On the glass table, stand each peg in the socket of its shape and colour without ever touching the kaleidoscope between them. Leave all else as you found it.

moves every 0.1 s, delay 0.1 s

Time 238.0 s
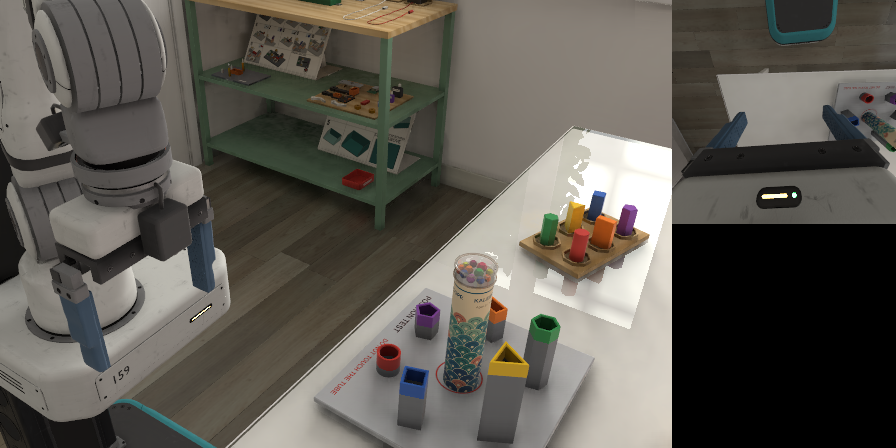C532 R462590355500600499555500584110e412508430

hold
B500500502
B500500509
B500500519
B500500532
B500500544
R501500501 B500500556
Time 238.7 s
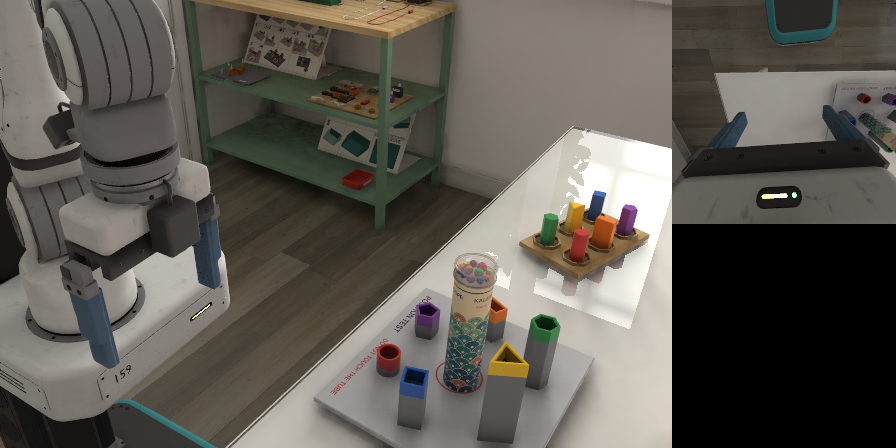C532 R464590357500600499553500585110e412508430

B500500569
B501501579
R500500500 B500501589
B501502598
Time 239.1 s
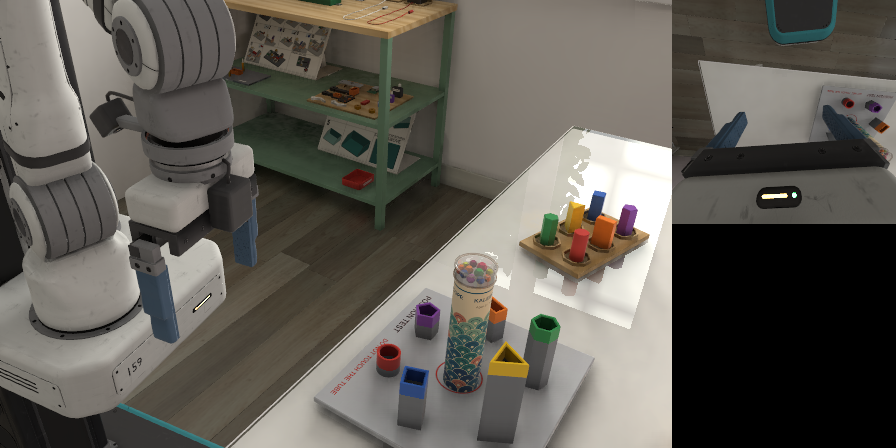C532 R474590365500600499542500591110e413508432

R502500501 B500501608
B501503615
R501500501500499500500 B502503621
B500501623
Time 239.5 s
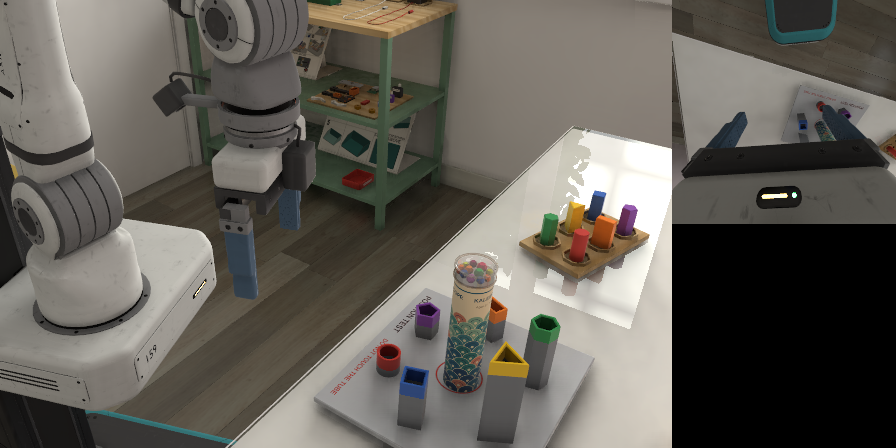C532 R487590382501600500523500597110e414508435

R498500499 B500503625
B501505622
B499503622
B501506619
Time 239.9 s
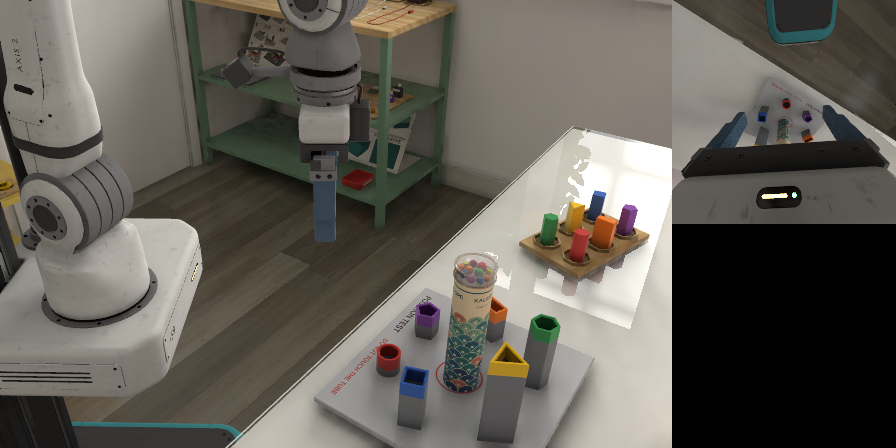C532 R500591406500600499498501600110e415508438

R502500503 B502507610
B499503601
B500506596
B501508586
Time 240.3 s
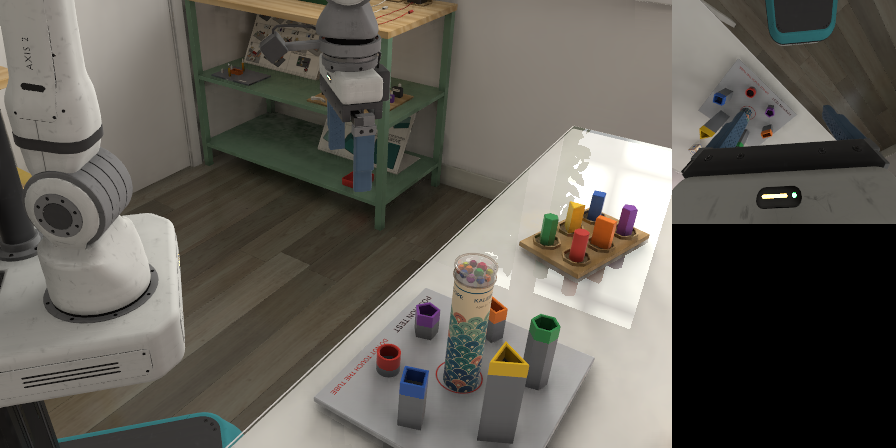C532 R505590431501600500472500596110e415508443

R501501500 B498504578
B499507573
B499508564
R501501499 B497506555
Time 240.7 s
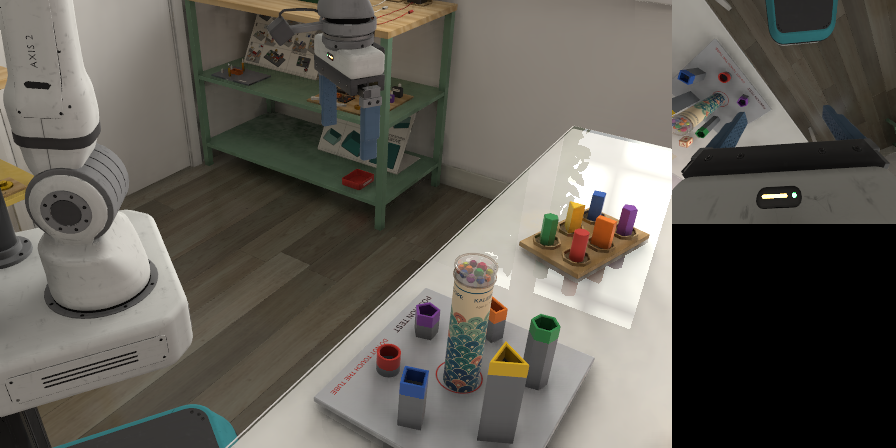C532 R505590452501600500456500590110e415508447

B499508543
R501501503 B498508531
R501500498500501500500 B498507520
B502508514
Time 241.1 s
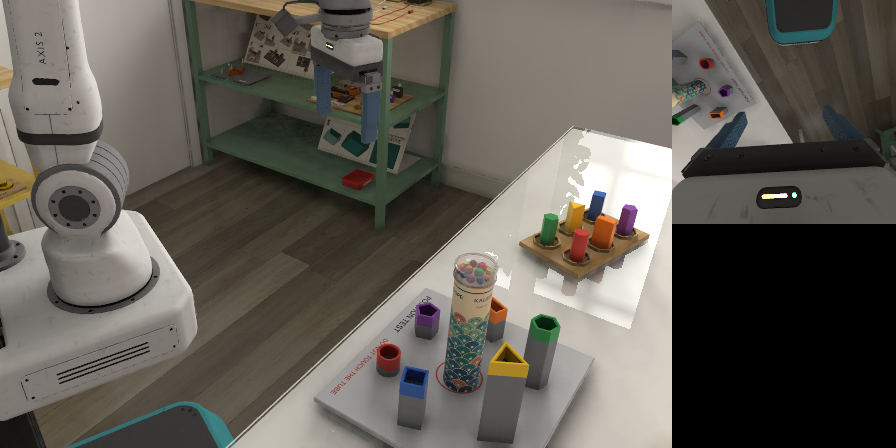C532 R504591462501600500447500585110e415508448

R500500501 B510509513
B520508512
B531508510
B540507507
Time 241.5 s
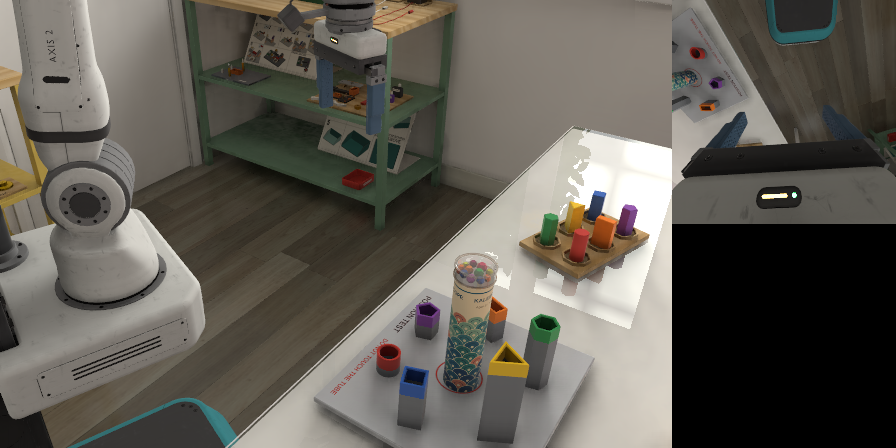C532 R506590470501600500443500582110e418508452

B546506508
B550505512
B552505515
B552505517
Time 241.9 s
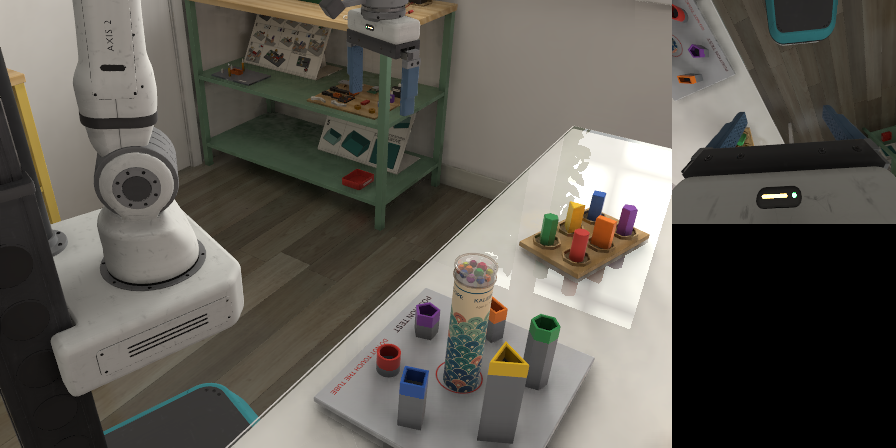C532 R520590487501600500439500579110e433508464

B551505518
B547505516
B540505513
B532505509
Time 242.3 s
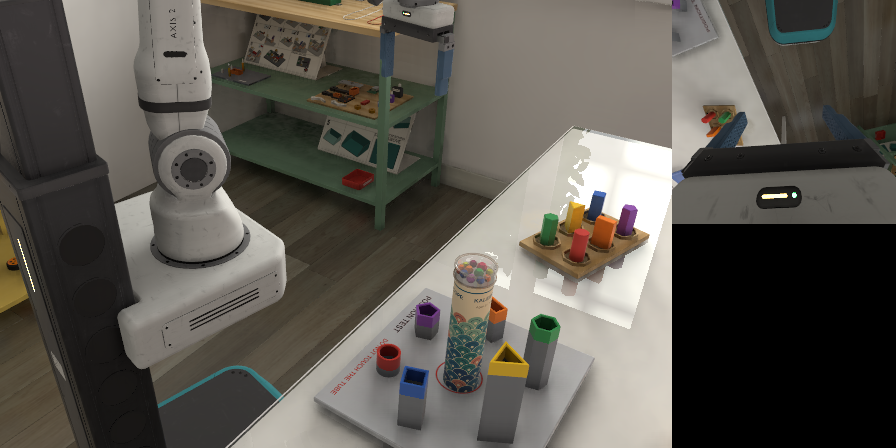C532 R534590507501600500434500575110e448508478

B522506502
B512506496
hold
hold
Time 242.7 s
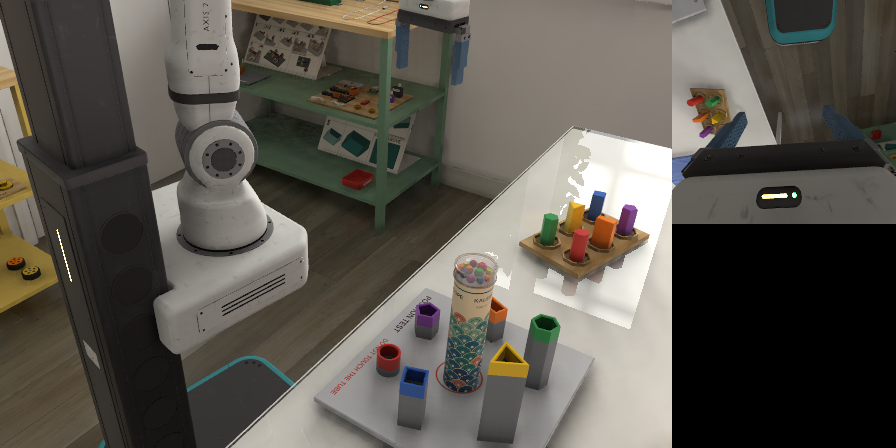C532 R541590517501600500431500573110e456508485

hold
hold
hold
R506501494500500500460 B500500500
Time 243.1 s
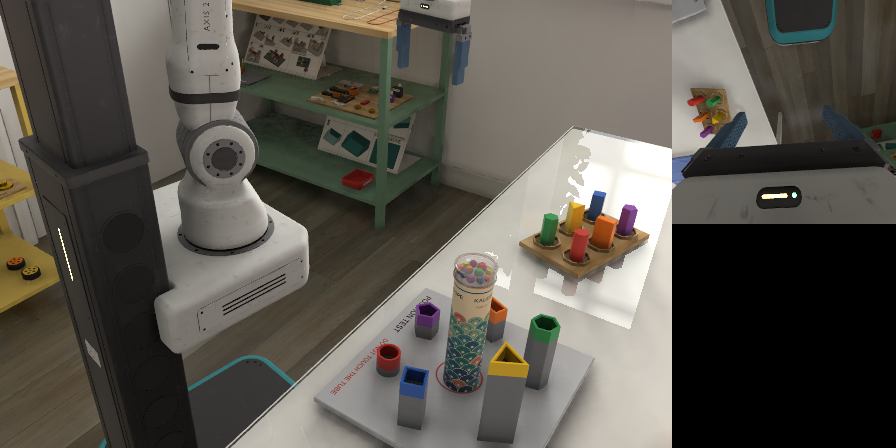C532 R541590517501600500432500573110e456508485

R514502488500501500460
R525507480500505500460
R530512474500509500500
R535518469500512500460
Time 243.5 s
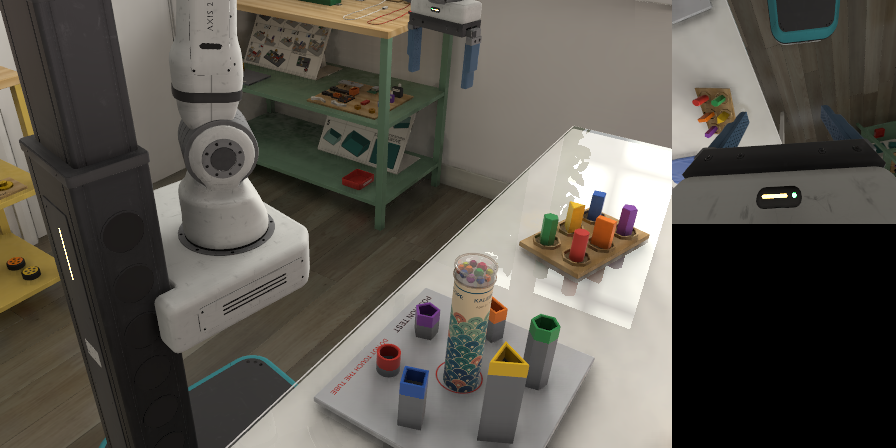C532 R546591513501600500434500575100e460508486

R538521468500515500460
R539523468500516499460
R538523468499517499500
R538524468499517500500
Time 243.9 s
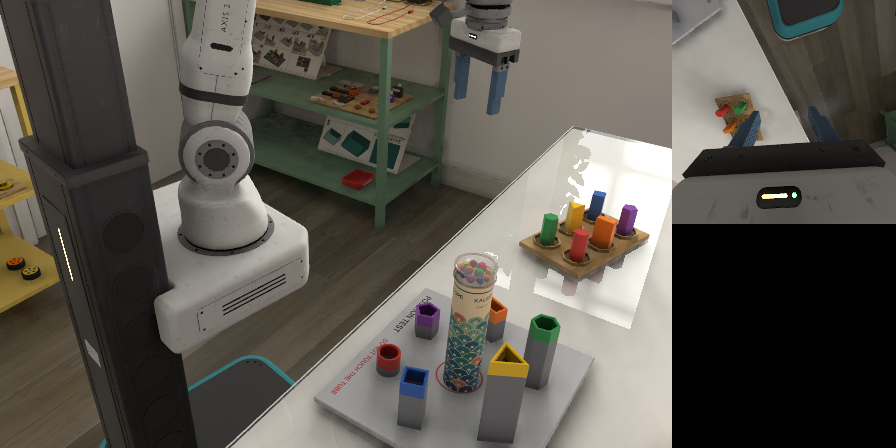C532 R561599500500600501449499586064e473510487

R538524468500517500500
R538525468500516499500
R537525468499516499500
R537526468499517500500
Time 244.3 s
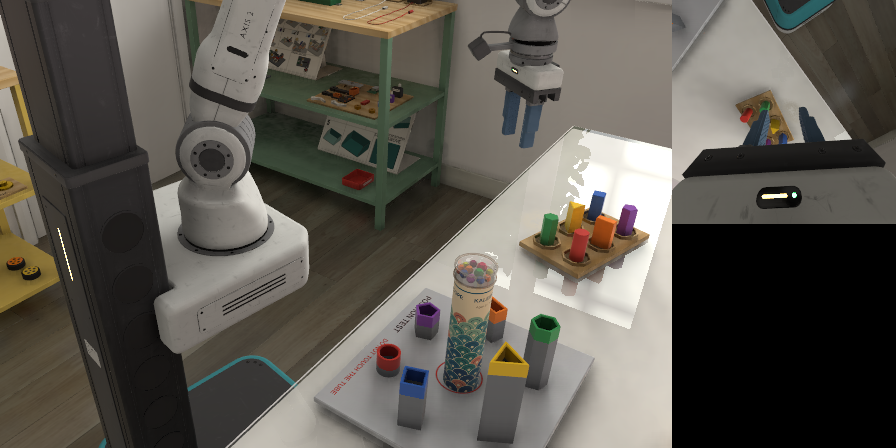C532 R576609487500600501471499596042e490515485

R536527469500517500500
R534529470500516499500
R532530473500515499500
R527529478500511499500
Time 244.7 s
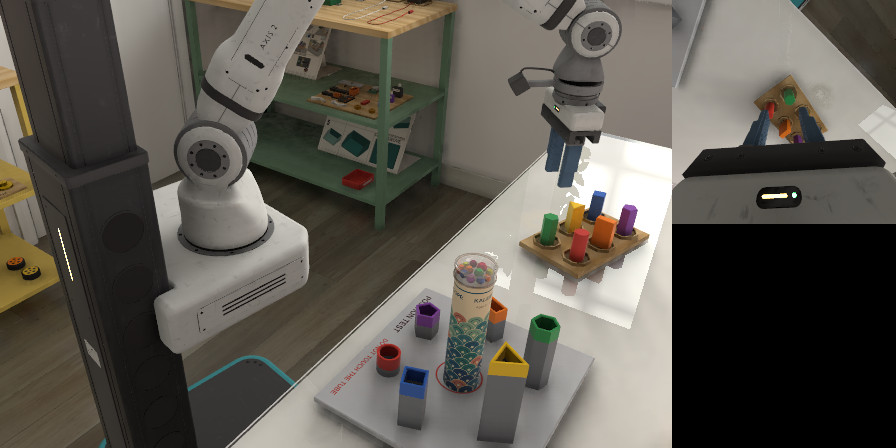C532 R590620474500600501494499600042e506523480

R520527483500507500500
R511521491
R505515496
R501508499
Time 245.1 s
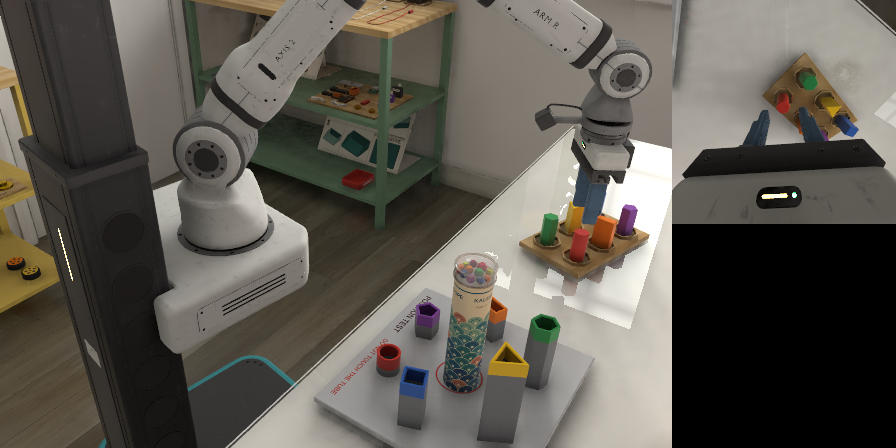C532 R599631467500600501505499600042e516531477

hold
hold
hold
hold
hold
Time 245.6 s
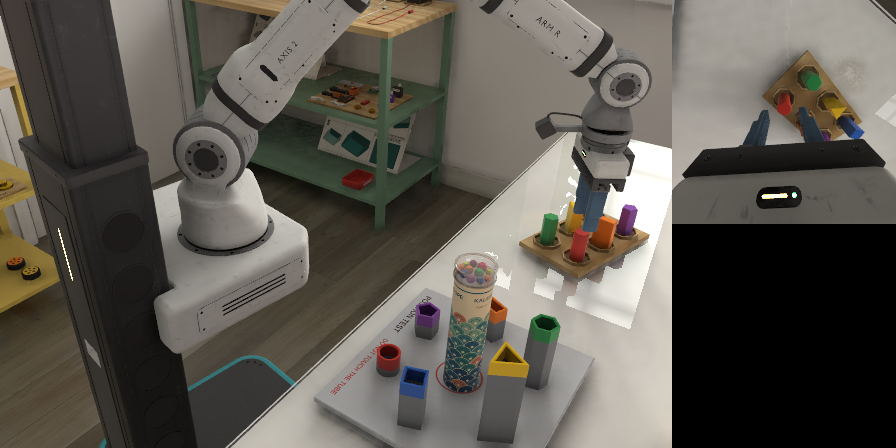C532 R599633467500600501505499600042e517532476

R500506500
R500513500499501500500
R500519500
R500520500
R500517499
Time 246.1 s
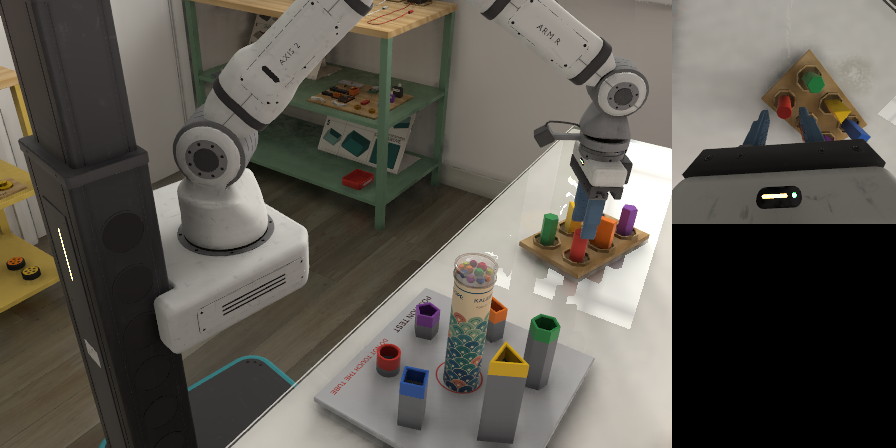C532 R599638467500600500506500600042e519533476

R500513499
R500507500
hold
hold
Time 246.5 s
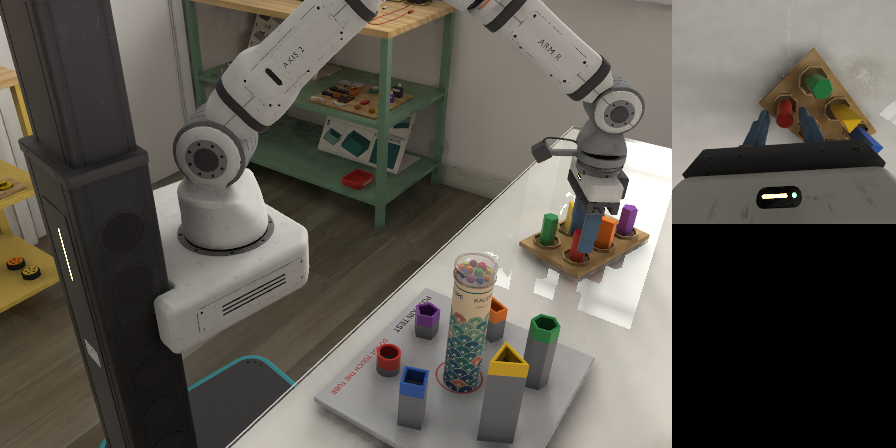C532 R599643466500600500506500600042e521535476

R500499500500500499468
R500500500
hold
hold
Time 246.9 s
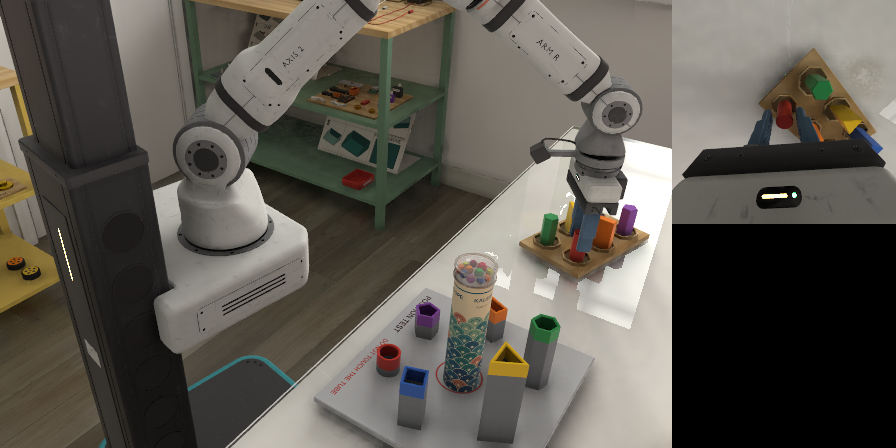C532 R599643466501600500506500600029e521535476

hold
hold
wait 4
R500491500
R498481499
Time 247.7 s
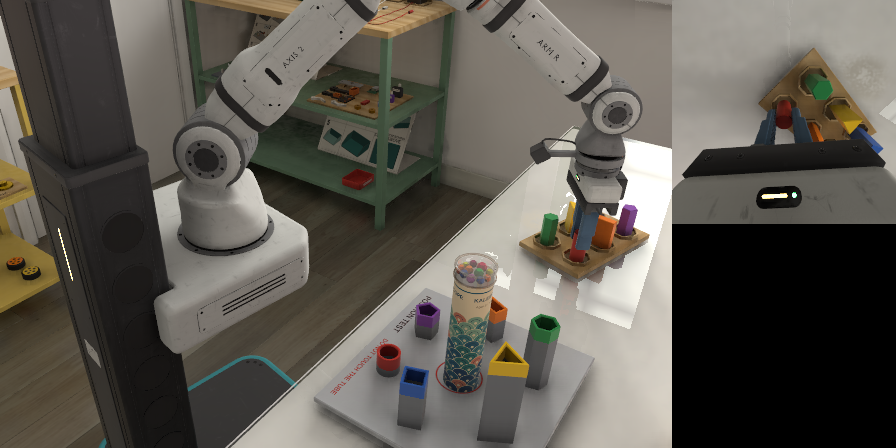C532 R599643466501600500506500600021e521535476

R489470494
R479466487
R467466480
R459471476500501501500
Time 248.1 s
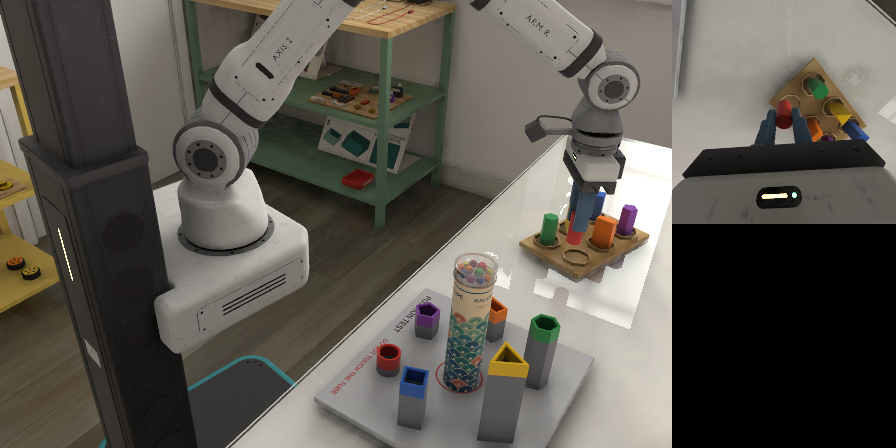C532 R594632463502600500506500600021e514529476

R453478473500502501500
R452482472
R450485472500501501500
R450487471500501501500
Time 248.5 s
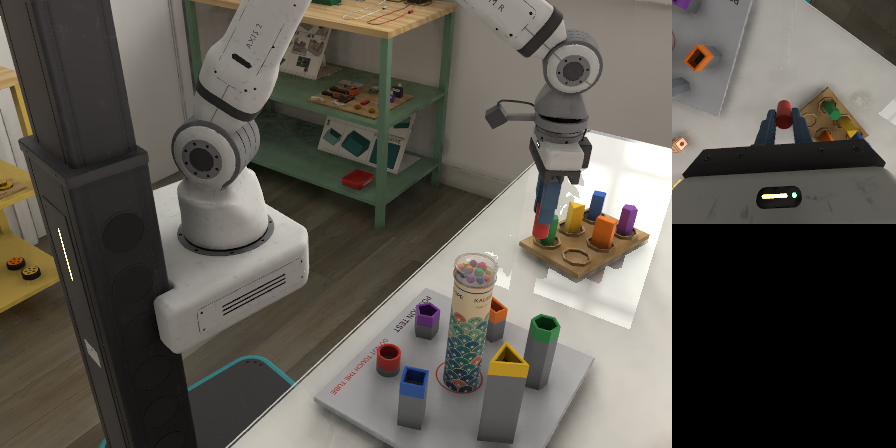C532 R575623452501600500507500600021e498519473

R450490470500502501500
R450492469
R450494469500502501500
R450495468
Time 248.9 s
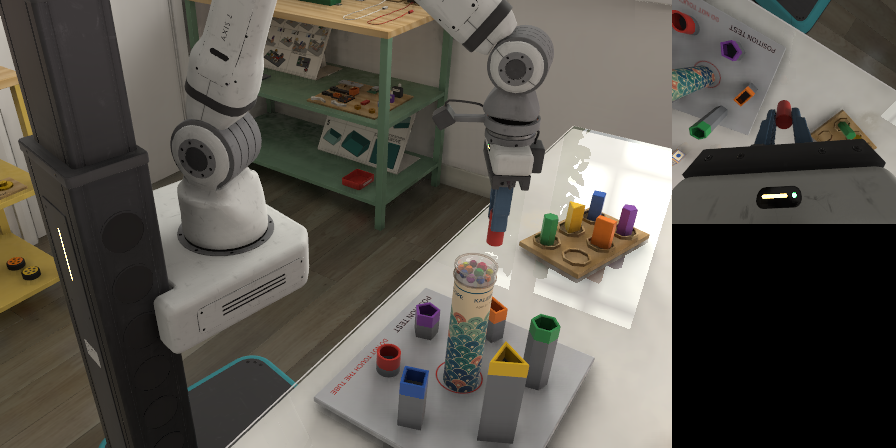C532 R555619440501600500509500600021e483513472

R451497467
R452499465499501500500
R455502463499502500500
R457505460500502501500
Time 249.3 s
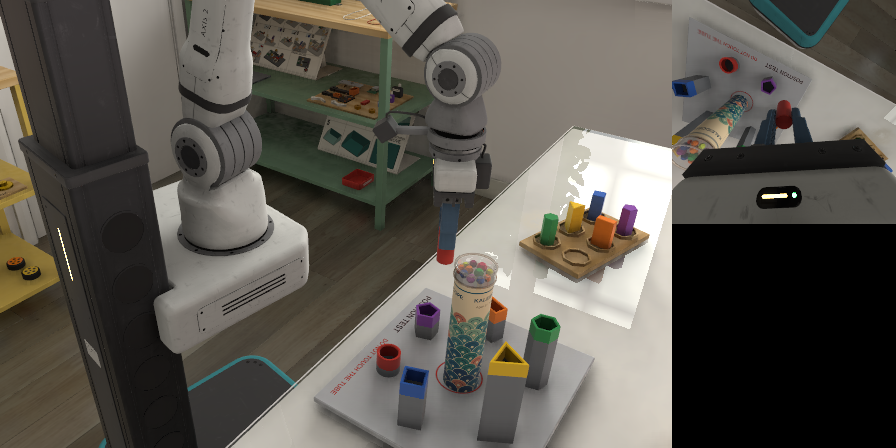C532 R535618427502600500511500599021e471510472

R462511457
R467517457500501501500
R476523463499501501500
R485526471
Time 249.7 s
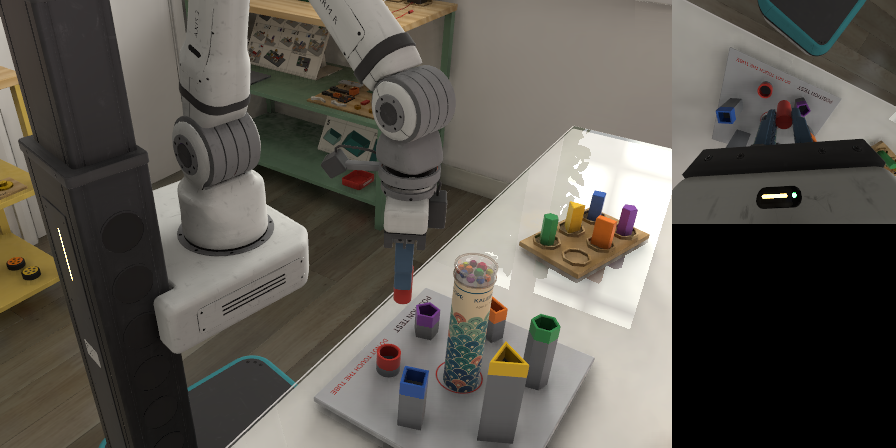C532 R521623410501600501513499599021e469510467

R493523482
R497517491
R499509498
hold
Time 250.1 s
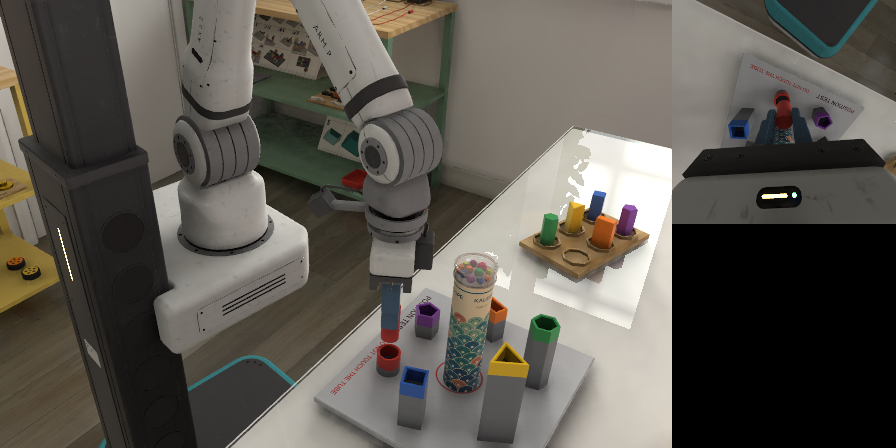C532 R518631404500600500514500599021e473513460

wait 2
R500501499
R500503497
R500505497
R500505498
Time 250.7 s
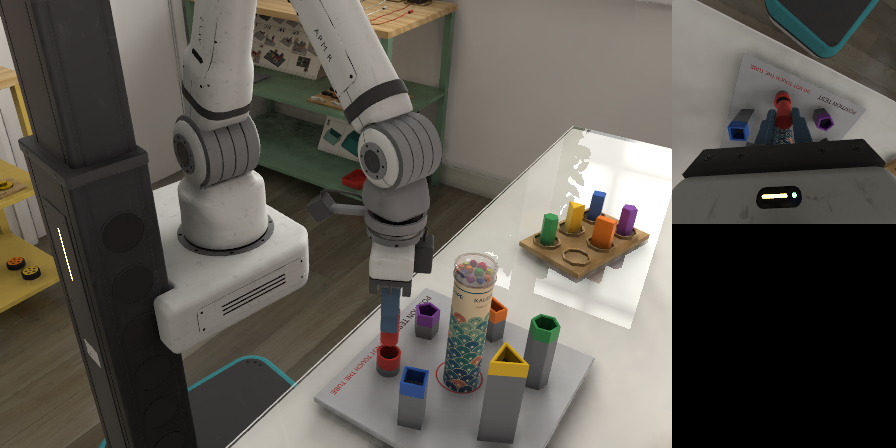C532 R518632403500600500514500599021e473513459

R500505500
R500505500
R500505500
R500505500
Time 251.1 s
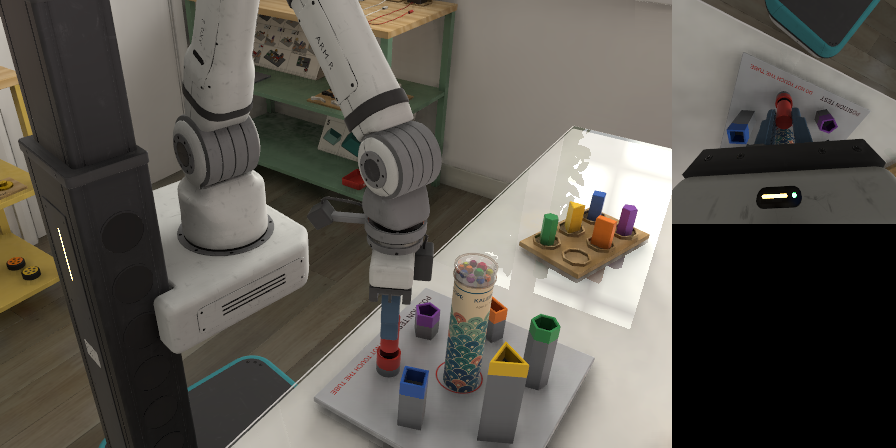C532 R518634403500600500514500599021e474514457

R500505500
R500505500
R500505500
R500505500
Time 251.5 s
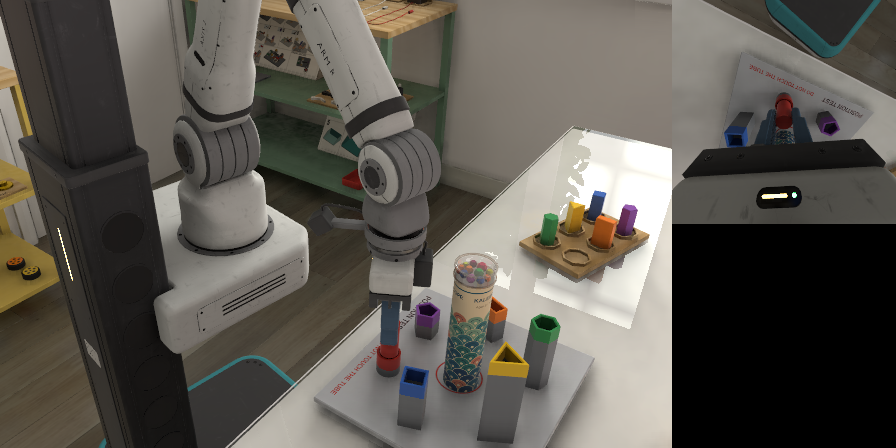C532 R518636403500600500514500599021e475514456

R500505500
R500505500
R500505500499500499500
R500505500
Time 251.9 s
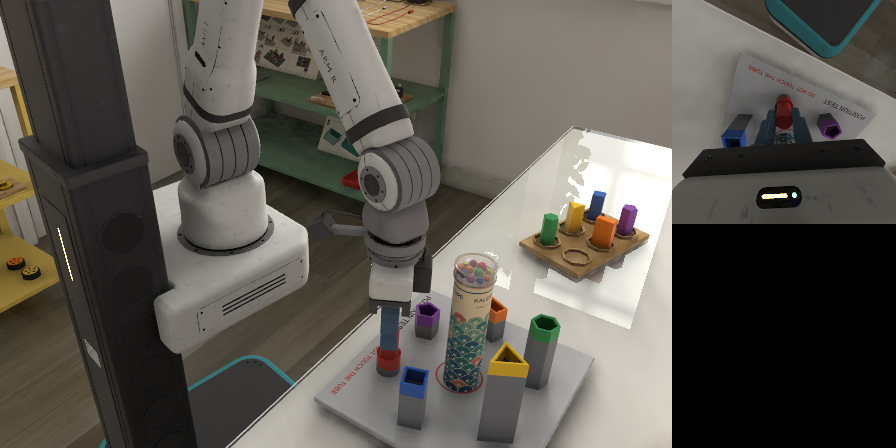C532 R518639403500600500514500599021e476515455

R500504500
hold
R500501500
hold
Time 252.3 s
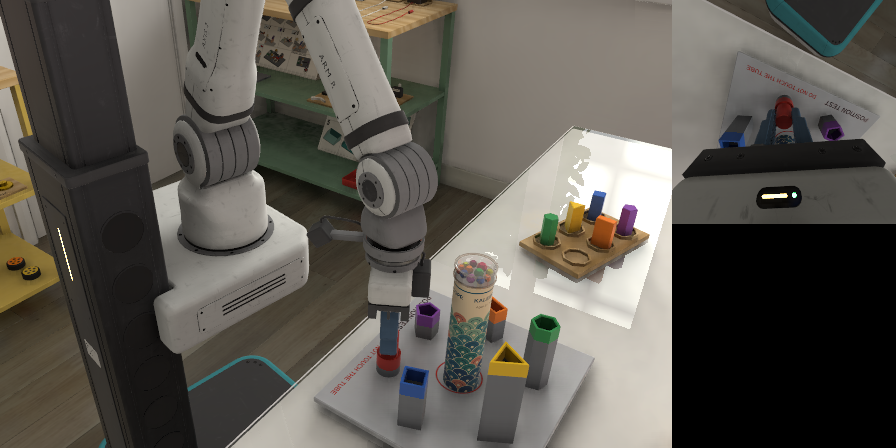C532 R518640403501600499514501599021e477515454

hold
R500500500500500500521
hold
hold
hold
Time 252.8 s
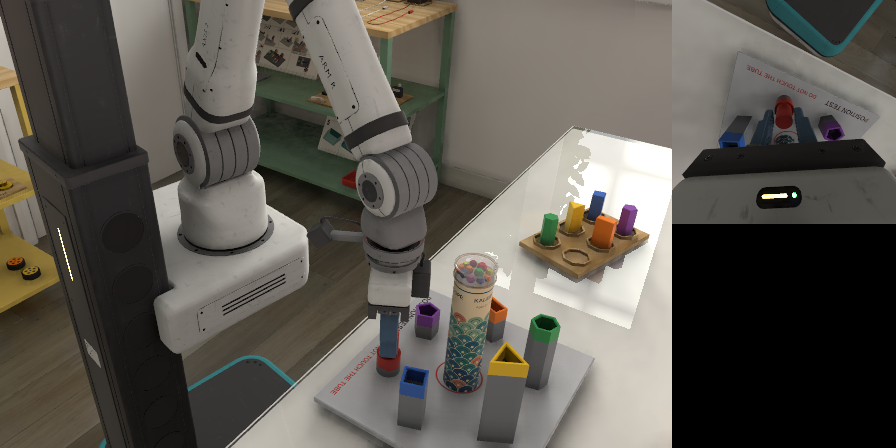C532 R518640403501600499514501599034e477515454

hold
hold
R500495500
R500486500
R500476503
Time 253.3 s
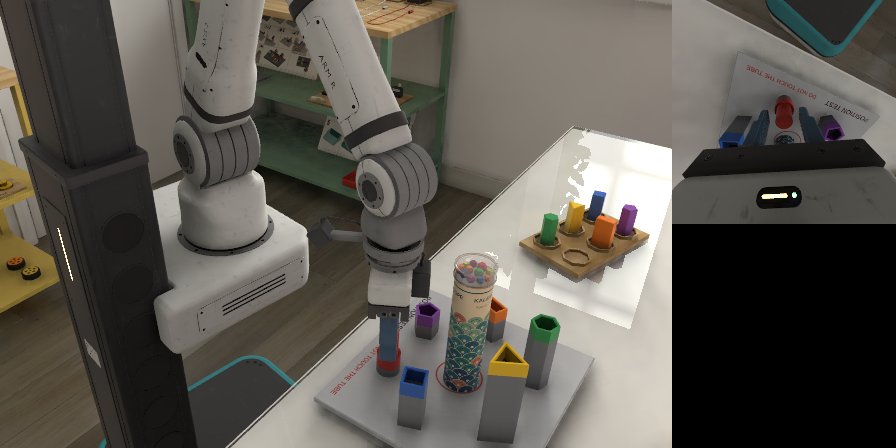C532 R518640403501600499514501599042e476515455

R501467509
R504463519
R511463531
R520469540
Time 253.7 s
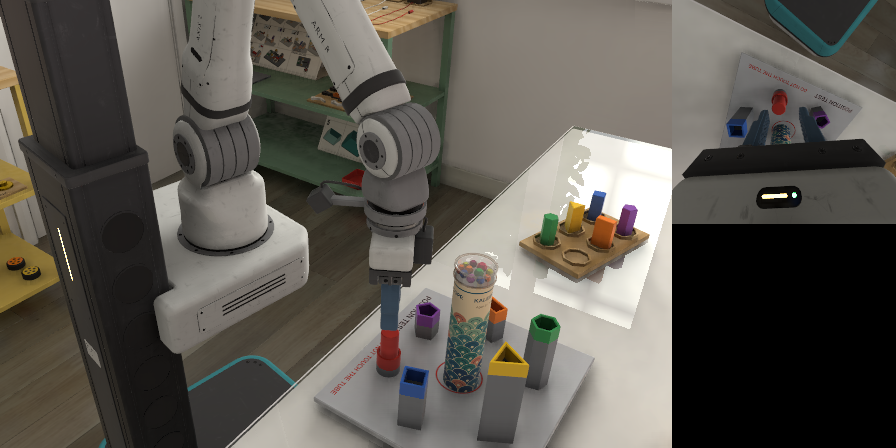C532 R518628406501600499514501599042e471512463

R529477543
R537485541
R544492537
R549497534501499500500
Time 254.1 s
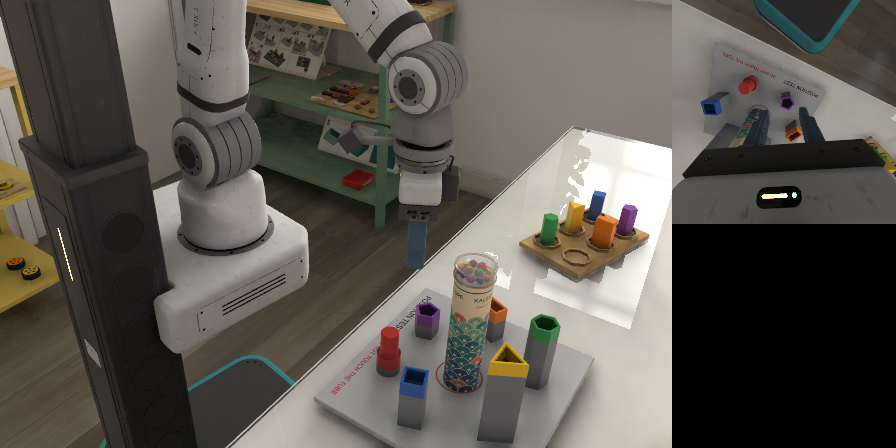C532 R529618423501600499514501599042e467509473

R551501532
R552503530
R553504529
R553505528
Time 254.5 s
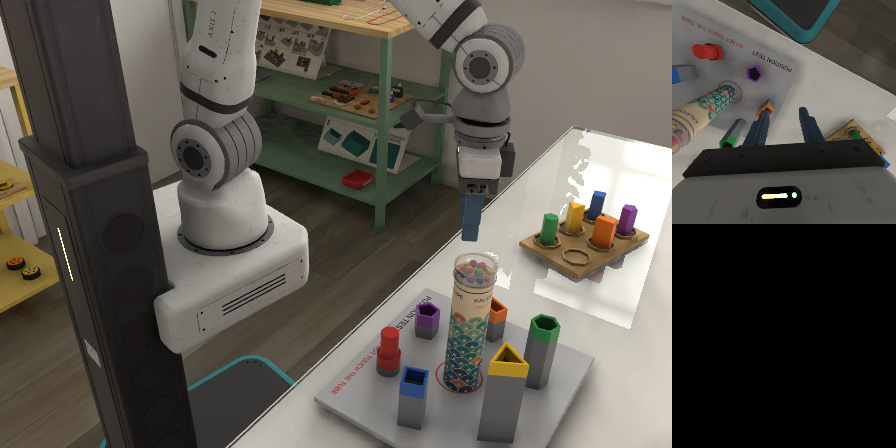C532 R549617436500600499513501599042e477511472

R553506528
R553506529501499500500
R553506530
R552506530
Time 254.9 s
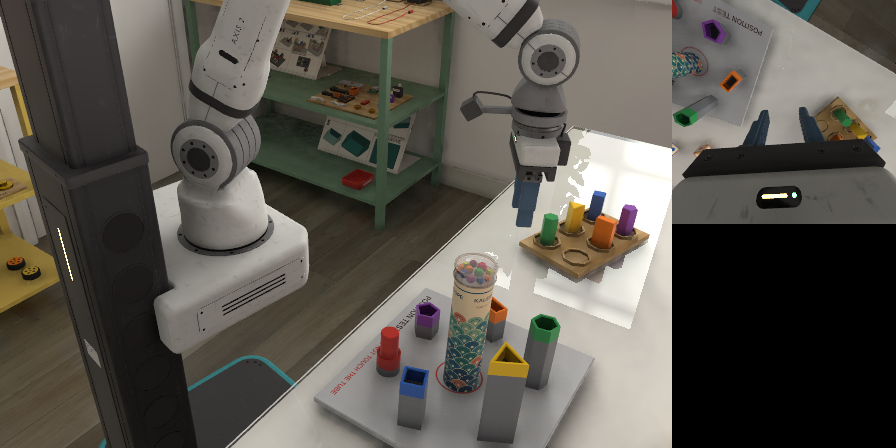C532 R570619447500600499512500599042e491516472

R552506530
R551505531500499499500
R550505532
R549505533
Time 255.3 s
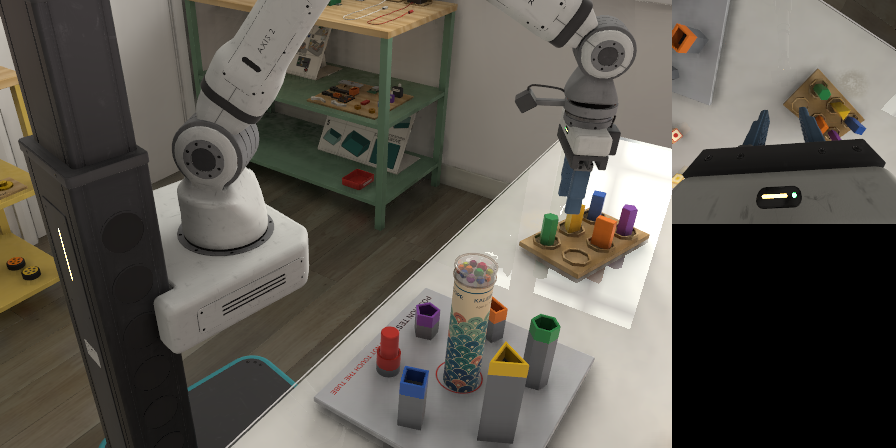C532 R591621460500600500512500599042e507524475

R549506534
R549508535
R547511535
R543515531
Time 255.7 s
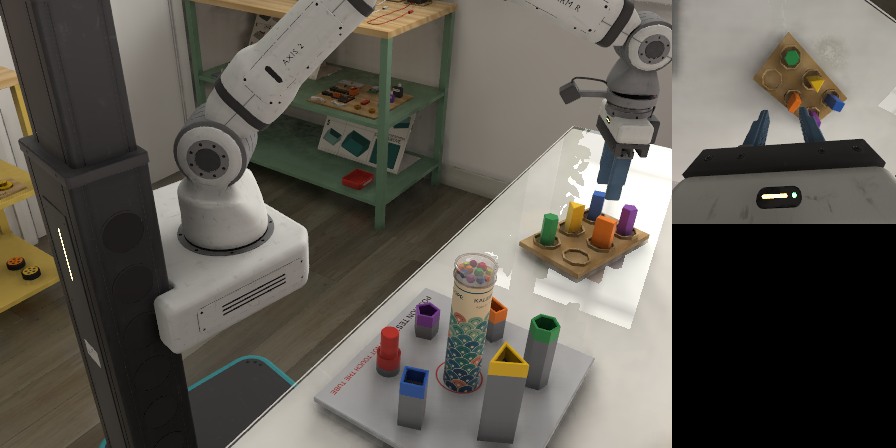C532 R610623474500600500511500599042e522535480

R535519526500499499500
R525520518
R513518511
R505512504
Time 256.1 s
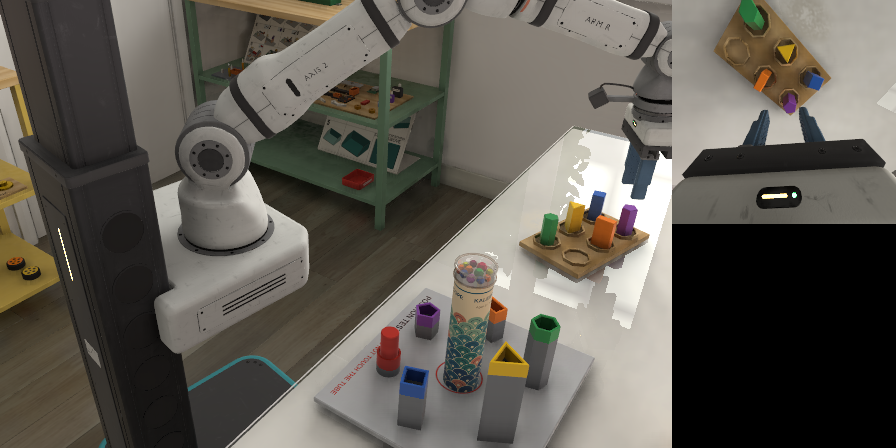C532 R625630485500600499510500599042e534549485

hold
R500501499
hold
R500500500
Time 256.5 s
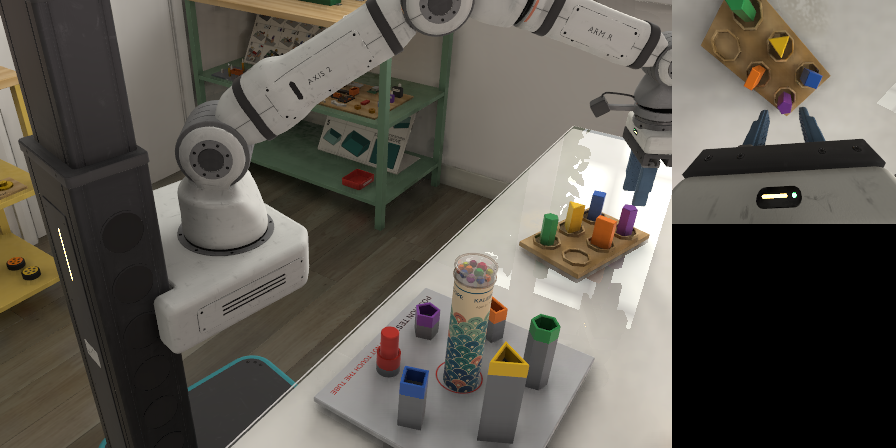C532 R626633486501600500510500599042e535551485

hold
hold
R500501500500507500500
R500503500500513500500
R500504500500516500500
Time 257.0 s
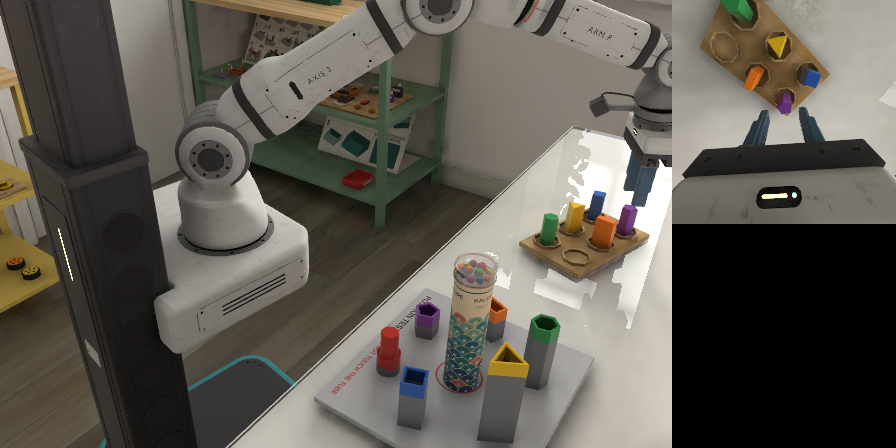C532 R626633486501600500516500599042e535551485

R500504500500515500500
R499508500501510500500
R499512500
R499516500500501500500
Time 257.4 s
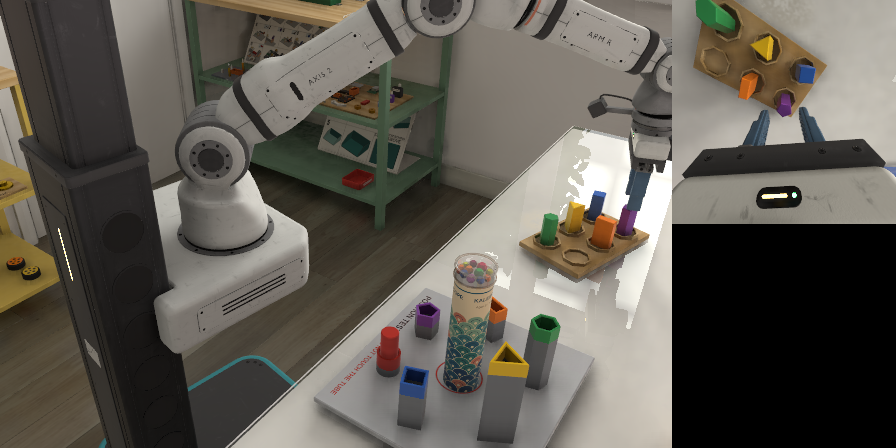C532 R626636486501600500533499594042e536552485

R500516500
R500515500
R500512500
R500507500
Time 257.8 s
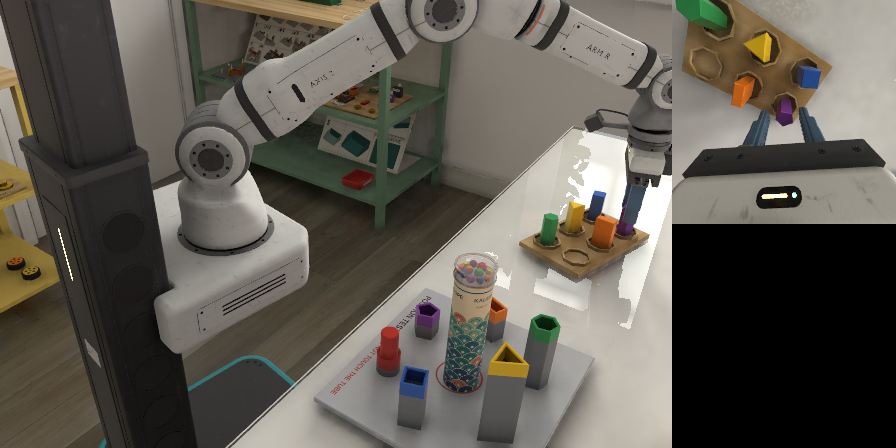C532 R626642486501600500533500594042e537554485

hold
hold
R500499500500500500469
hold
R500500500
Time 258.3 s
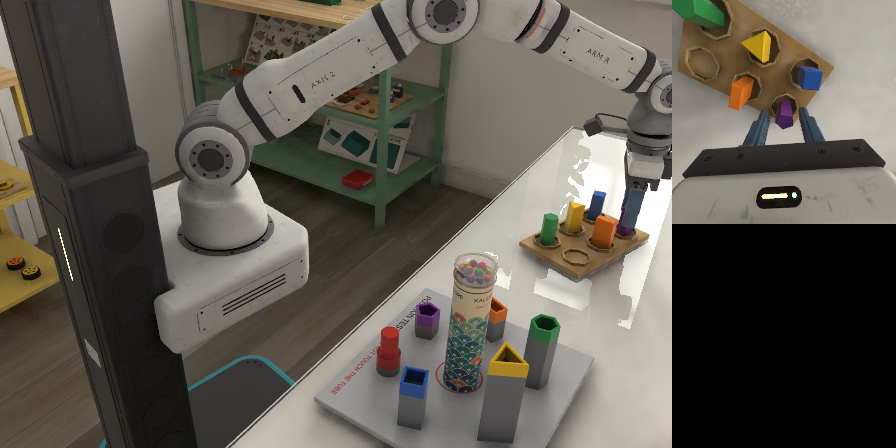C532 R626644486501600500533500594042e537554485

hold
hold
hold
hold
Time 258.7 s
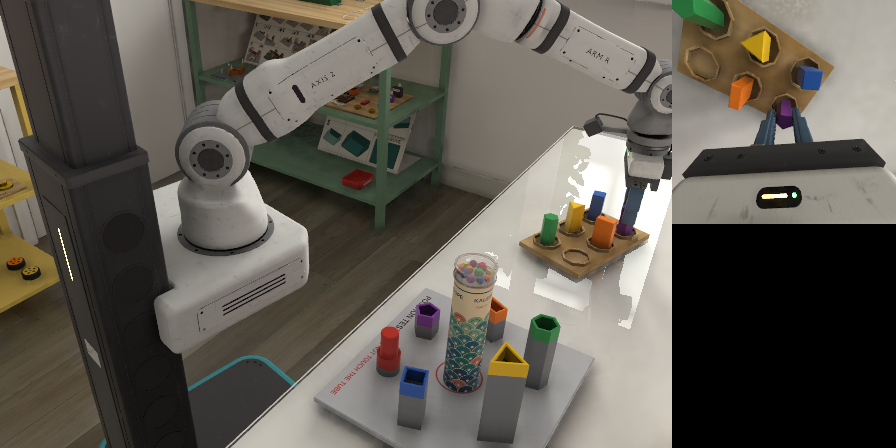C532 R626644486501600500533500594022e538554485

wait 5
R499490499
R498479499
R495464496500502500500
R489457493500503500500
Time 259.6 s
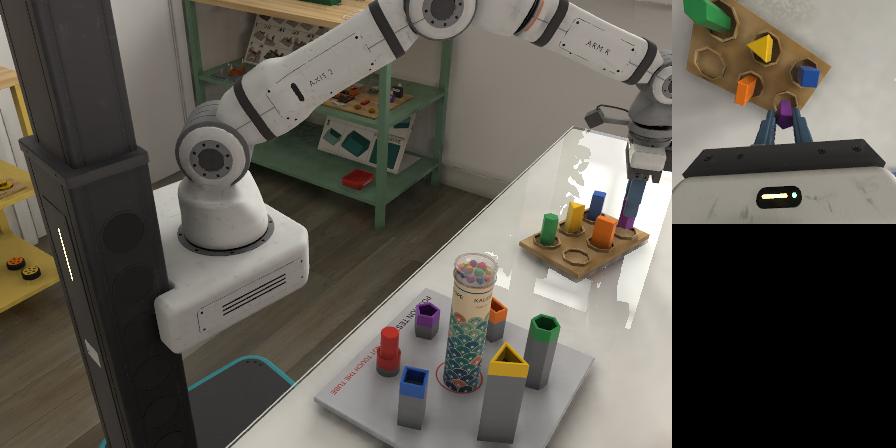C532 R626638486501600500533500594022e536553485

R478456485500505500500
R466462479500507501500
R458472474500509501500
R454481471500510501500
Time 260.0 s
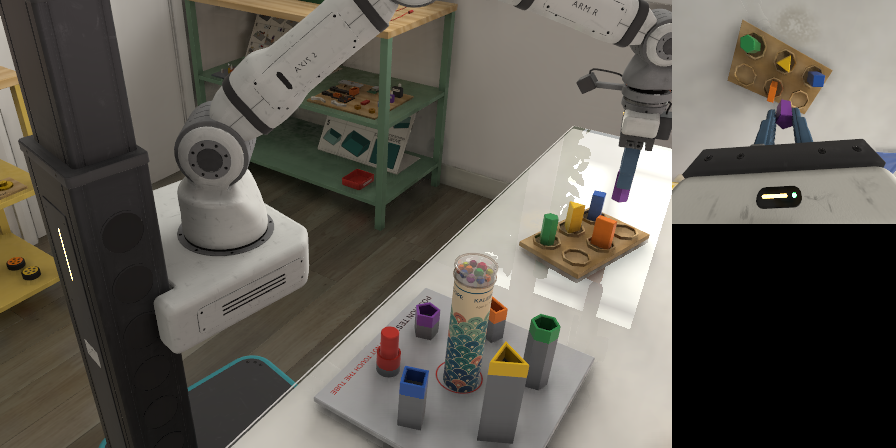C532 R616622479501600500541500591022e527541483

R451489469500510501500
R450493467500510501500
R450496467500510500500
R451497467500510500500
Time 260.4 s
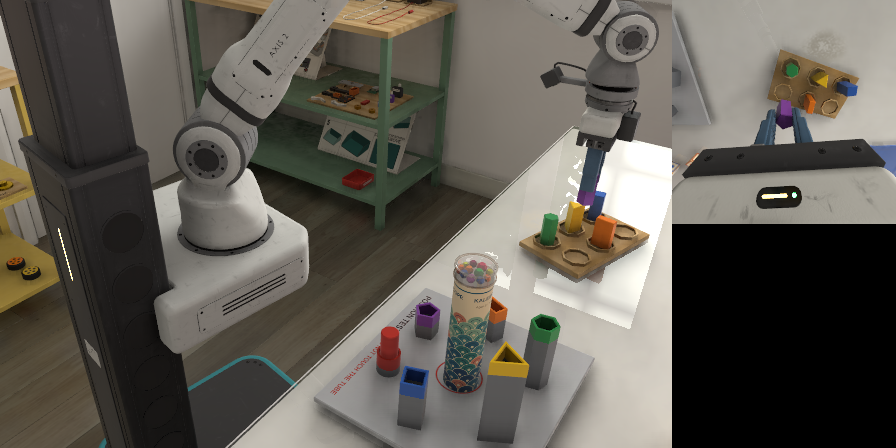C532 R596618466501600500553499585022e511527478

R452498466500509501500
R453499465499509501500
R453499464499510501500
R452500465500510500500
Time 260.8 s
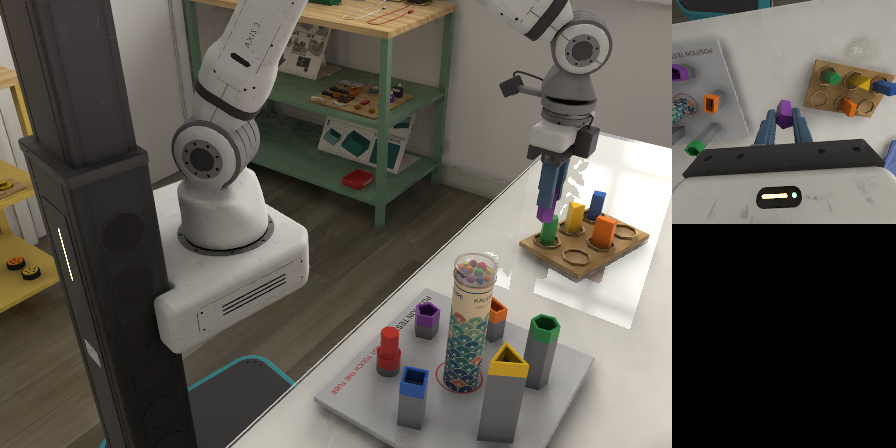C532 R577617453501600500564500577022e497519474

R452501465500510500500
R453502465500509501500
R453503465499509501500
R453506466499509501500
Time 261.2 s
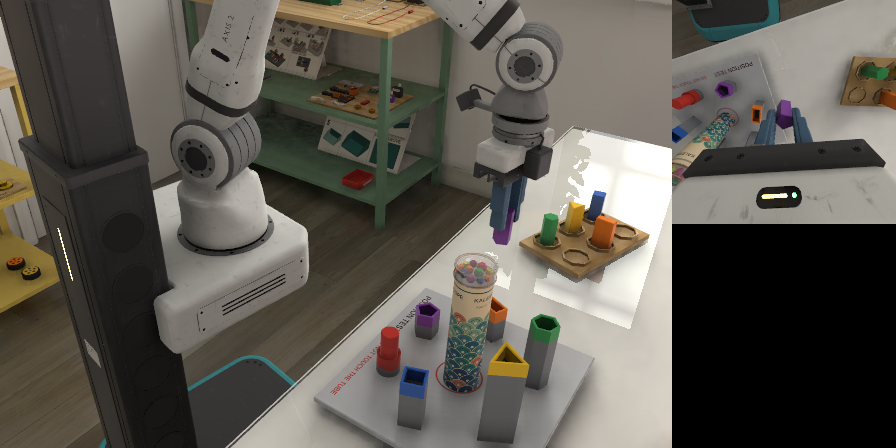C532 R557618438501600500574499567022e484514471

R452509467499509500500
R455512469500507500500
R462517473500504501500
R470520479500502501500
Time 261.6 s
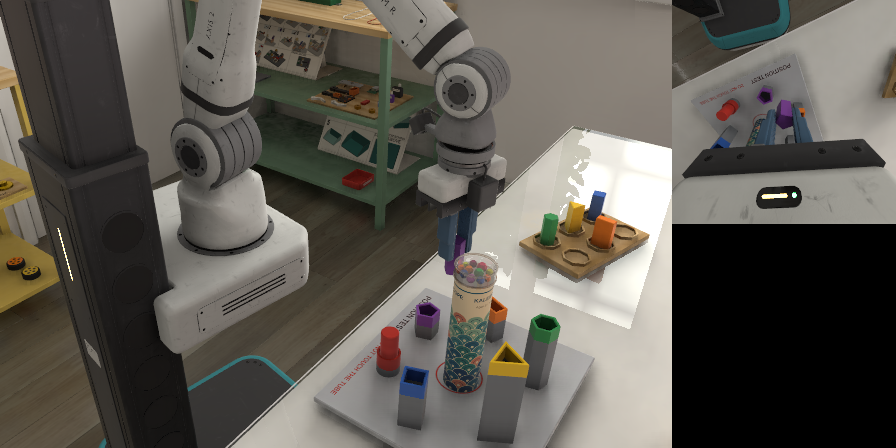C532 R538622425501600500581499559022e475511469

R482519488
R491515494
R498508499
R500503499
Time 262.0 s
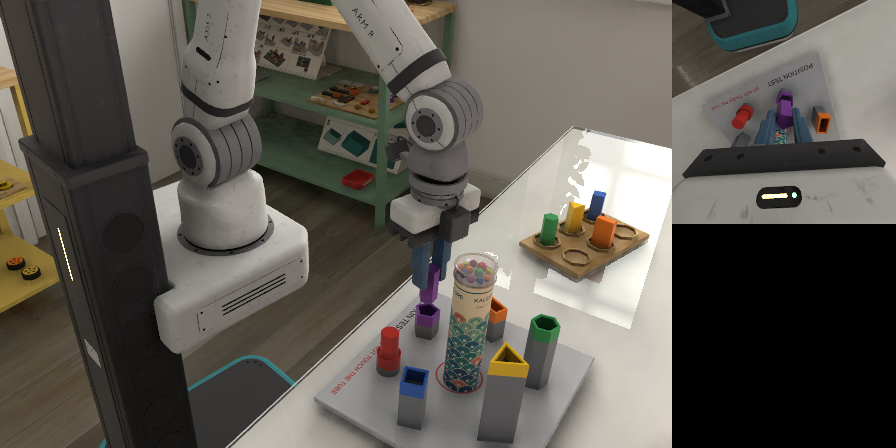C532 R532629420500600500581500558022e475512466

R500500500
hold
hold
R500501501
R501503501
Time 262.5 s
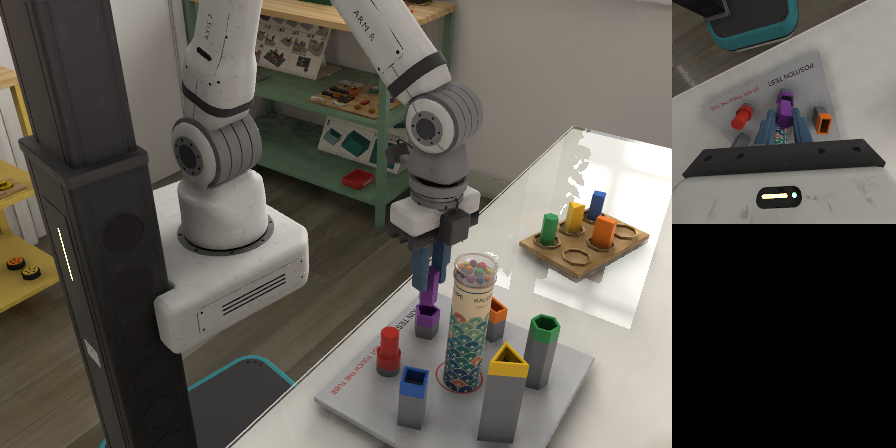C532 R532630420500600500581500558022e475512466

R501505501
R501506500
R500506500
R500506500
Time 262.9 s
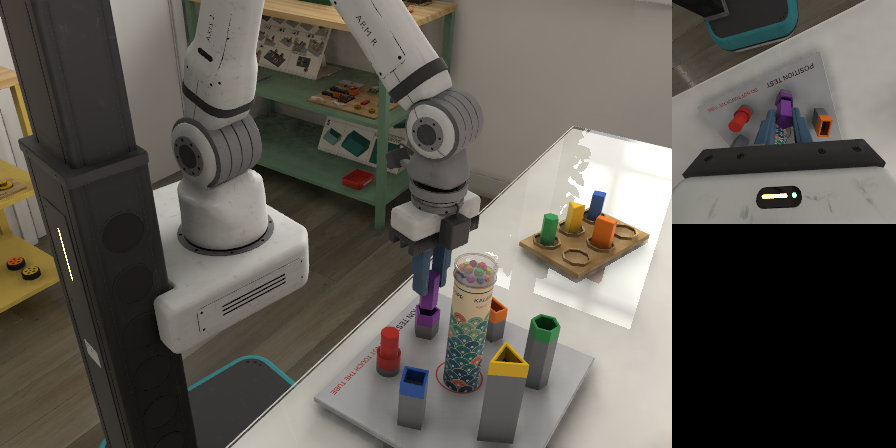C532 R532632421500600500581500558022e477512465

R500506500
R500506500
R500506500
R500505500
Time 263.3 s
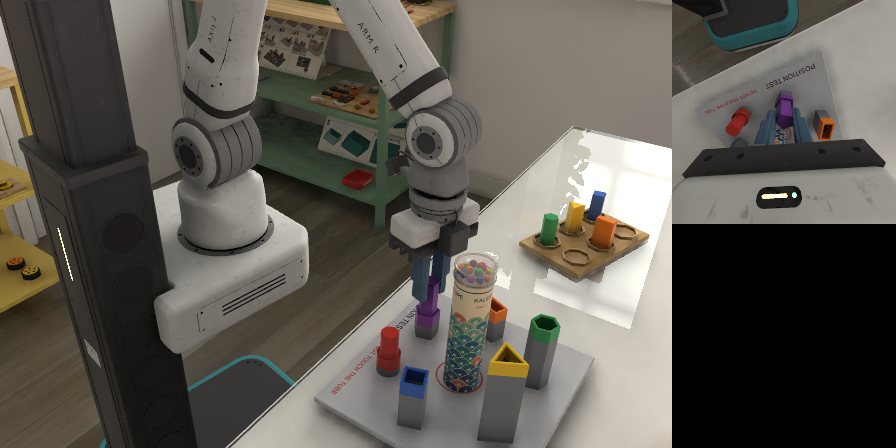C532 R532634421500600500581500558022e478513464

R500505500
R500506500
R500506500
R500506500
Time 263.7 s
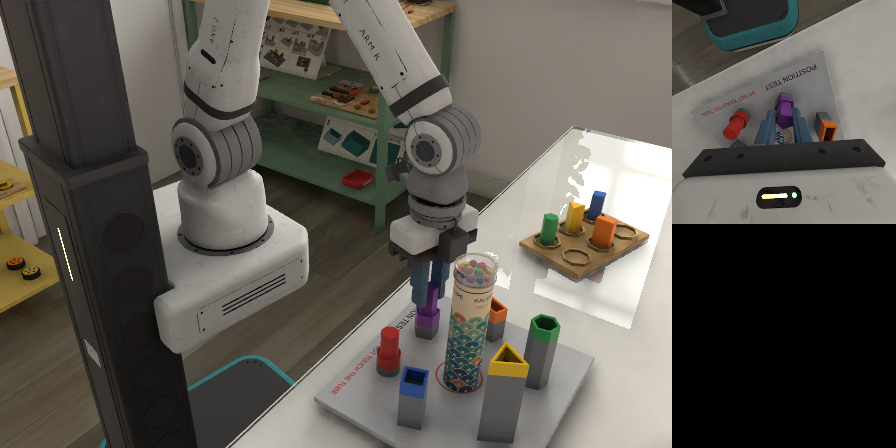C532 R532637421500600500581500558022e479514463

R500504500
hold
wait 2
R500500500500500500521
hold
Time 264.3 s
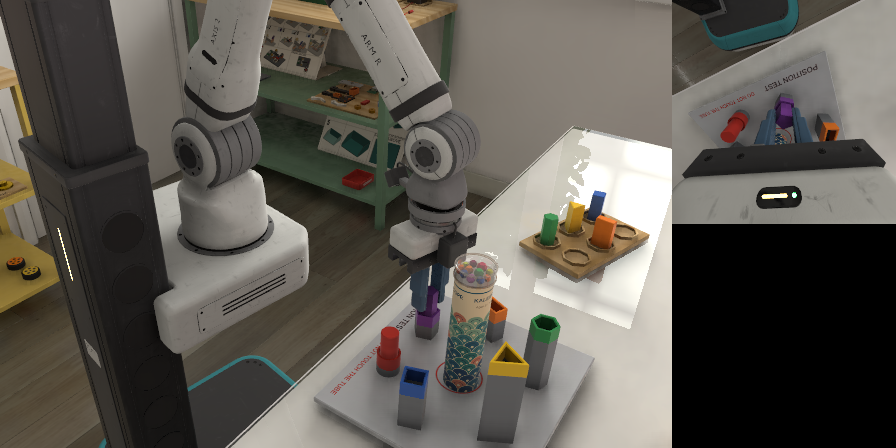C532 R532638421500600500581500558022e480514462

hold
hold
hold
hold
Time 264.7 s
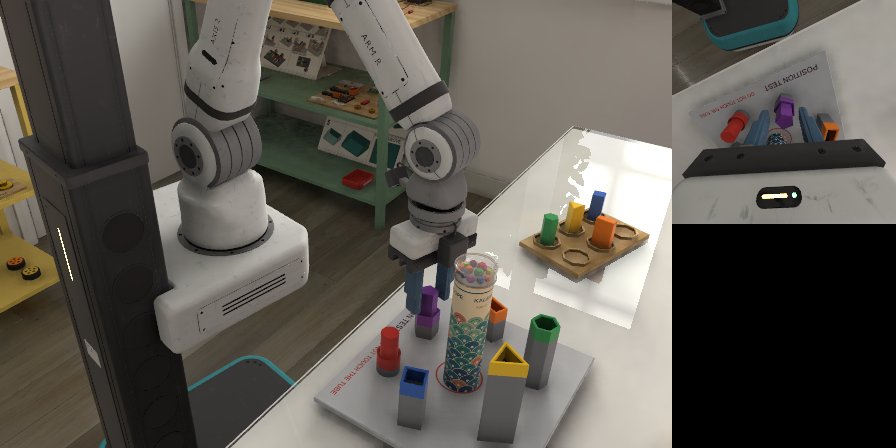C532 R532638421500600500581500558043e480514462

R500495500
R500487500
R502477502
R506469504
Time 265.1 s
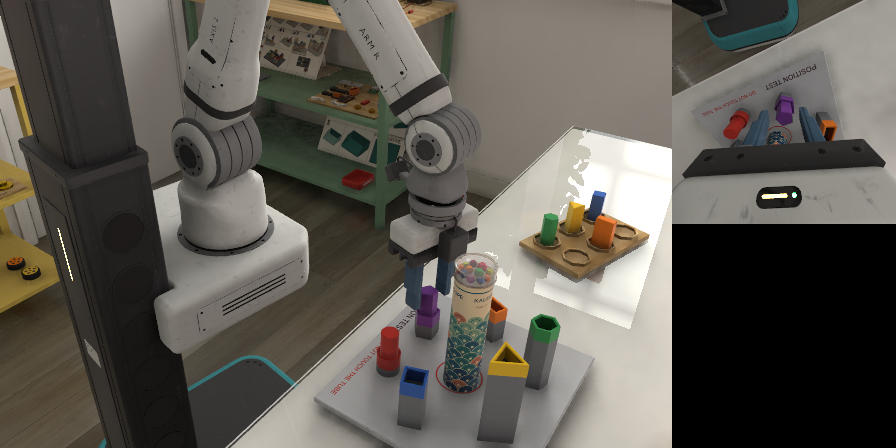C532 R532635421500600500581500558043e479513463

R516467510
R527468517500498500500
R537475524
R543483529500497500500
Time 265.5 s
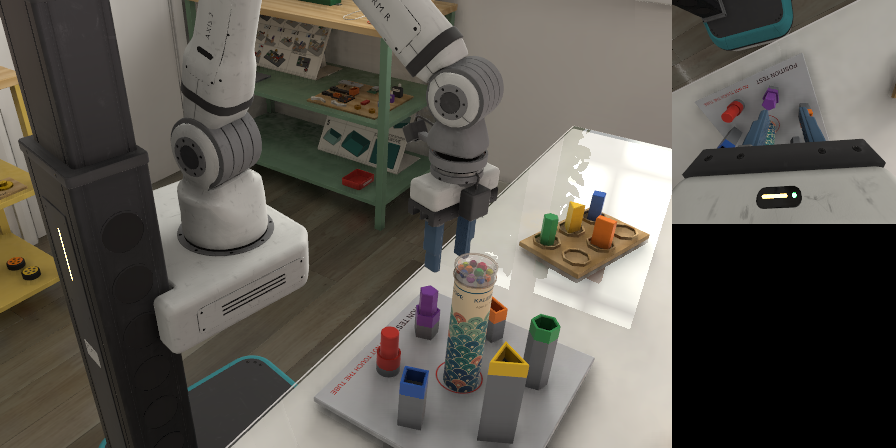C532 R540622426500600500581500559043e475511469

R546492531500497500500
R547499532501496500500
R546503532501496500500
R546505532501497500500
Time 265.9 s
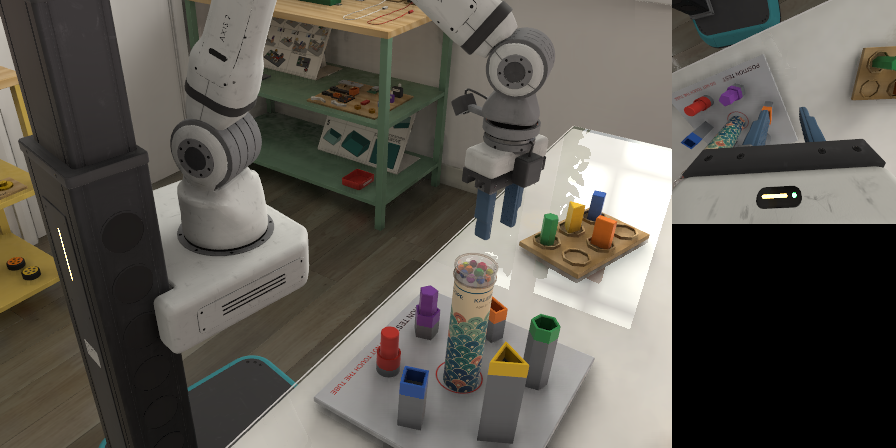C532 R558619438500600500578500563043e483513471

R547506532500497499490
R547506532500497499500
R546506532500496499500
R546506532
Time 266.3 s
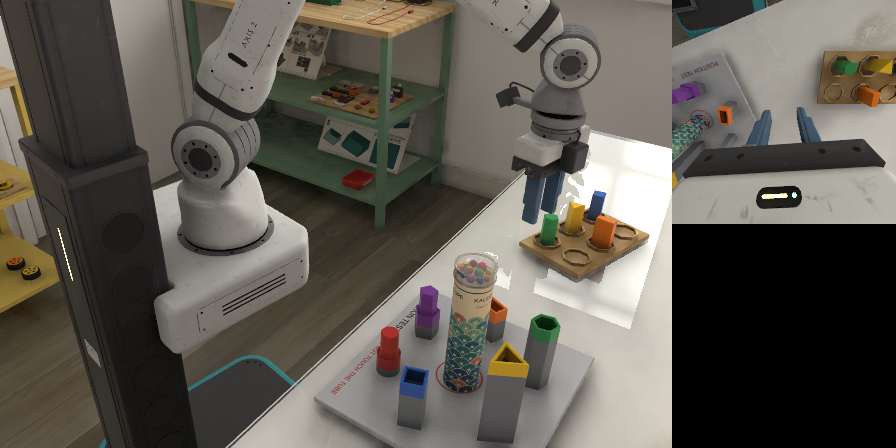C532 R577621452500600499575500566033e496518472

R547506532501497499500
R547506532501496500500
R546507532500496500500
R545510531500497500500
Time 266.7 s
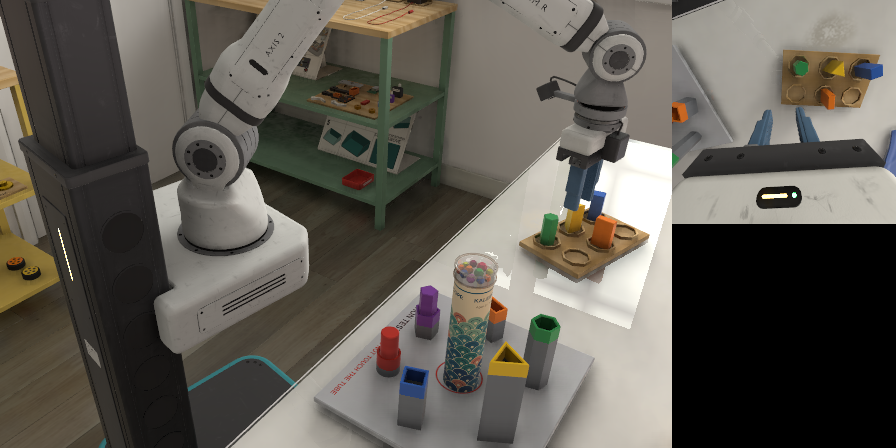C532 R596623465500600500572500570033e510526476

R540514528500498499500
R533518522501498499500
R522519515
R512517508
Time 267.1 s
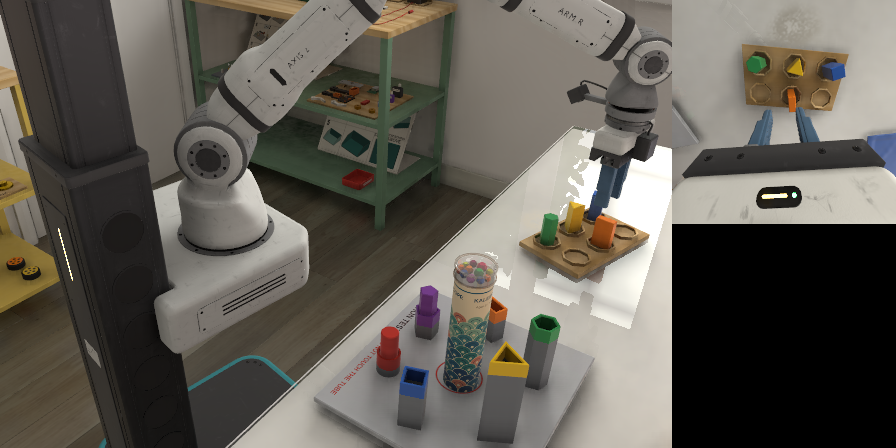C532 R611629475500600500569500572033e523536480

R504511503
hold
R500501499
R500500499
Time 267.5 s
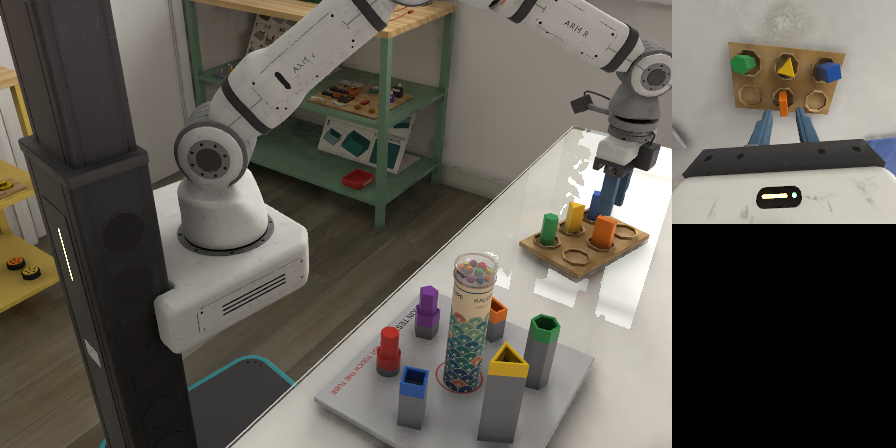C532 R613633477500600500569499572033e526540481

hold
R500501500
R500506500
R500513500
R499519500
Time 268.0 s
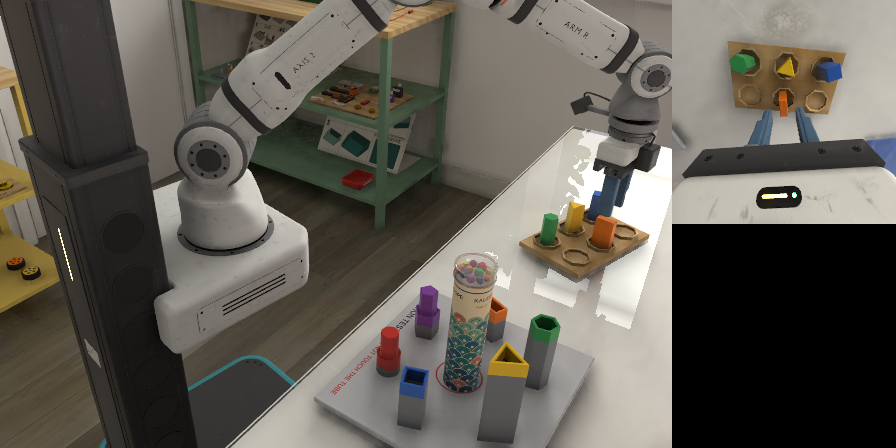C532 R613634476501600500569499572033e527540481

R499521500
R500517500
R500513500
R500507500
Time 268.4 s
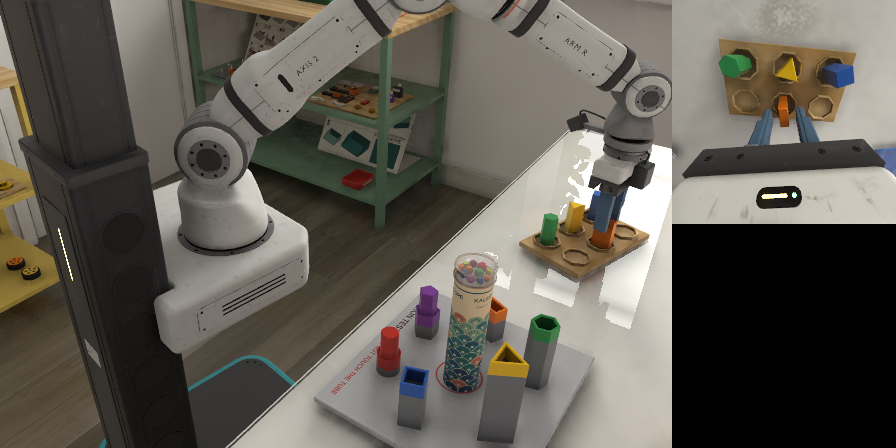C532 R613642476500600500569499572033e529543481

hold
hold
R500499500500500500467
R500500500
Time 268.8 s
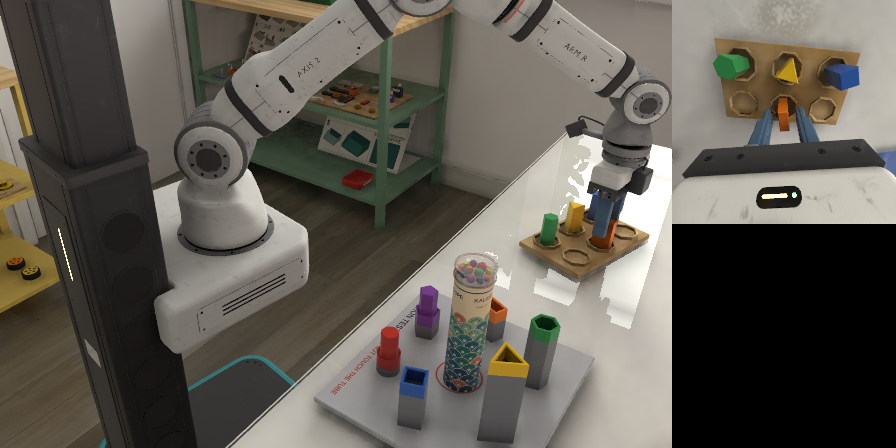C532 R613644476500600500569499572033e529543481

hold
hold
hold
hold
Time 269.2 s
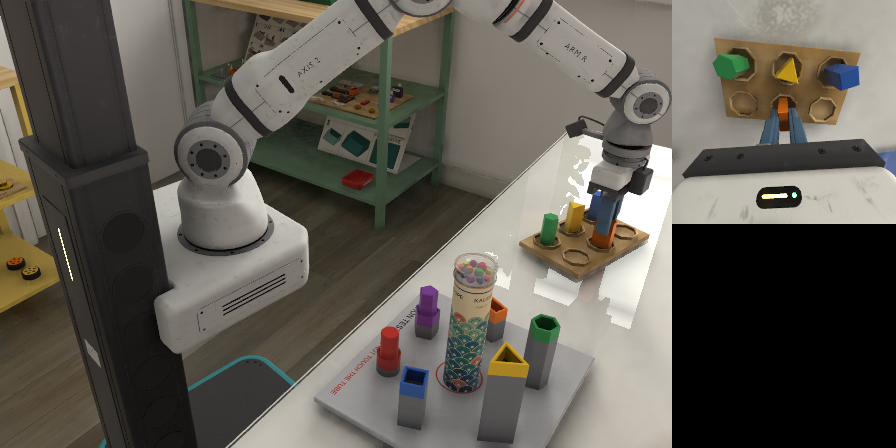C532 R613644476500600500569499572012e529544481

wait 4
R500491500
R498481498
R491468492499501500500
R482463484500502500500
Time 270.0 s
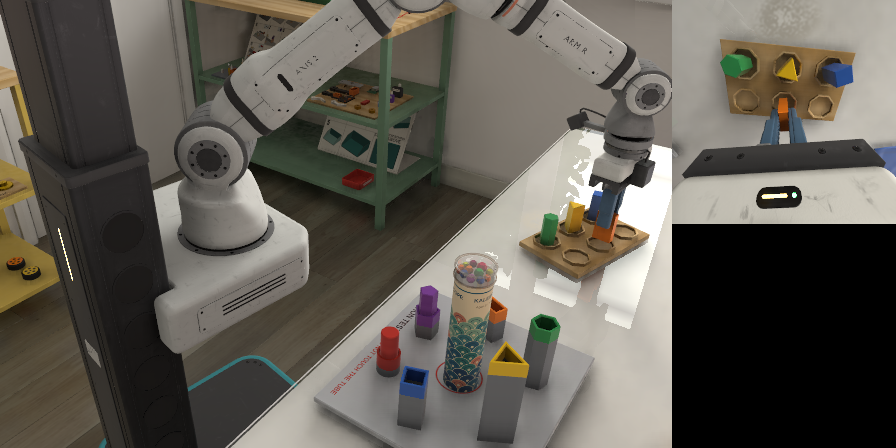C532 R612639476501600500569499572012e528542481

R473462475500504500500
R466468469500506500500
R462475465500507500500
R460481463500506501500
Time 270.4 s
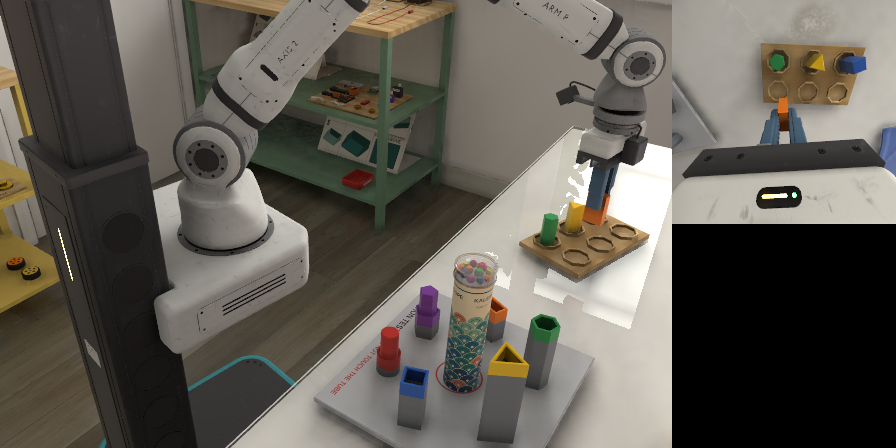C532 R601625466501600500574499567012e517531477

R459486461500506501500
R458490461499506501500
R458492461499507500500
R458494461500507500500
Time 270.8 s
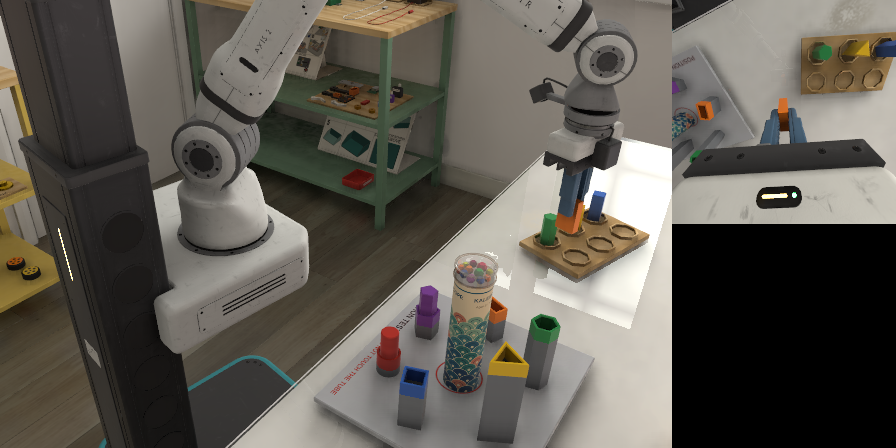C532 R584620450501600500579499561012e504523472

R459496460500507500500
R459499460500506501500
R459502460499506501500
R461506462500506501500
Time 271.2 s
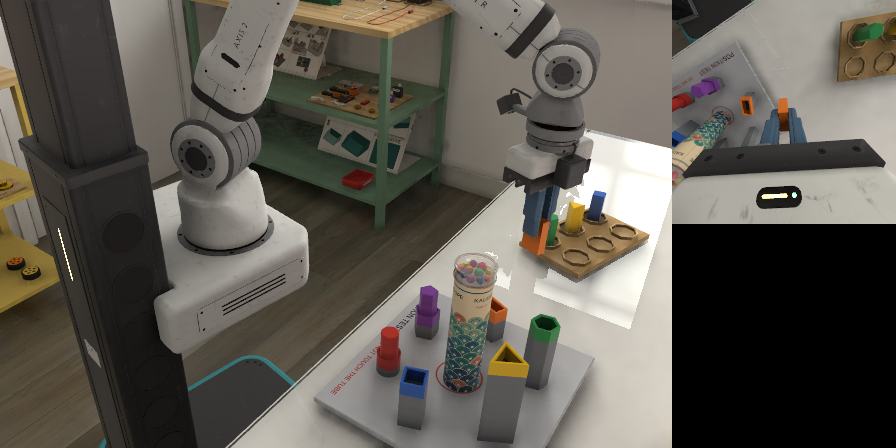C532 R568619434501600500585499553012e493517468

R466512468500505500500
R474517475500503500500
R485517485
R493514493
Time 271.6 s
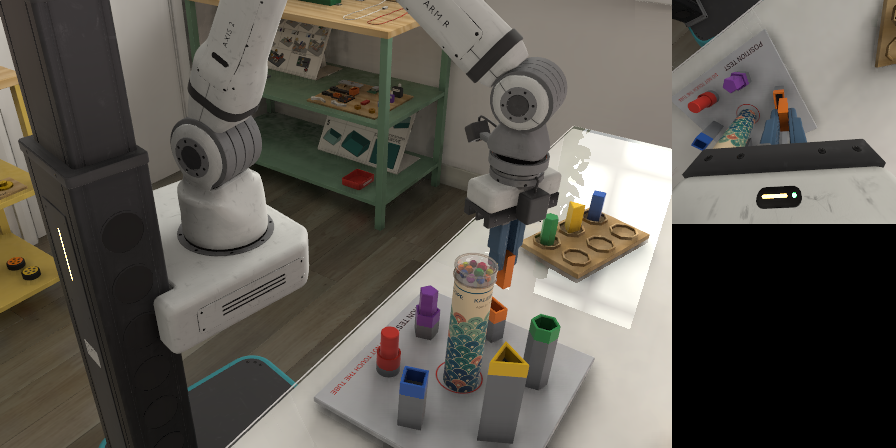C532 R555624422501600500588499548012e487516463

R498508498
R500503500
hold
hold
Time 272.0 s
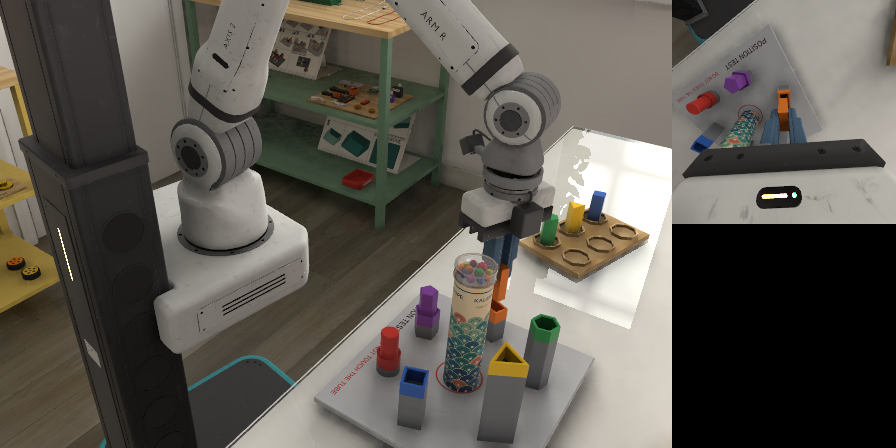C532 R554627421501600500588499548012e488517462

R500500500
hold
R500502500
R500504500
R500506500
R501506500
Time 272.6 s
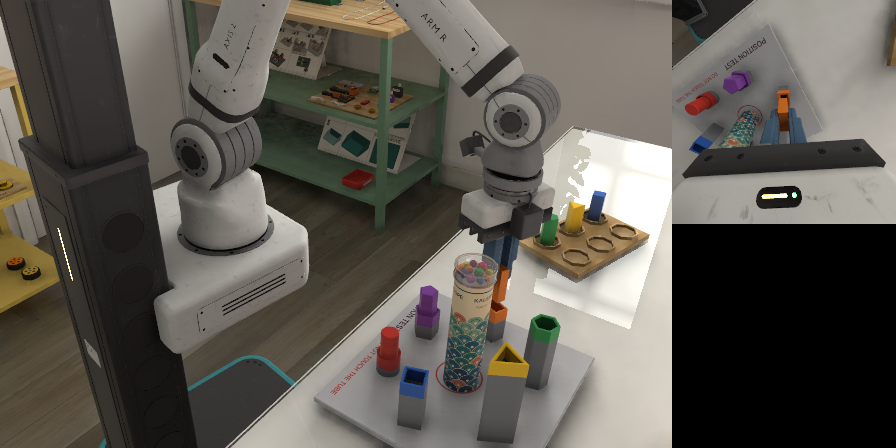C532 R554628421501600500588499548012e488517462

R501506500
R500506500
R499506500
R500506500
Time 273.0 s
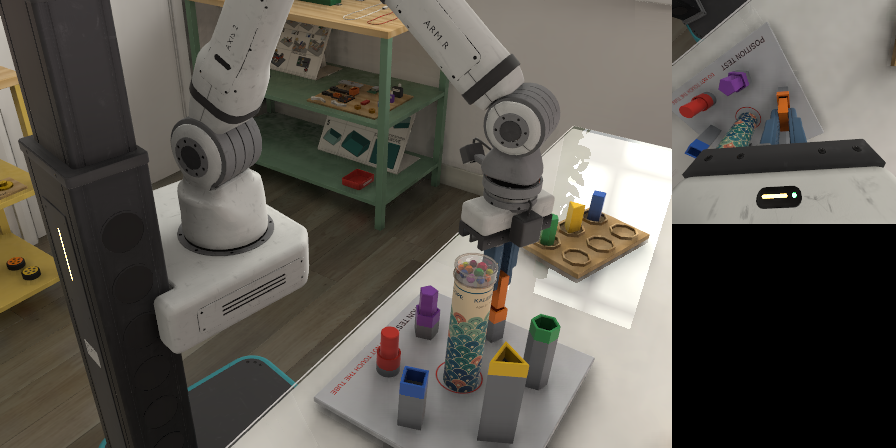C532 R554630421501600500588499548012e490518461

R500506501
R500506501
R500505500
R500505500
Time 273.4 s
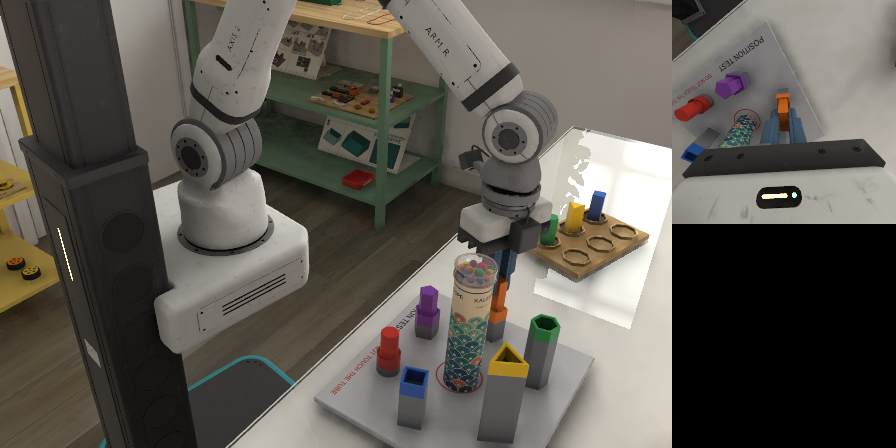C532 R554633421501600500588499548012e491518460

R500506500
R500505500
R500503500
hold
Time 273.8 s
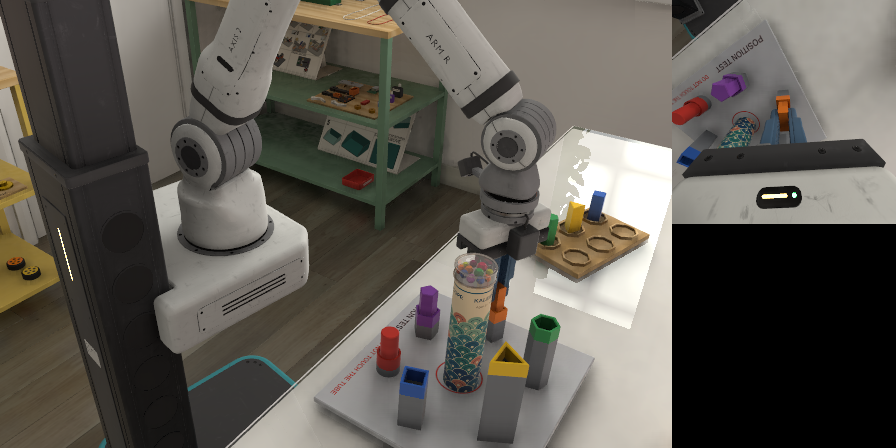C532 R554635421501600500588499548012e492519460

R500501500
hold
hold
R500501500500500500521
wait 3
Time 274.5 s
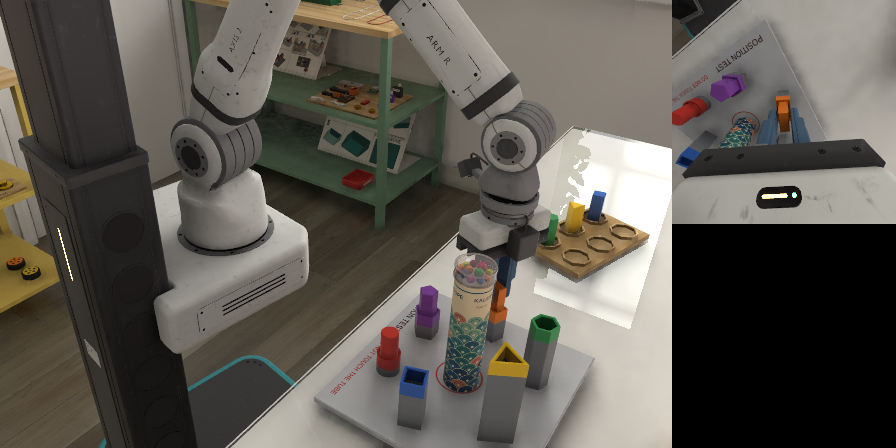C532 R554635421501600500588499548022e492519460

hold
hold
R500495500
R500486500
R502476502
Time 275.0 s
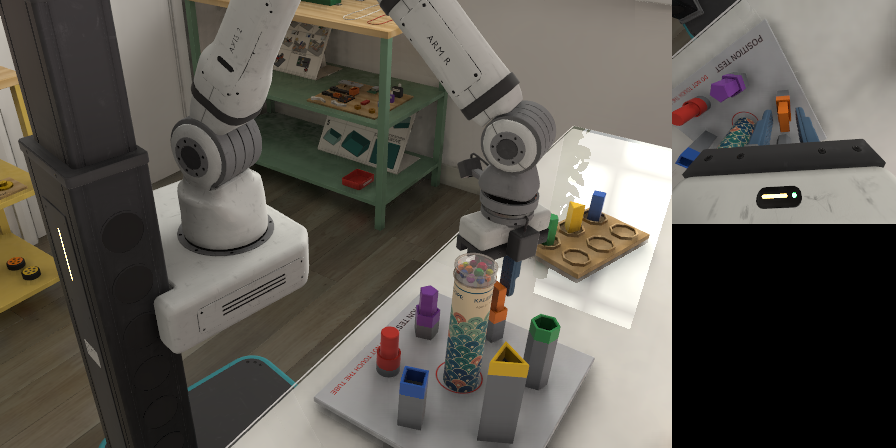C532 R554635421501600500588499548033e492519460

R505469506
R513467515500498500500
R522467526500495500500
R530474536500492501500
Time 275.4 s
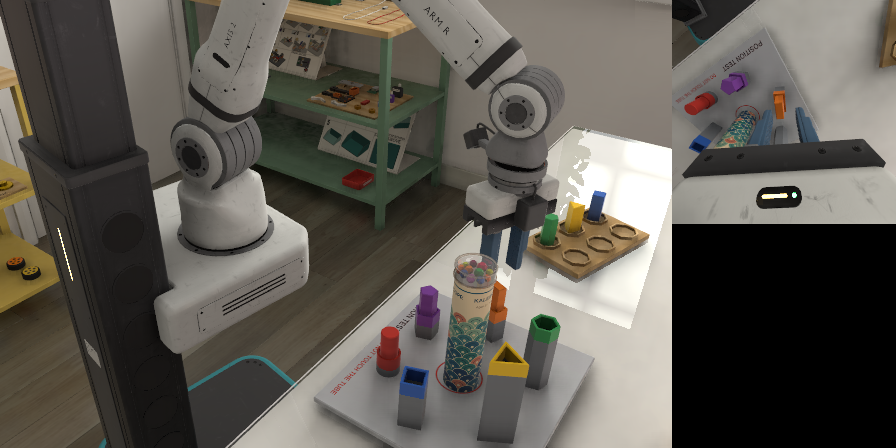C532 R556624423501600500587499549033e488516464

R534483541500491500500
R536492543500491500500
R536498544500490500500
R537502544500490500500
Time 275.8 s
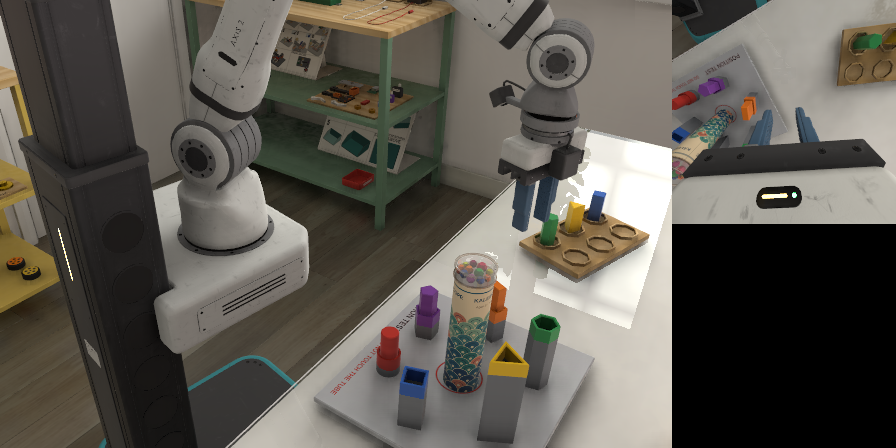C532 R569616439501600499581500558033e491516470

R537505544501490500500
R536507544501490500507
R536508545501490500500
R536508545500490499500
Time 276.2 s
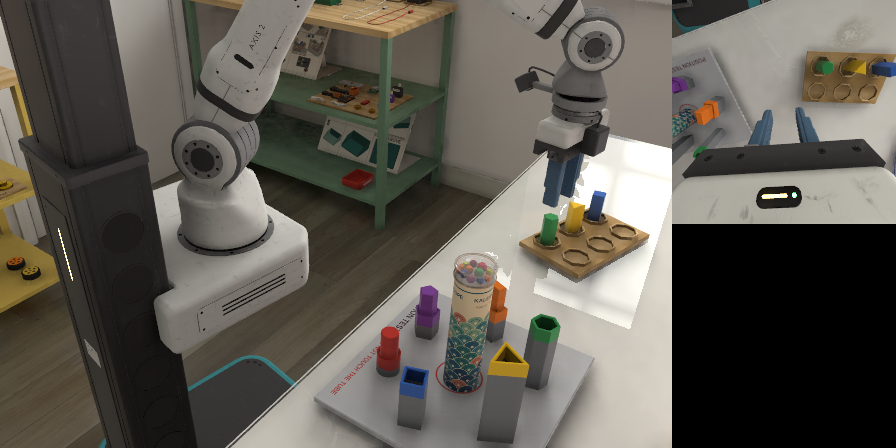C532 R584617457500600500572500569033e501521474

R536507544500490499500
R536508544500490499500
R536509544501490500500
R536512544501490500500
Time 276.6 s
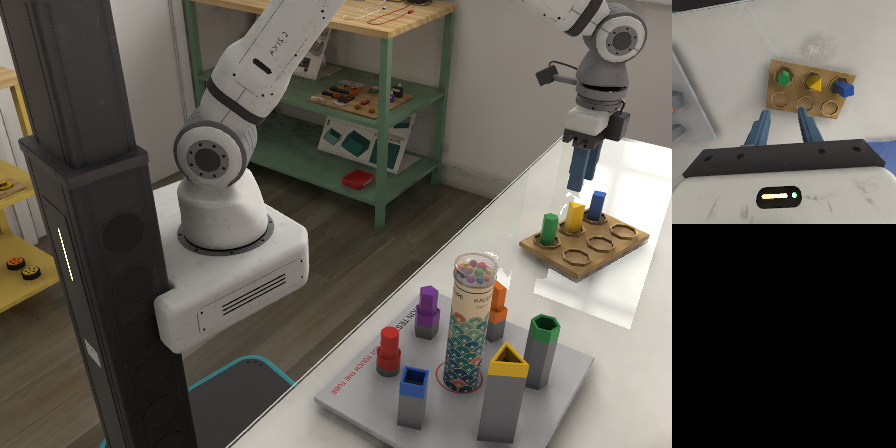C532 R599620475500600499562500579040e512527481

R535514543501490499500
R531518538500492499500
R524520531500495499500
R517521520500497500500
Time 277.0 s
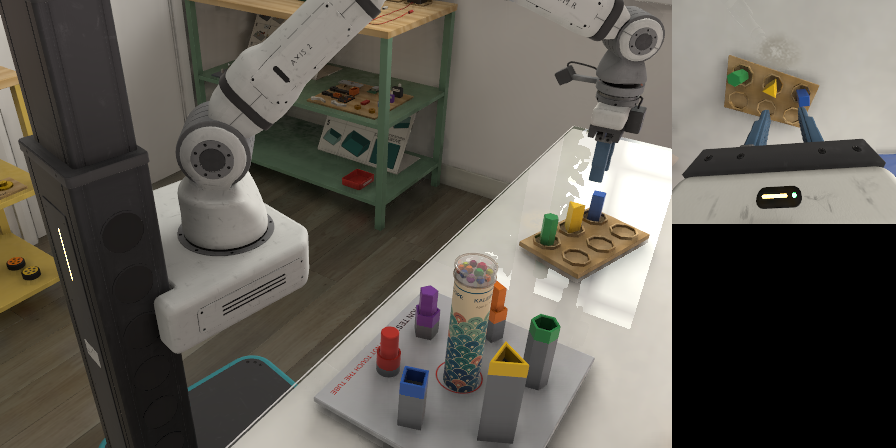C532 R613626492500600500551500586040e524538488

R509517511
R503512504
R500505501
hold
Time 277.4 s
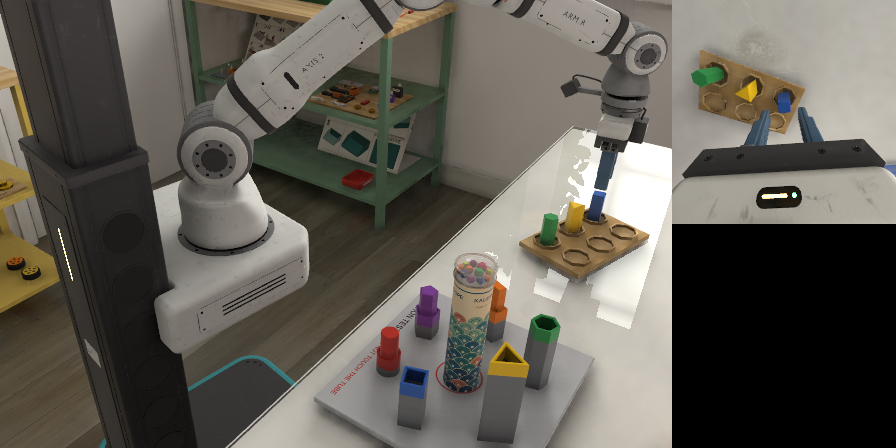C532 R617633498500600500548500588040e530544491

hold
hold
R500506500
R500514500
R500520500
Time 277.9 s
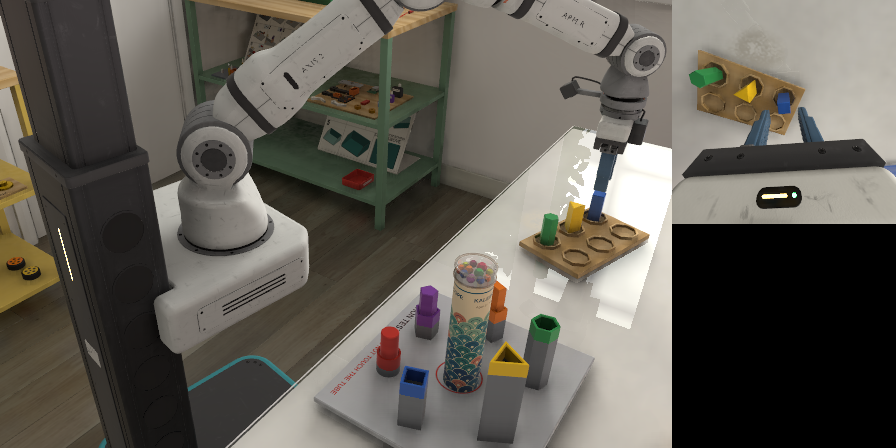C532 R617634498501600500548500588040e530544491

R500520500
R499517500
R500513500
R500507500
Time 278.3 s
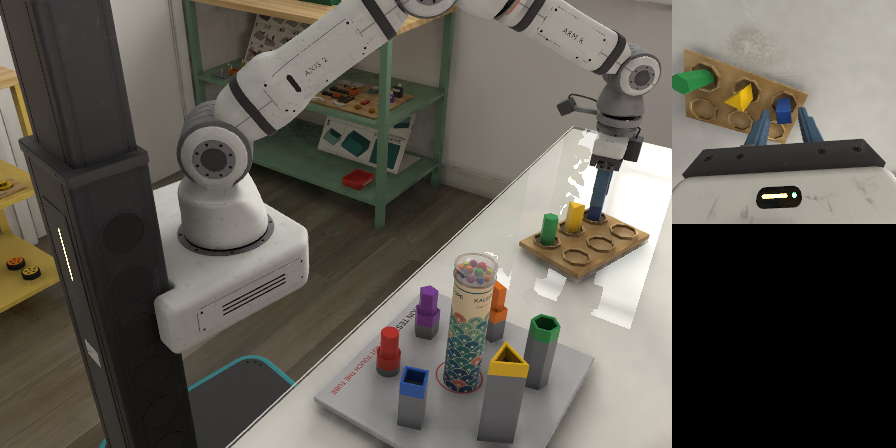C532 R617642498500600500548500588040e532547491

hold
hold
R500500500500500500469
hold
hold
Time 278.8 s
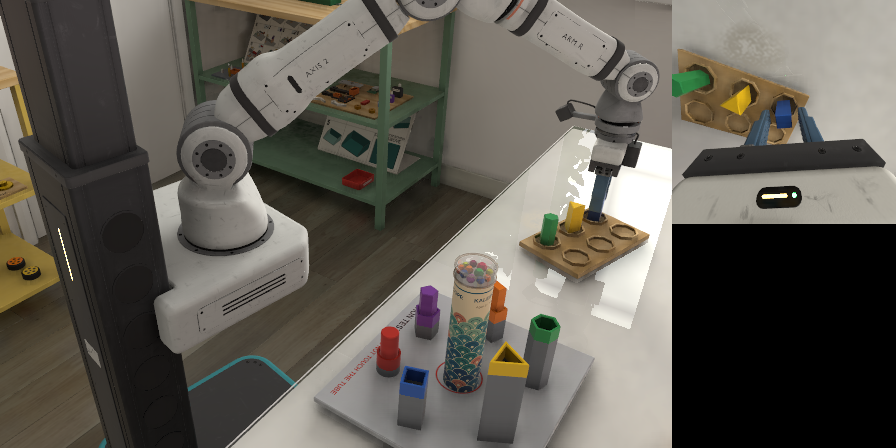C532 R617644498500600500548500588040e532548491

hold
hold
hold
hold
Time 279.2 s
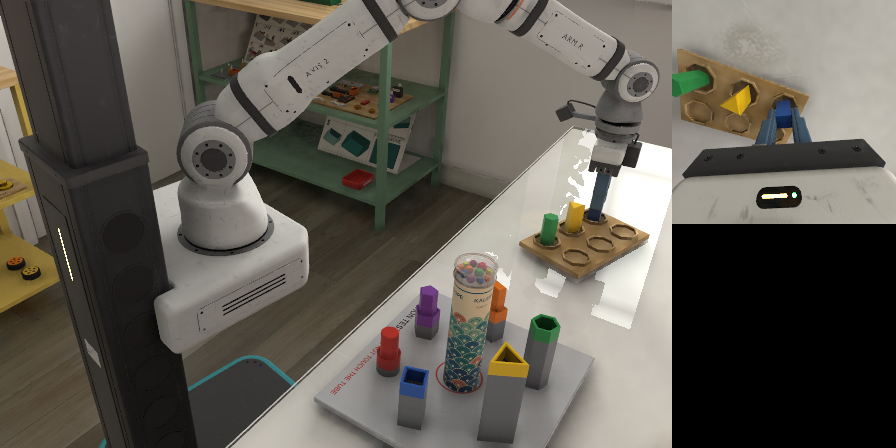C532 R618644498500600500548500588020e532548491

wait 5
R499491499
R499480498
R496466494500502499500
R491459489500503500500
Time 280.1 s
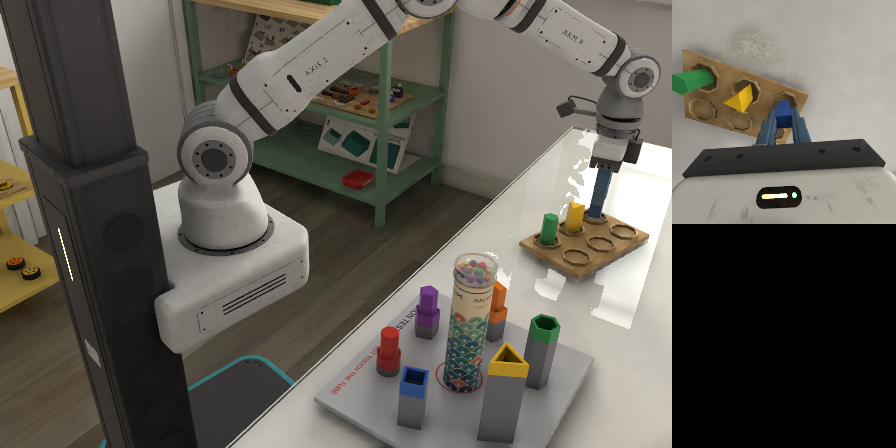C532 R617640498500600500548500588019e531546491

R482460478500506500500
R475466469500508501500
R468476462500512501500
R463483459500514501500
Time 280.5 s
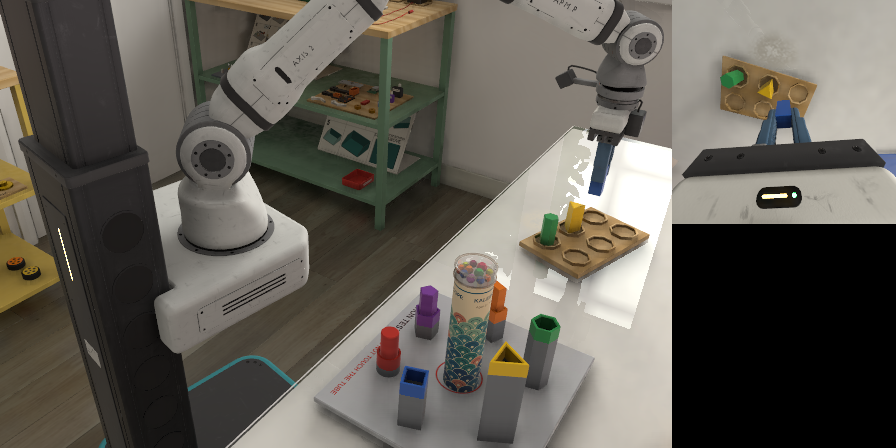C532 R611625490501600500555500584019e523536487

R460490458500515500500
R460492457500515500500
R459495459500515500500
R458496460499515501500
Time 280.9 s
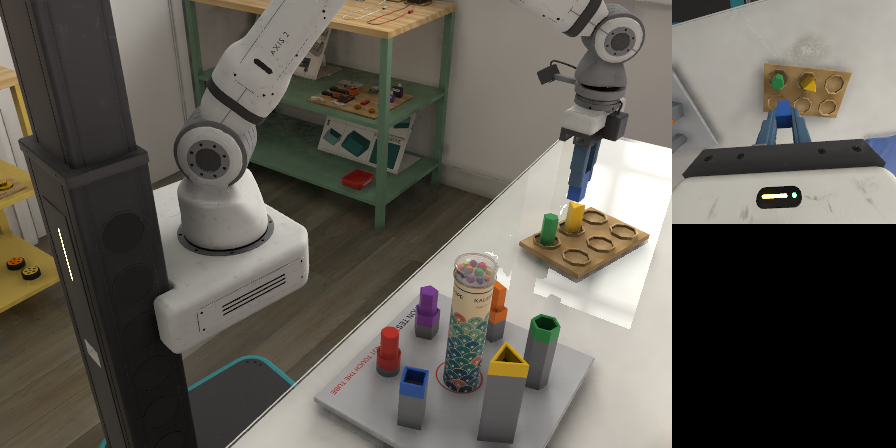C532 R596620473501600500571499571019e510525480

R456496461499515501500
R456496462500515501500
R455496463500515500500
R454495464500515500500
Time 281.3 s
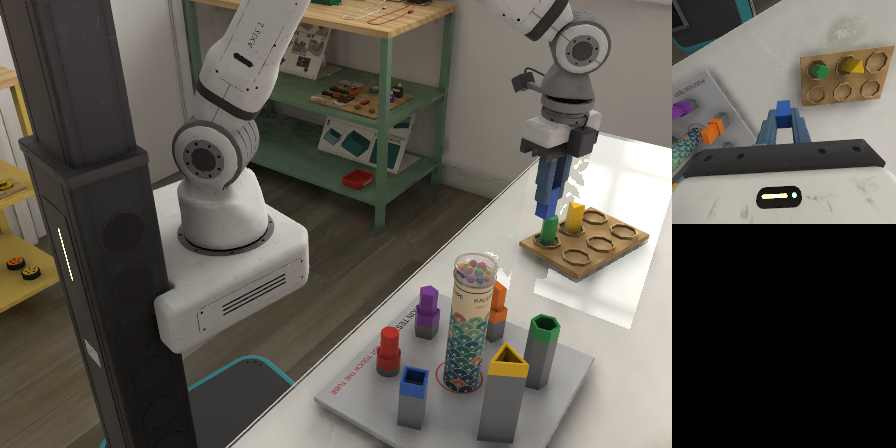C532 R578619457501600500584499554019e497518475

R453494465499515500500
R453494465499516501500
R453493466499515501500
R454493466500515501500
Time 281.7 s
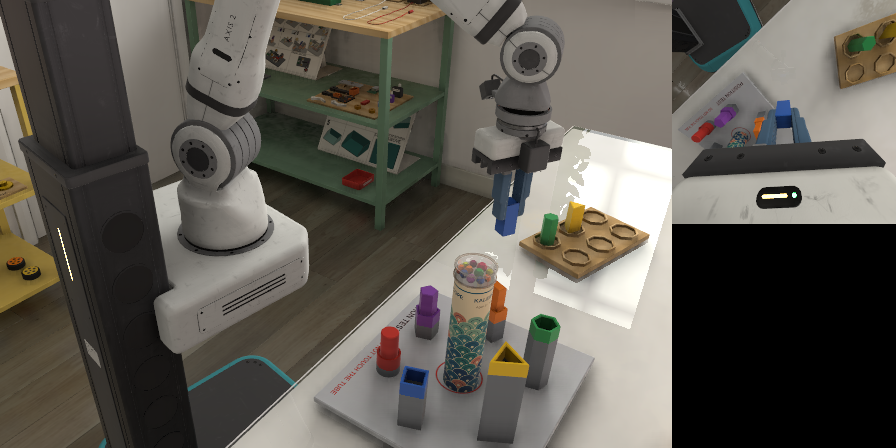C532 R559617443501600500594499535019e483513472

R454492465500515501500
R454493465500515501500
R455493464500515500500
R456493462499515500500
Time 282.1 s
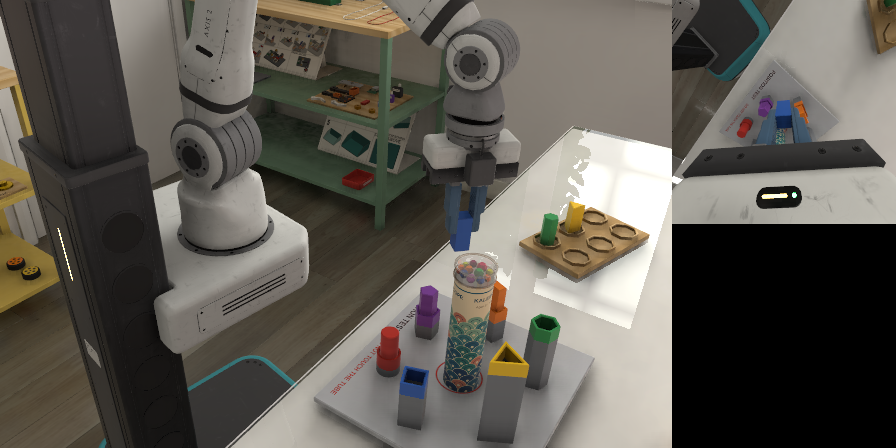C532 R541614429500600500599500515019e471510472

R459494459499515501500
R463495456499515501500
R472498451500515501500
R481501446500515500500
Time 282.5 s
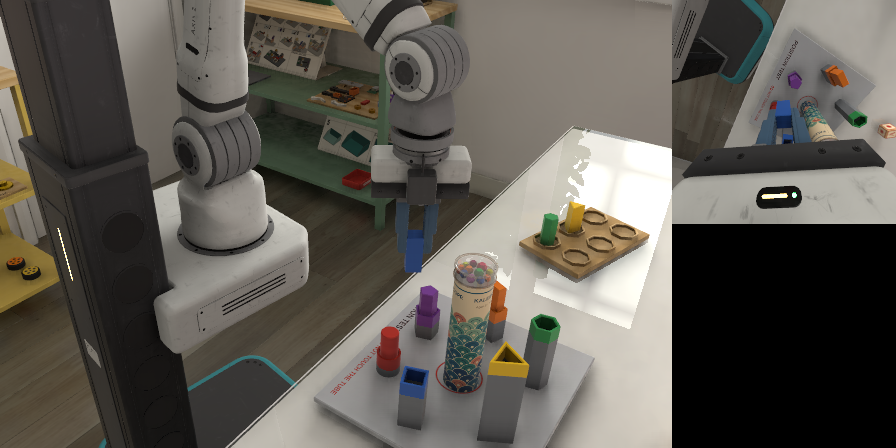C532 R524612413501600500600499493019e465509471

R494507444500513500500
R504512446499510501500
R512518455499507501500
R515522466499504500500
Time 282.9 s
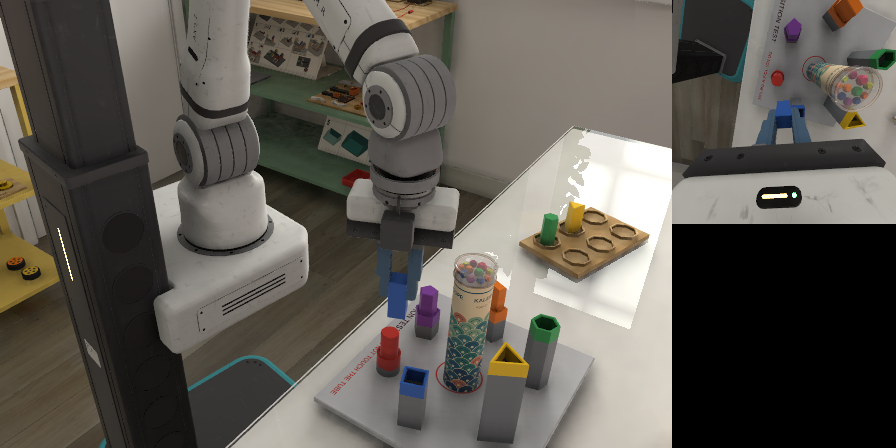C532 R519614392500600500597500475019e471513459

R511520480
R507515490
R503508497
hold
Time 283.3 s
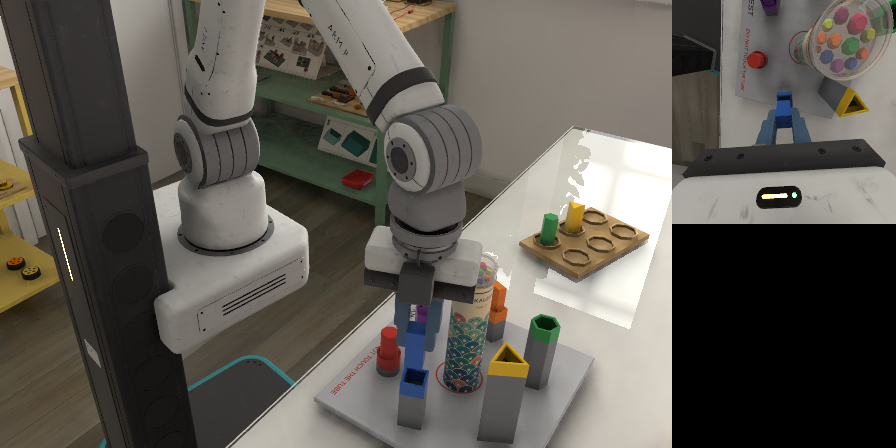C532 R523622382500600500596500472019e477517449

hold
R500500501
hold
R500501500
R499503500
R499505500
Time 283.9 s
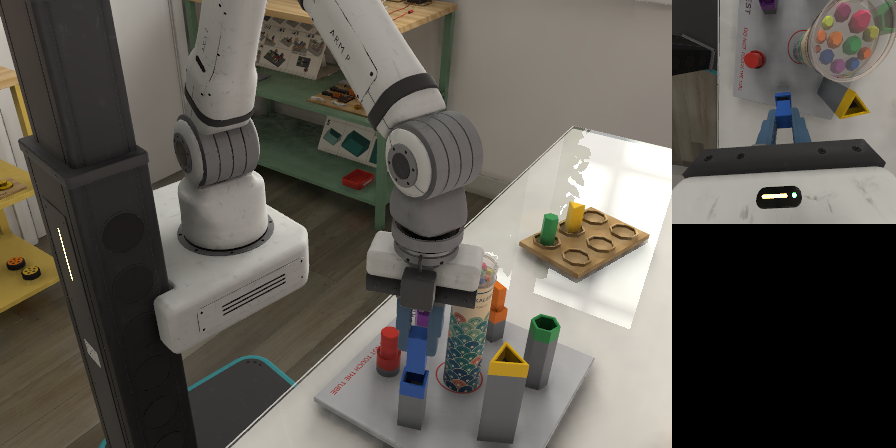C532 R523623382501600499596499472019e477517449

R500506500
R500506500
R500506500
R500506500
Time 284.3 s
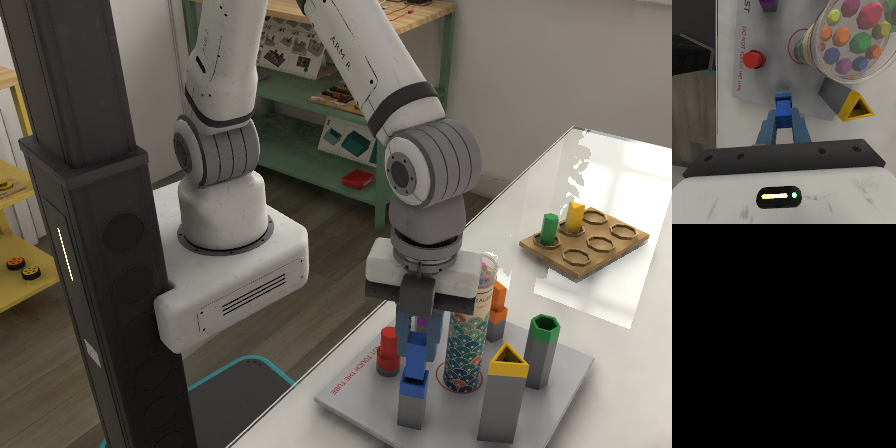C532 R523625382500600500596499472019e478518448

R500505500
R500505500
R500505500
R500506500
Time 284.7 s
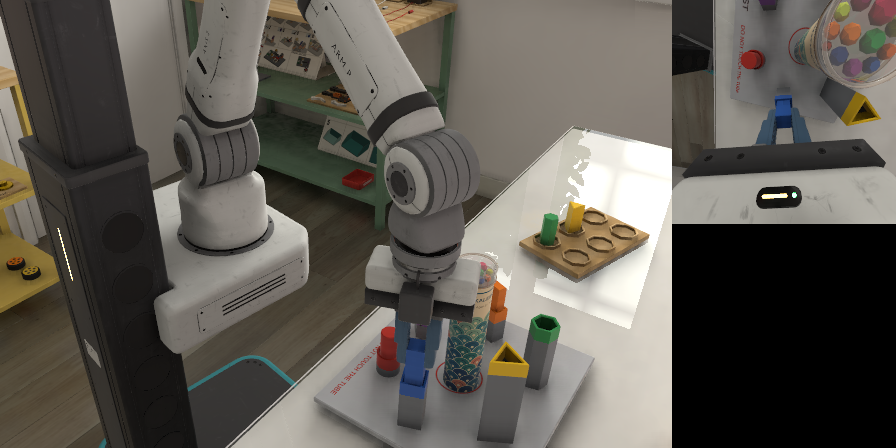C532 R523627382500600500596499472019e478518447

R500506500
R500506500
R500506500
R500504500
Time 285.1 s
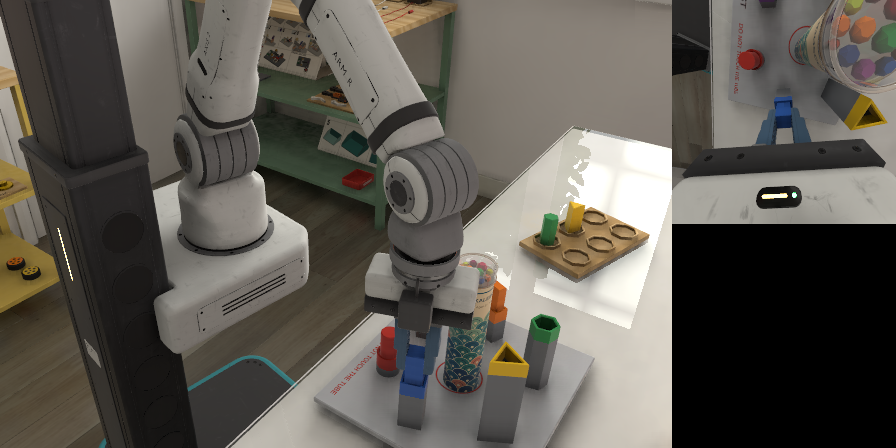C532 R523630382501600499596499472019e479519446

R500502501
hold
hold
R500501500500500500521
hold
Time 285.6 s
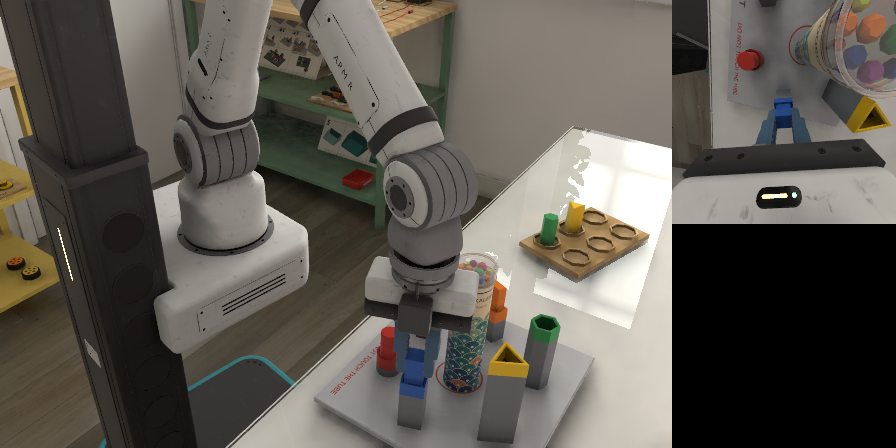C532 R523631382500600499596499472019e479519445

hold
hold
hold
hold
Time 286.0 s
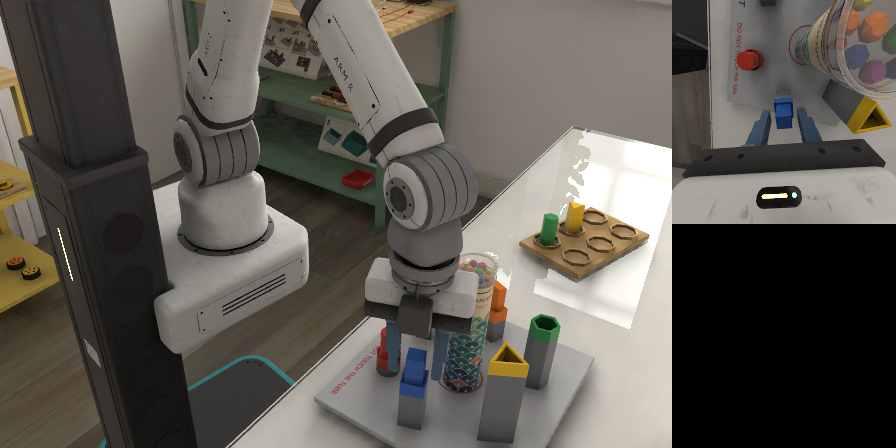C532 R523631382500600499596499472040e480519445

R500494500
R500485500
R501471500
R501458501
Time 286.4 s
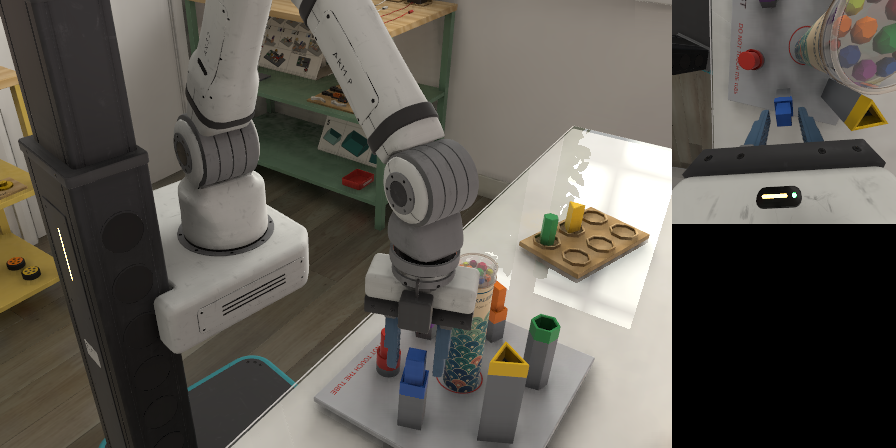C532 R523629382501600499596499472040e479519446

R503447502
R505443505500499500500
R510447510500496500500
R515455518501493500500
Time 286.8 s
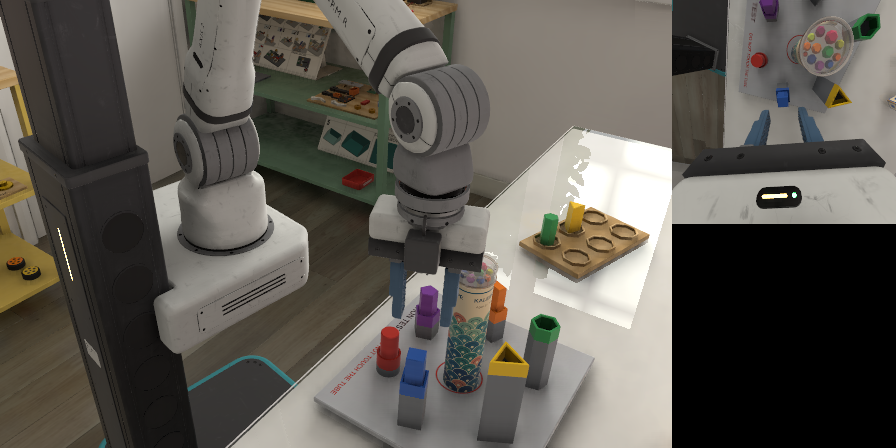C532 R524609383501600499596499472040e474515454

R521467527501490500500
R527480536500486500500
R531493544500484500500
R533502548500483500500
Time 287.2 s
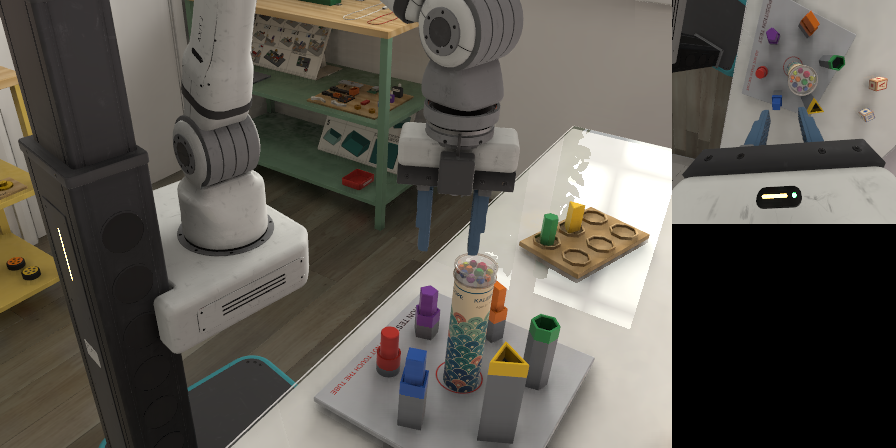C532 R532595393501600499599499486040e473512461

R533508549501483500500
R533511549501483500500
R532514549500483500500
R532516548500483500500
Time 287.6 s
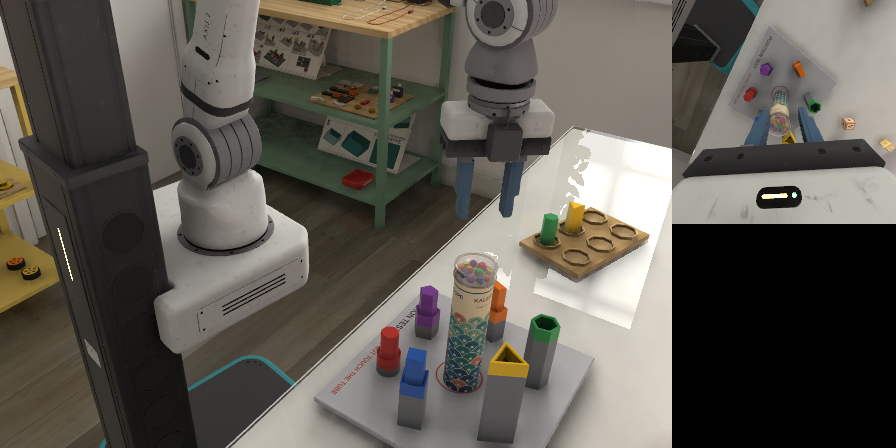C532 R545597413500600500600500509040e475512467

R531517548501483500505
R532518547501483499500
R531519547501482499500
R531520547500482500497
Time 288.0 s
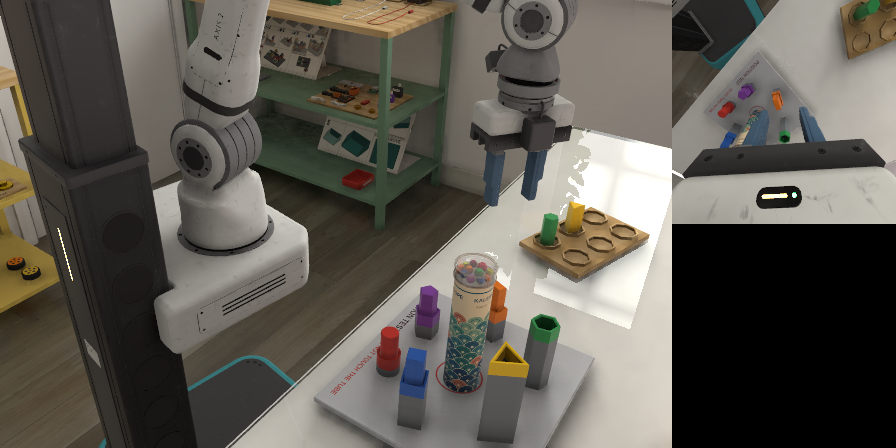C532 R558603432500600499594500533045e480512471

R532520547500483500500
R532520547500483500500
R532521546501483499500
R532522545501483499500
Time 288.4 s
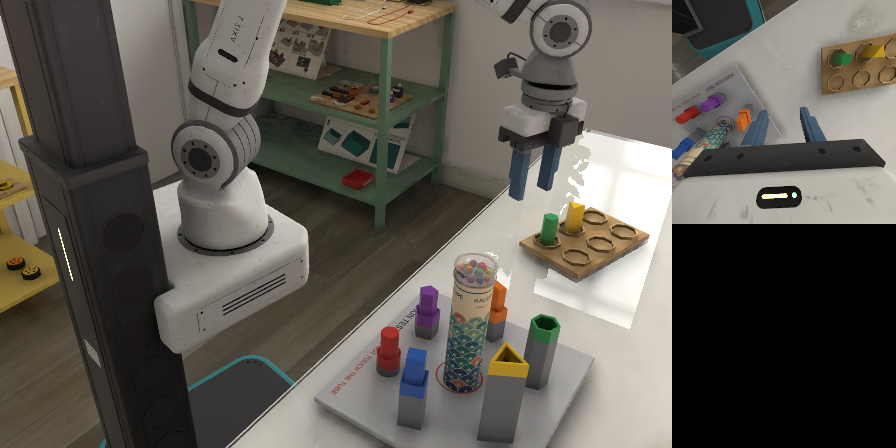C532 R571612451500600499584501555045e489515474

R532524544501484500500
R531526543500485500500
R527529538500488499500
R521530530501491499500
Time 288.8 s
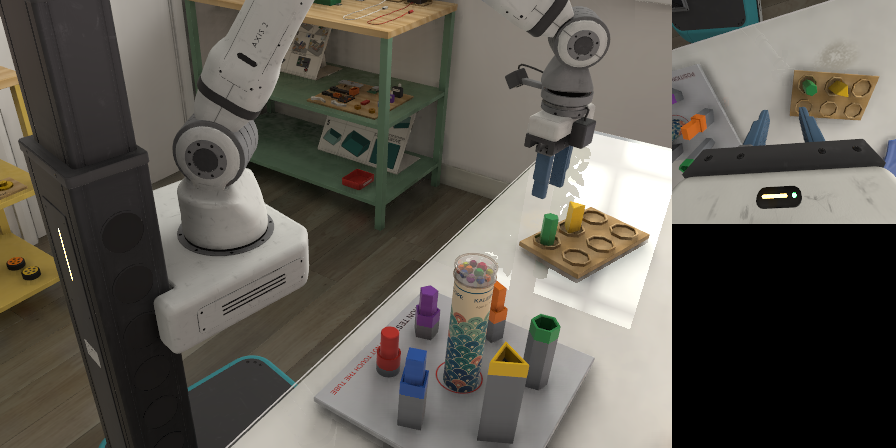C532 R584621469500600499569500572042e502521479

R515526519
R508521510500498500500
R503513504
hold
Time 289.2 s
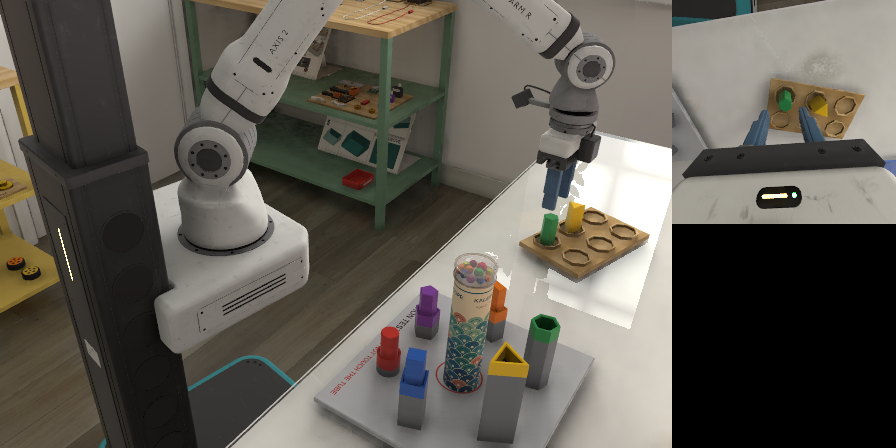C532 R591632478500600500563500578042e510526482

hold
hold
hold
hold
R500507500
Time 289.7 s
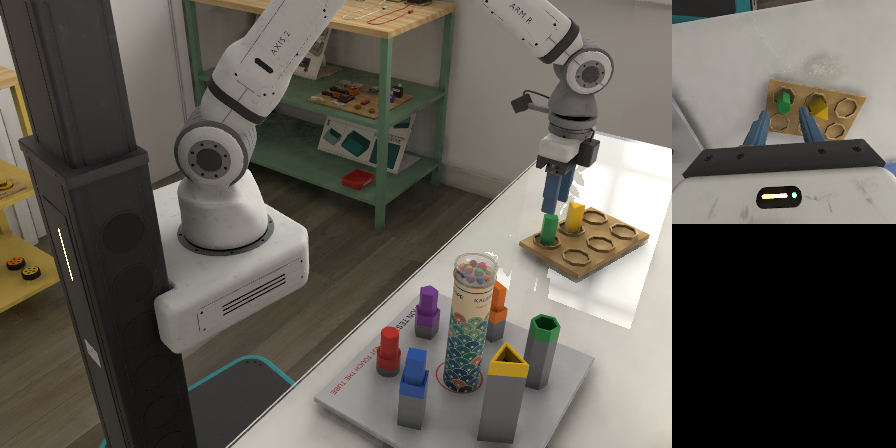C532 R591633479500600500562500578042e511526482

R500514500
R499520500
R499520500
R500517500
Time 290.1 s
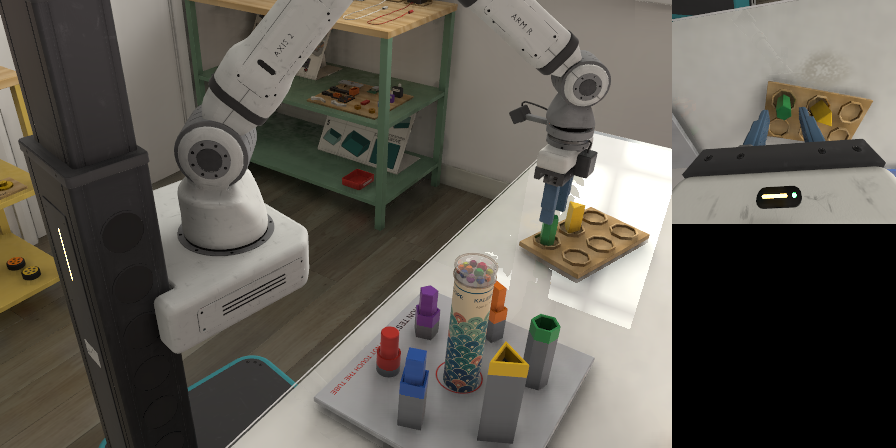C532 R591639479500600500562500578042e513528482

R501513500
R500507500
hold
hold
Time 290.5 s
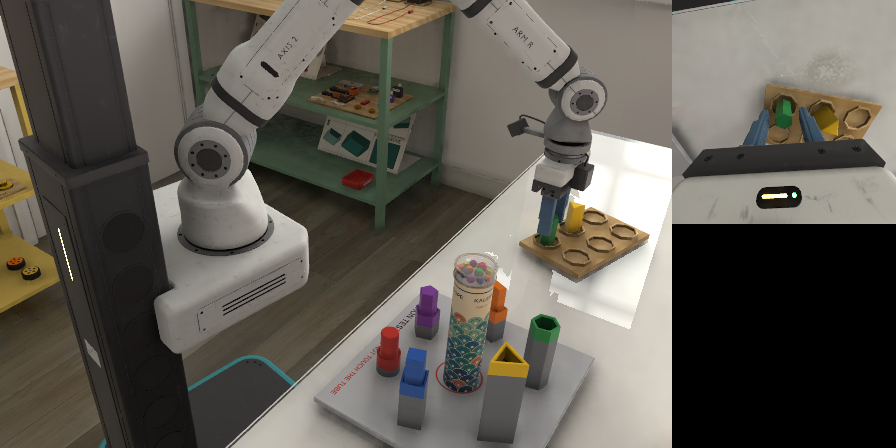C532 R591644479500600500562500578042e516530482

R500500500501500500468
hold
R500500500500500500500
hold
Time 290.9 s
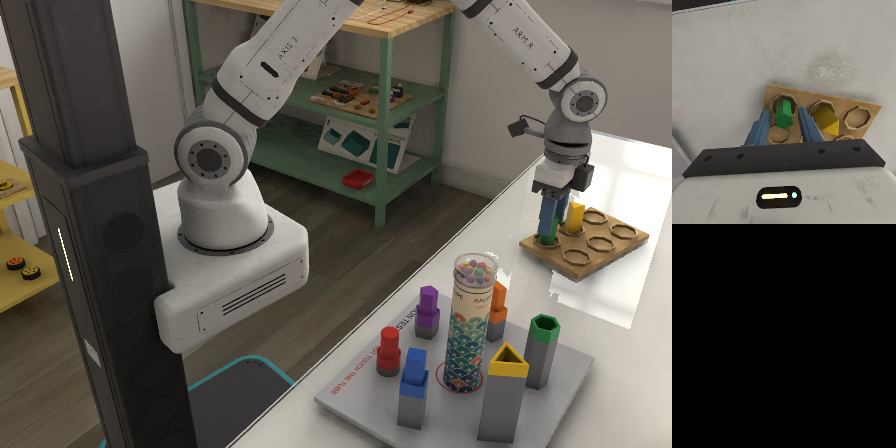C532 R591644479500600500562499578035e516530482

hold
hold
hold
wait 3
R500492499
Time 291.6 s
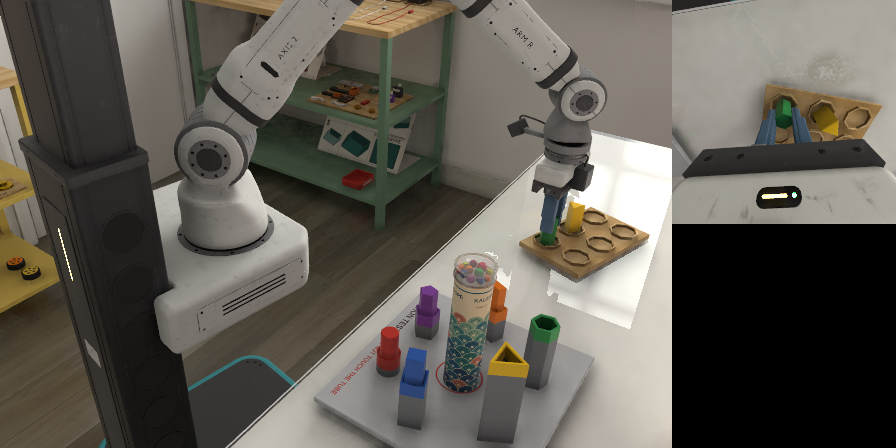C532 R591644479500600500562500578021e516530482

R499482498
R496471490
R493467481500499500500
R489466469500497500500
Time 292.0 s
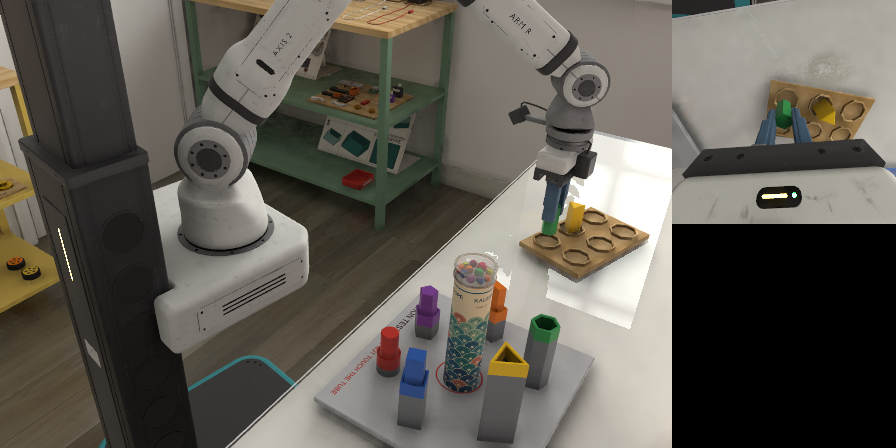C532 R590636476501600500562500578021e512528481

R486468461500496500500
R484472455500496500500
R483475453500496500500
R484478452500495501500
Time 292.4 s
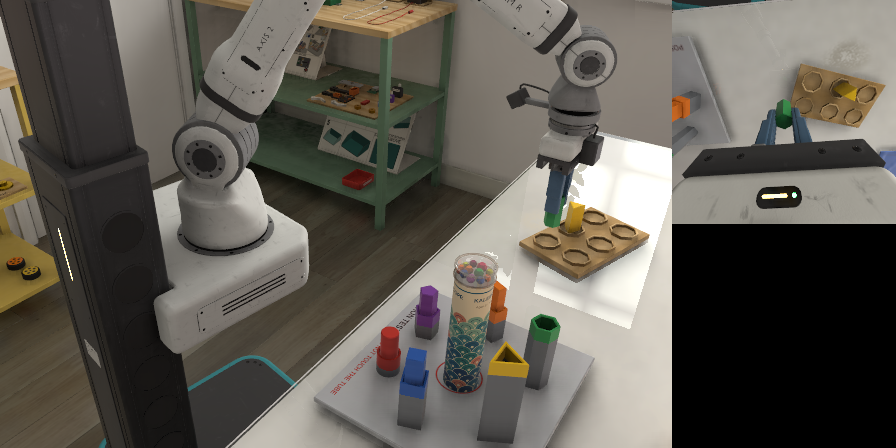C532 R584624460501600500558499581021e504522476

R484479451499495501500
R485481451499495500500
R485481450499496500500
R485483450500496500500
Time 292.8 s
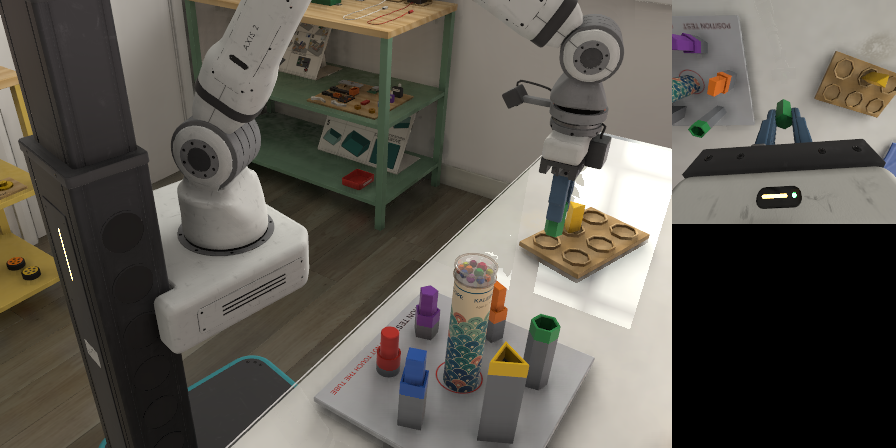C532 R578615441501600500552499585021e497519470

R486485449500495500500
R485488448500495500500
R484491448499495501500
R484497448499496501500
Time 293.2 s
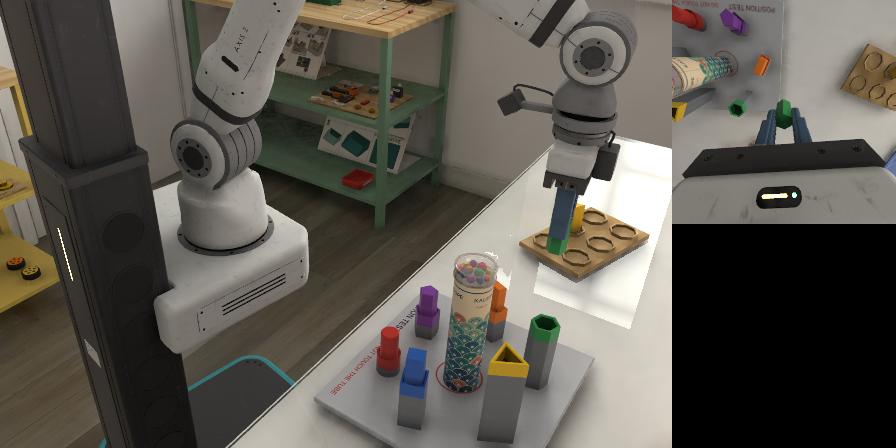C532 R571609420501600500547499588021e494519463

R485502451499496500500
R487510458
R490515468500498500500
R494516482
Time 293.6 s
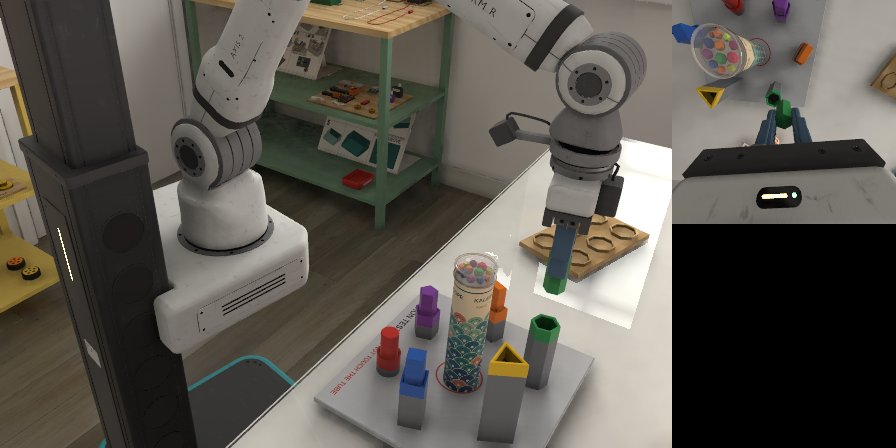C532 R566611401501600500543500591021e494522454

R497513492
R499507498
hold
hold
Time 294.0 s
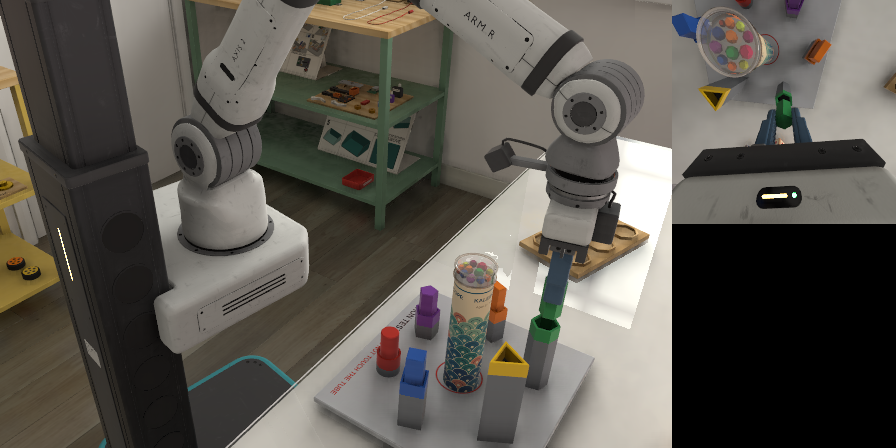C532 R565616398500600500542500591021e496524451

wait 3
R499502500
R499505500
R499506500
R500506500
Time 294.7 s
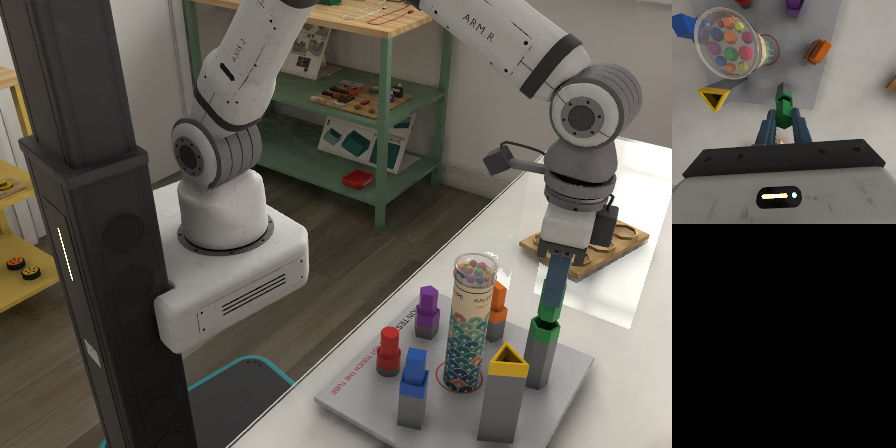C532 R564617398500600500542500591021e496524451

R500506500
R500506500
R500505500
R500505500
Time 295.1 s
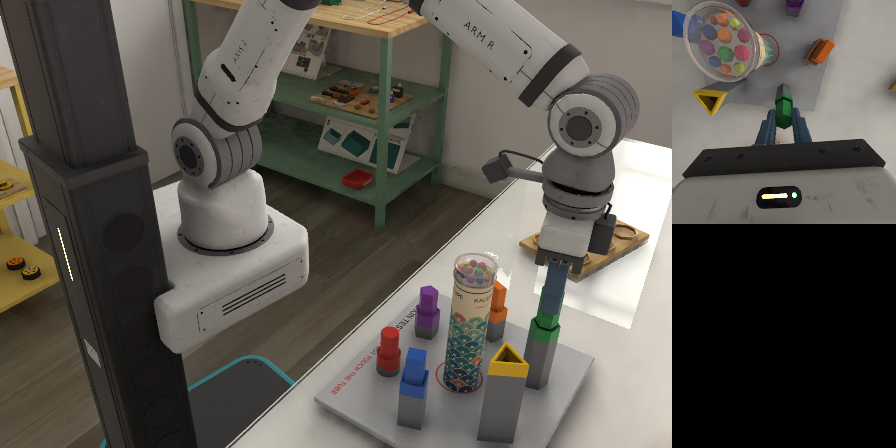C532 R564620398500600500542500591021e496524450

R500506500
R501506500
R501506500
R500505500
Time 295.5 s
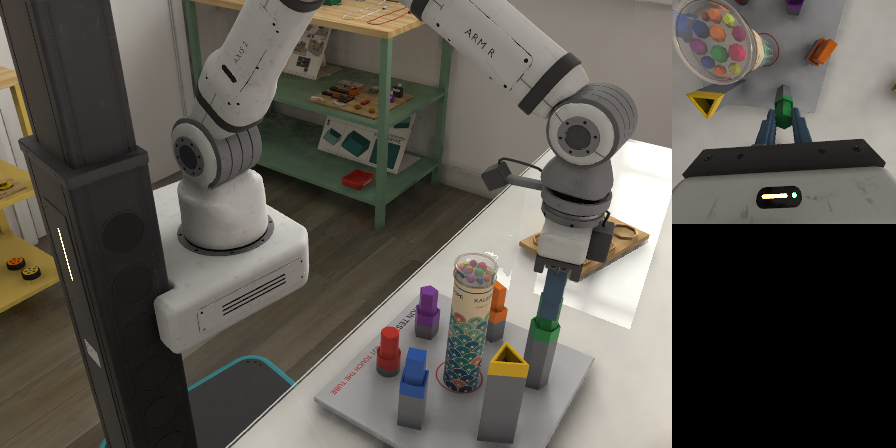C532 R564622398500600500542500591021e497525450

R500506500
R500505500
hold
R500501500
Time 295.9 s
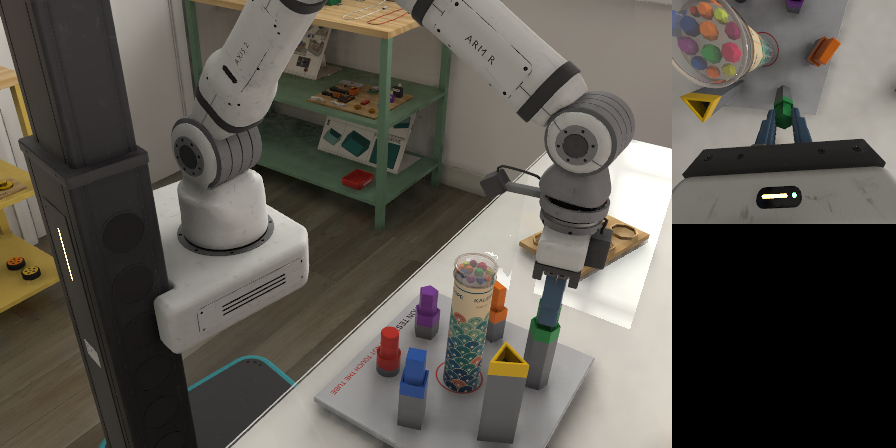C532 R564624398500600500542500591021e498525449

hold
hold
R500501500500500500521
hold
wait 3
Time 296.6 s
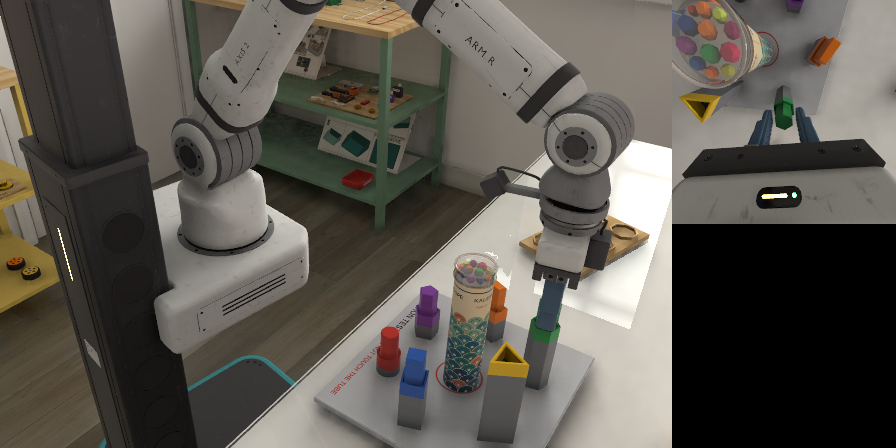C532 R564624398500600500542500591037e498525449

hold
R500495500
R500486500
R502476502
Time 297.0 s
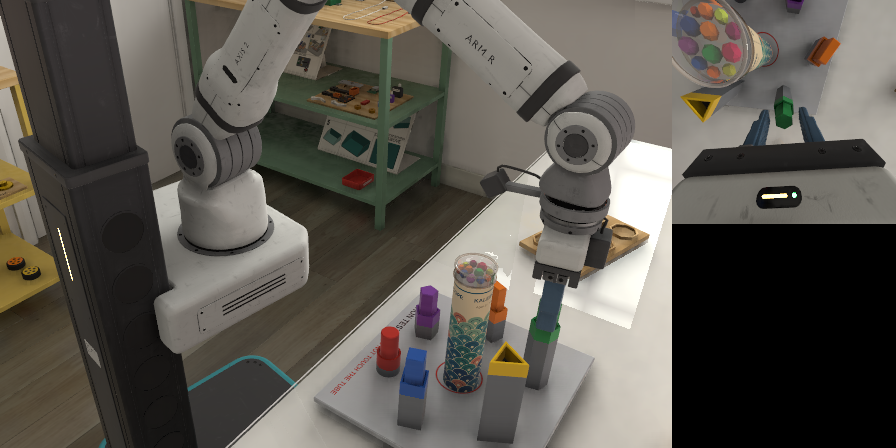C532 R564623398500600500542500591042e498525449

R503470507
R508469518500501500500
R514470532
R520477543500502500500
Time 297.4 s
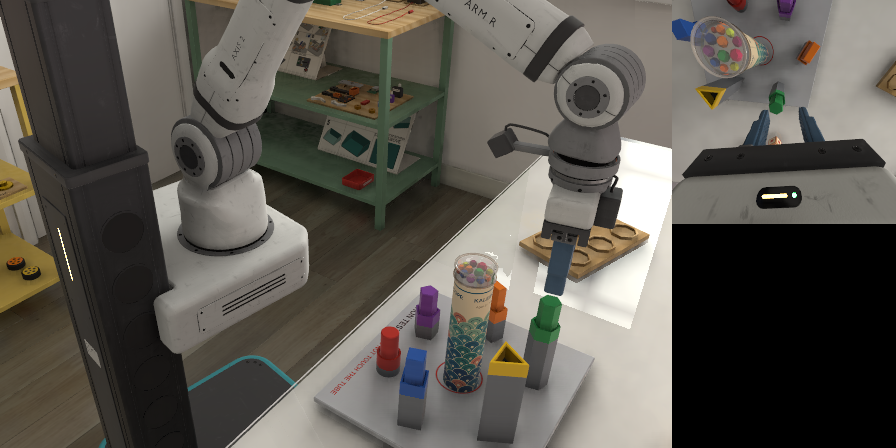C532 R566611402501600500542500591042e495523453

R522487549500503500500
R523497551500503500500
R523505553500503500500
R523510553
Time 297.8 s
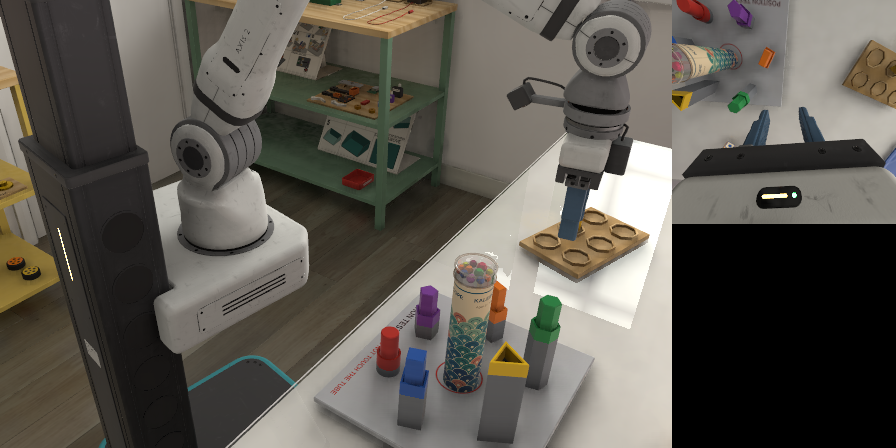C532 R575607422501600499546501589042e495520462

R523512552501503500500
R522513551501503500504
R522515551500503500500
R522515551500503500500
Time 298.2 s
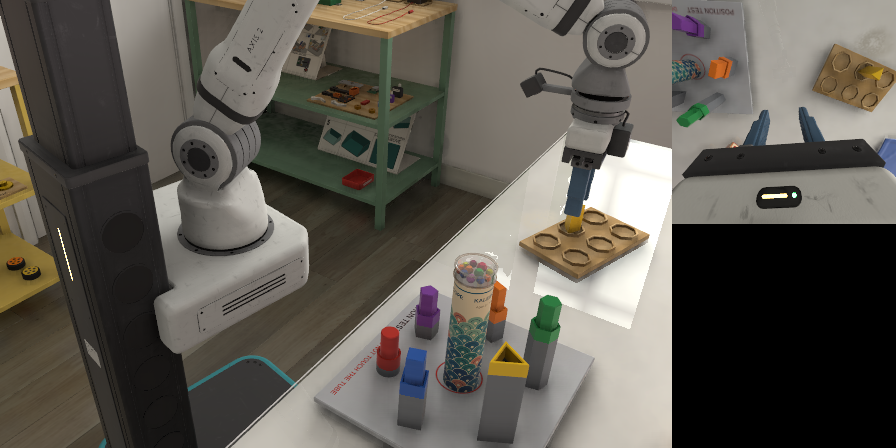C532 R585612443500600499549500587042e500521469

R522515551
R522515551501502499504
R522516551501503499497
R521517550501503500500
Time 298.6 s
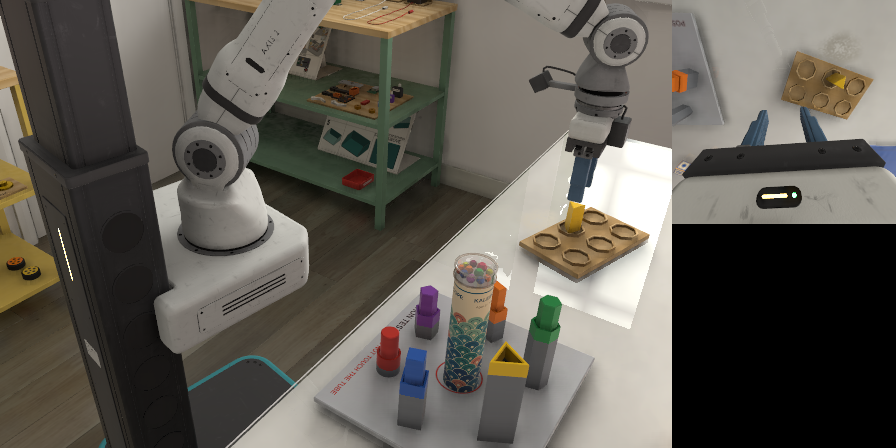C532 R594618464501600499552500585046e507524476

R521520549500503500500
R518522543
R515524535
R509523522501501500500
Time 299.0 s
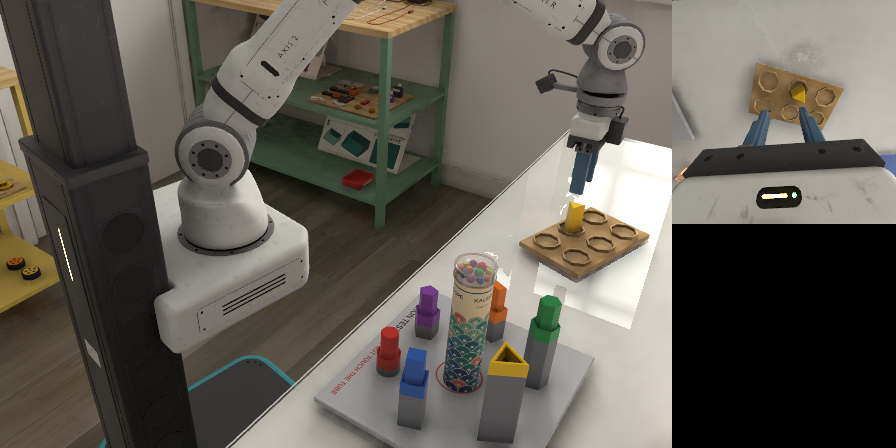C532 R602627483500600499555501583043e515530483

R505519512
R502512504
R500505501500500499500
R500501500
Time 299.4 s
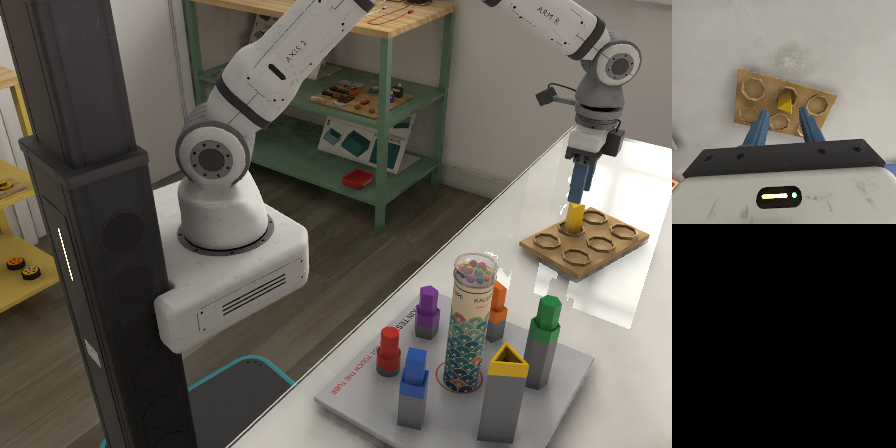C532 R604633488500600500556500583043e520534486

hold
hold
R500506500
R499513500
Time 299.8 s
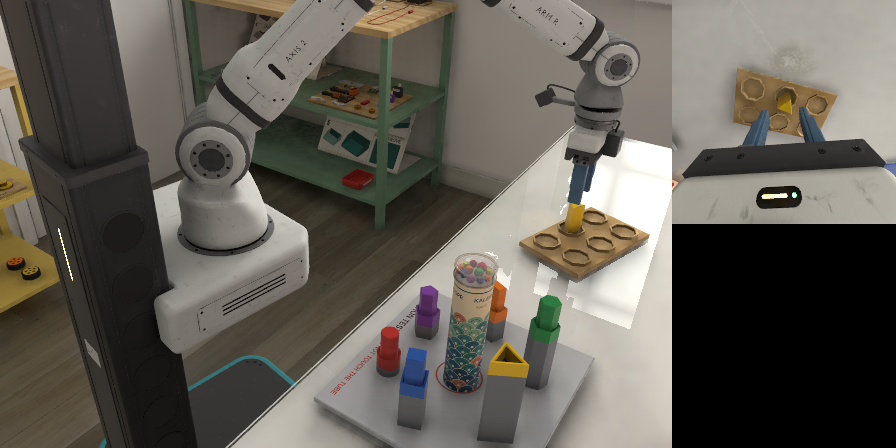C532 R604634488501600500556500583043e520533486

R499520501
R500521501
R500517500
R500513499
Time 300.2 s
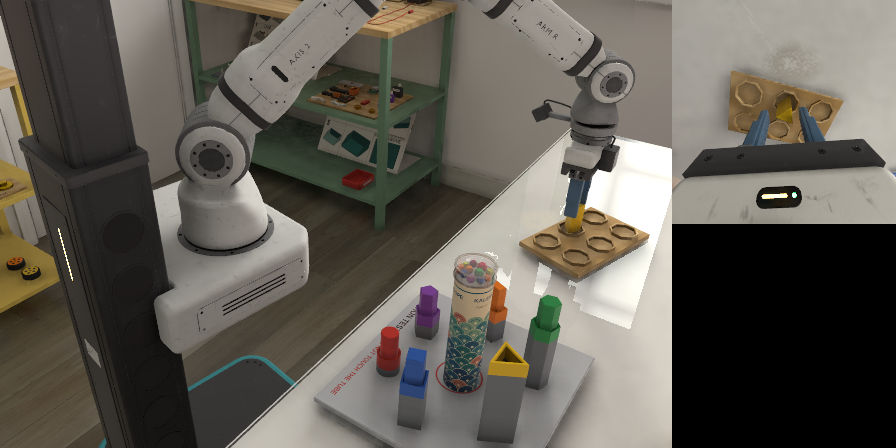C532 R604641488501600500556500583043e522536486

hold
R500502500
hold
R500500500500500500469
hold
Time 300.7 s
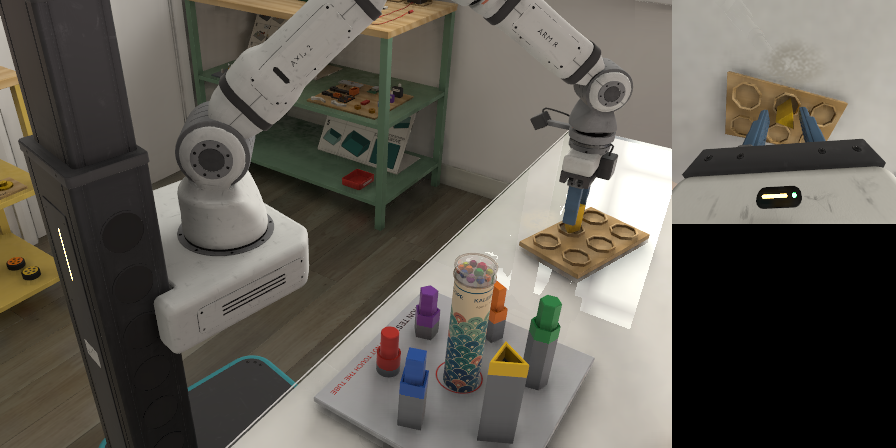C532 R604644488501600500556500583043e523537486

hold
R500500500
hold
hold
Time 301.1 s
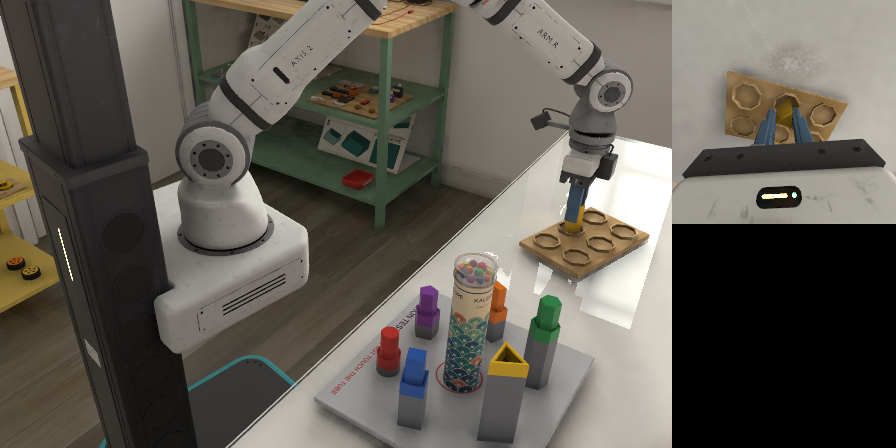C532 R604644488501600500556500583022e524537486

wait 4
R500491500
R499481498
R494470490500501500500
R488466479500502500500
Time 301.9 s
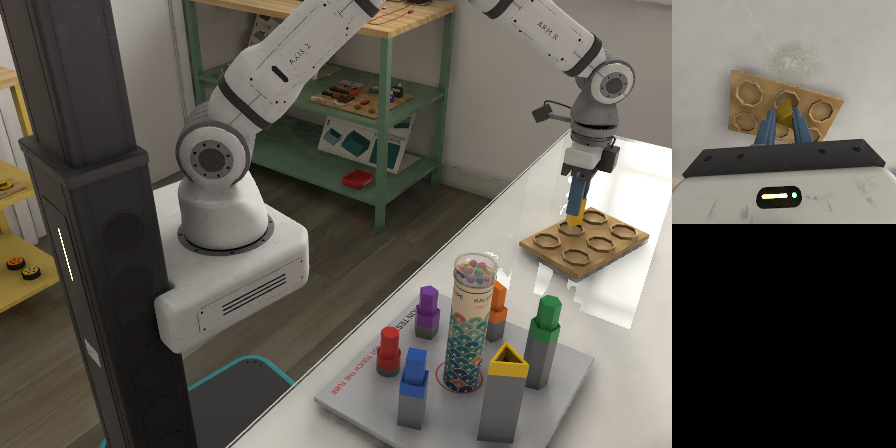C532 R603639487501600500556500583022e522536486

R482466467500504500500
R478470458500506500500
R476475453500507501500
R476478451500508501500
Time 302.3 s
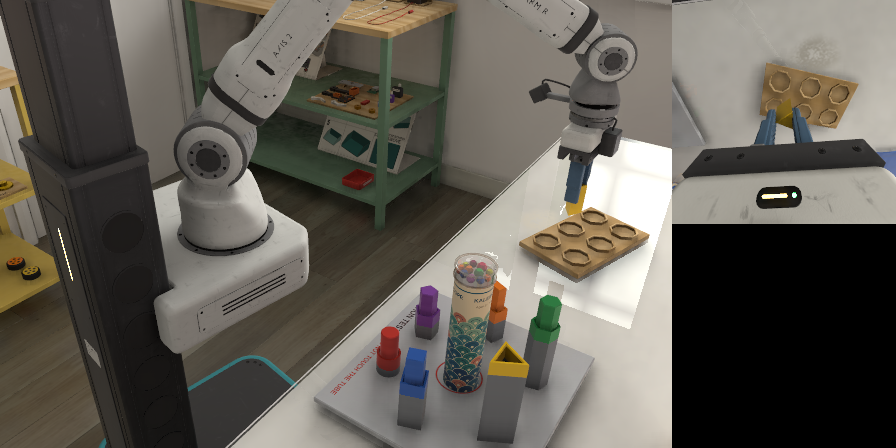C532 R596626473501600500561499579022e513528481

R477481450500508501500
R478482449500508500500
R479483448499508500500
R480483447499508500500
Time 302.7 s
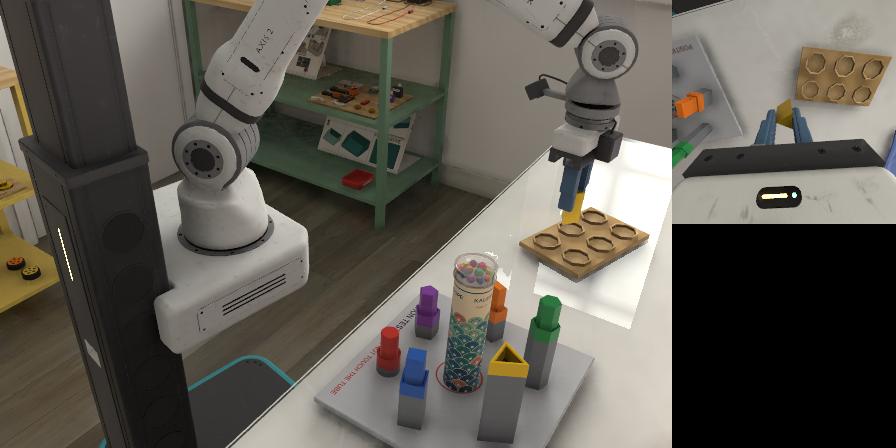C532 R587618453501600500570499572022e504523473

R482484446499508501500
R483483446500508501500
R484484446500508500500
R484484446500509500500
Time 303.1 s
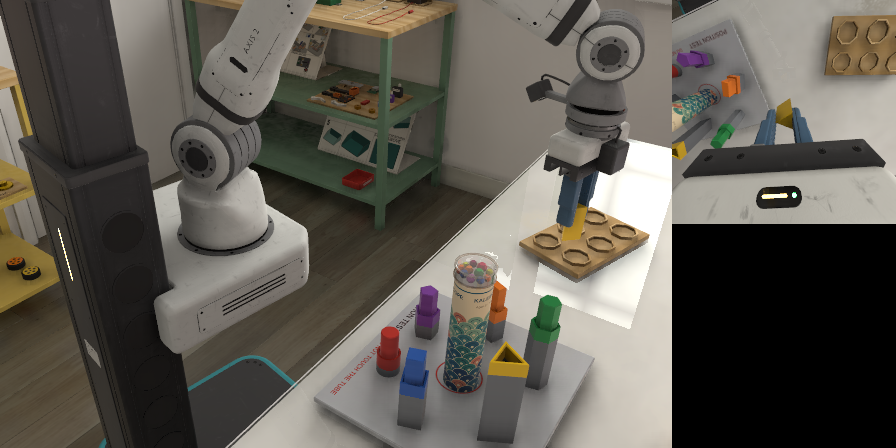C532 R579612431500600500577500564022e499521466

R483485446499508500500
R482486447499508500500
R479487447499508500500
R477488447500508500500
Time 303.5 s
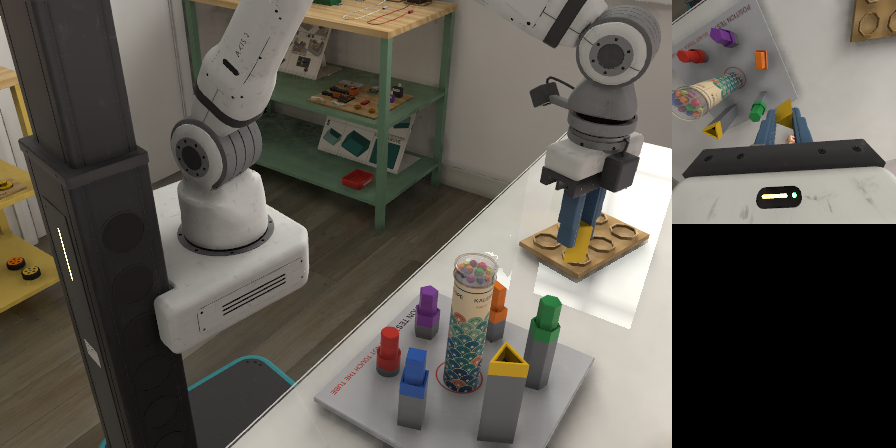C532 R572606409501600500584500554022e496521458

R473490449500508500500
R469492452500508500500
R464497455499508501500
R463502459499507501500
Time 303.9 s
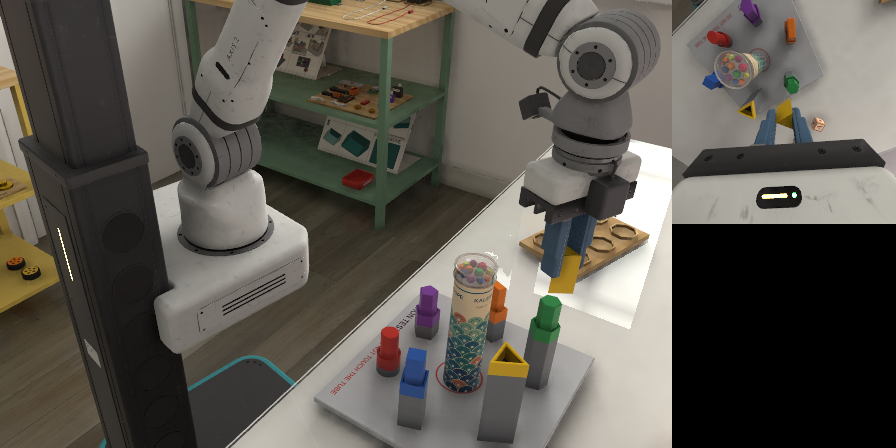C532 R560602389501600500590499544022e493522450

R466509467499505500500
R472514476500503500500
R482516486
R492515494
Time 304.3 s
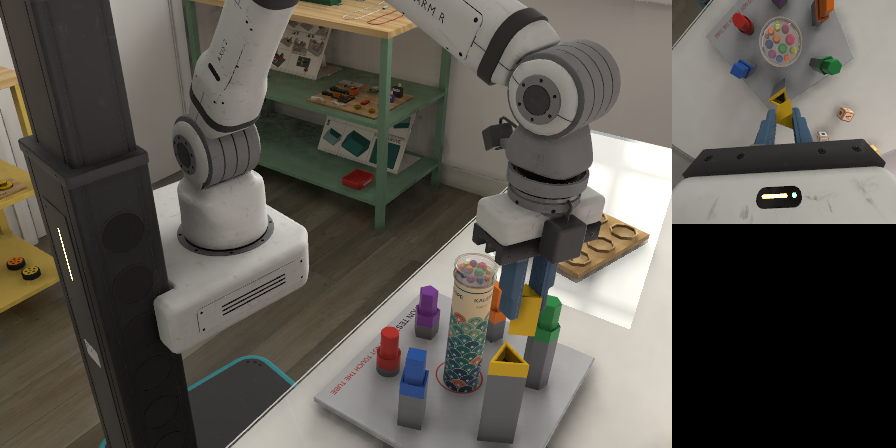C532 R547606376501600500592500539022e488523445

R498509499
hold
hold
hold
R500502501
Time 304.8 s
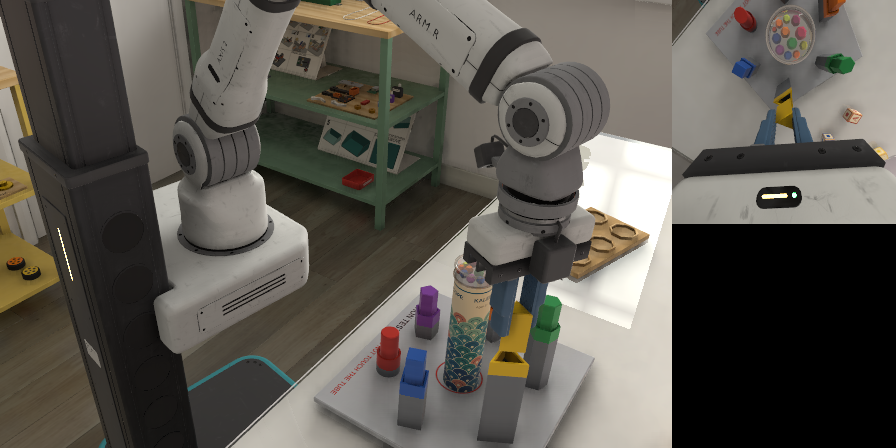C532 R546609376500600500592500539022e488523443

R500504501
R500506501
R500506500
R500506500
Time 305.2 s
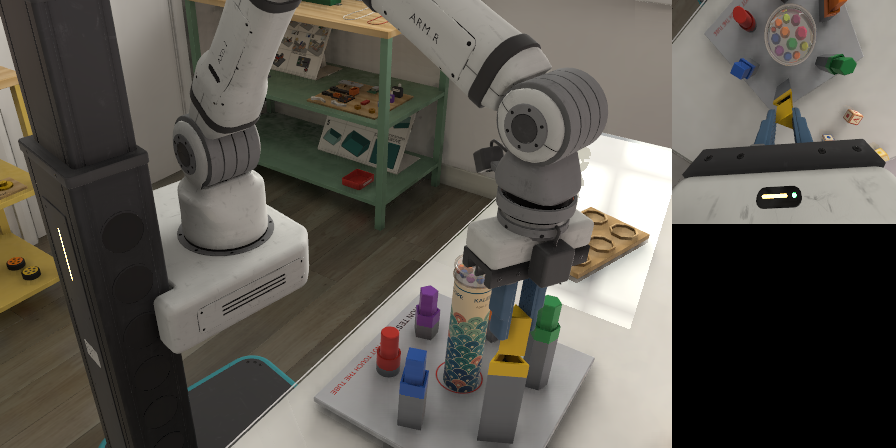C532 R546611376500600500592500539022e488524443

R500506500
R500506500
R500505500
R500505500
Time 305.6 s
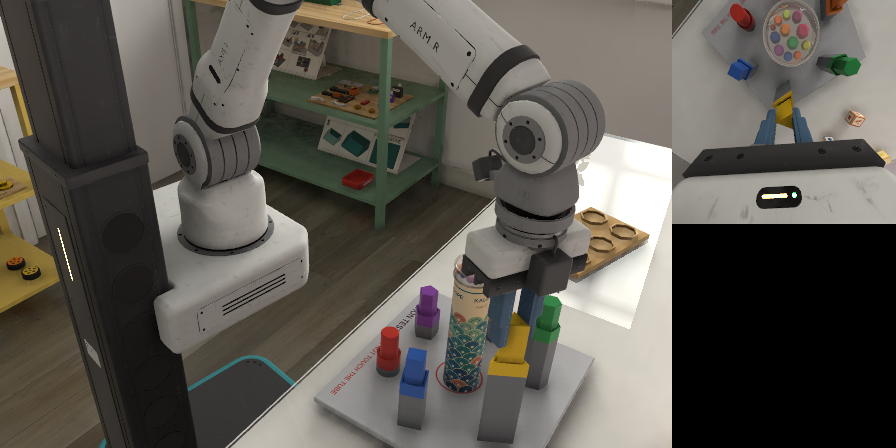C532 R546613376500600500592500539022e489524443

R500507500
R500510500
R500512500
R501499499500500500500
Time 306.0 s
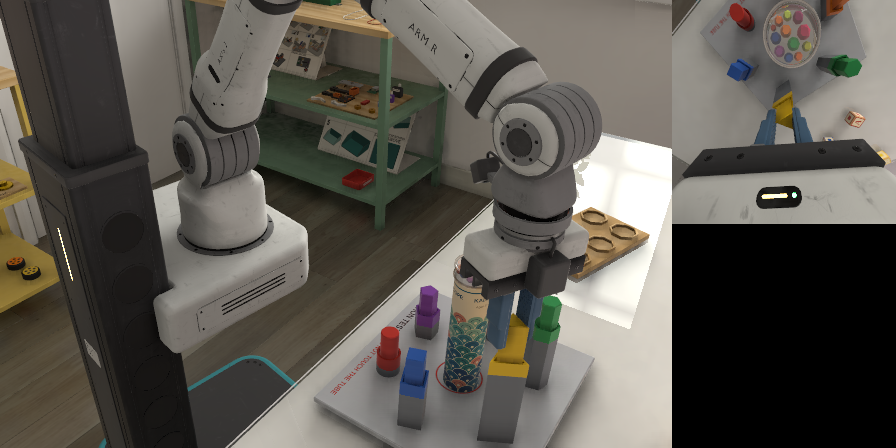C532 R546615376500600500592500539022e489524443

hold
hold
hold
hold
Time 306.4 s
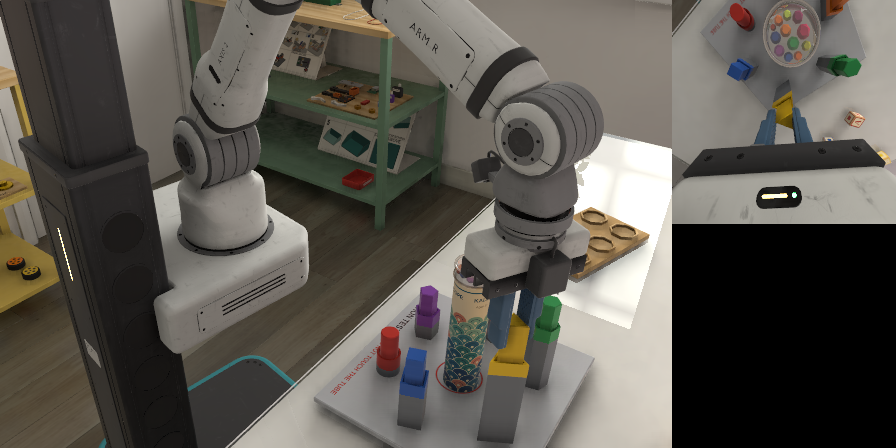C532 R546614376501600500592500539022e489524443

hold
R500500500
R500501500
R500503500
R500504500
R500504500
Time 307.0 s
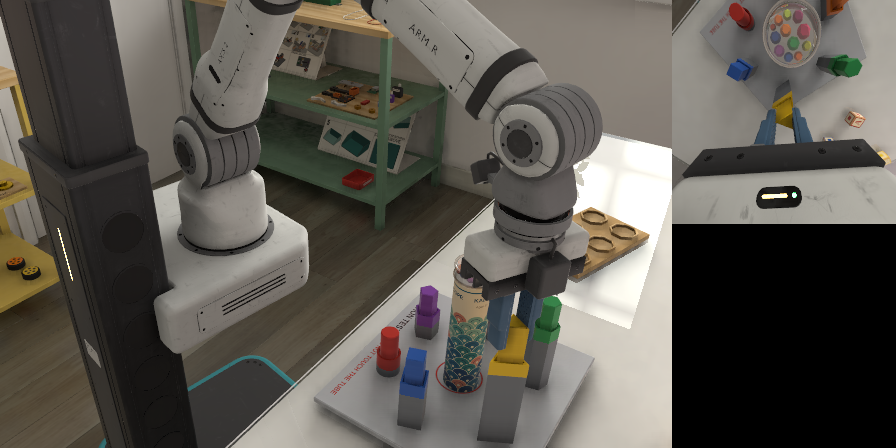C532 R546614376501600500592499539022e489524443

R500504500
R500504500
R500504500
R500503500
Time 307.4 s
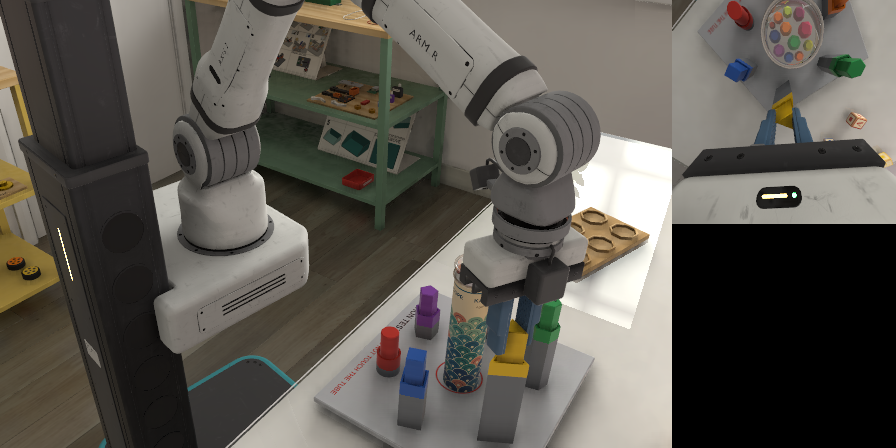C532 R546616376501600500592499539022e489524442

R500503500
R500503500
R500504500
R500504500
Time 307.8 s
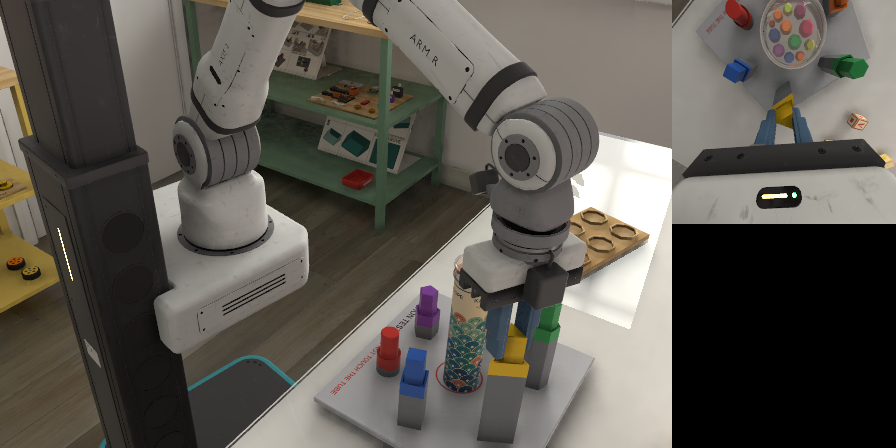C532 R546617376501600500592499539022e489525442

R500504500
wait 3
R500503500
hold
R501503501
R501503500
R501503499
R500503498
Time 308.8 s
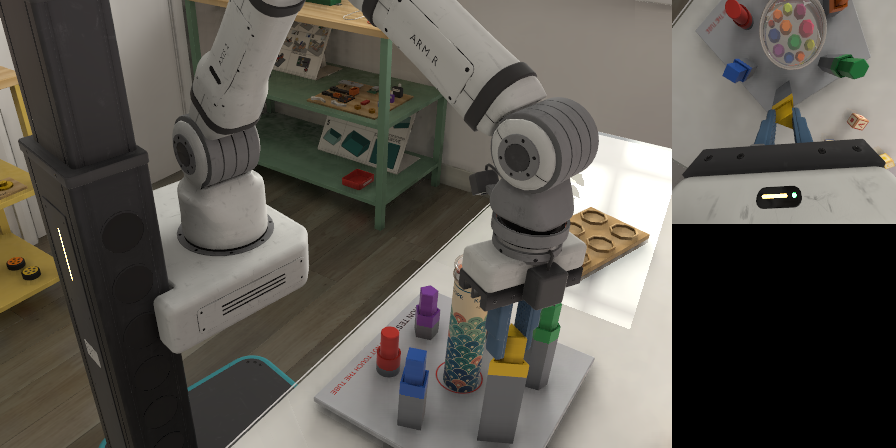C532 R546617376501600499592500539022e489525442

R499503499
hold
hold
R498504500
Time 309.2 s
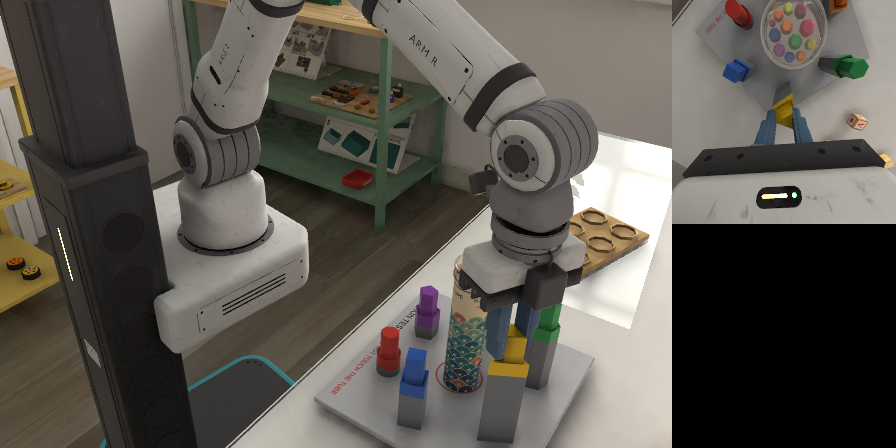C532 R546617376501600500592499539022e489525442

R498503500
R498503501
R499503501
R500504502500500501500
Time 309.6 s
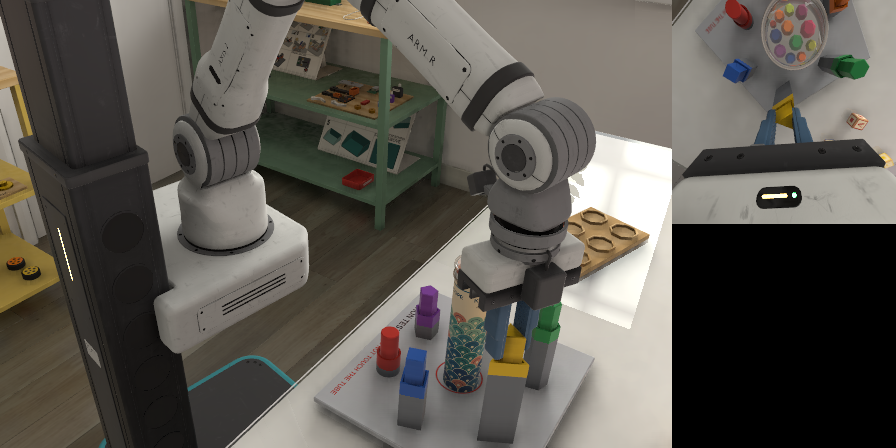C532 R546617376501600499592499539022e489524442

R501504502
R502503502
R502504501
R503504501
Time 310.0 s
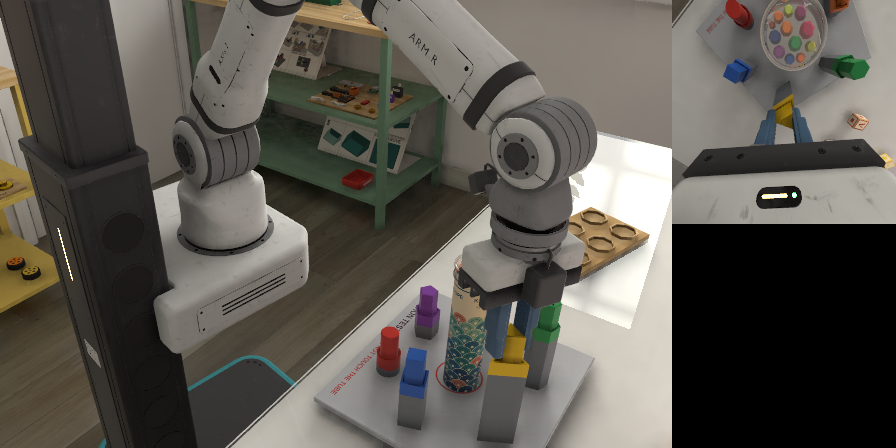C532 R546617376501600499592500539022e489524442

R503504500
R503503499
R504503498
hold
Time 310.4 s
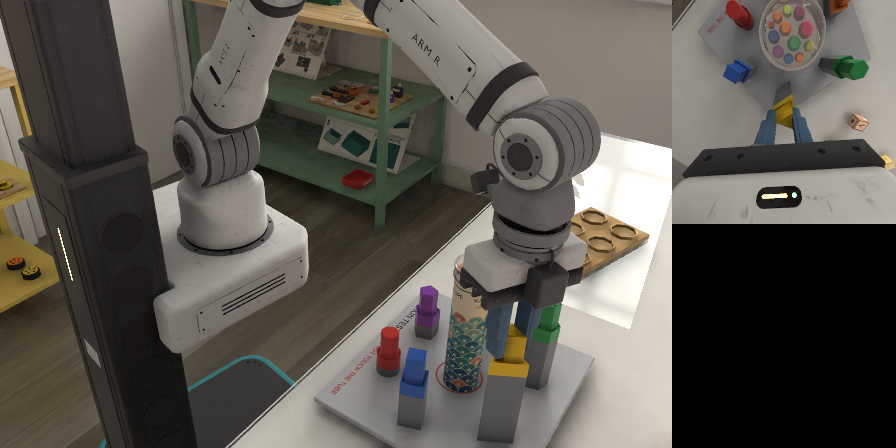C532 R546617376500600499592500539022e490525442

R503503497
hold
R502503497
R501504497
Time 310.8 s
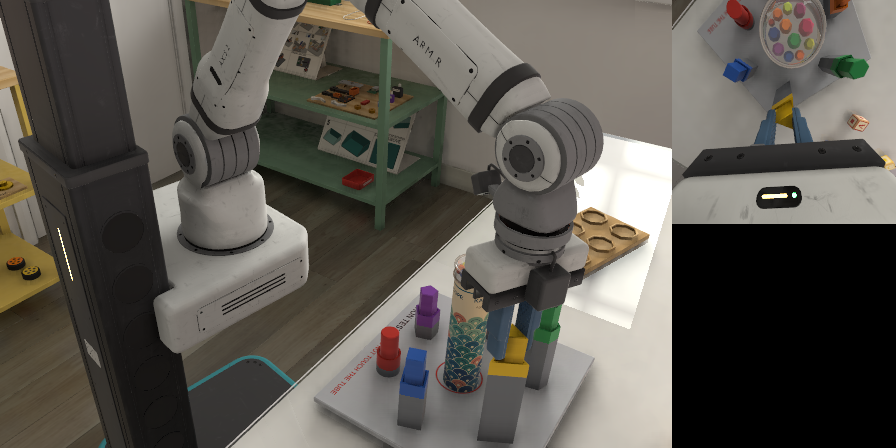C532 R546617376500600500592500539022e490525441

R500503497
R499503498499500500500
R499503499499499500500
R498503500
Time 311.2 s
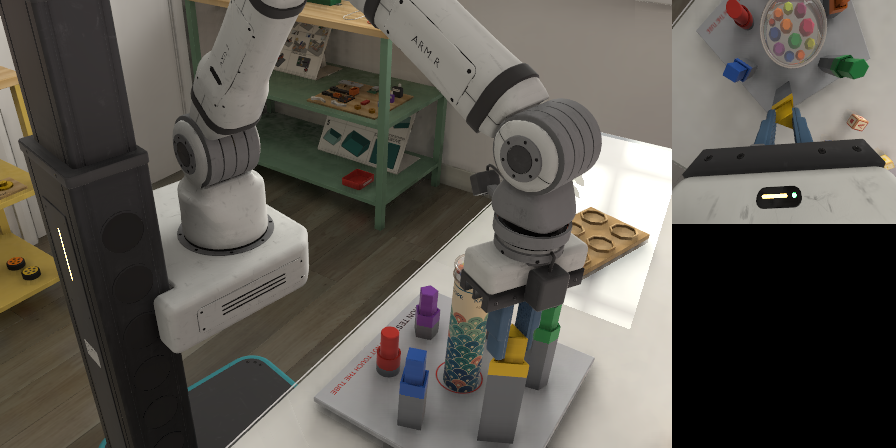C532 R546617376500600500592500540022e490525441

R498503501
hold
hold
R499504500
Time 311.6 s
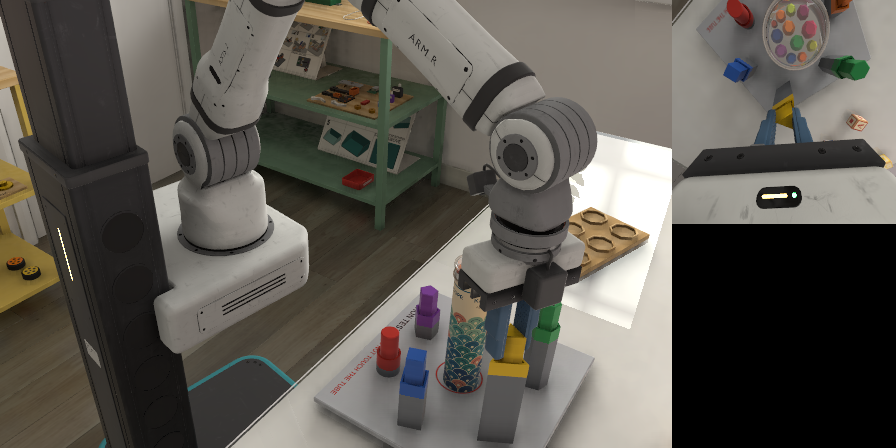C532 R546617376501600499592499540022e489524442

hold
R498504501
R498503502
hold
R498504503
R498504504
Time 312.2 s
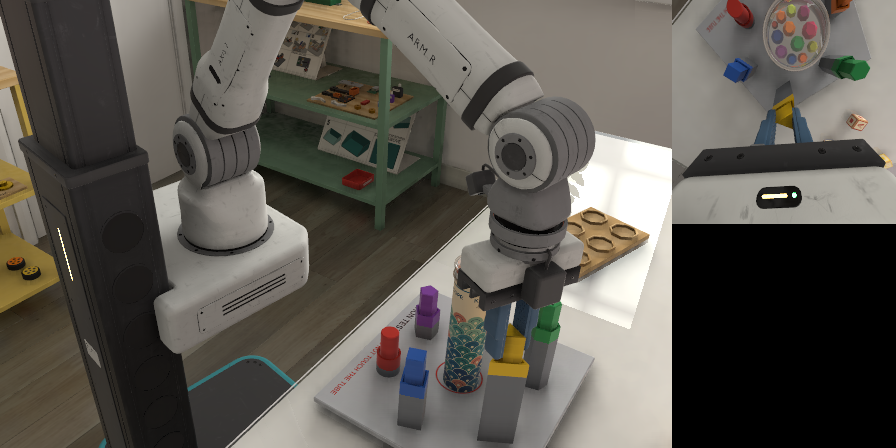C532 R546617376501600499592499540022e489524442

R499504505
R499504506
R499504507
R499504506
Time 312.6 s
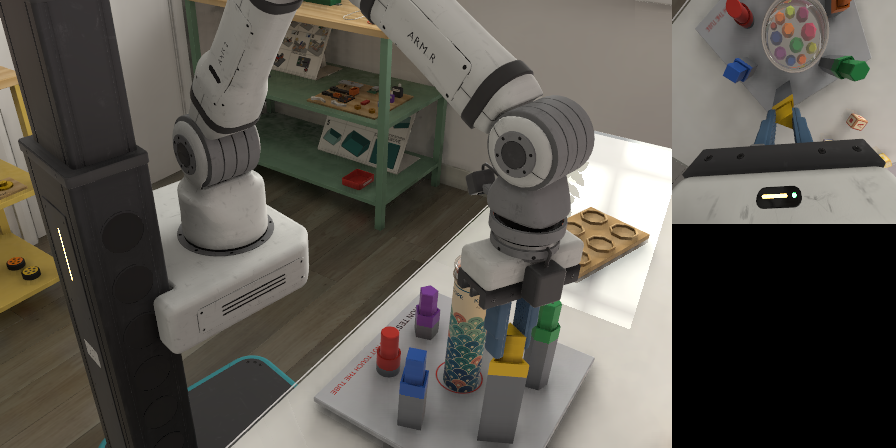C532 R546617376501600498592500540022e489524443

R500504504501500501500
R500502502
R501501500502501501500
R501501499502502500500
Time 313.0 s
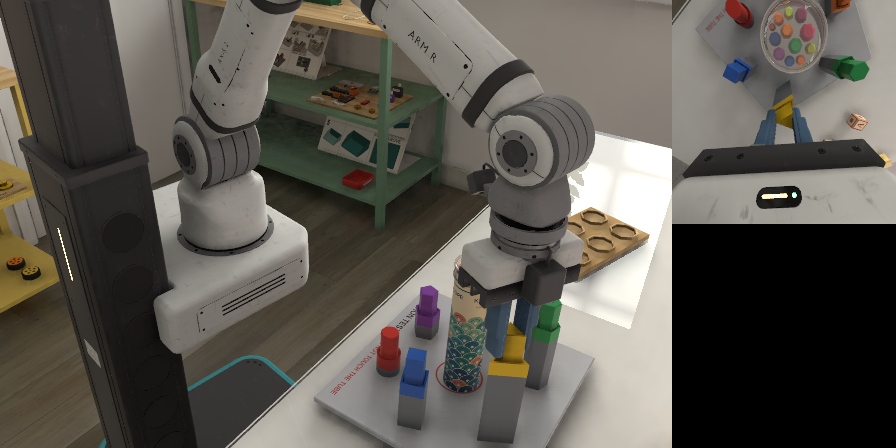C532 R546617376501600498592500540022e489524443

R501502498
R501502498
R501503498499501500500
R500503499
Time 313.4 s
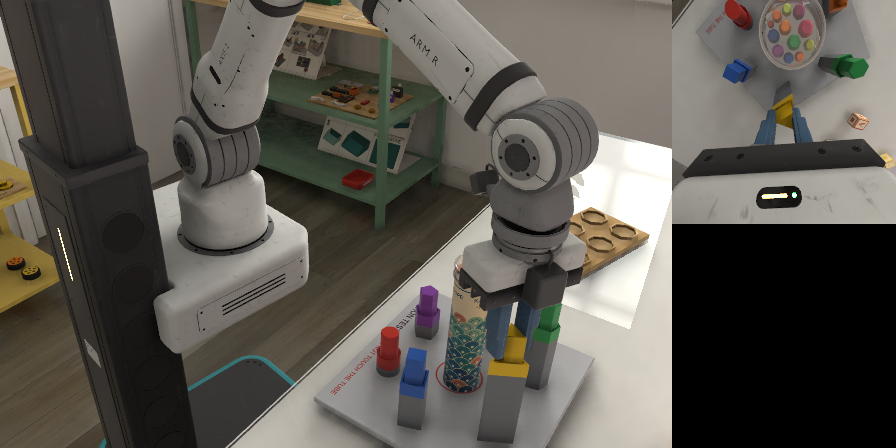C532 R546617376501600499592500538022e489525442

R502503498
R505503496
hold
R505503495
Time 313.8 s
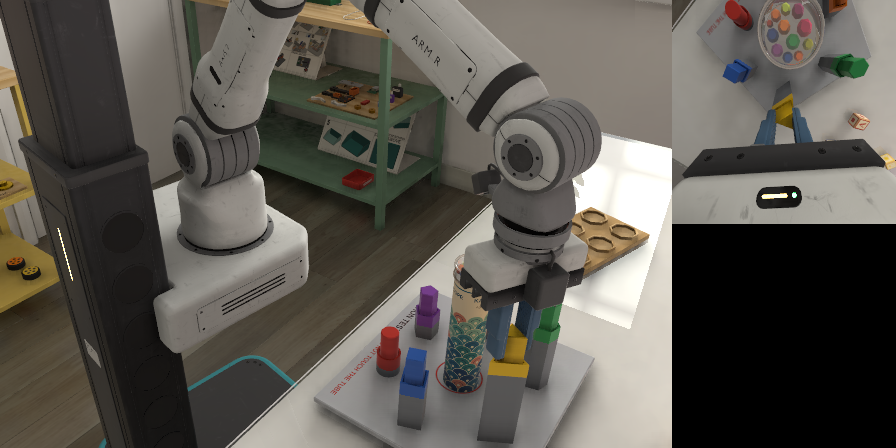C532 R546617376499600500592501538022e490525442

R503503496499501499500
R501503497499500499500
R500502499499499499500
R498500501499498499500
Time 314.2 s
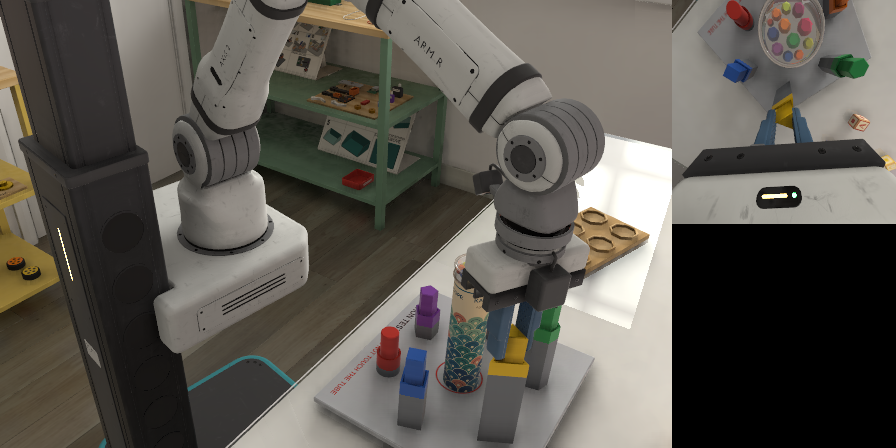C532 R546617376500600500592500539022e490525441

R498500502499497500500
R498501503
R498502502
R498503502501500500500
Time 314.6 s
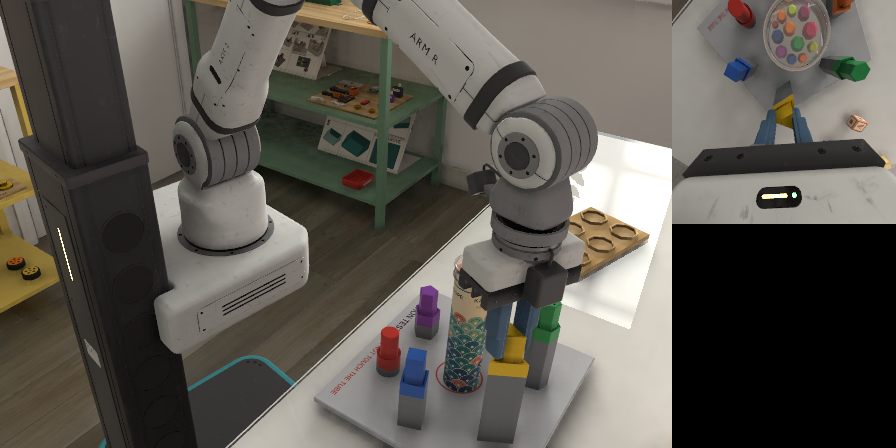C532 R546617376500600498591500541022e489524442

R498503502501501501500
R499504501501502501500
R500504501501502501500
R499504501
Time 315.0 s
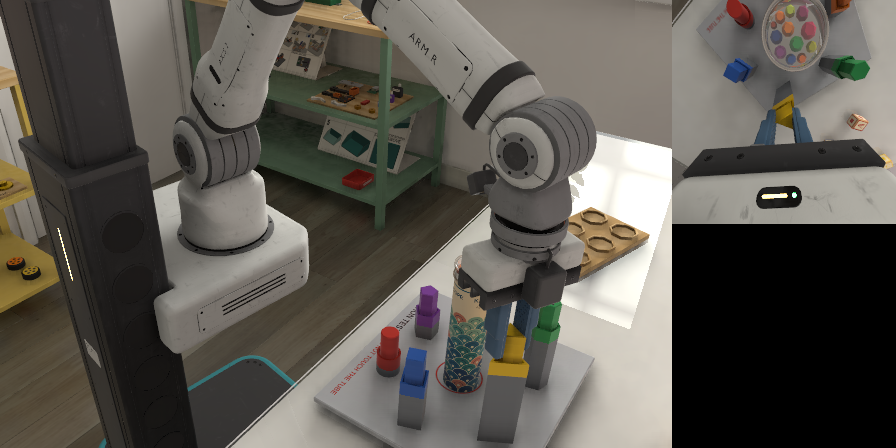C532 R546617376501600499592500540022e489524442

R498504500
hold
R498504499
R497503498
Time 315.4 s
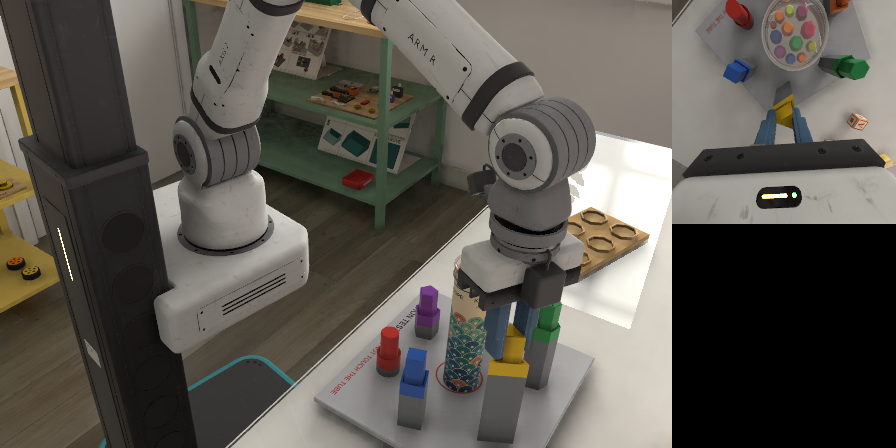C532 R546617376501600499592499539022e489524442

R496504498
R495504498
R495503498
R494503497500501502500
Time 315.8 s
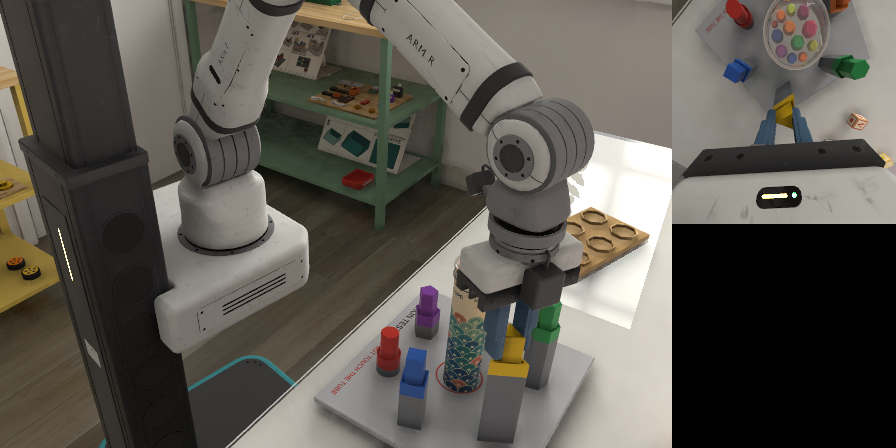C532 R546617376502600500592498539022e489524442

R493503497
R494502498
R496501499499500502500
R499500500499499503500
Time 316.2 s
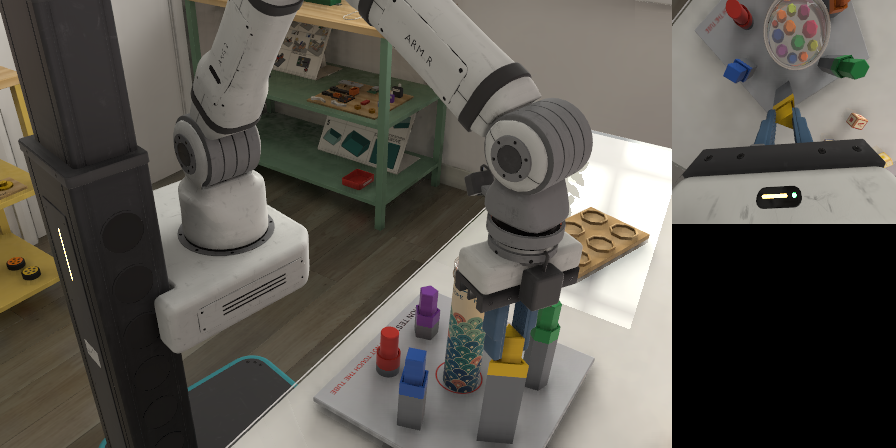C532 R545617376502600500592498539022e488524442

R501501501
R502502501500499501500
R502503501
R502503501500501500500
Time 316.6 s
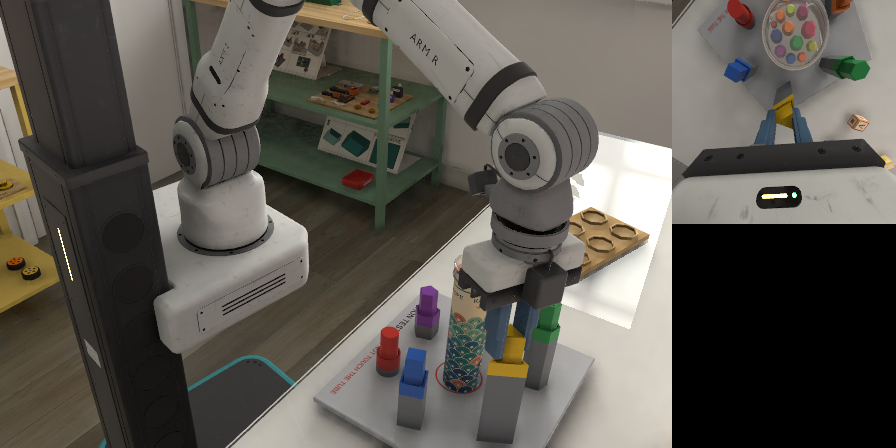C532 R546617376500600499592500540022e489525442

R501503500
hold
R500504500501501500500
hold
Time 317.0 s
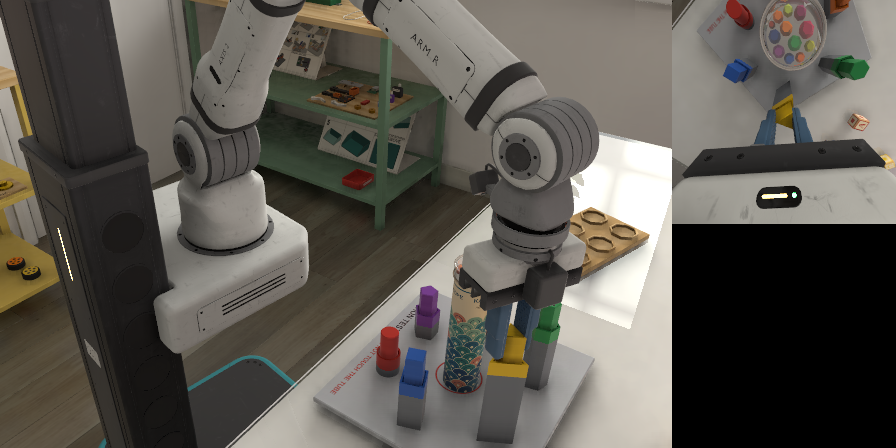C532 R546617376500600499592500539022e489525442

R500503500
R499503501
R498503502
hold
R498503503
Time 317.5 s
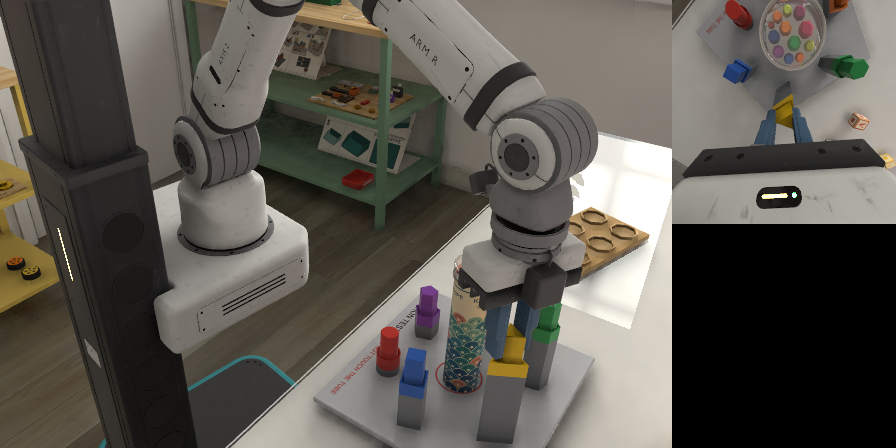C532 R546617376501600499592500538022e489524442

R498504504
R497504505
hold
R497504507
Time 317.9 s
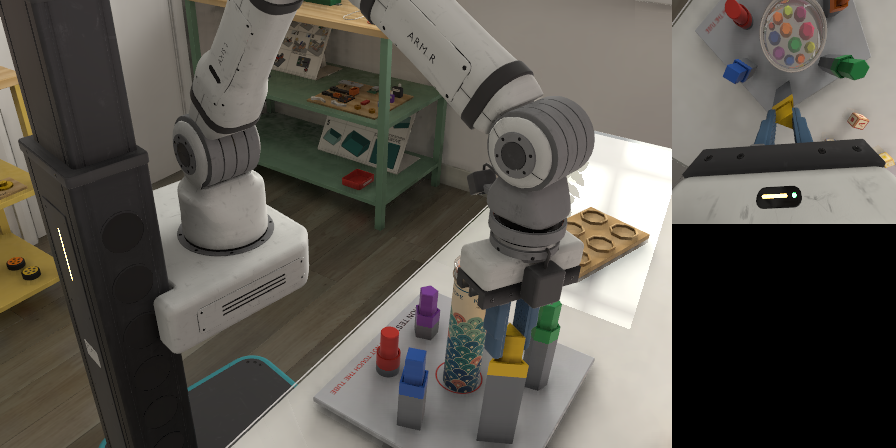C532 R546617376501600498592500539022e489524443

R497504506
R498504504
R499504502
R500504500502499502500
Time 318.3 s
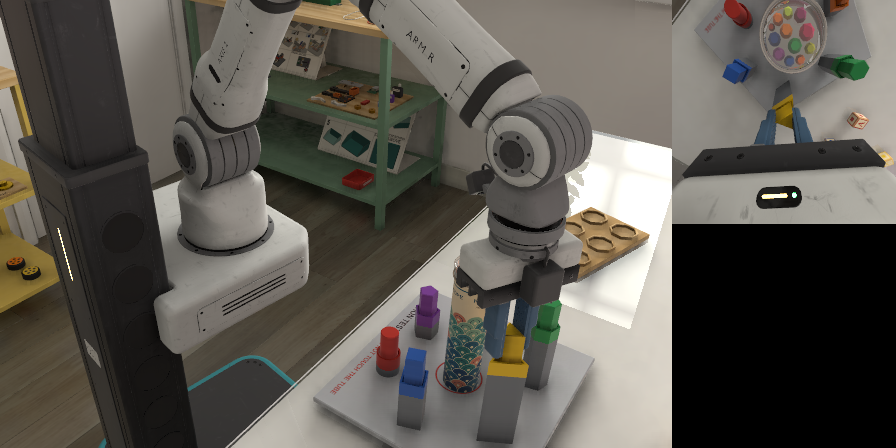C532 R546617376501600497592500539022e488524443

R501504499
R502504498
hold
R502503498
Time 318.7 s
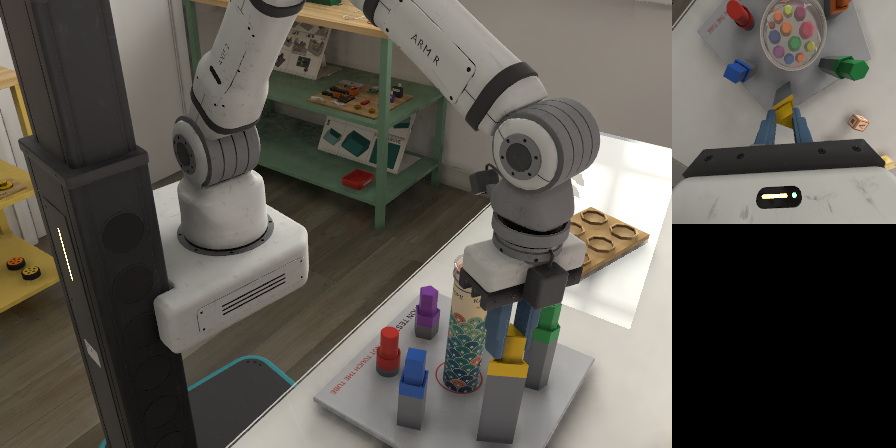C532 R546617376500600500592500539022e490525442

R501503499500501499500
hold
R501503501
R502503501
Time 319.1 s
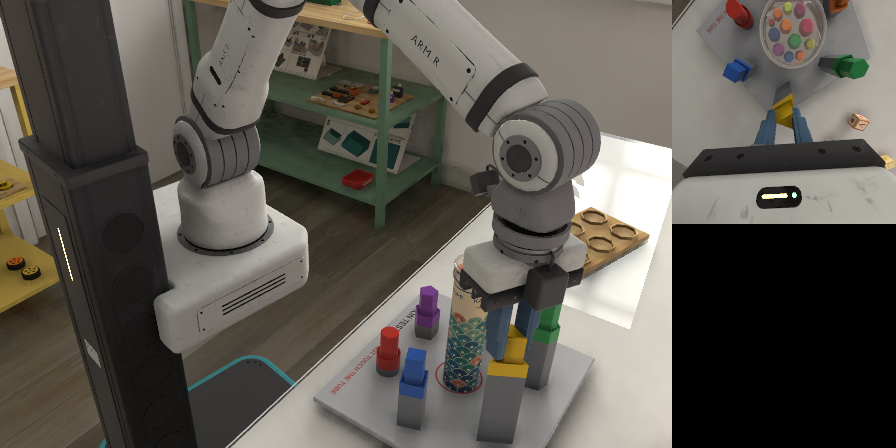C532 R546617376500600500592500539022e489525442

R502504502
R503503502
R503503503
R504503504
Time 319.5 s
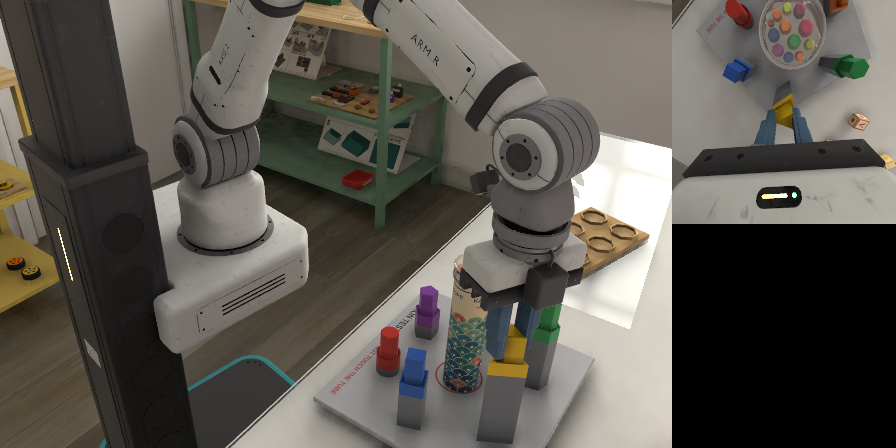C532 R546617376500600499592500539022e490525442

R505503505
R506504505
R506503504
R504503503
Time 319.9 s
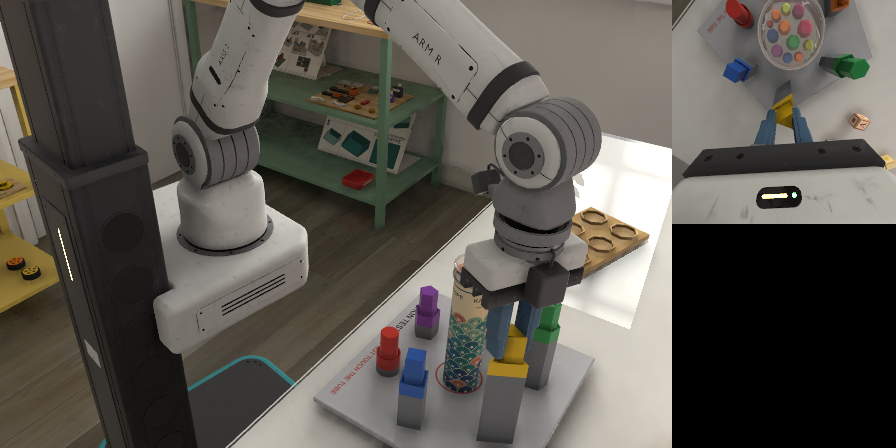C532 R546617376499600498592502539022e490525442

R502504501
R500503499
R499503498
R498503498500500500500
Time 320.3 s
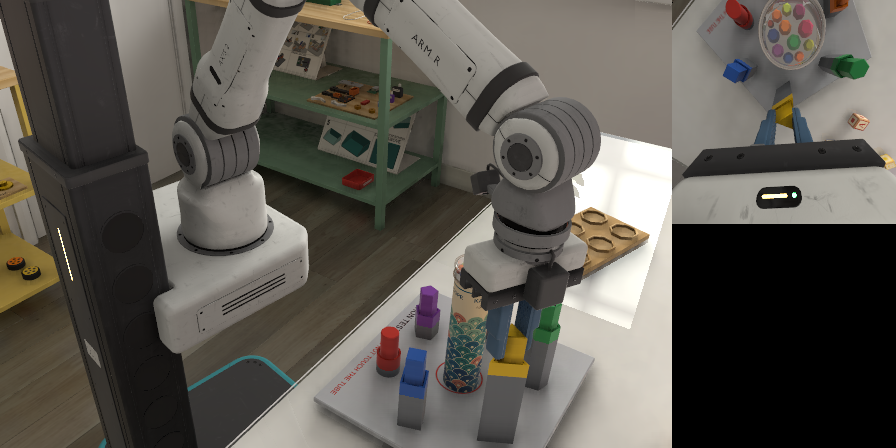C532 R546617376500600499592500539022e490525442

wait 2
R498503499
hold
R499504499
R500503499
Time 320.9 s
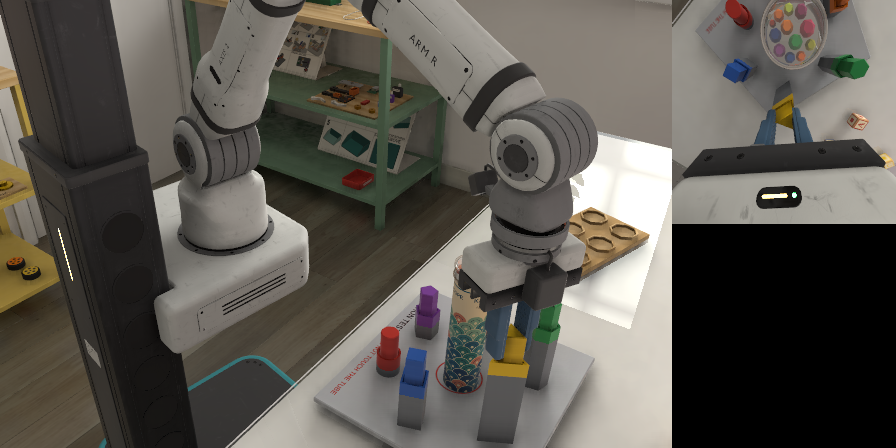C532 R546617376501600499592499539022e489525442

R501503498
R502503498
hold
R504504498
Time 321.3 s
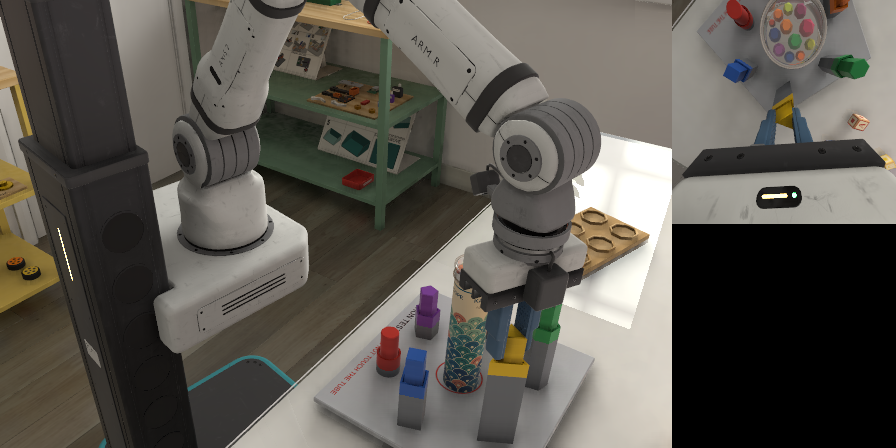C532 R546617376500600500592500539022e490525441

R504503497
R504503496
R505503495
R505503496
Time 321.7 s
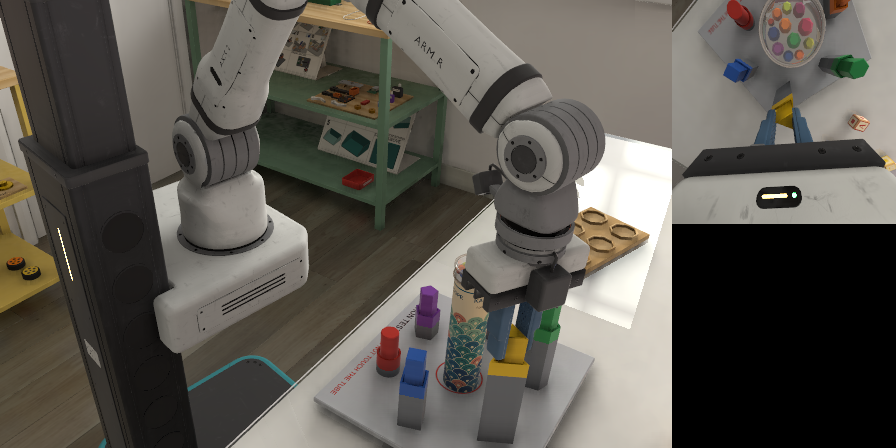C532 R546617376499600501592501539022e490526441

R504503497
R502503499498499499500
R501503500
R499503501499499499500
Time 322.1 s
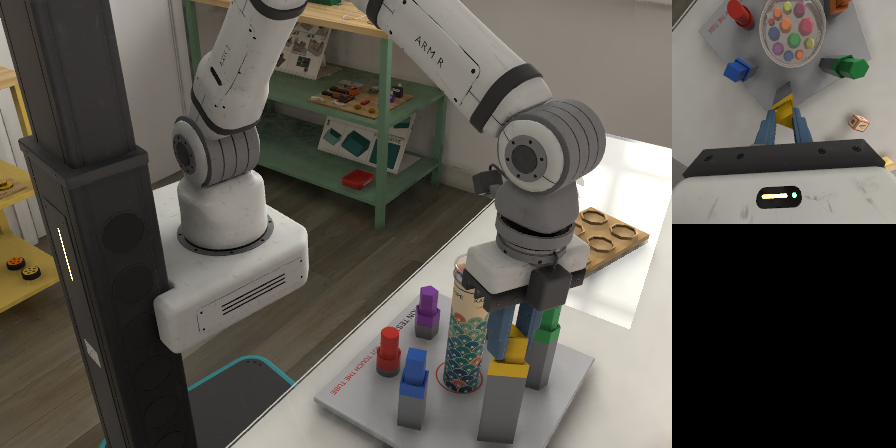C532 R546617376499600500592501540022e490525441

R498503502500499499500
R498503502
R498503502500501501500
R499504501501502501500
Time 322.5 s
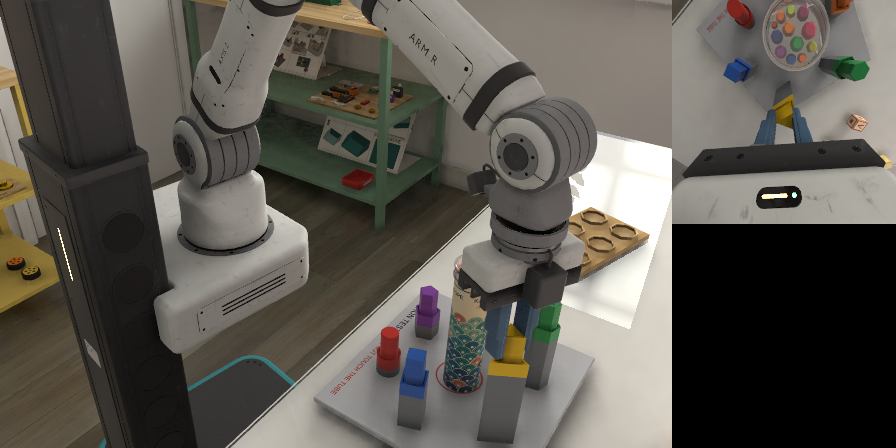C532 R546617376501600499591500540022e489524442

hold
hold
R499503500500501501500
R500503499
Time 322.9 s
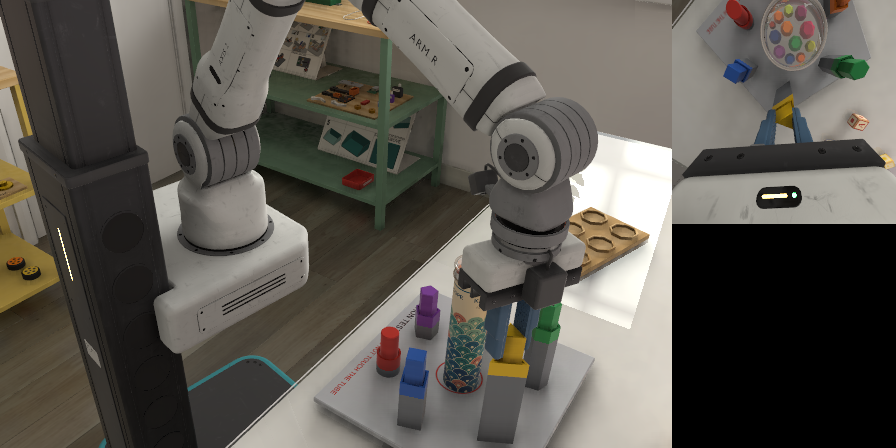C532 R546617376501600499592500539022e489524442

R499504498
hold
R499503497500500500500
R499503496
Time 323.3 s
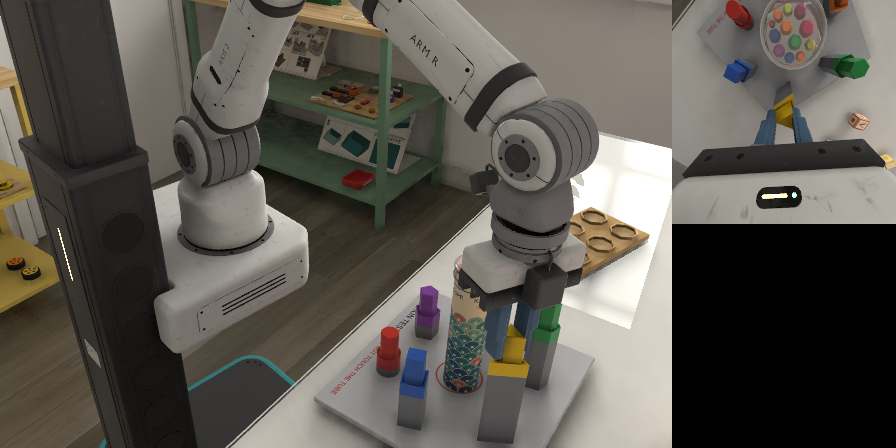C532 R546617376500600500592500538022e489525442

R498503495
hold
R498503494
hold
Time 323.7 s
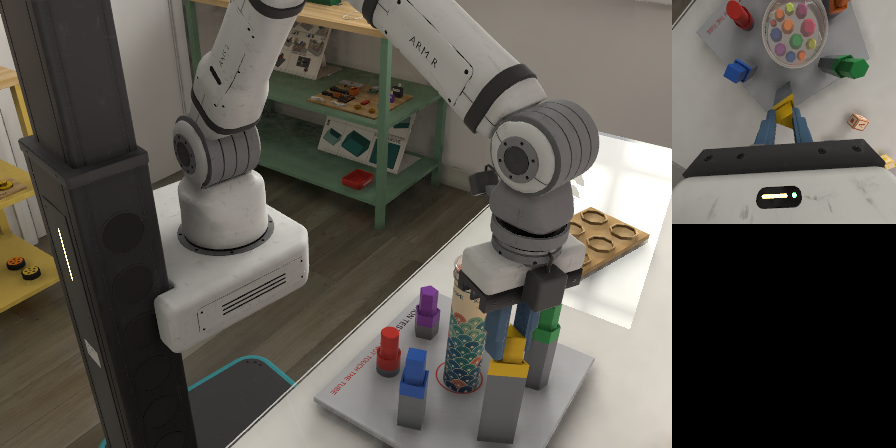C532 R546617376501600501592499539022e489525441

R498503495498500501500
R498503497
R499503499498499501500
R499503501
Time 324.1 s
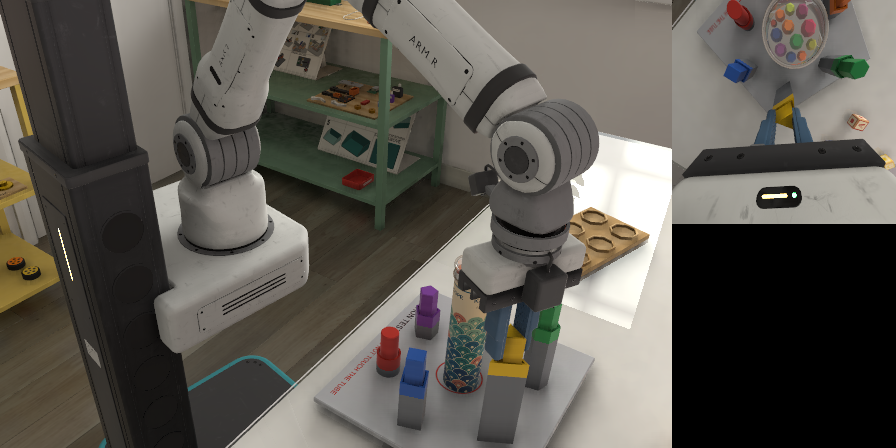C532 R546617376501600500592499539022e489525441

R500503502
hold
hold
R500500500500500500521
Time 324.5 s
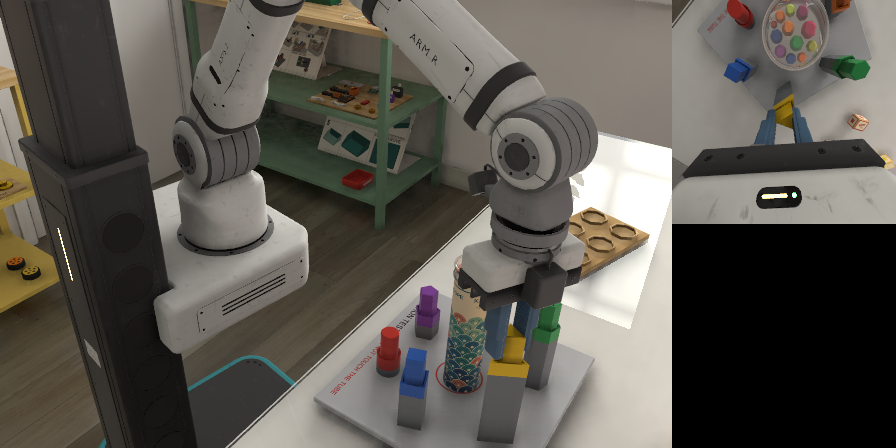C532 R546617376500600499592500540022e489524442

hold
hold
hold
hold
hold
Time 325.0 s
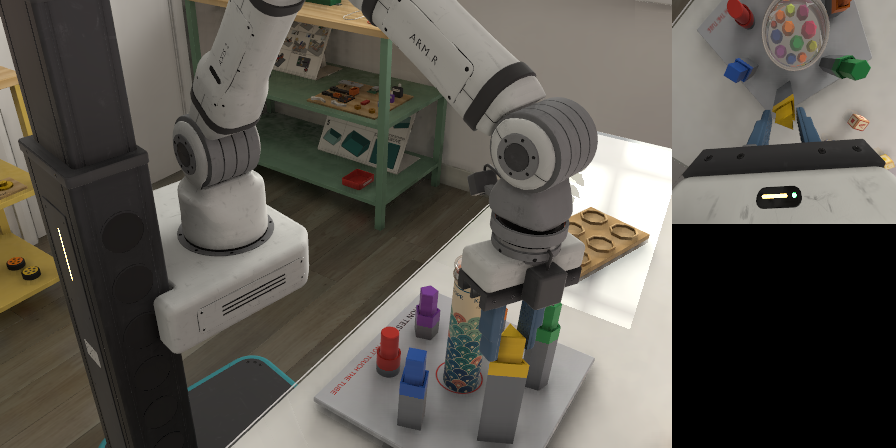C532 R546617376500600499592500540040e489524442

R500497500
R500493501
R500484501
R500472499
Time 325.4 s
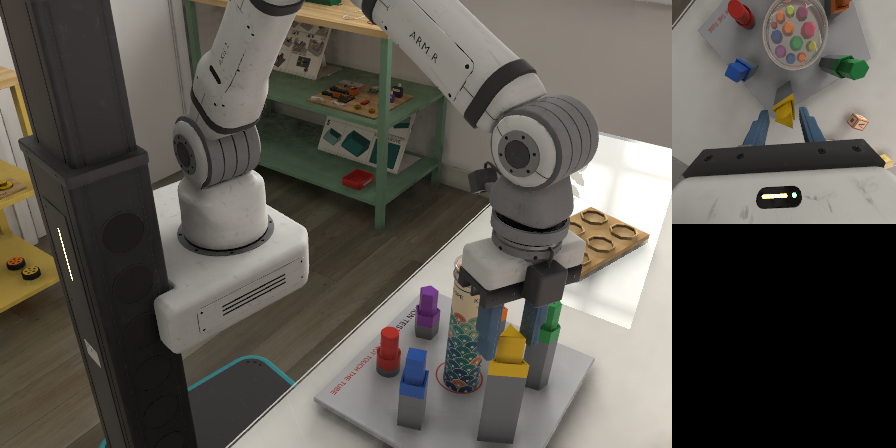C532 R546616376500600499592500540043e489524443

R502464494
R503461488
R505465483
R505472481
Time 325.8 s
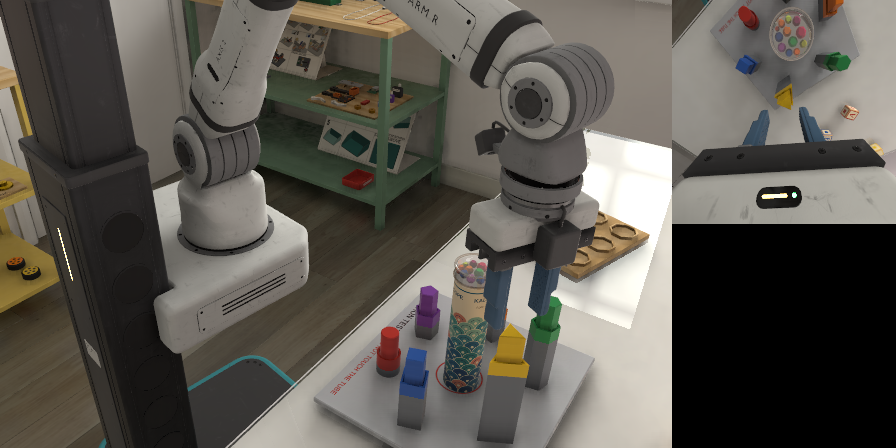C532 R546603374500600499592500540043e487523444

R504480483
R503488487
R502492492
R501497496
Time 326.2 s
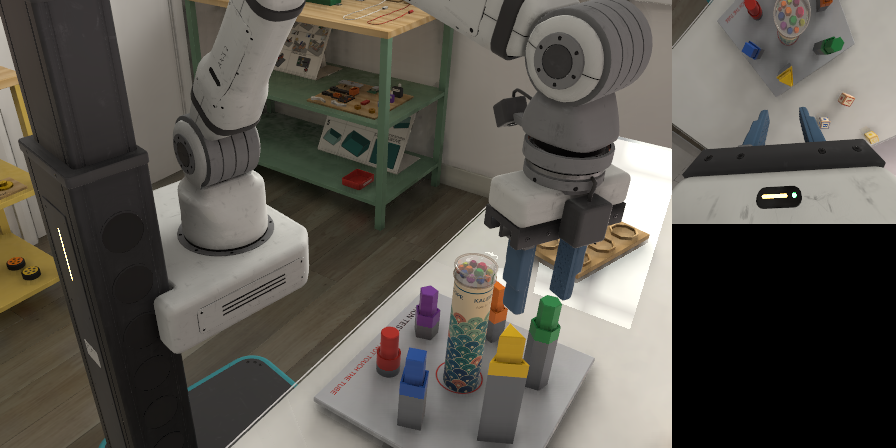C532 R548594367500600499592500540043e489526440

hold
hold
hold
hold
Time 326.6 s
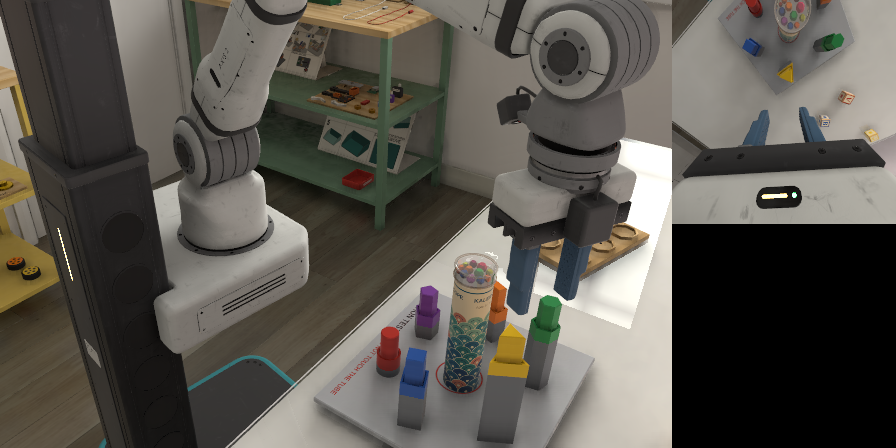C532 R548593366500600499592500540043e490526439

hold
hold
hold
hold
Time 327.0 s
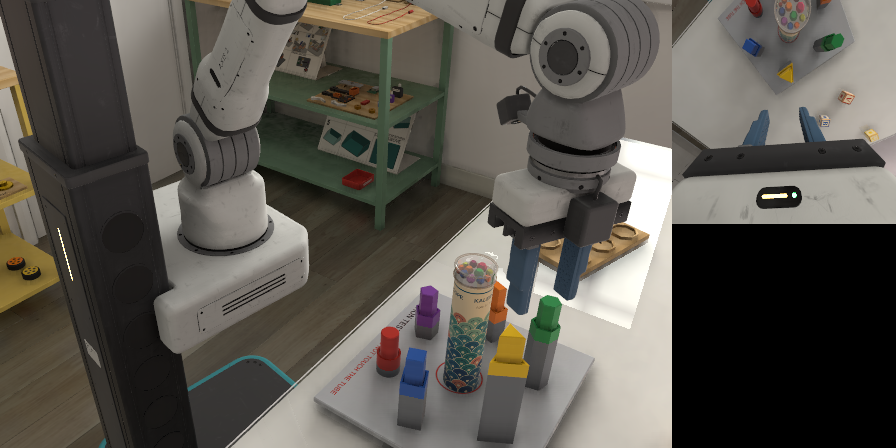C532 R548593366500600499592500540043e490526439

hold
hold
hold
hold
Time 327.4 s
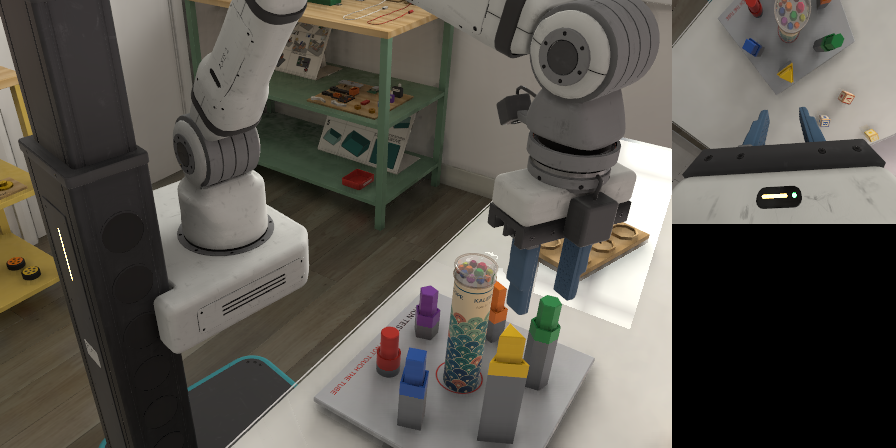C532 R548593366500600499592500540043e490526439

done
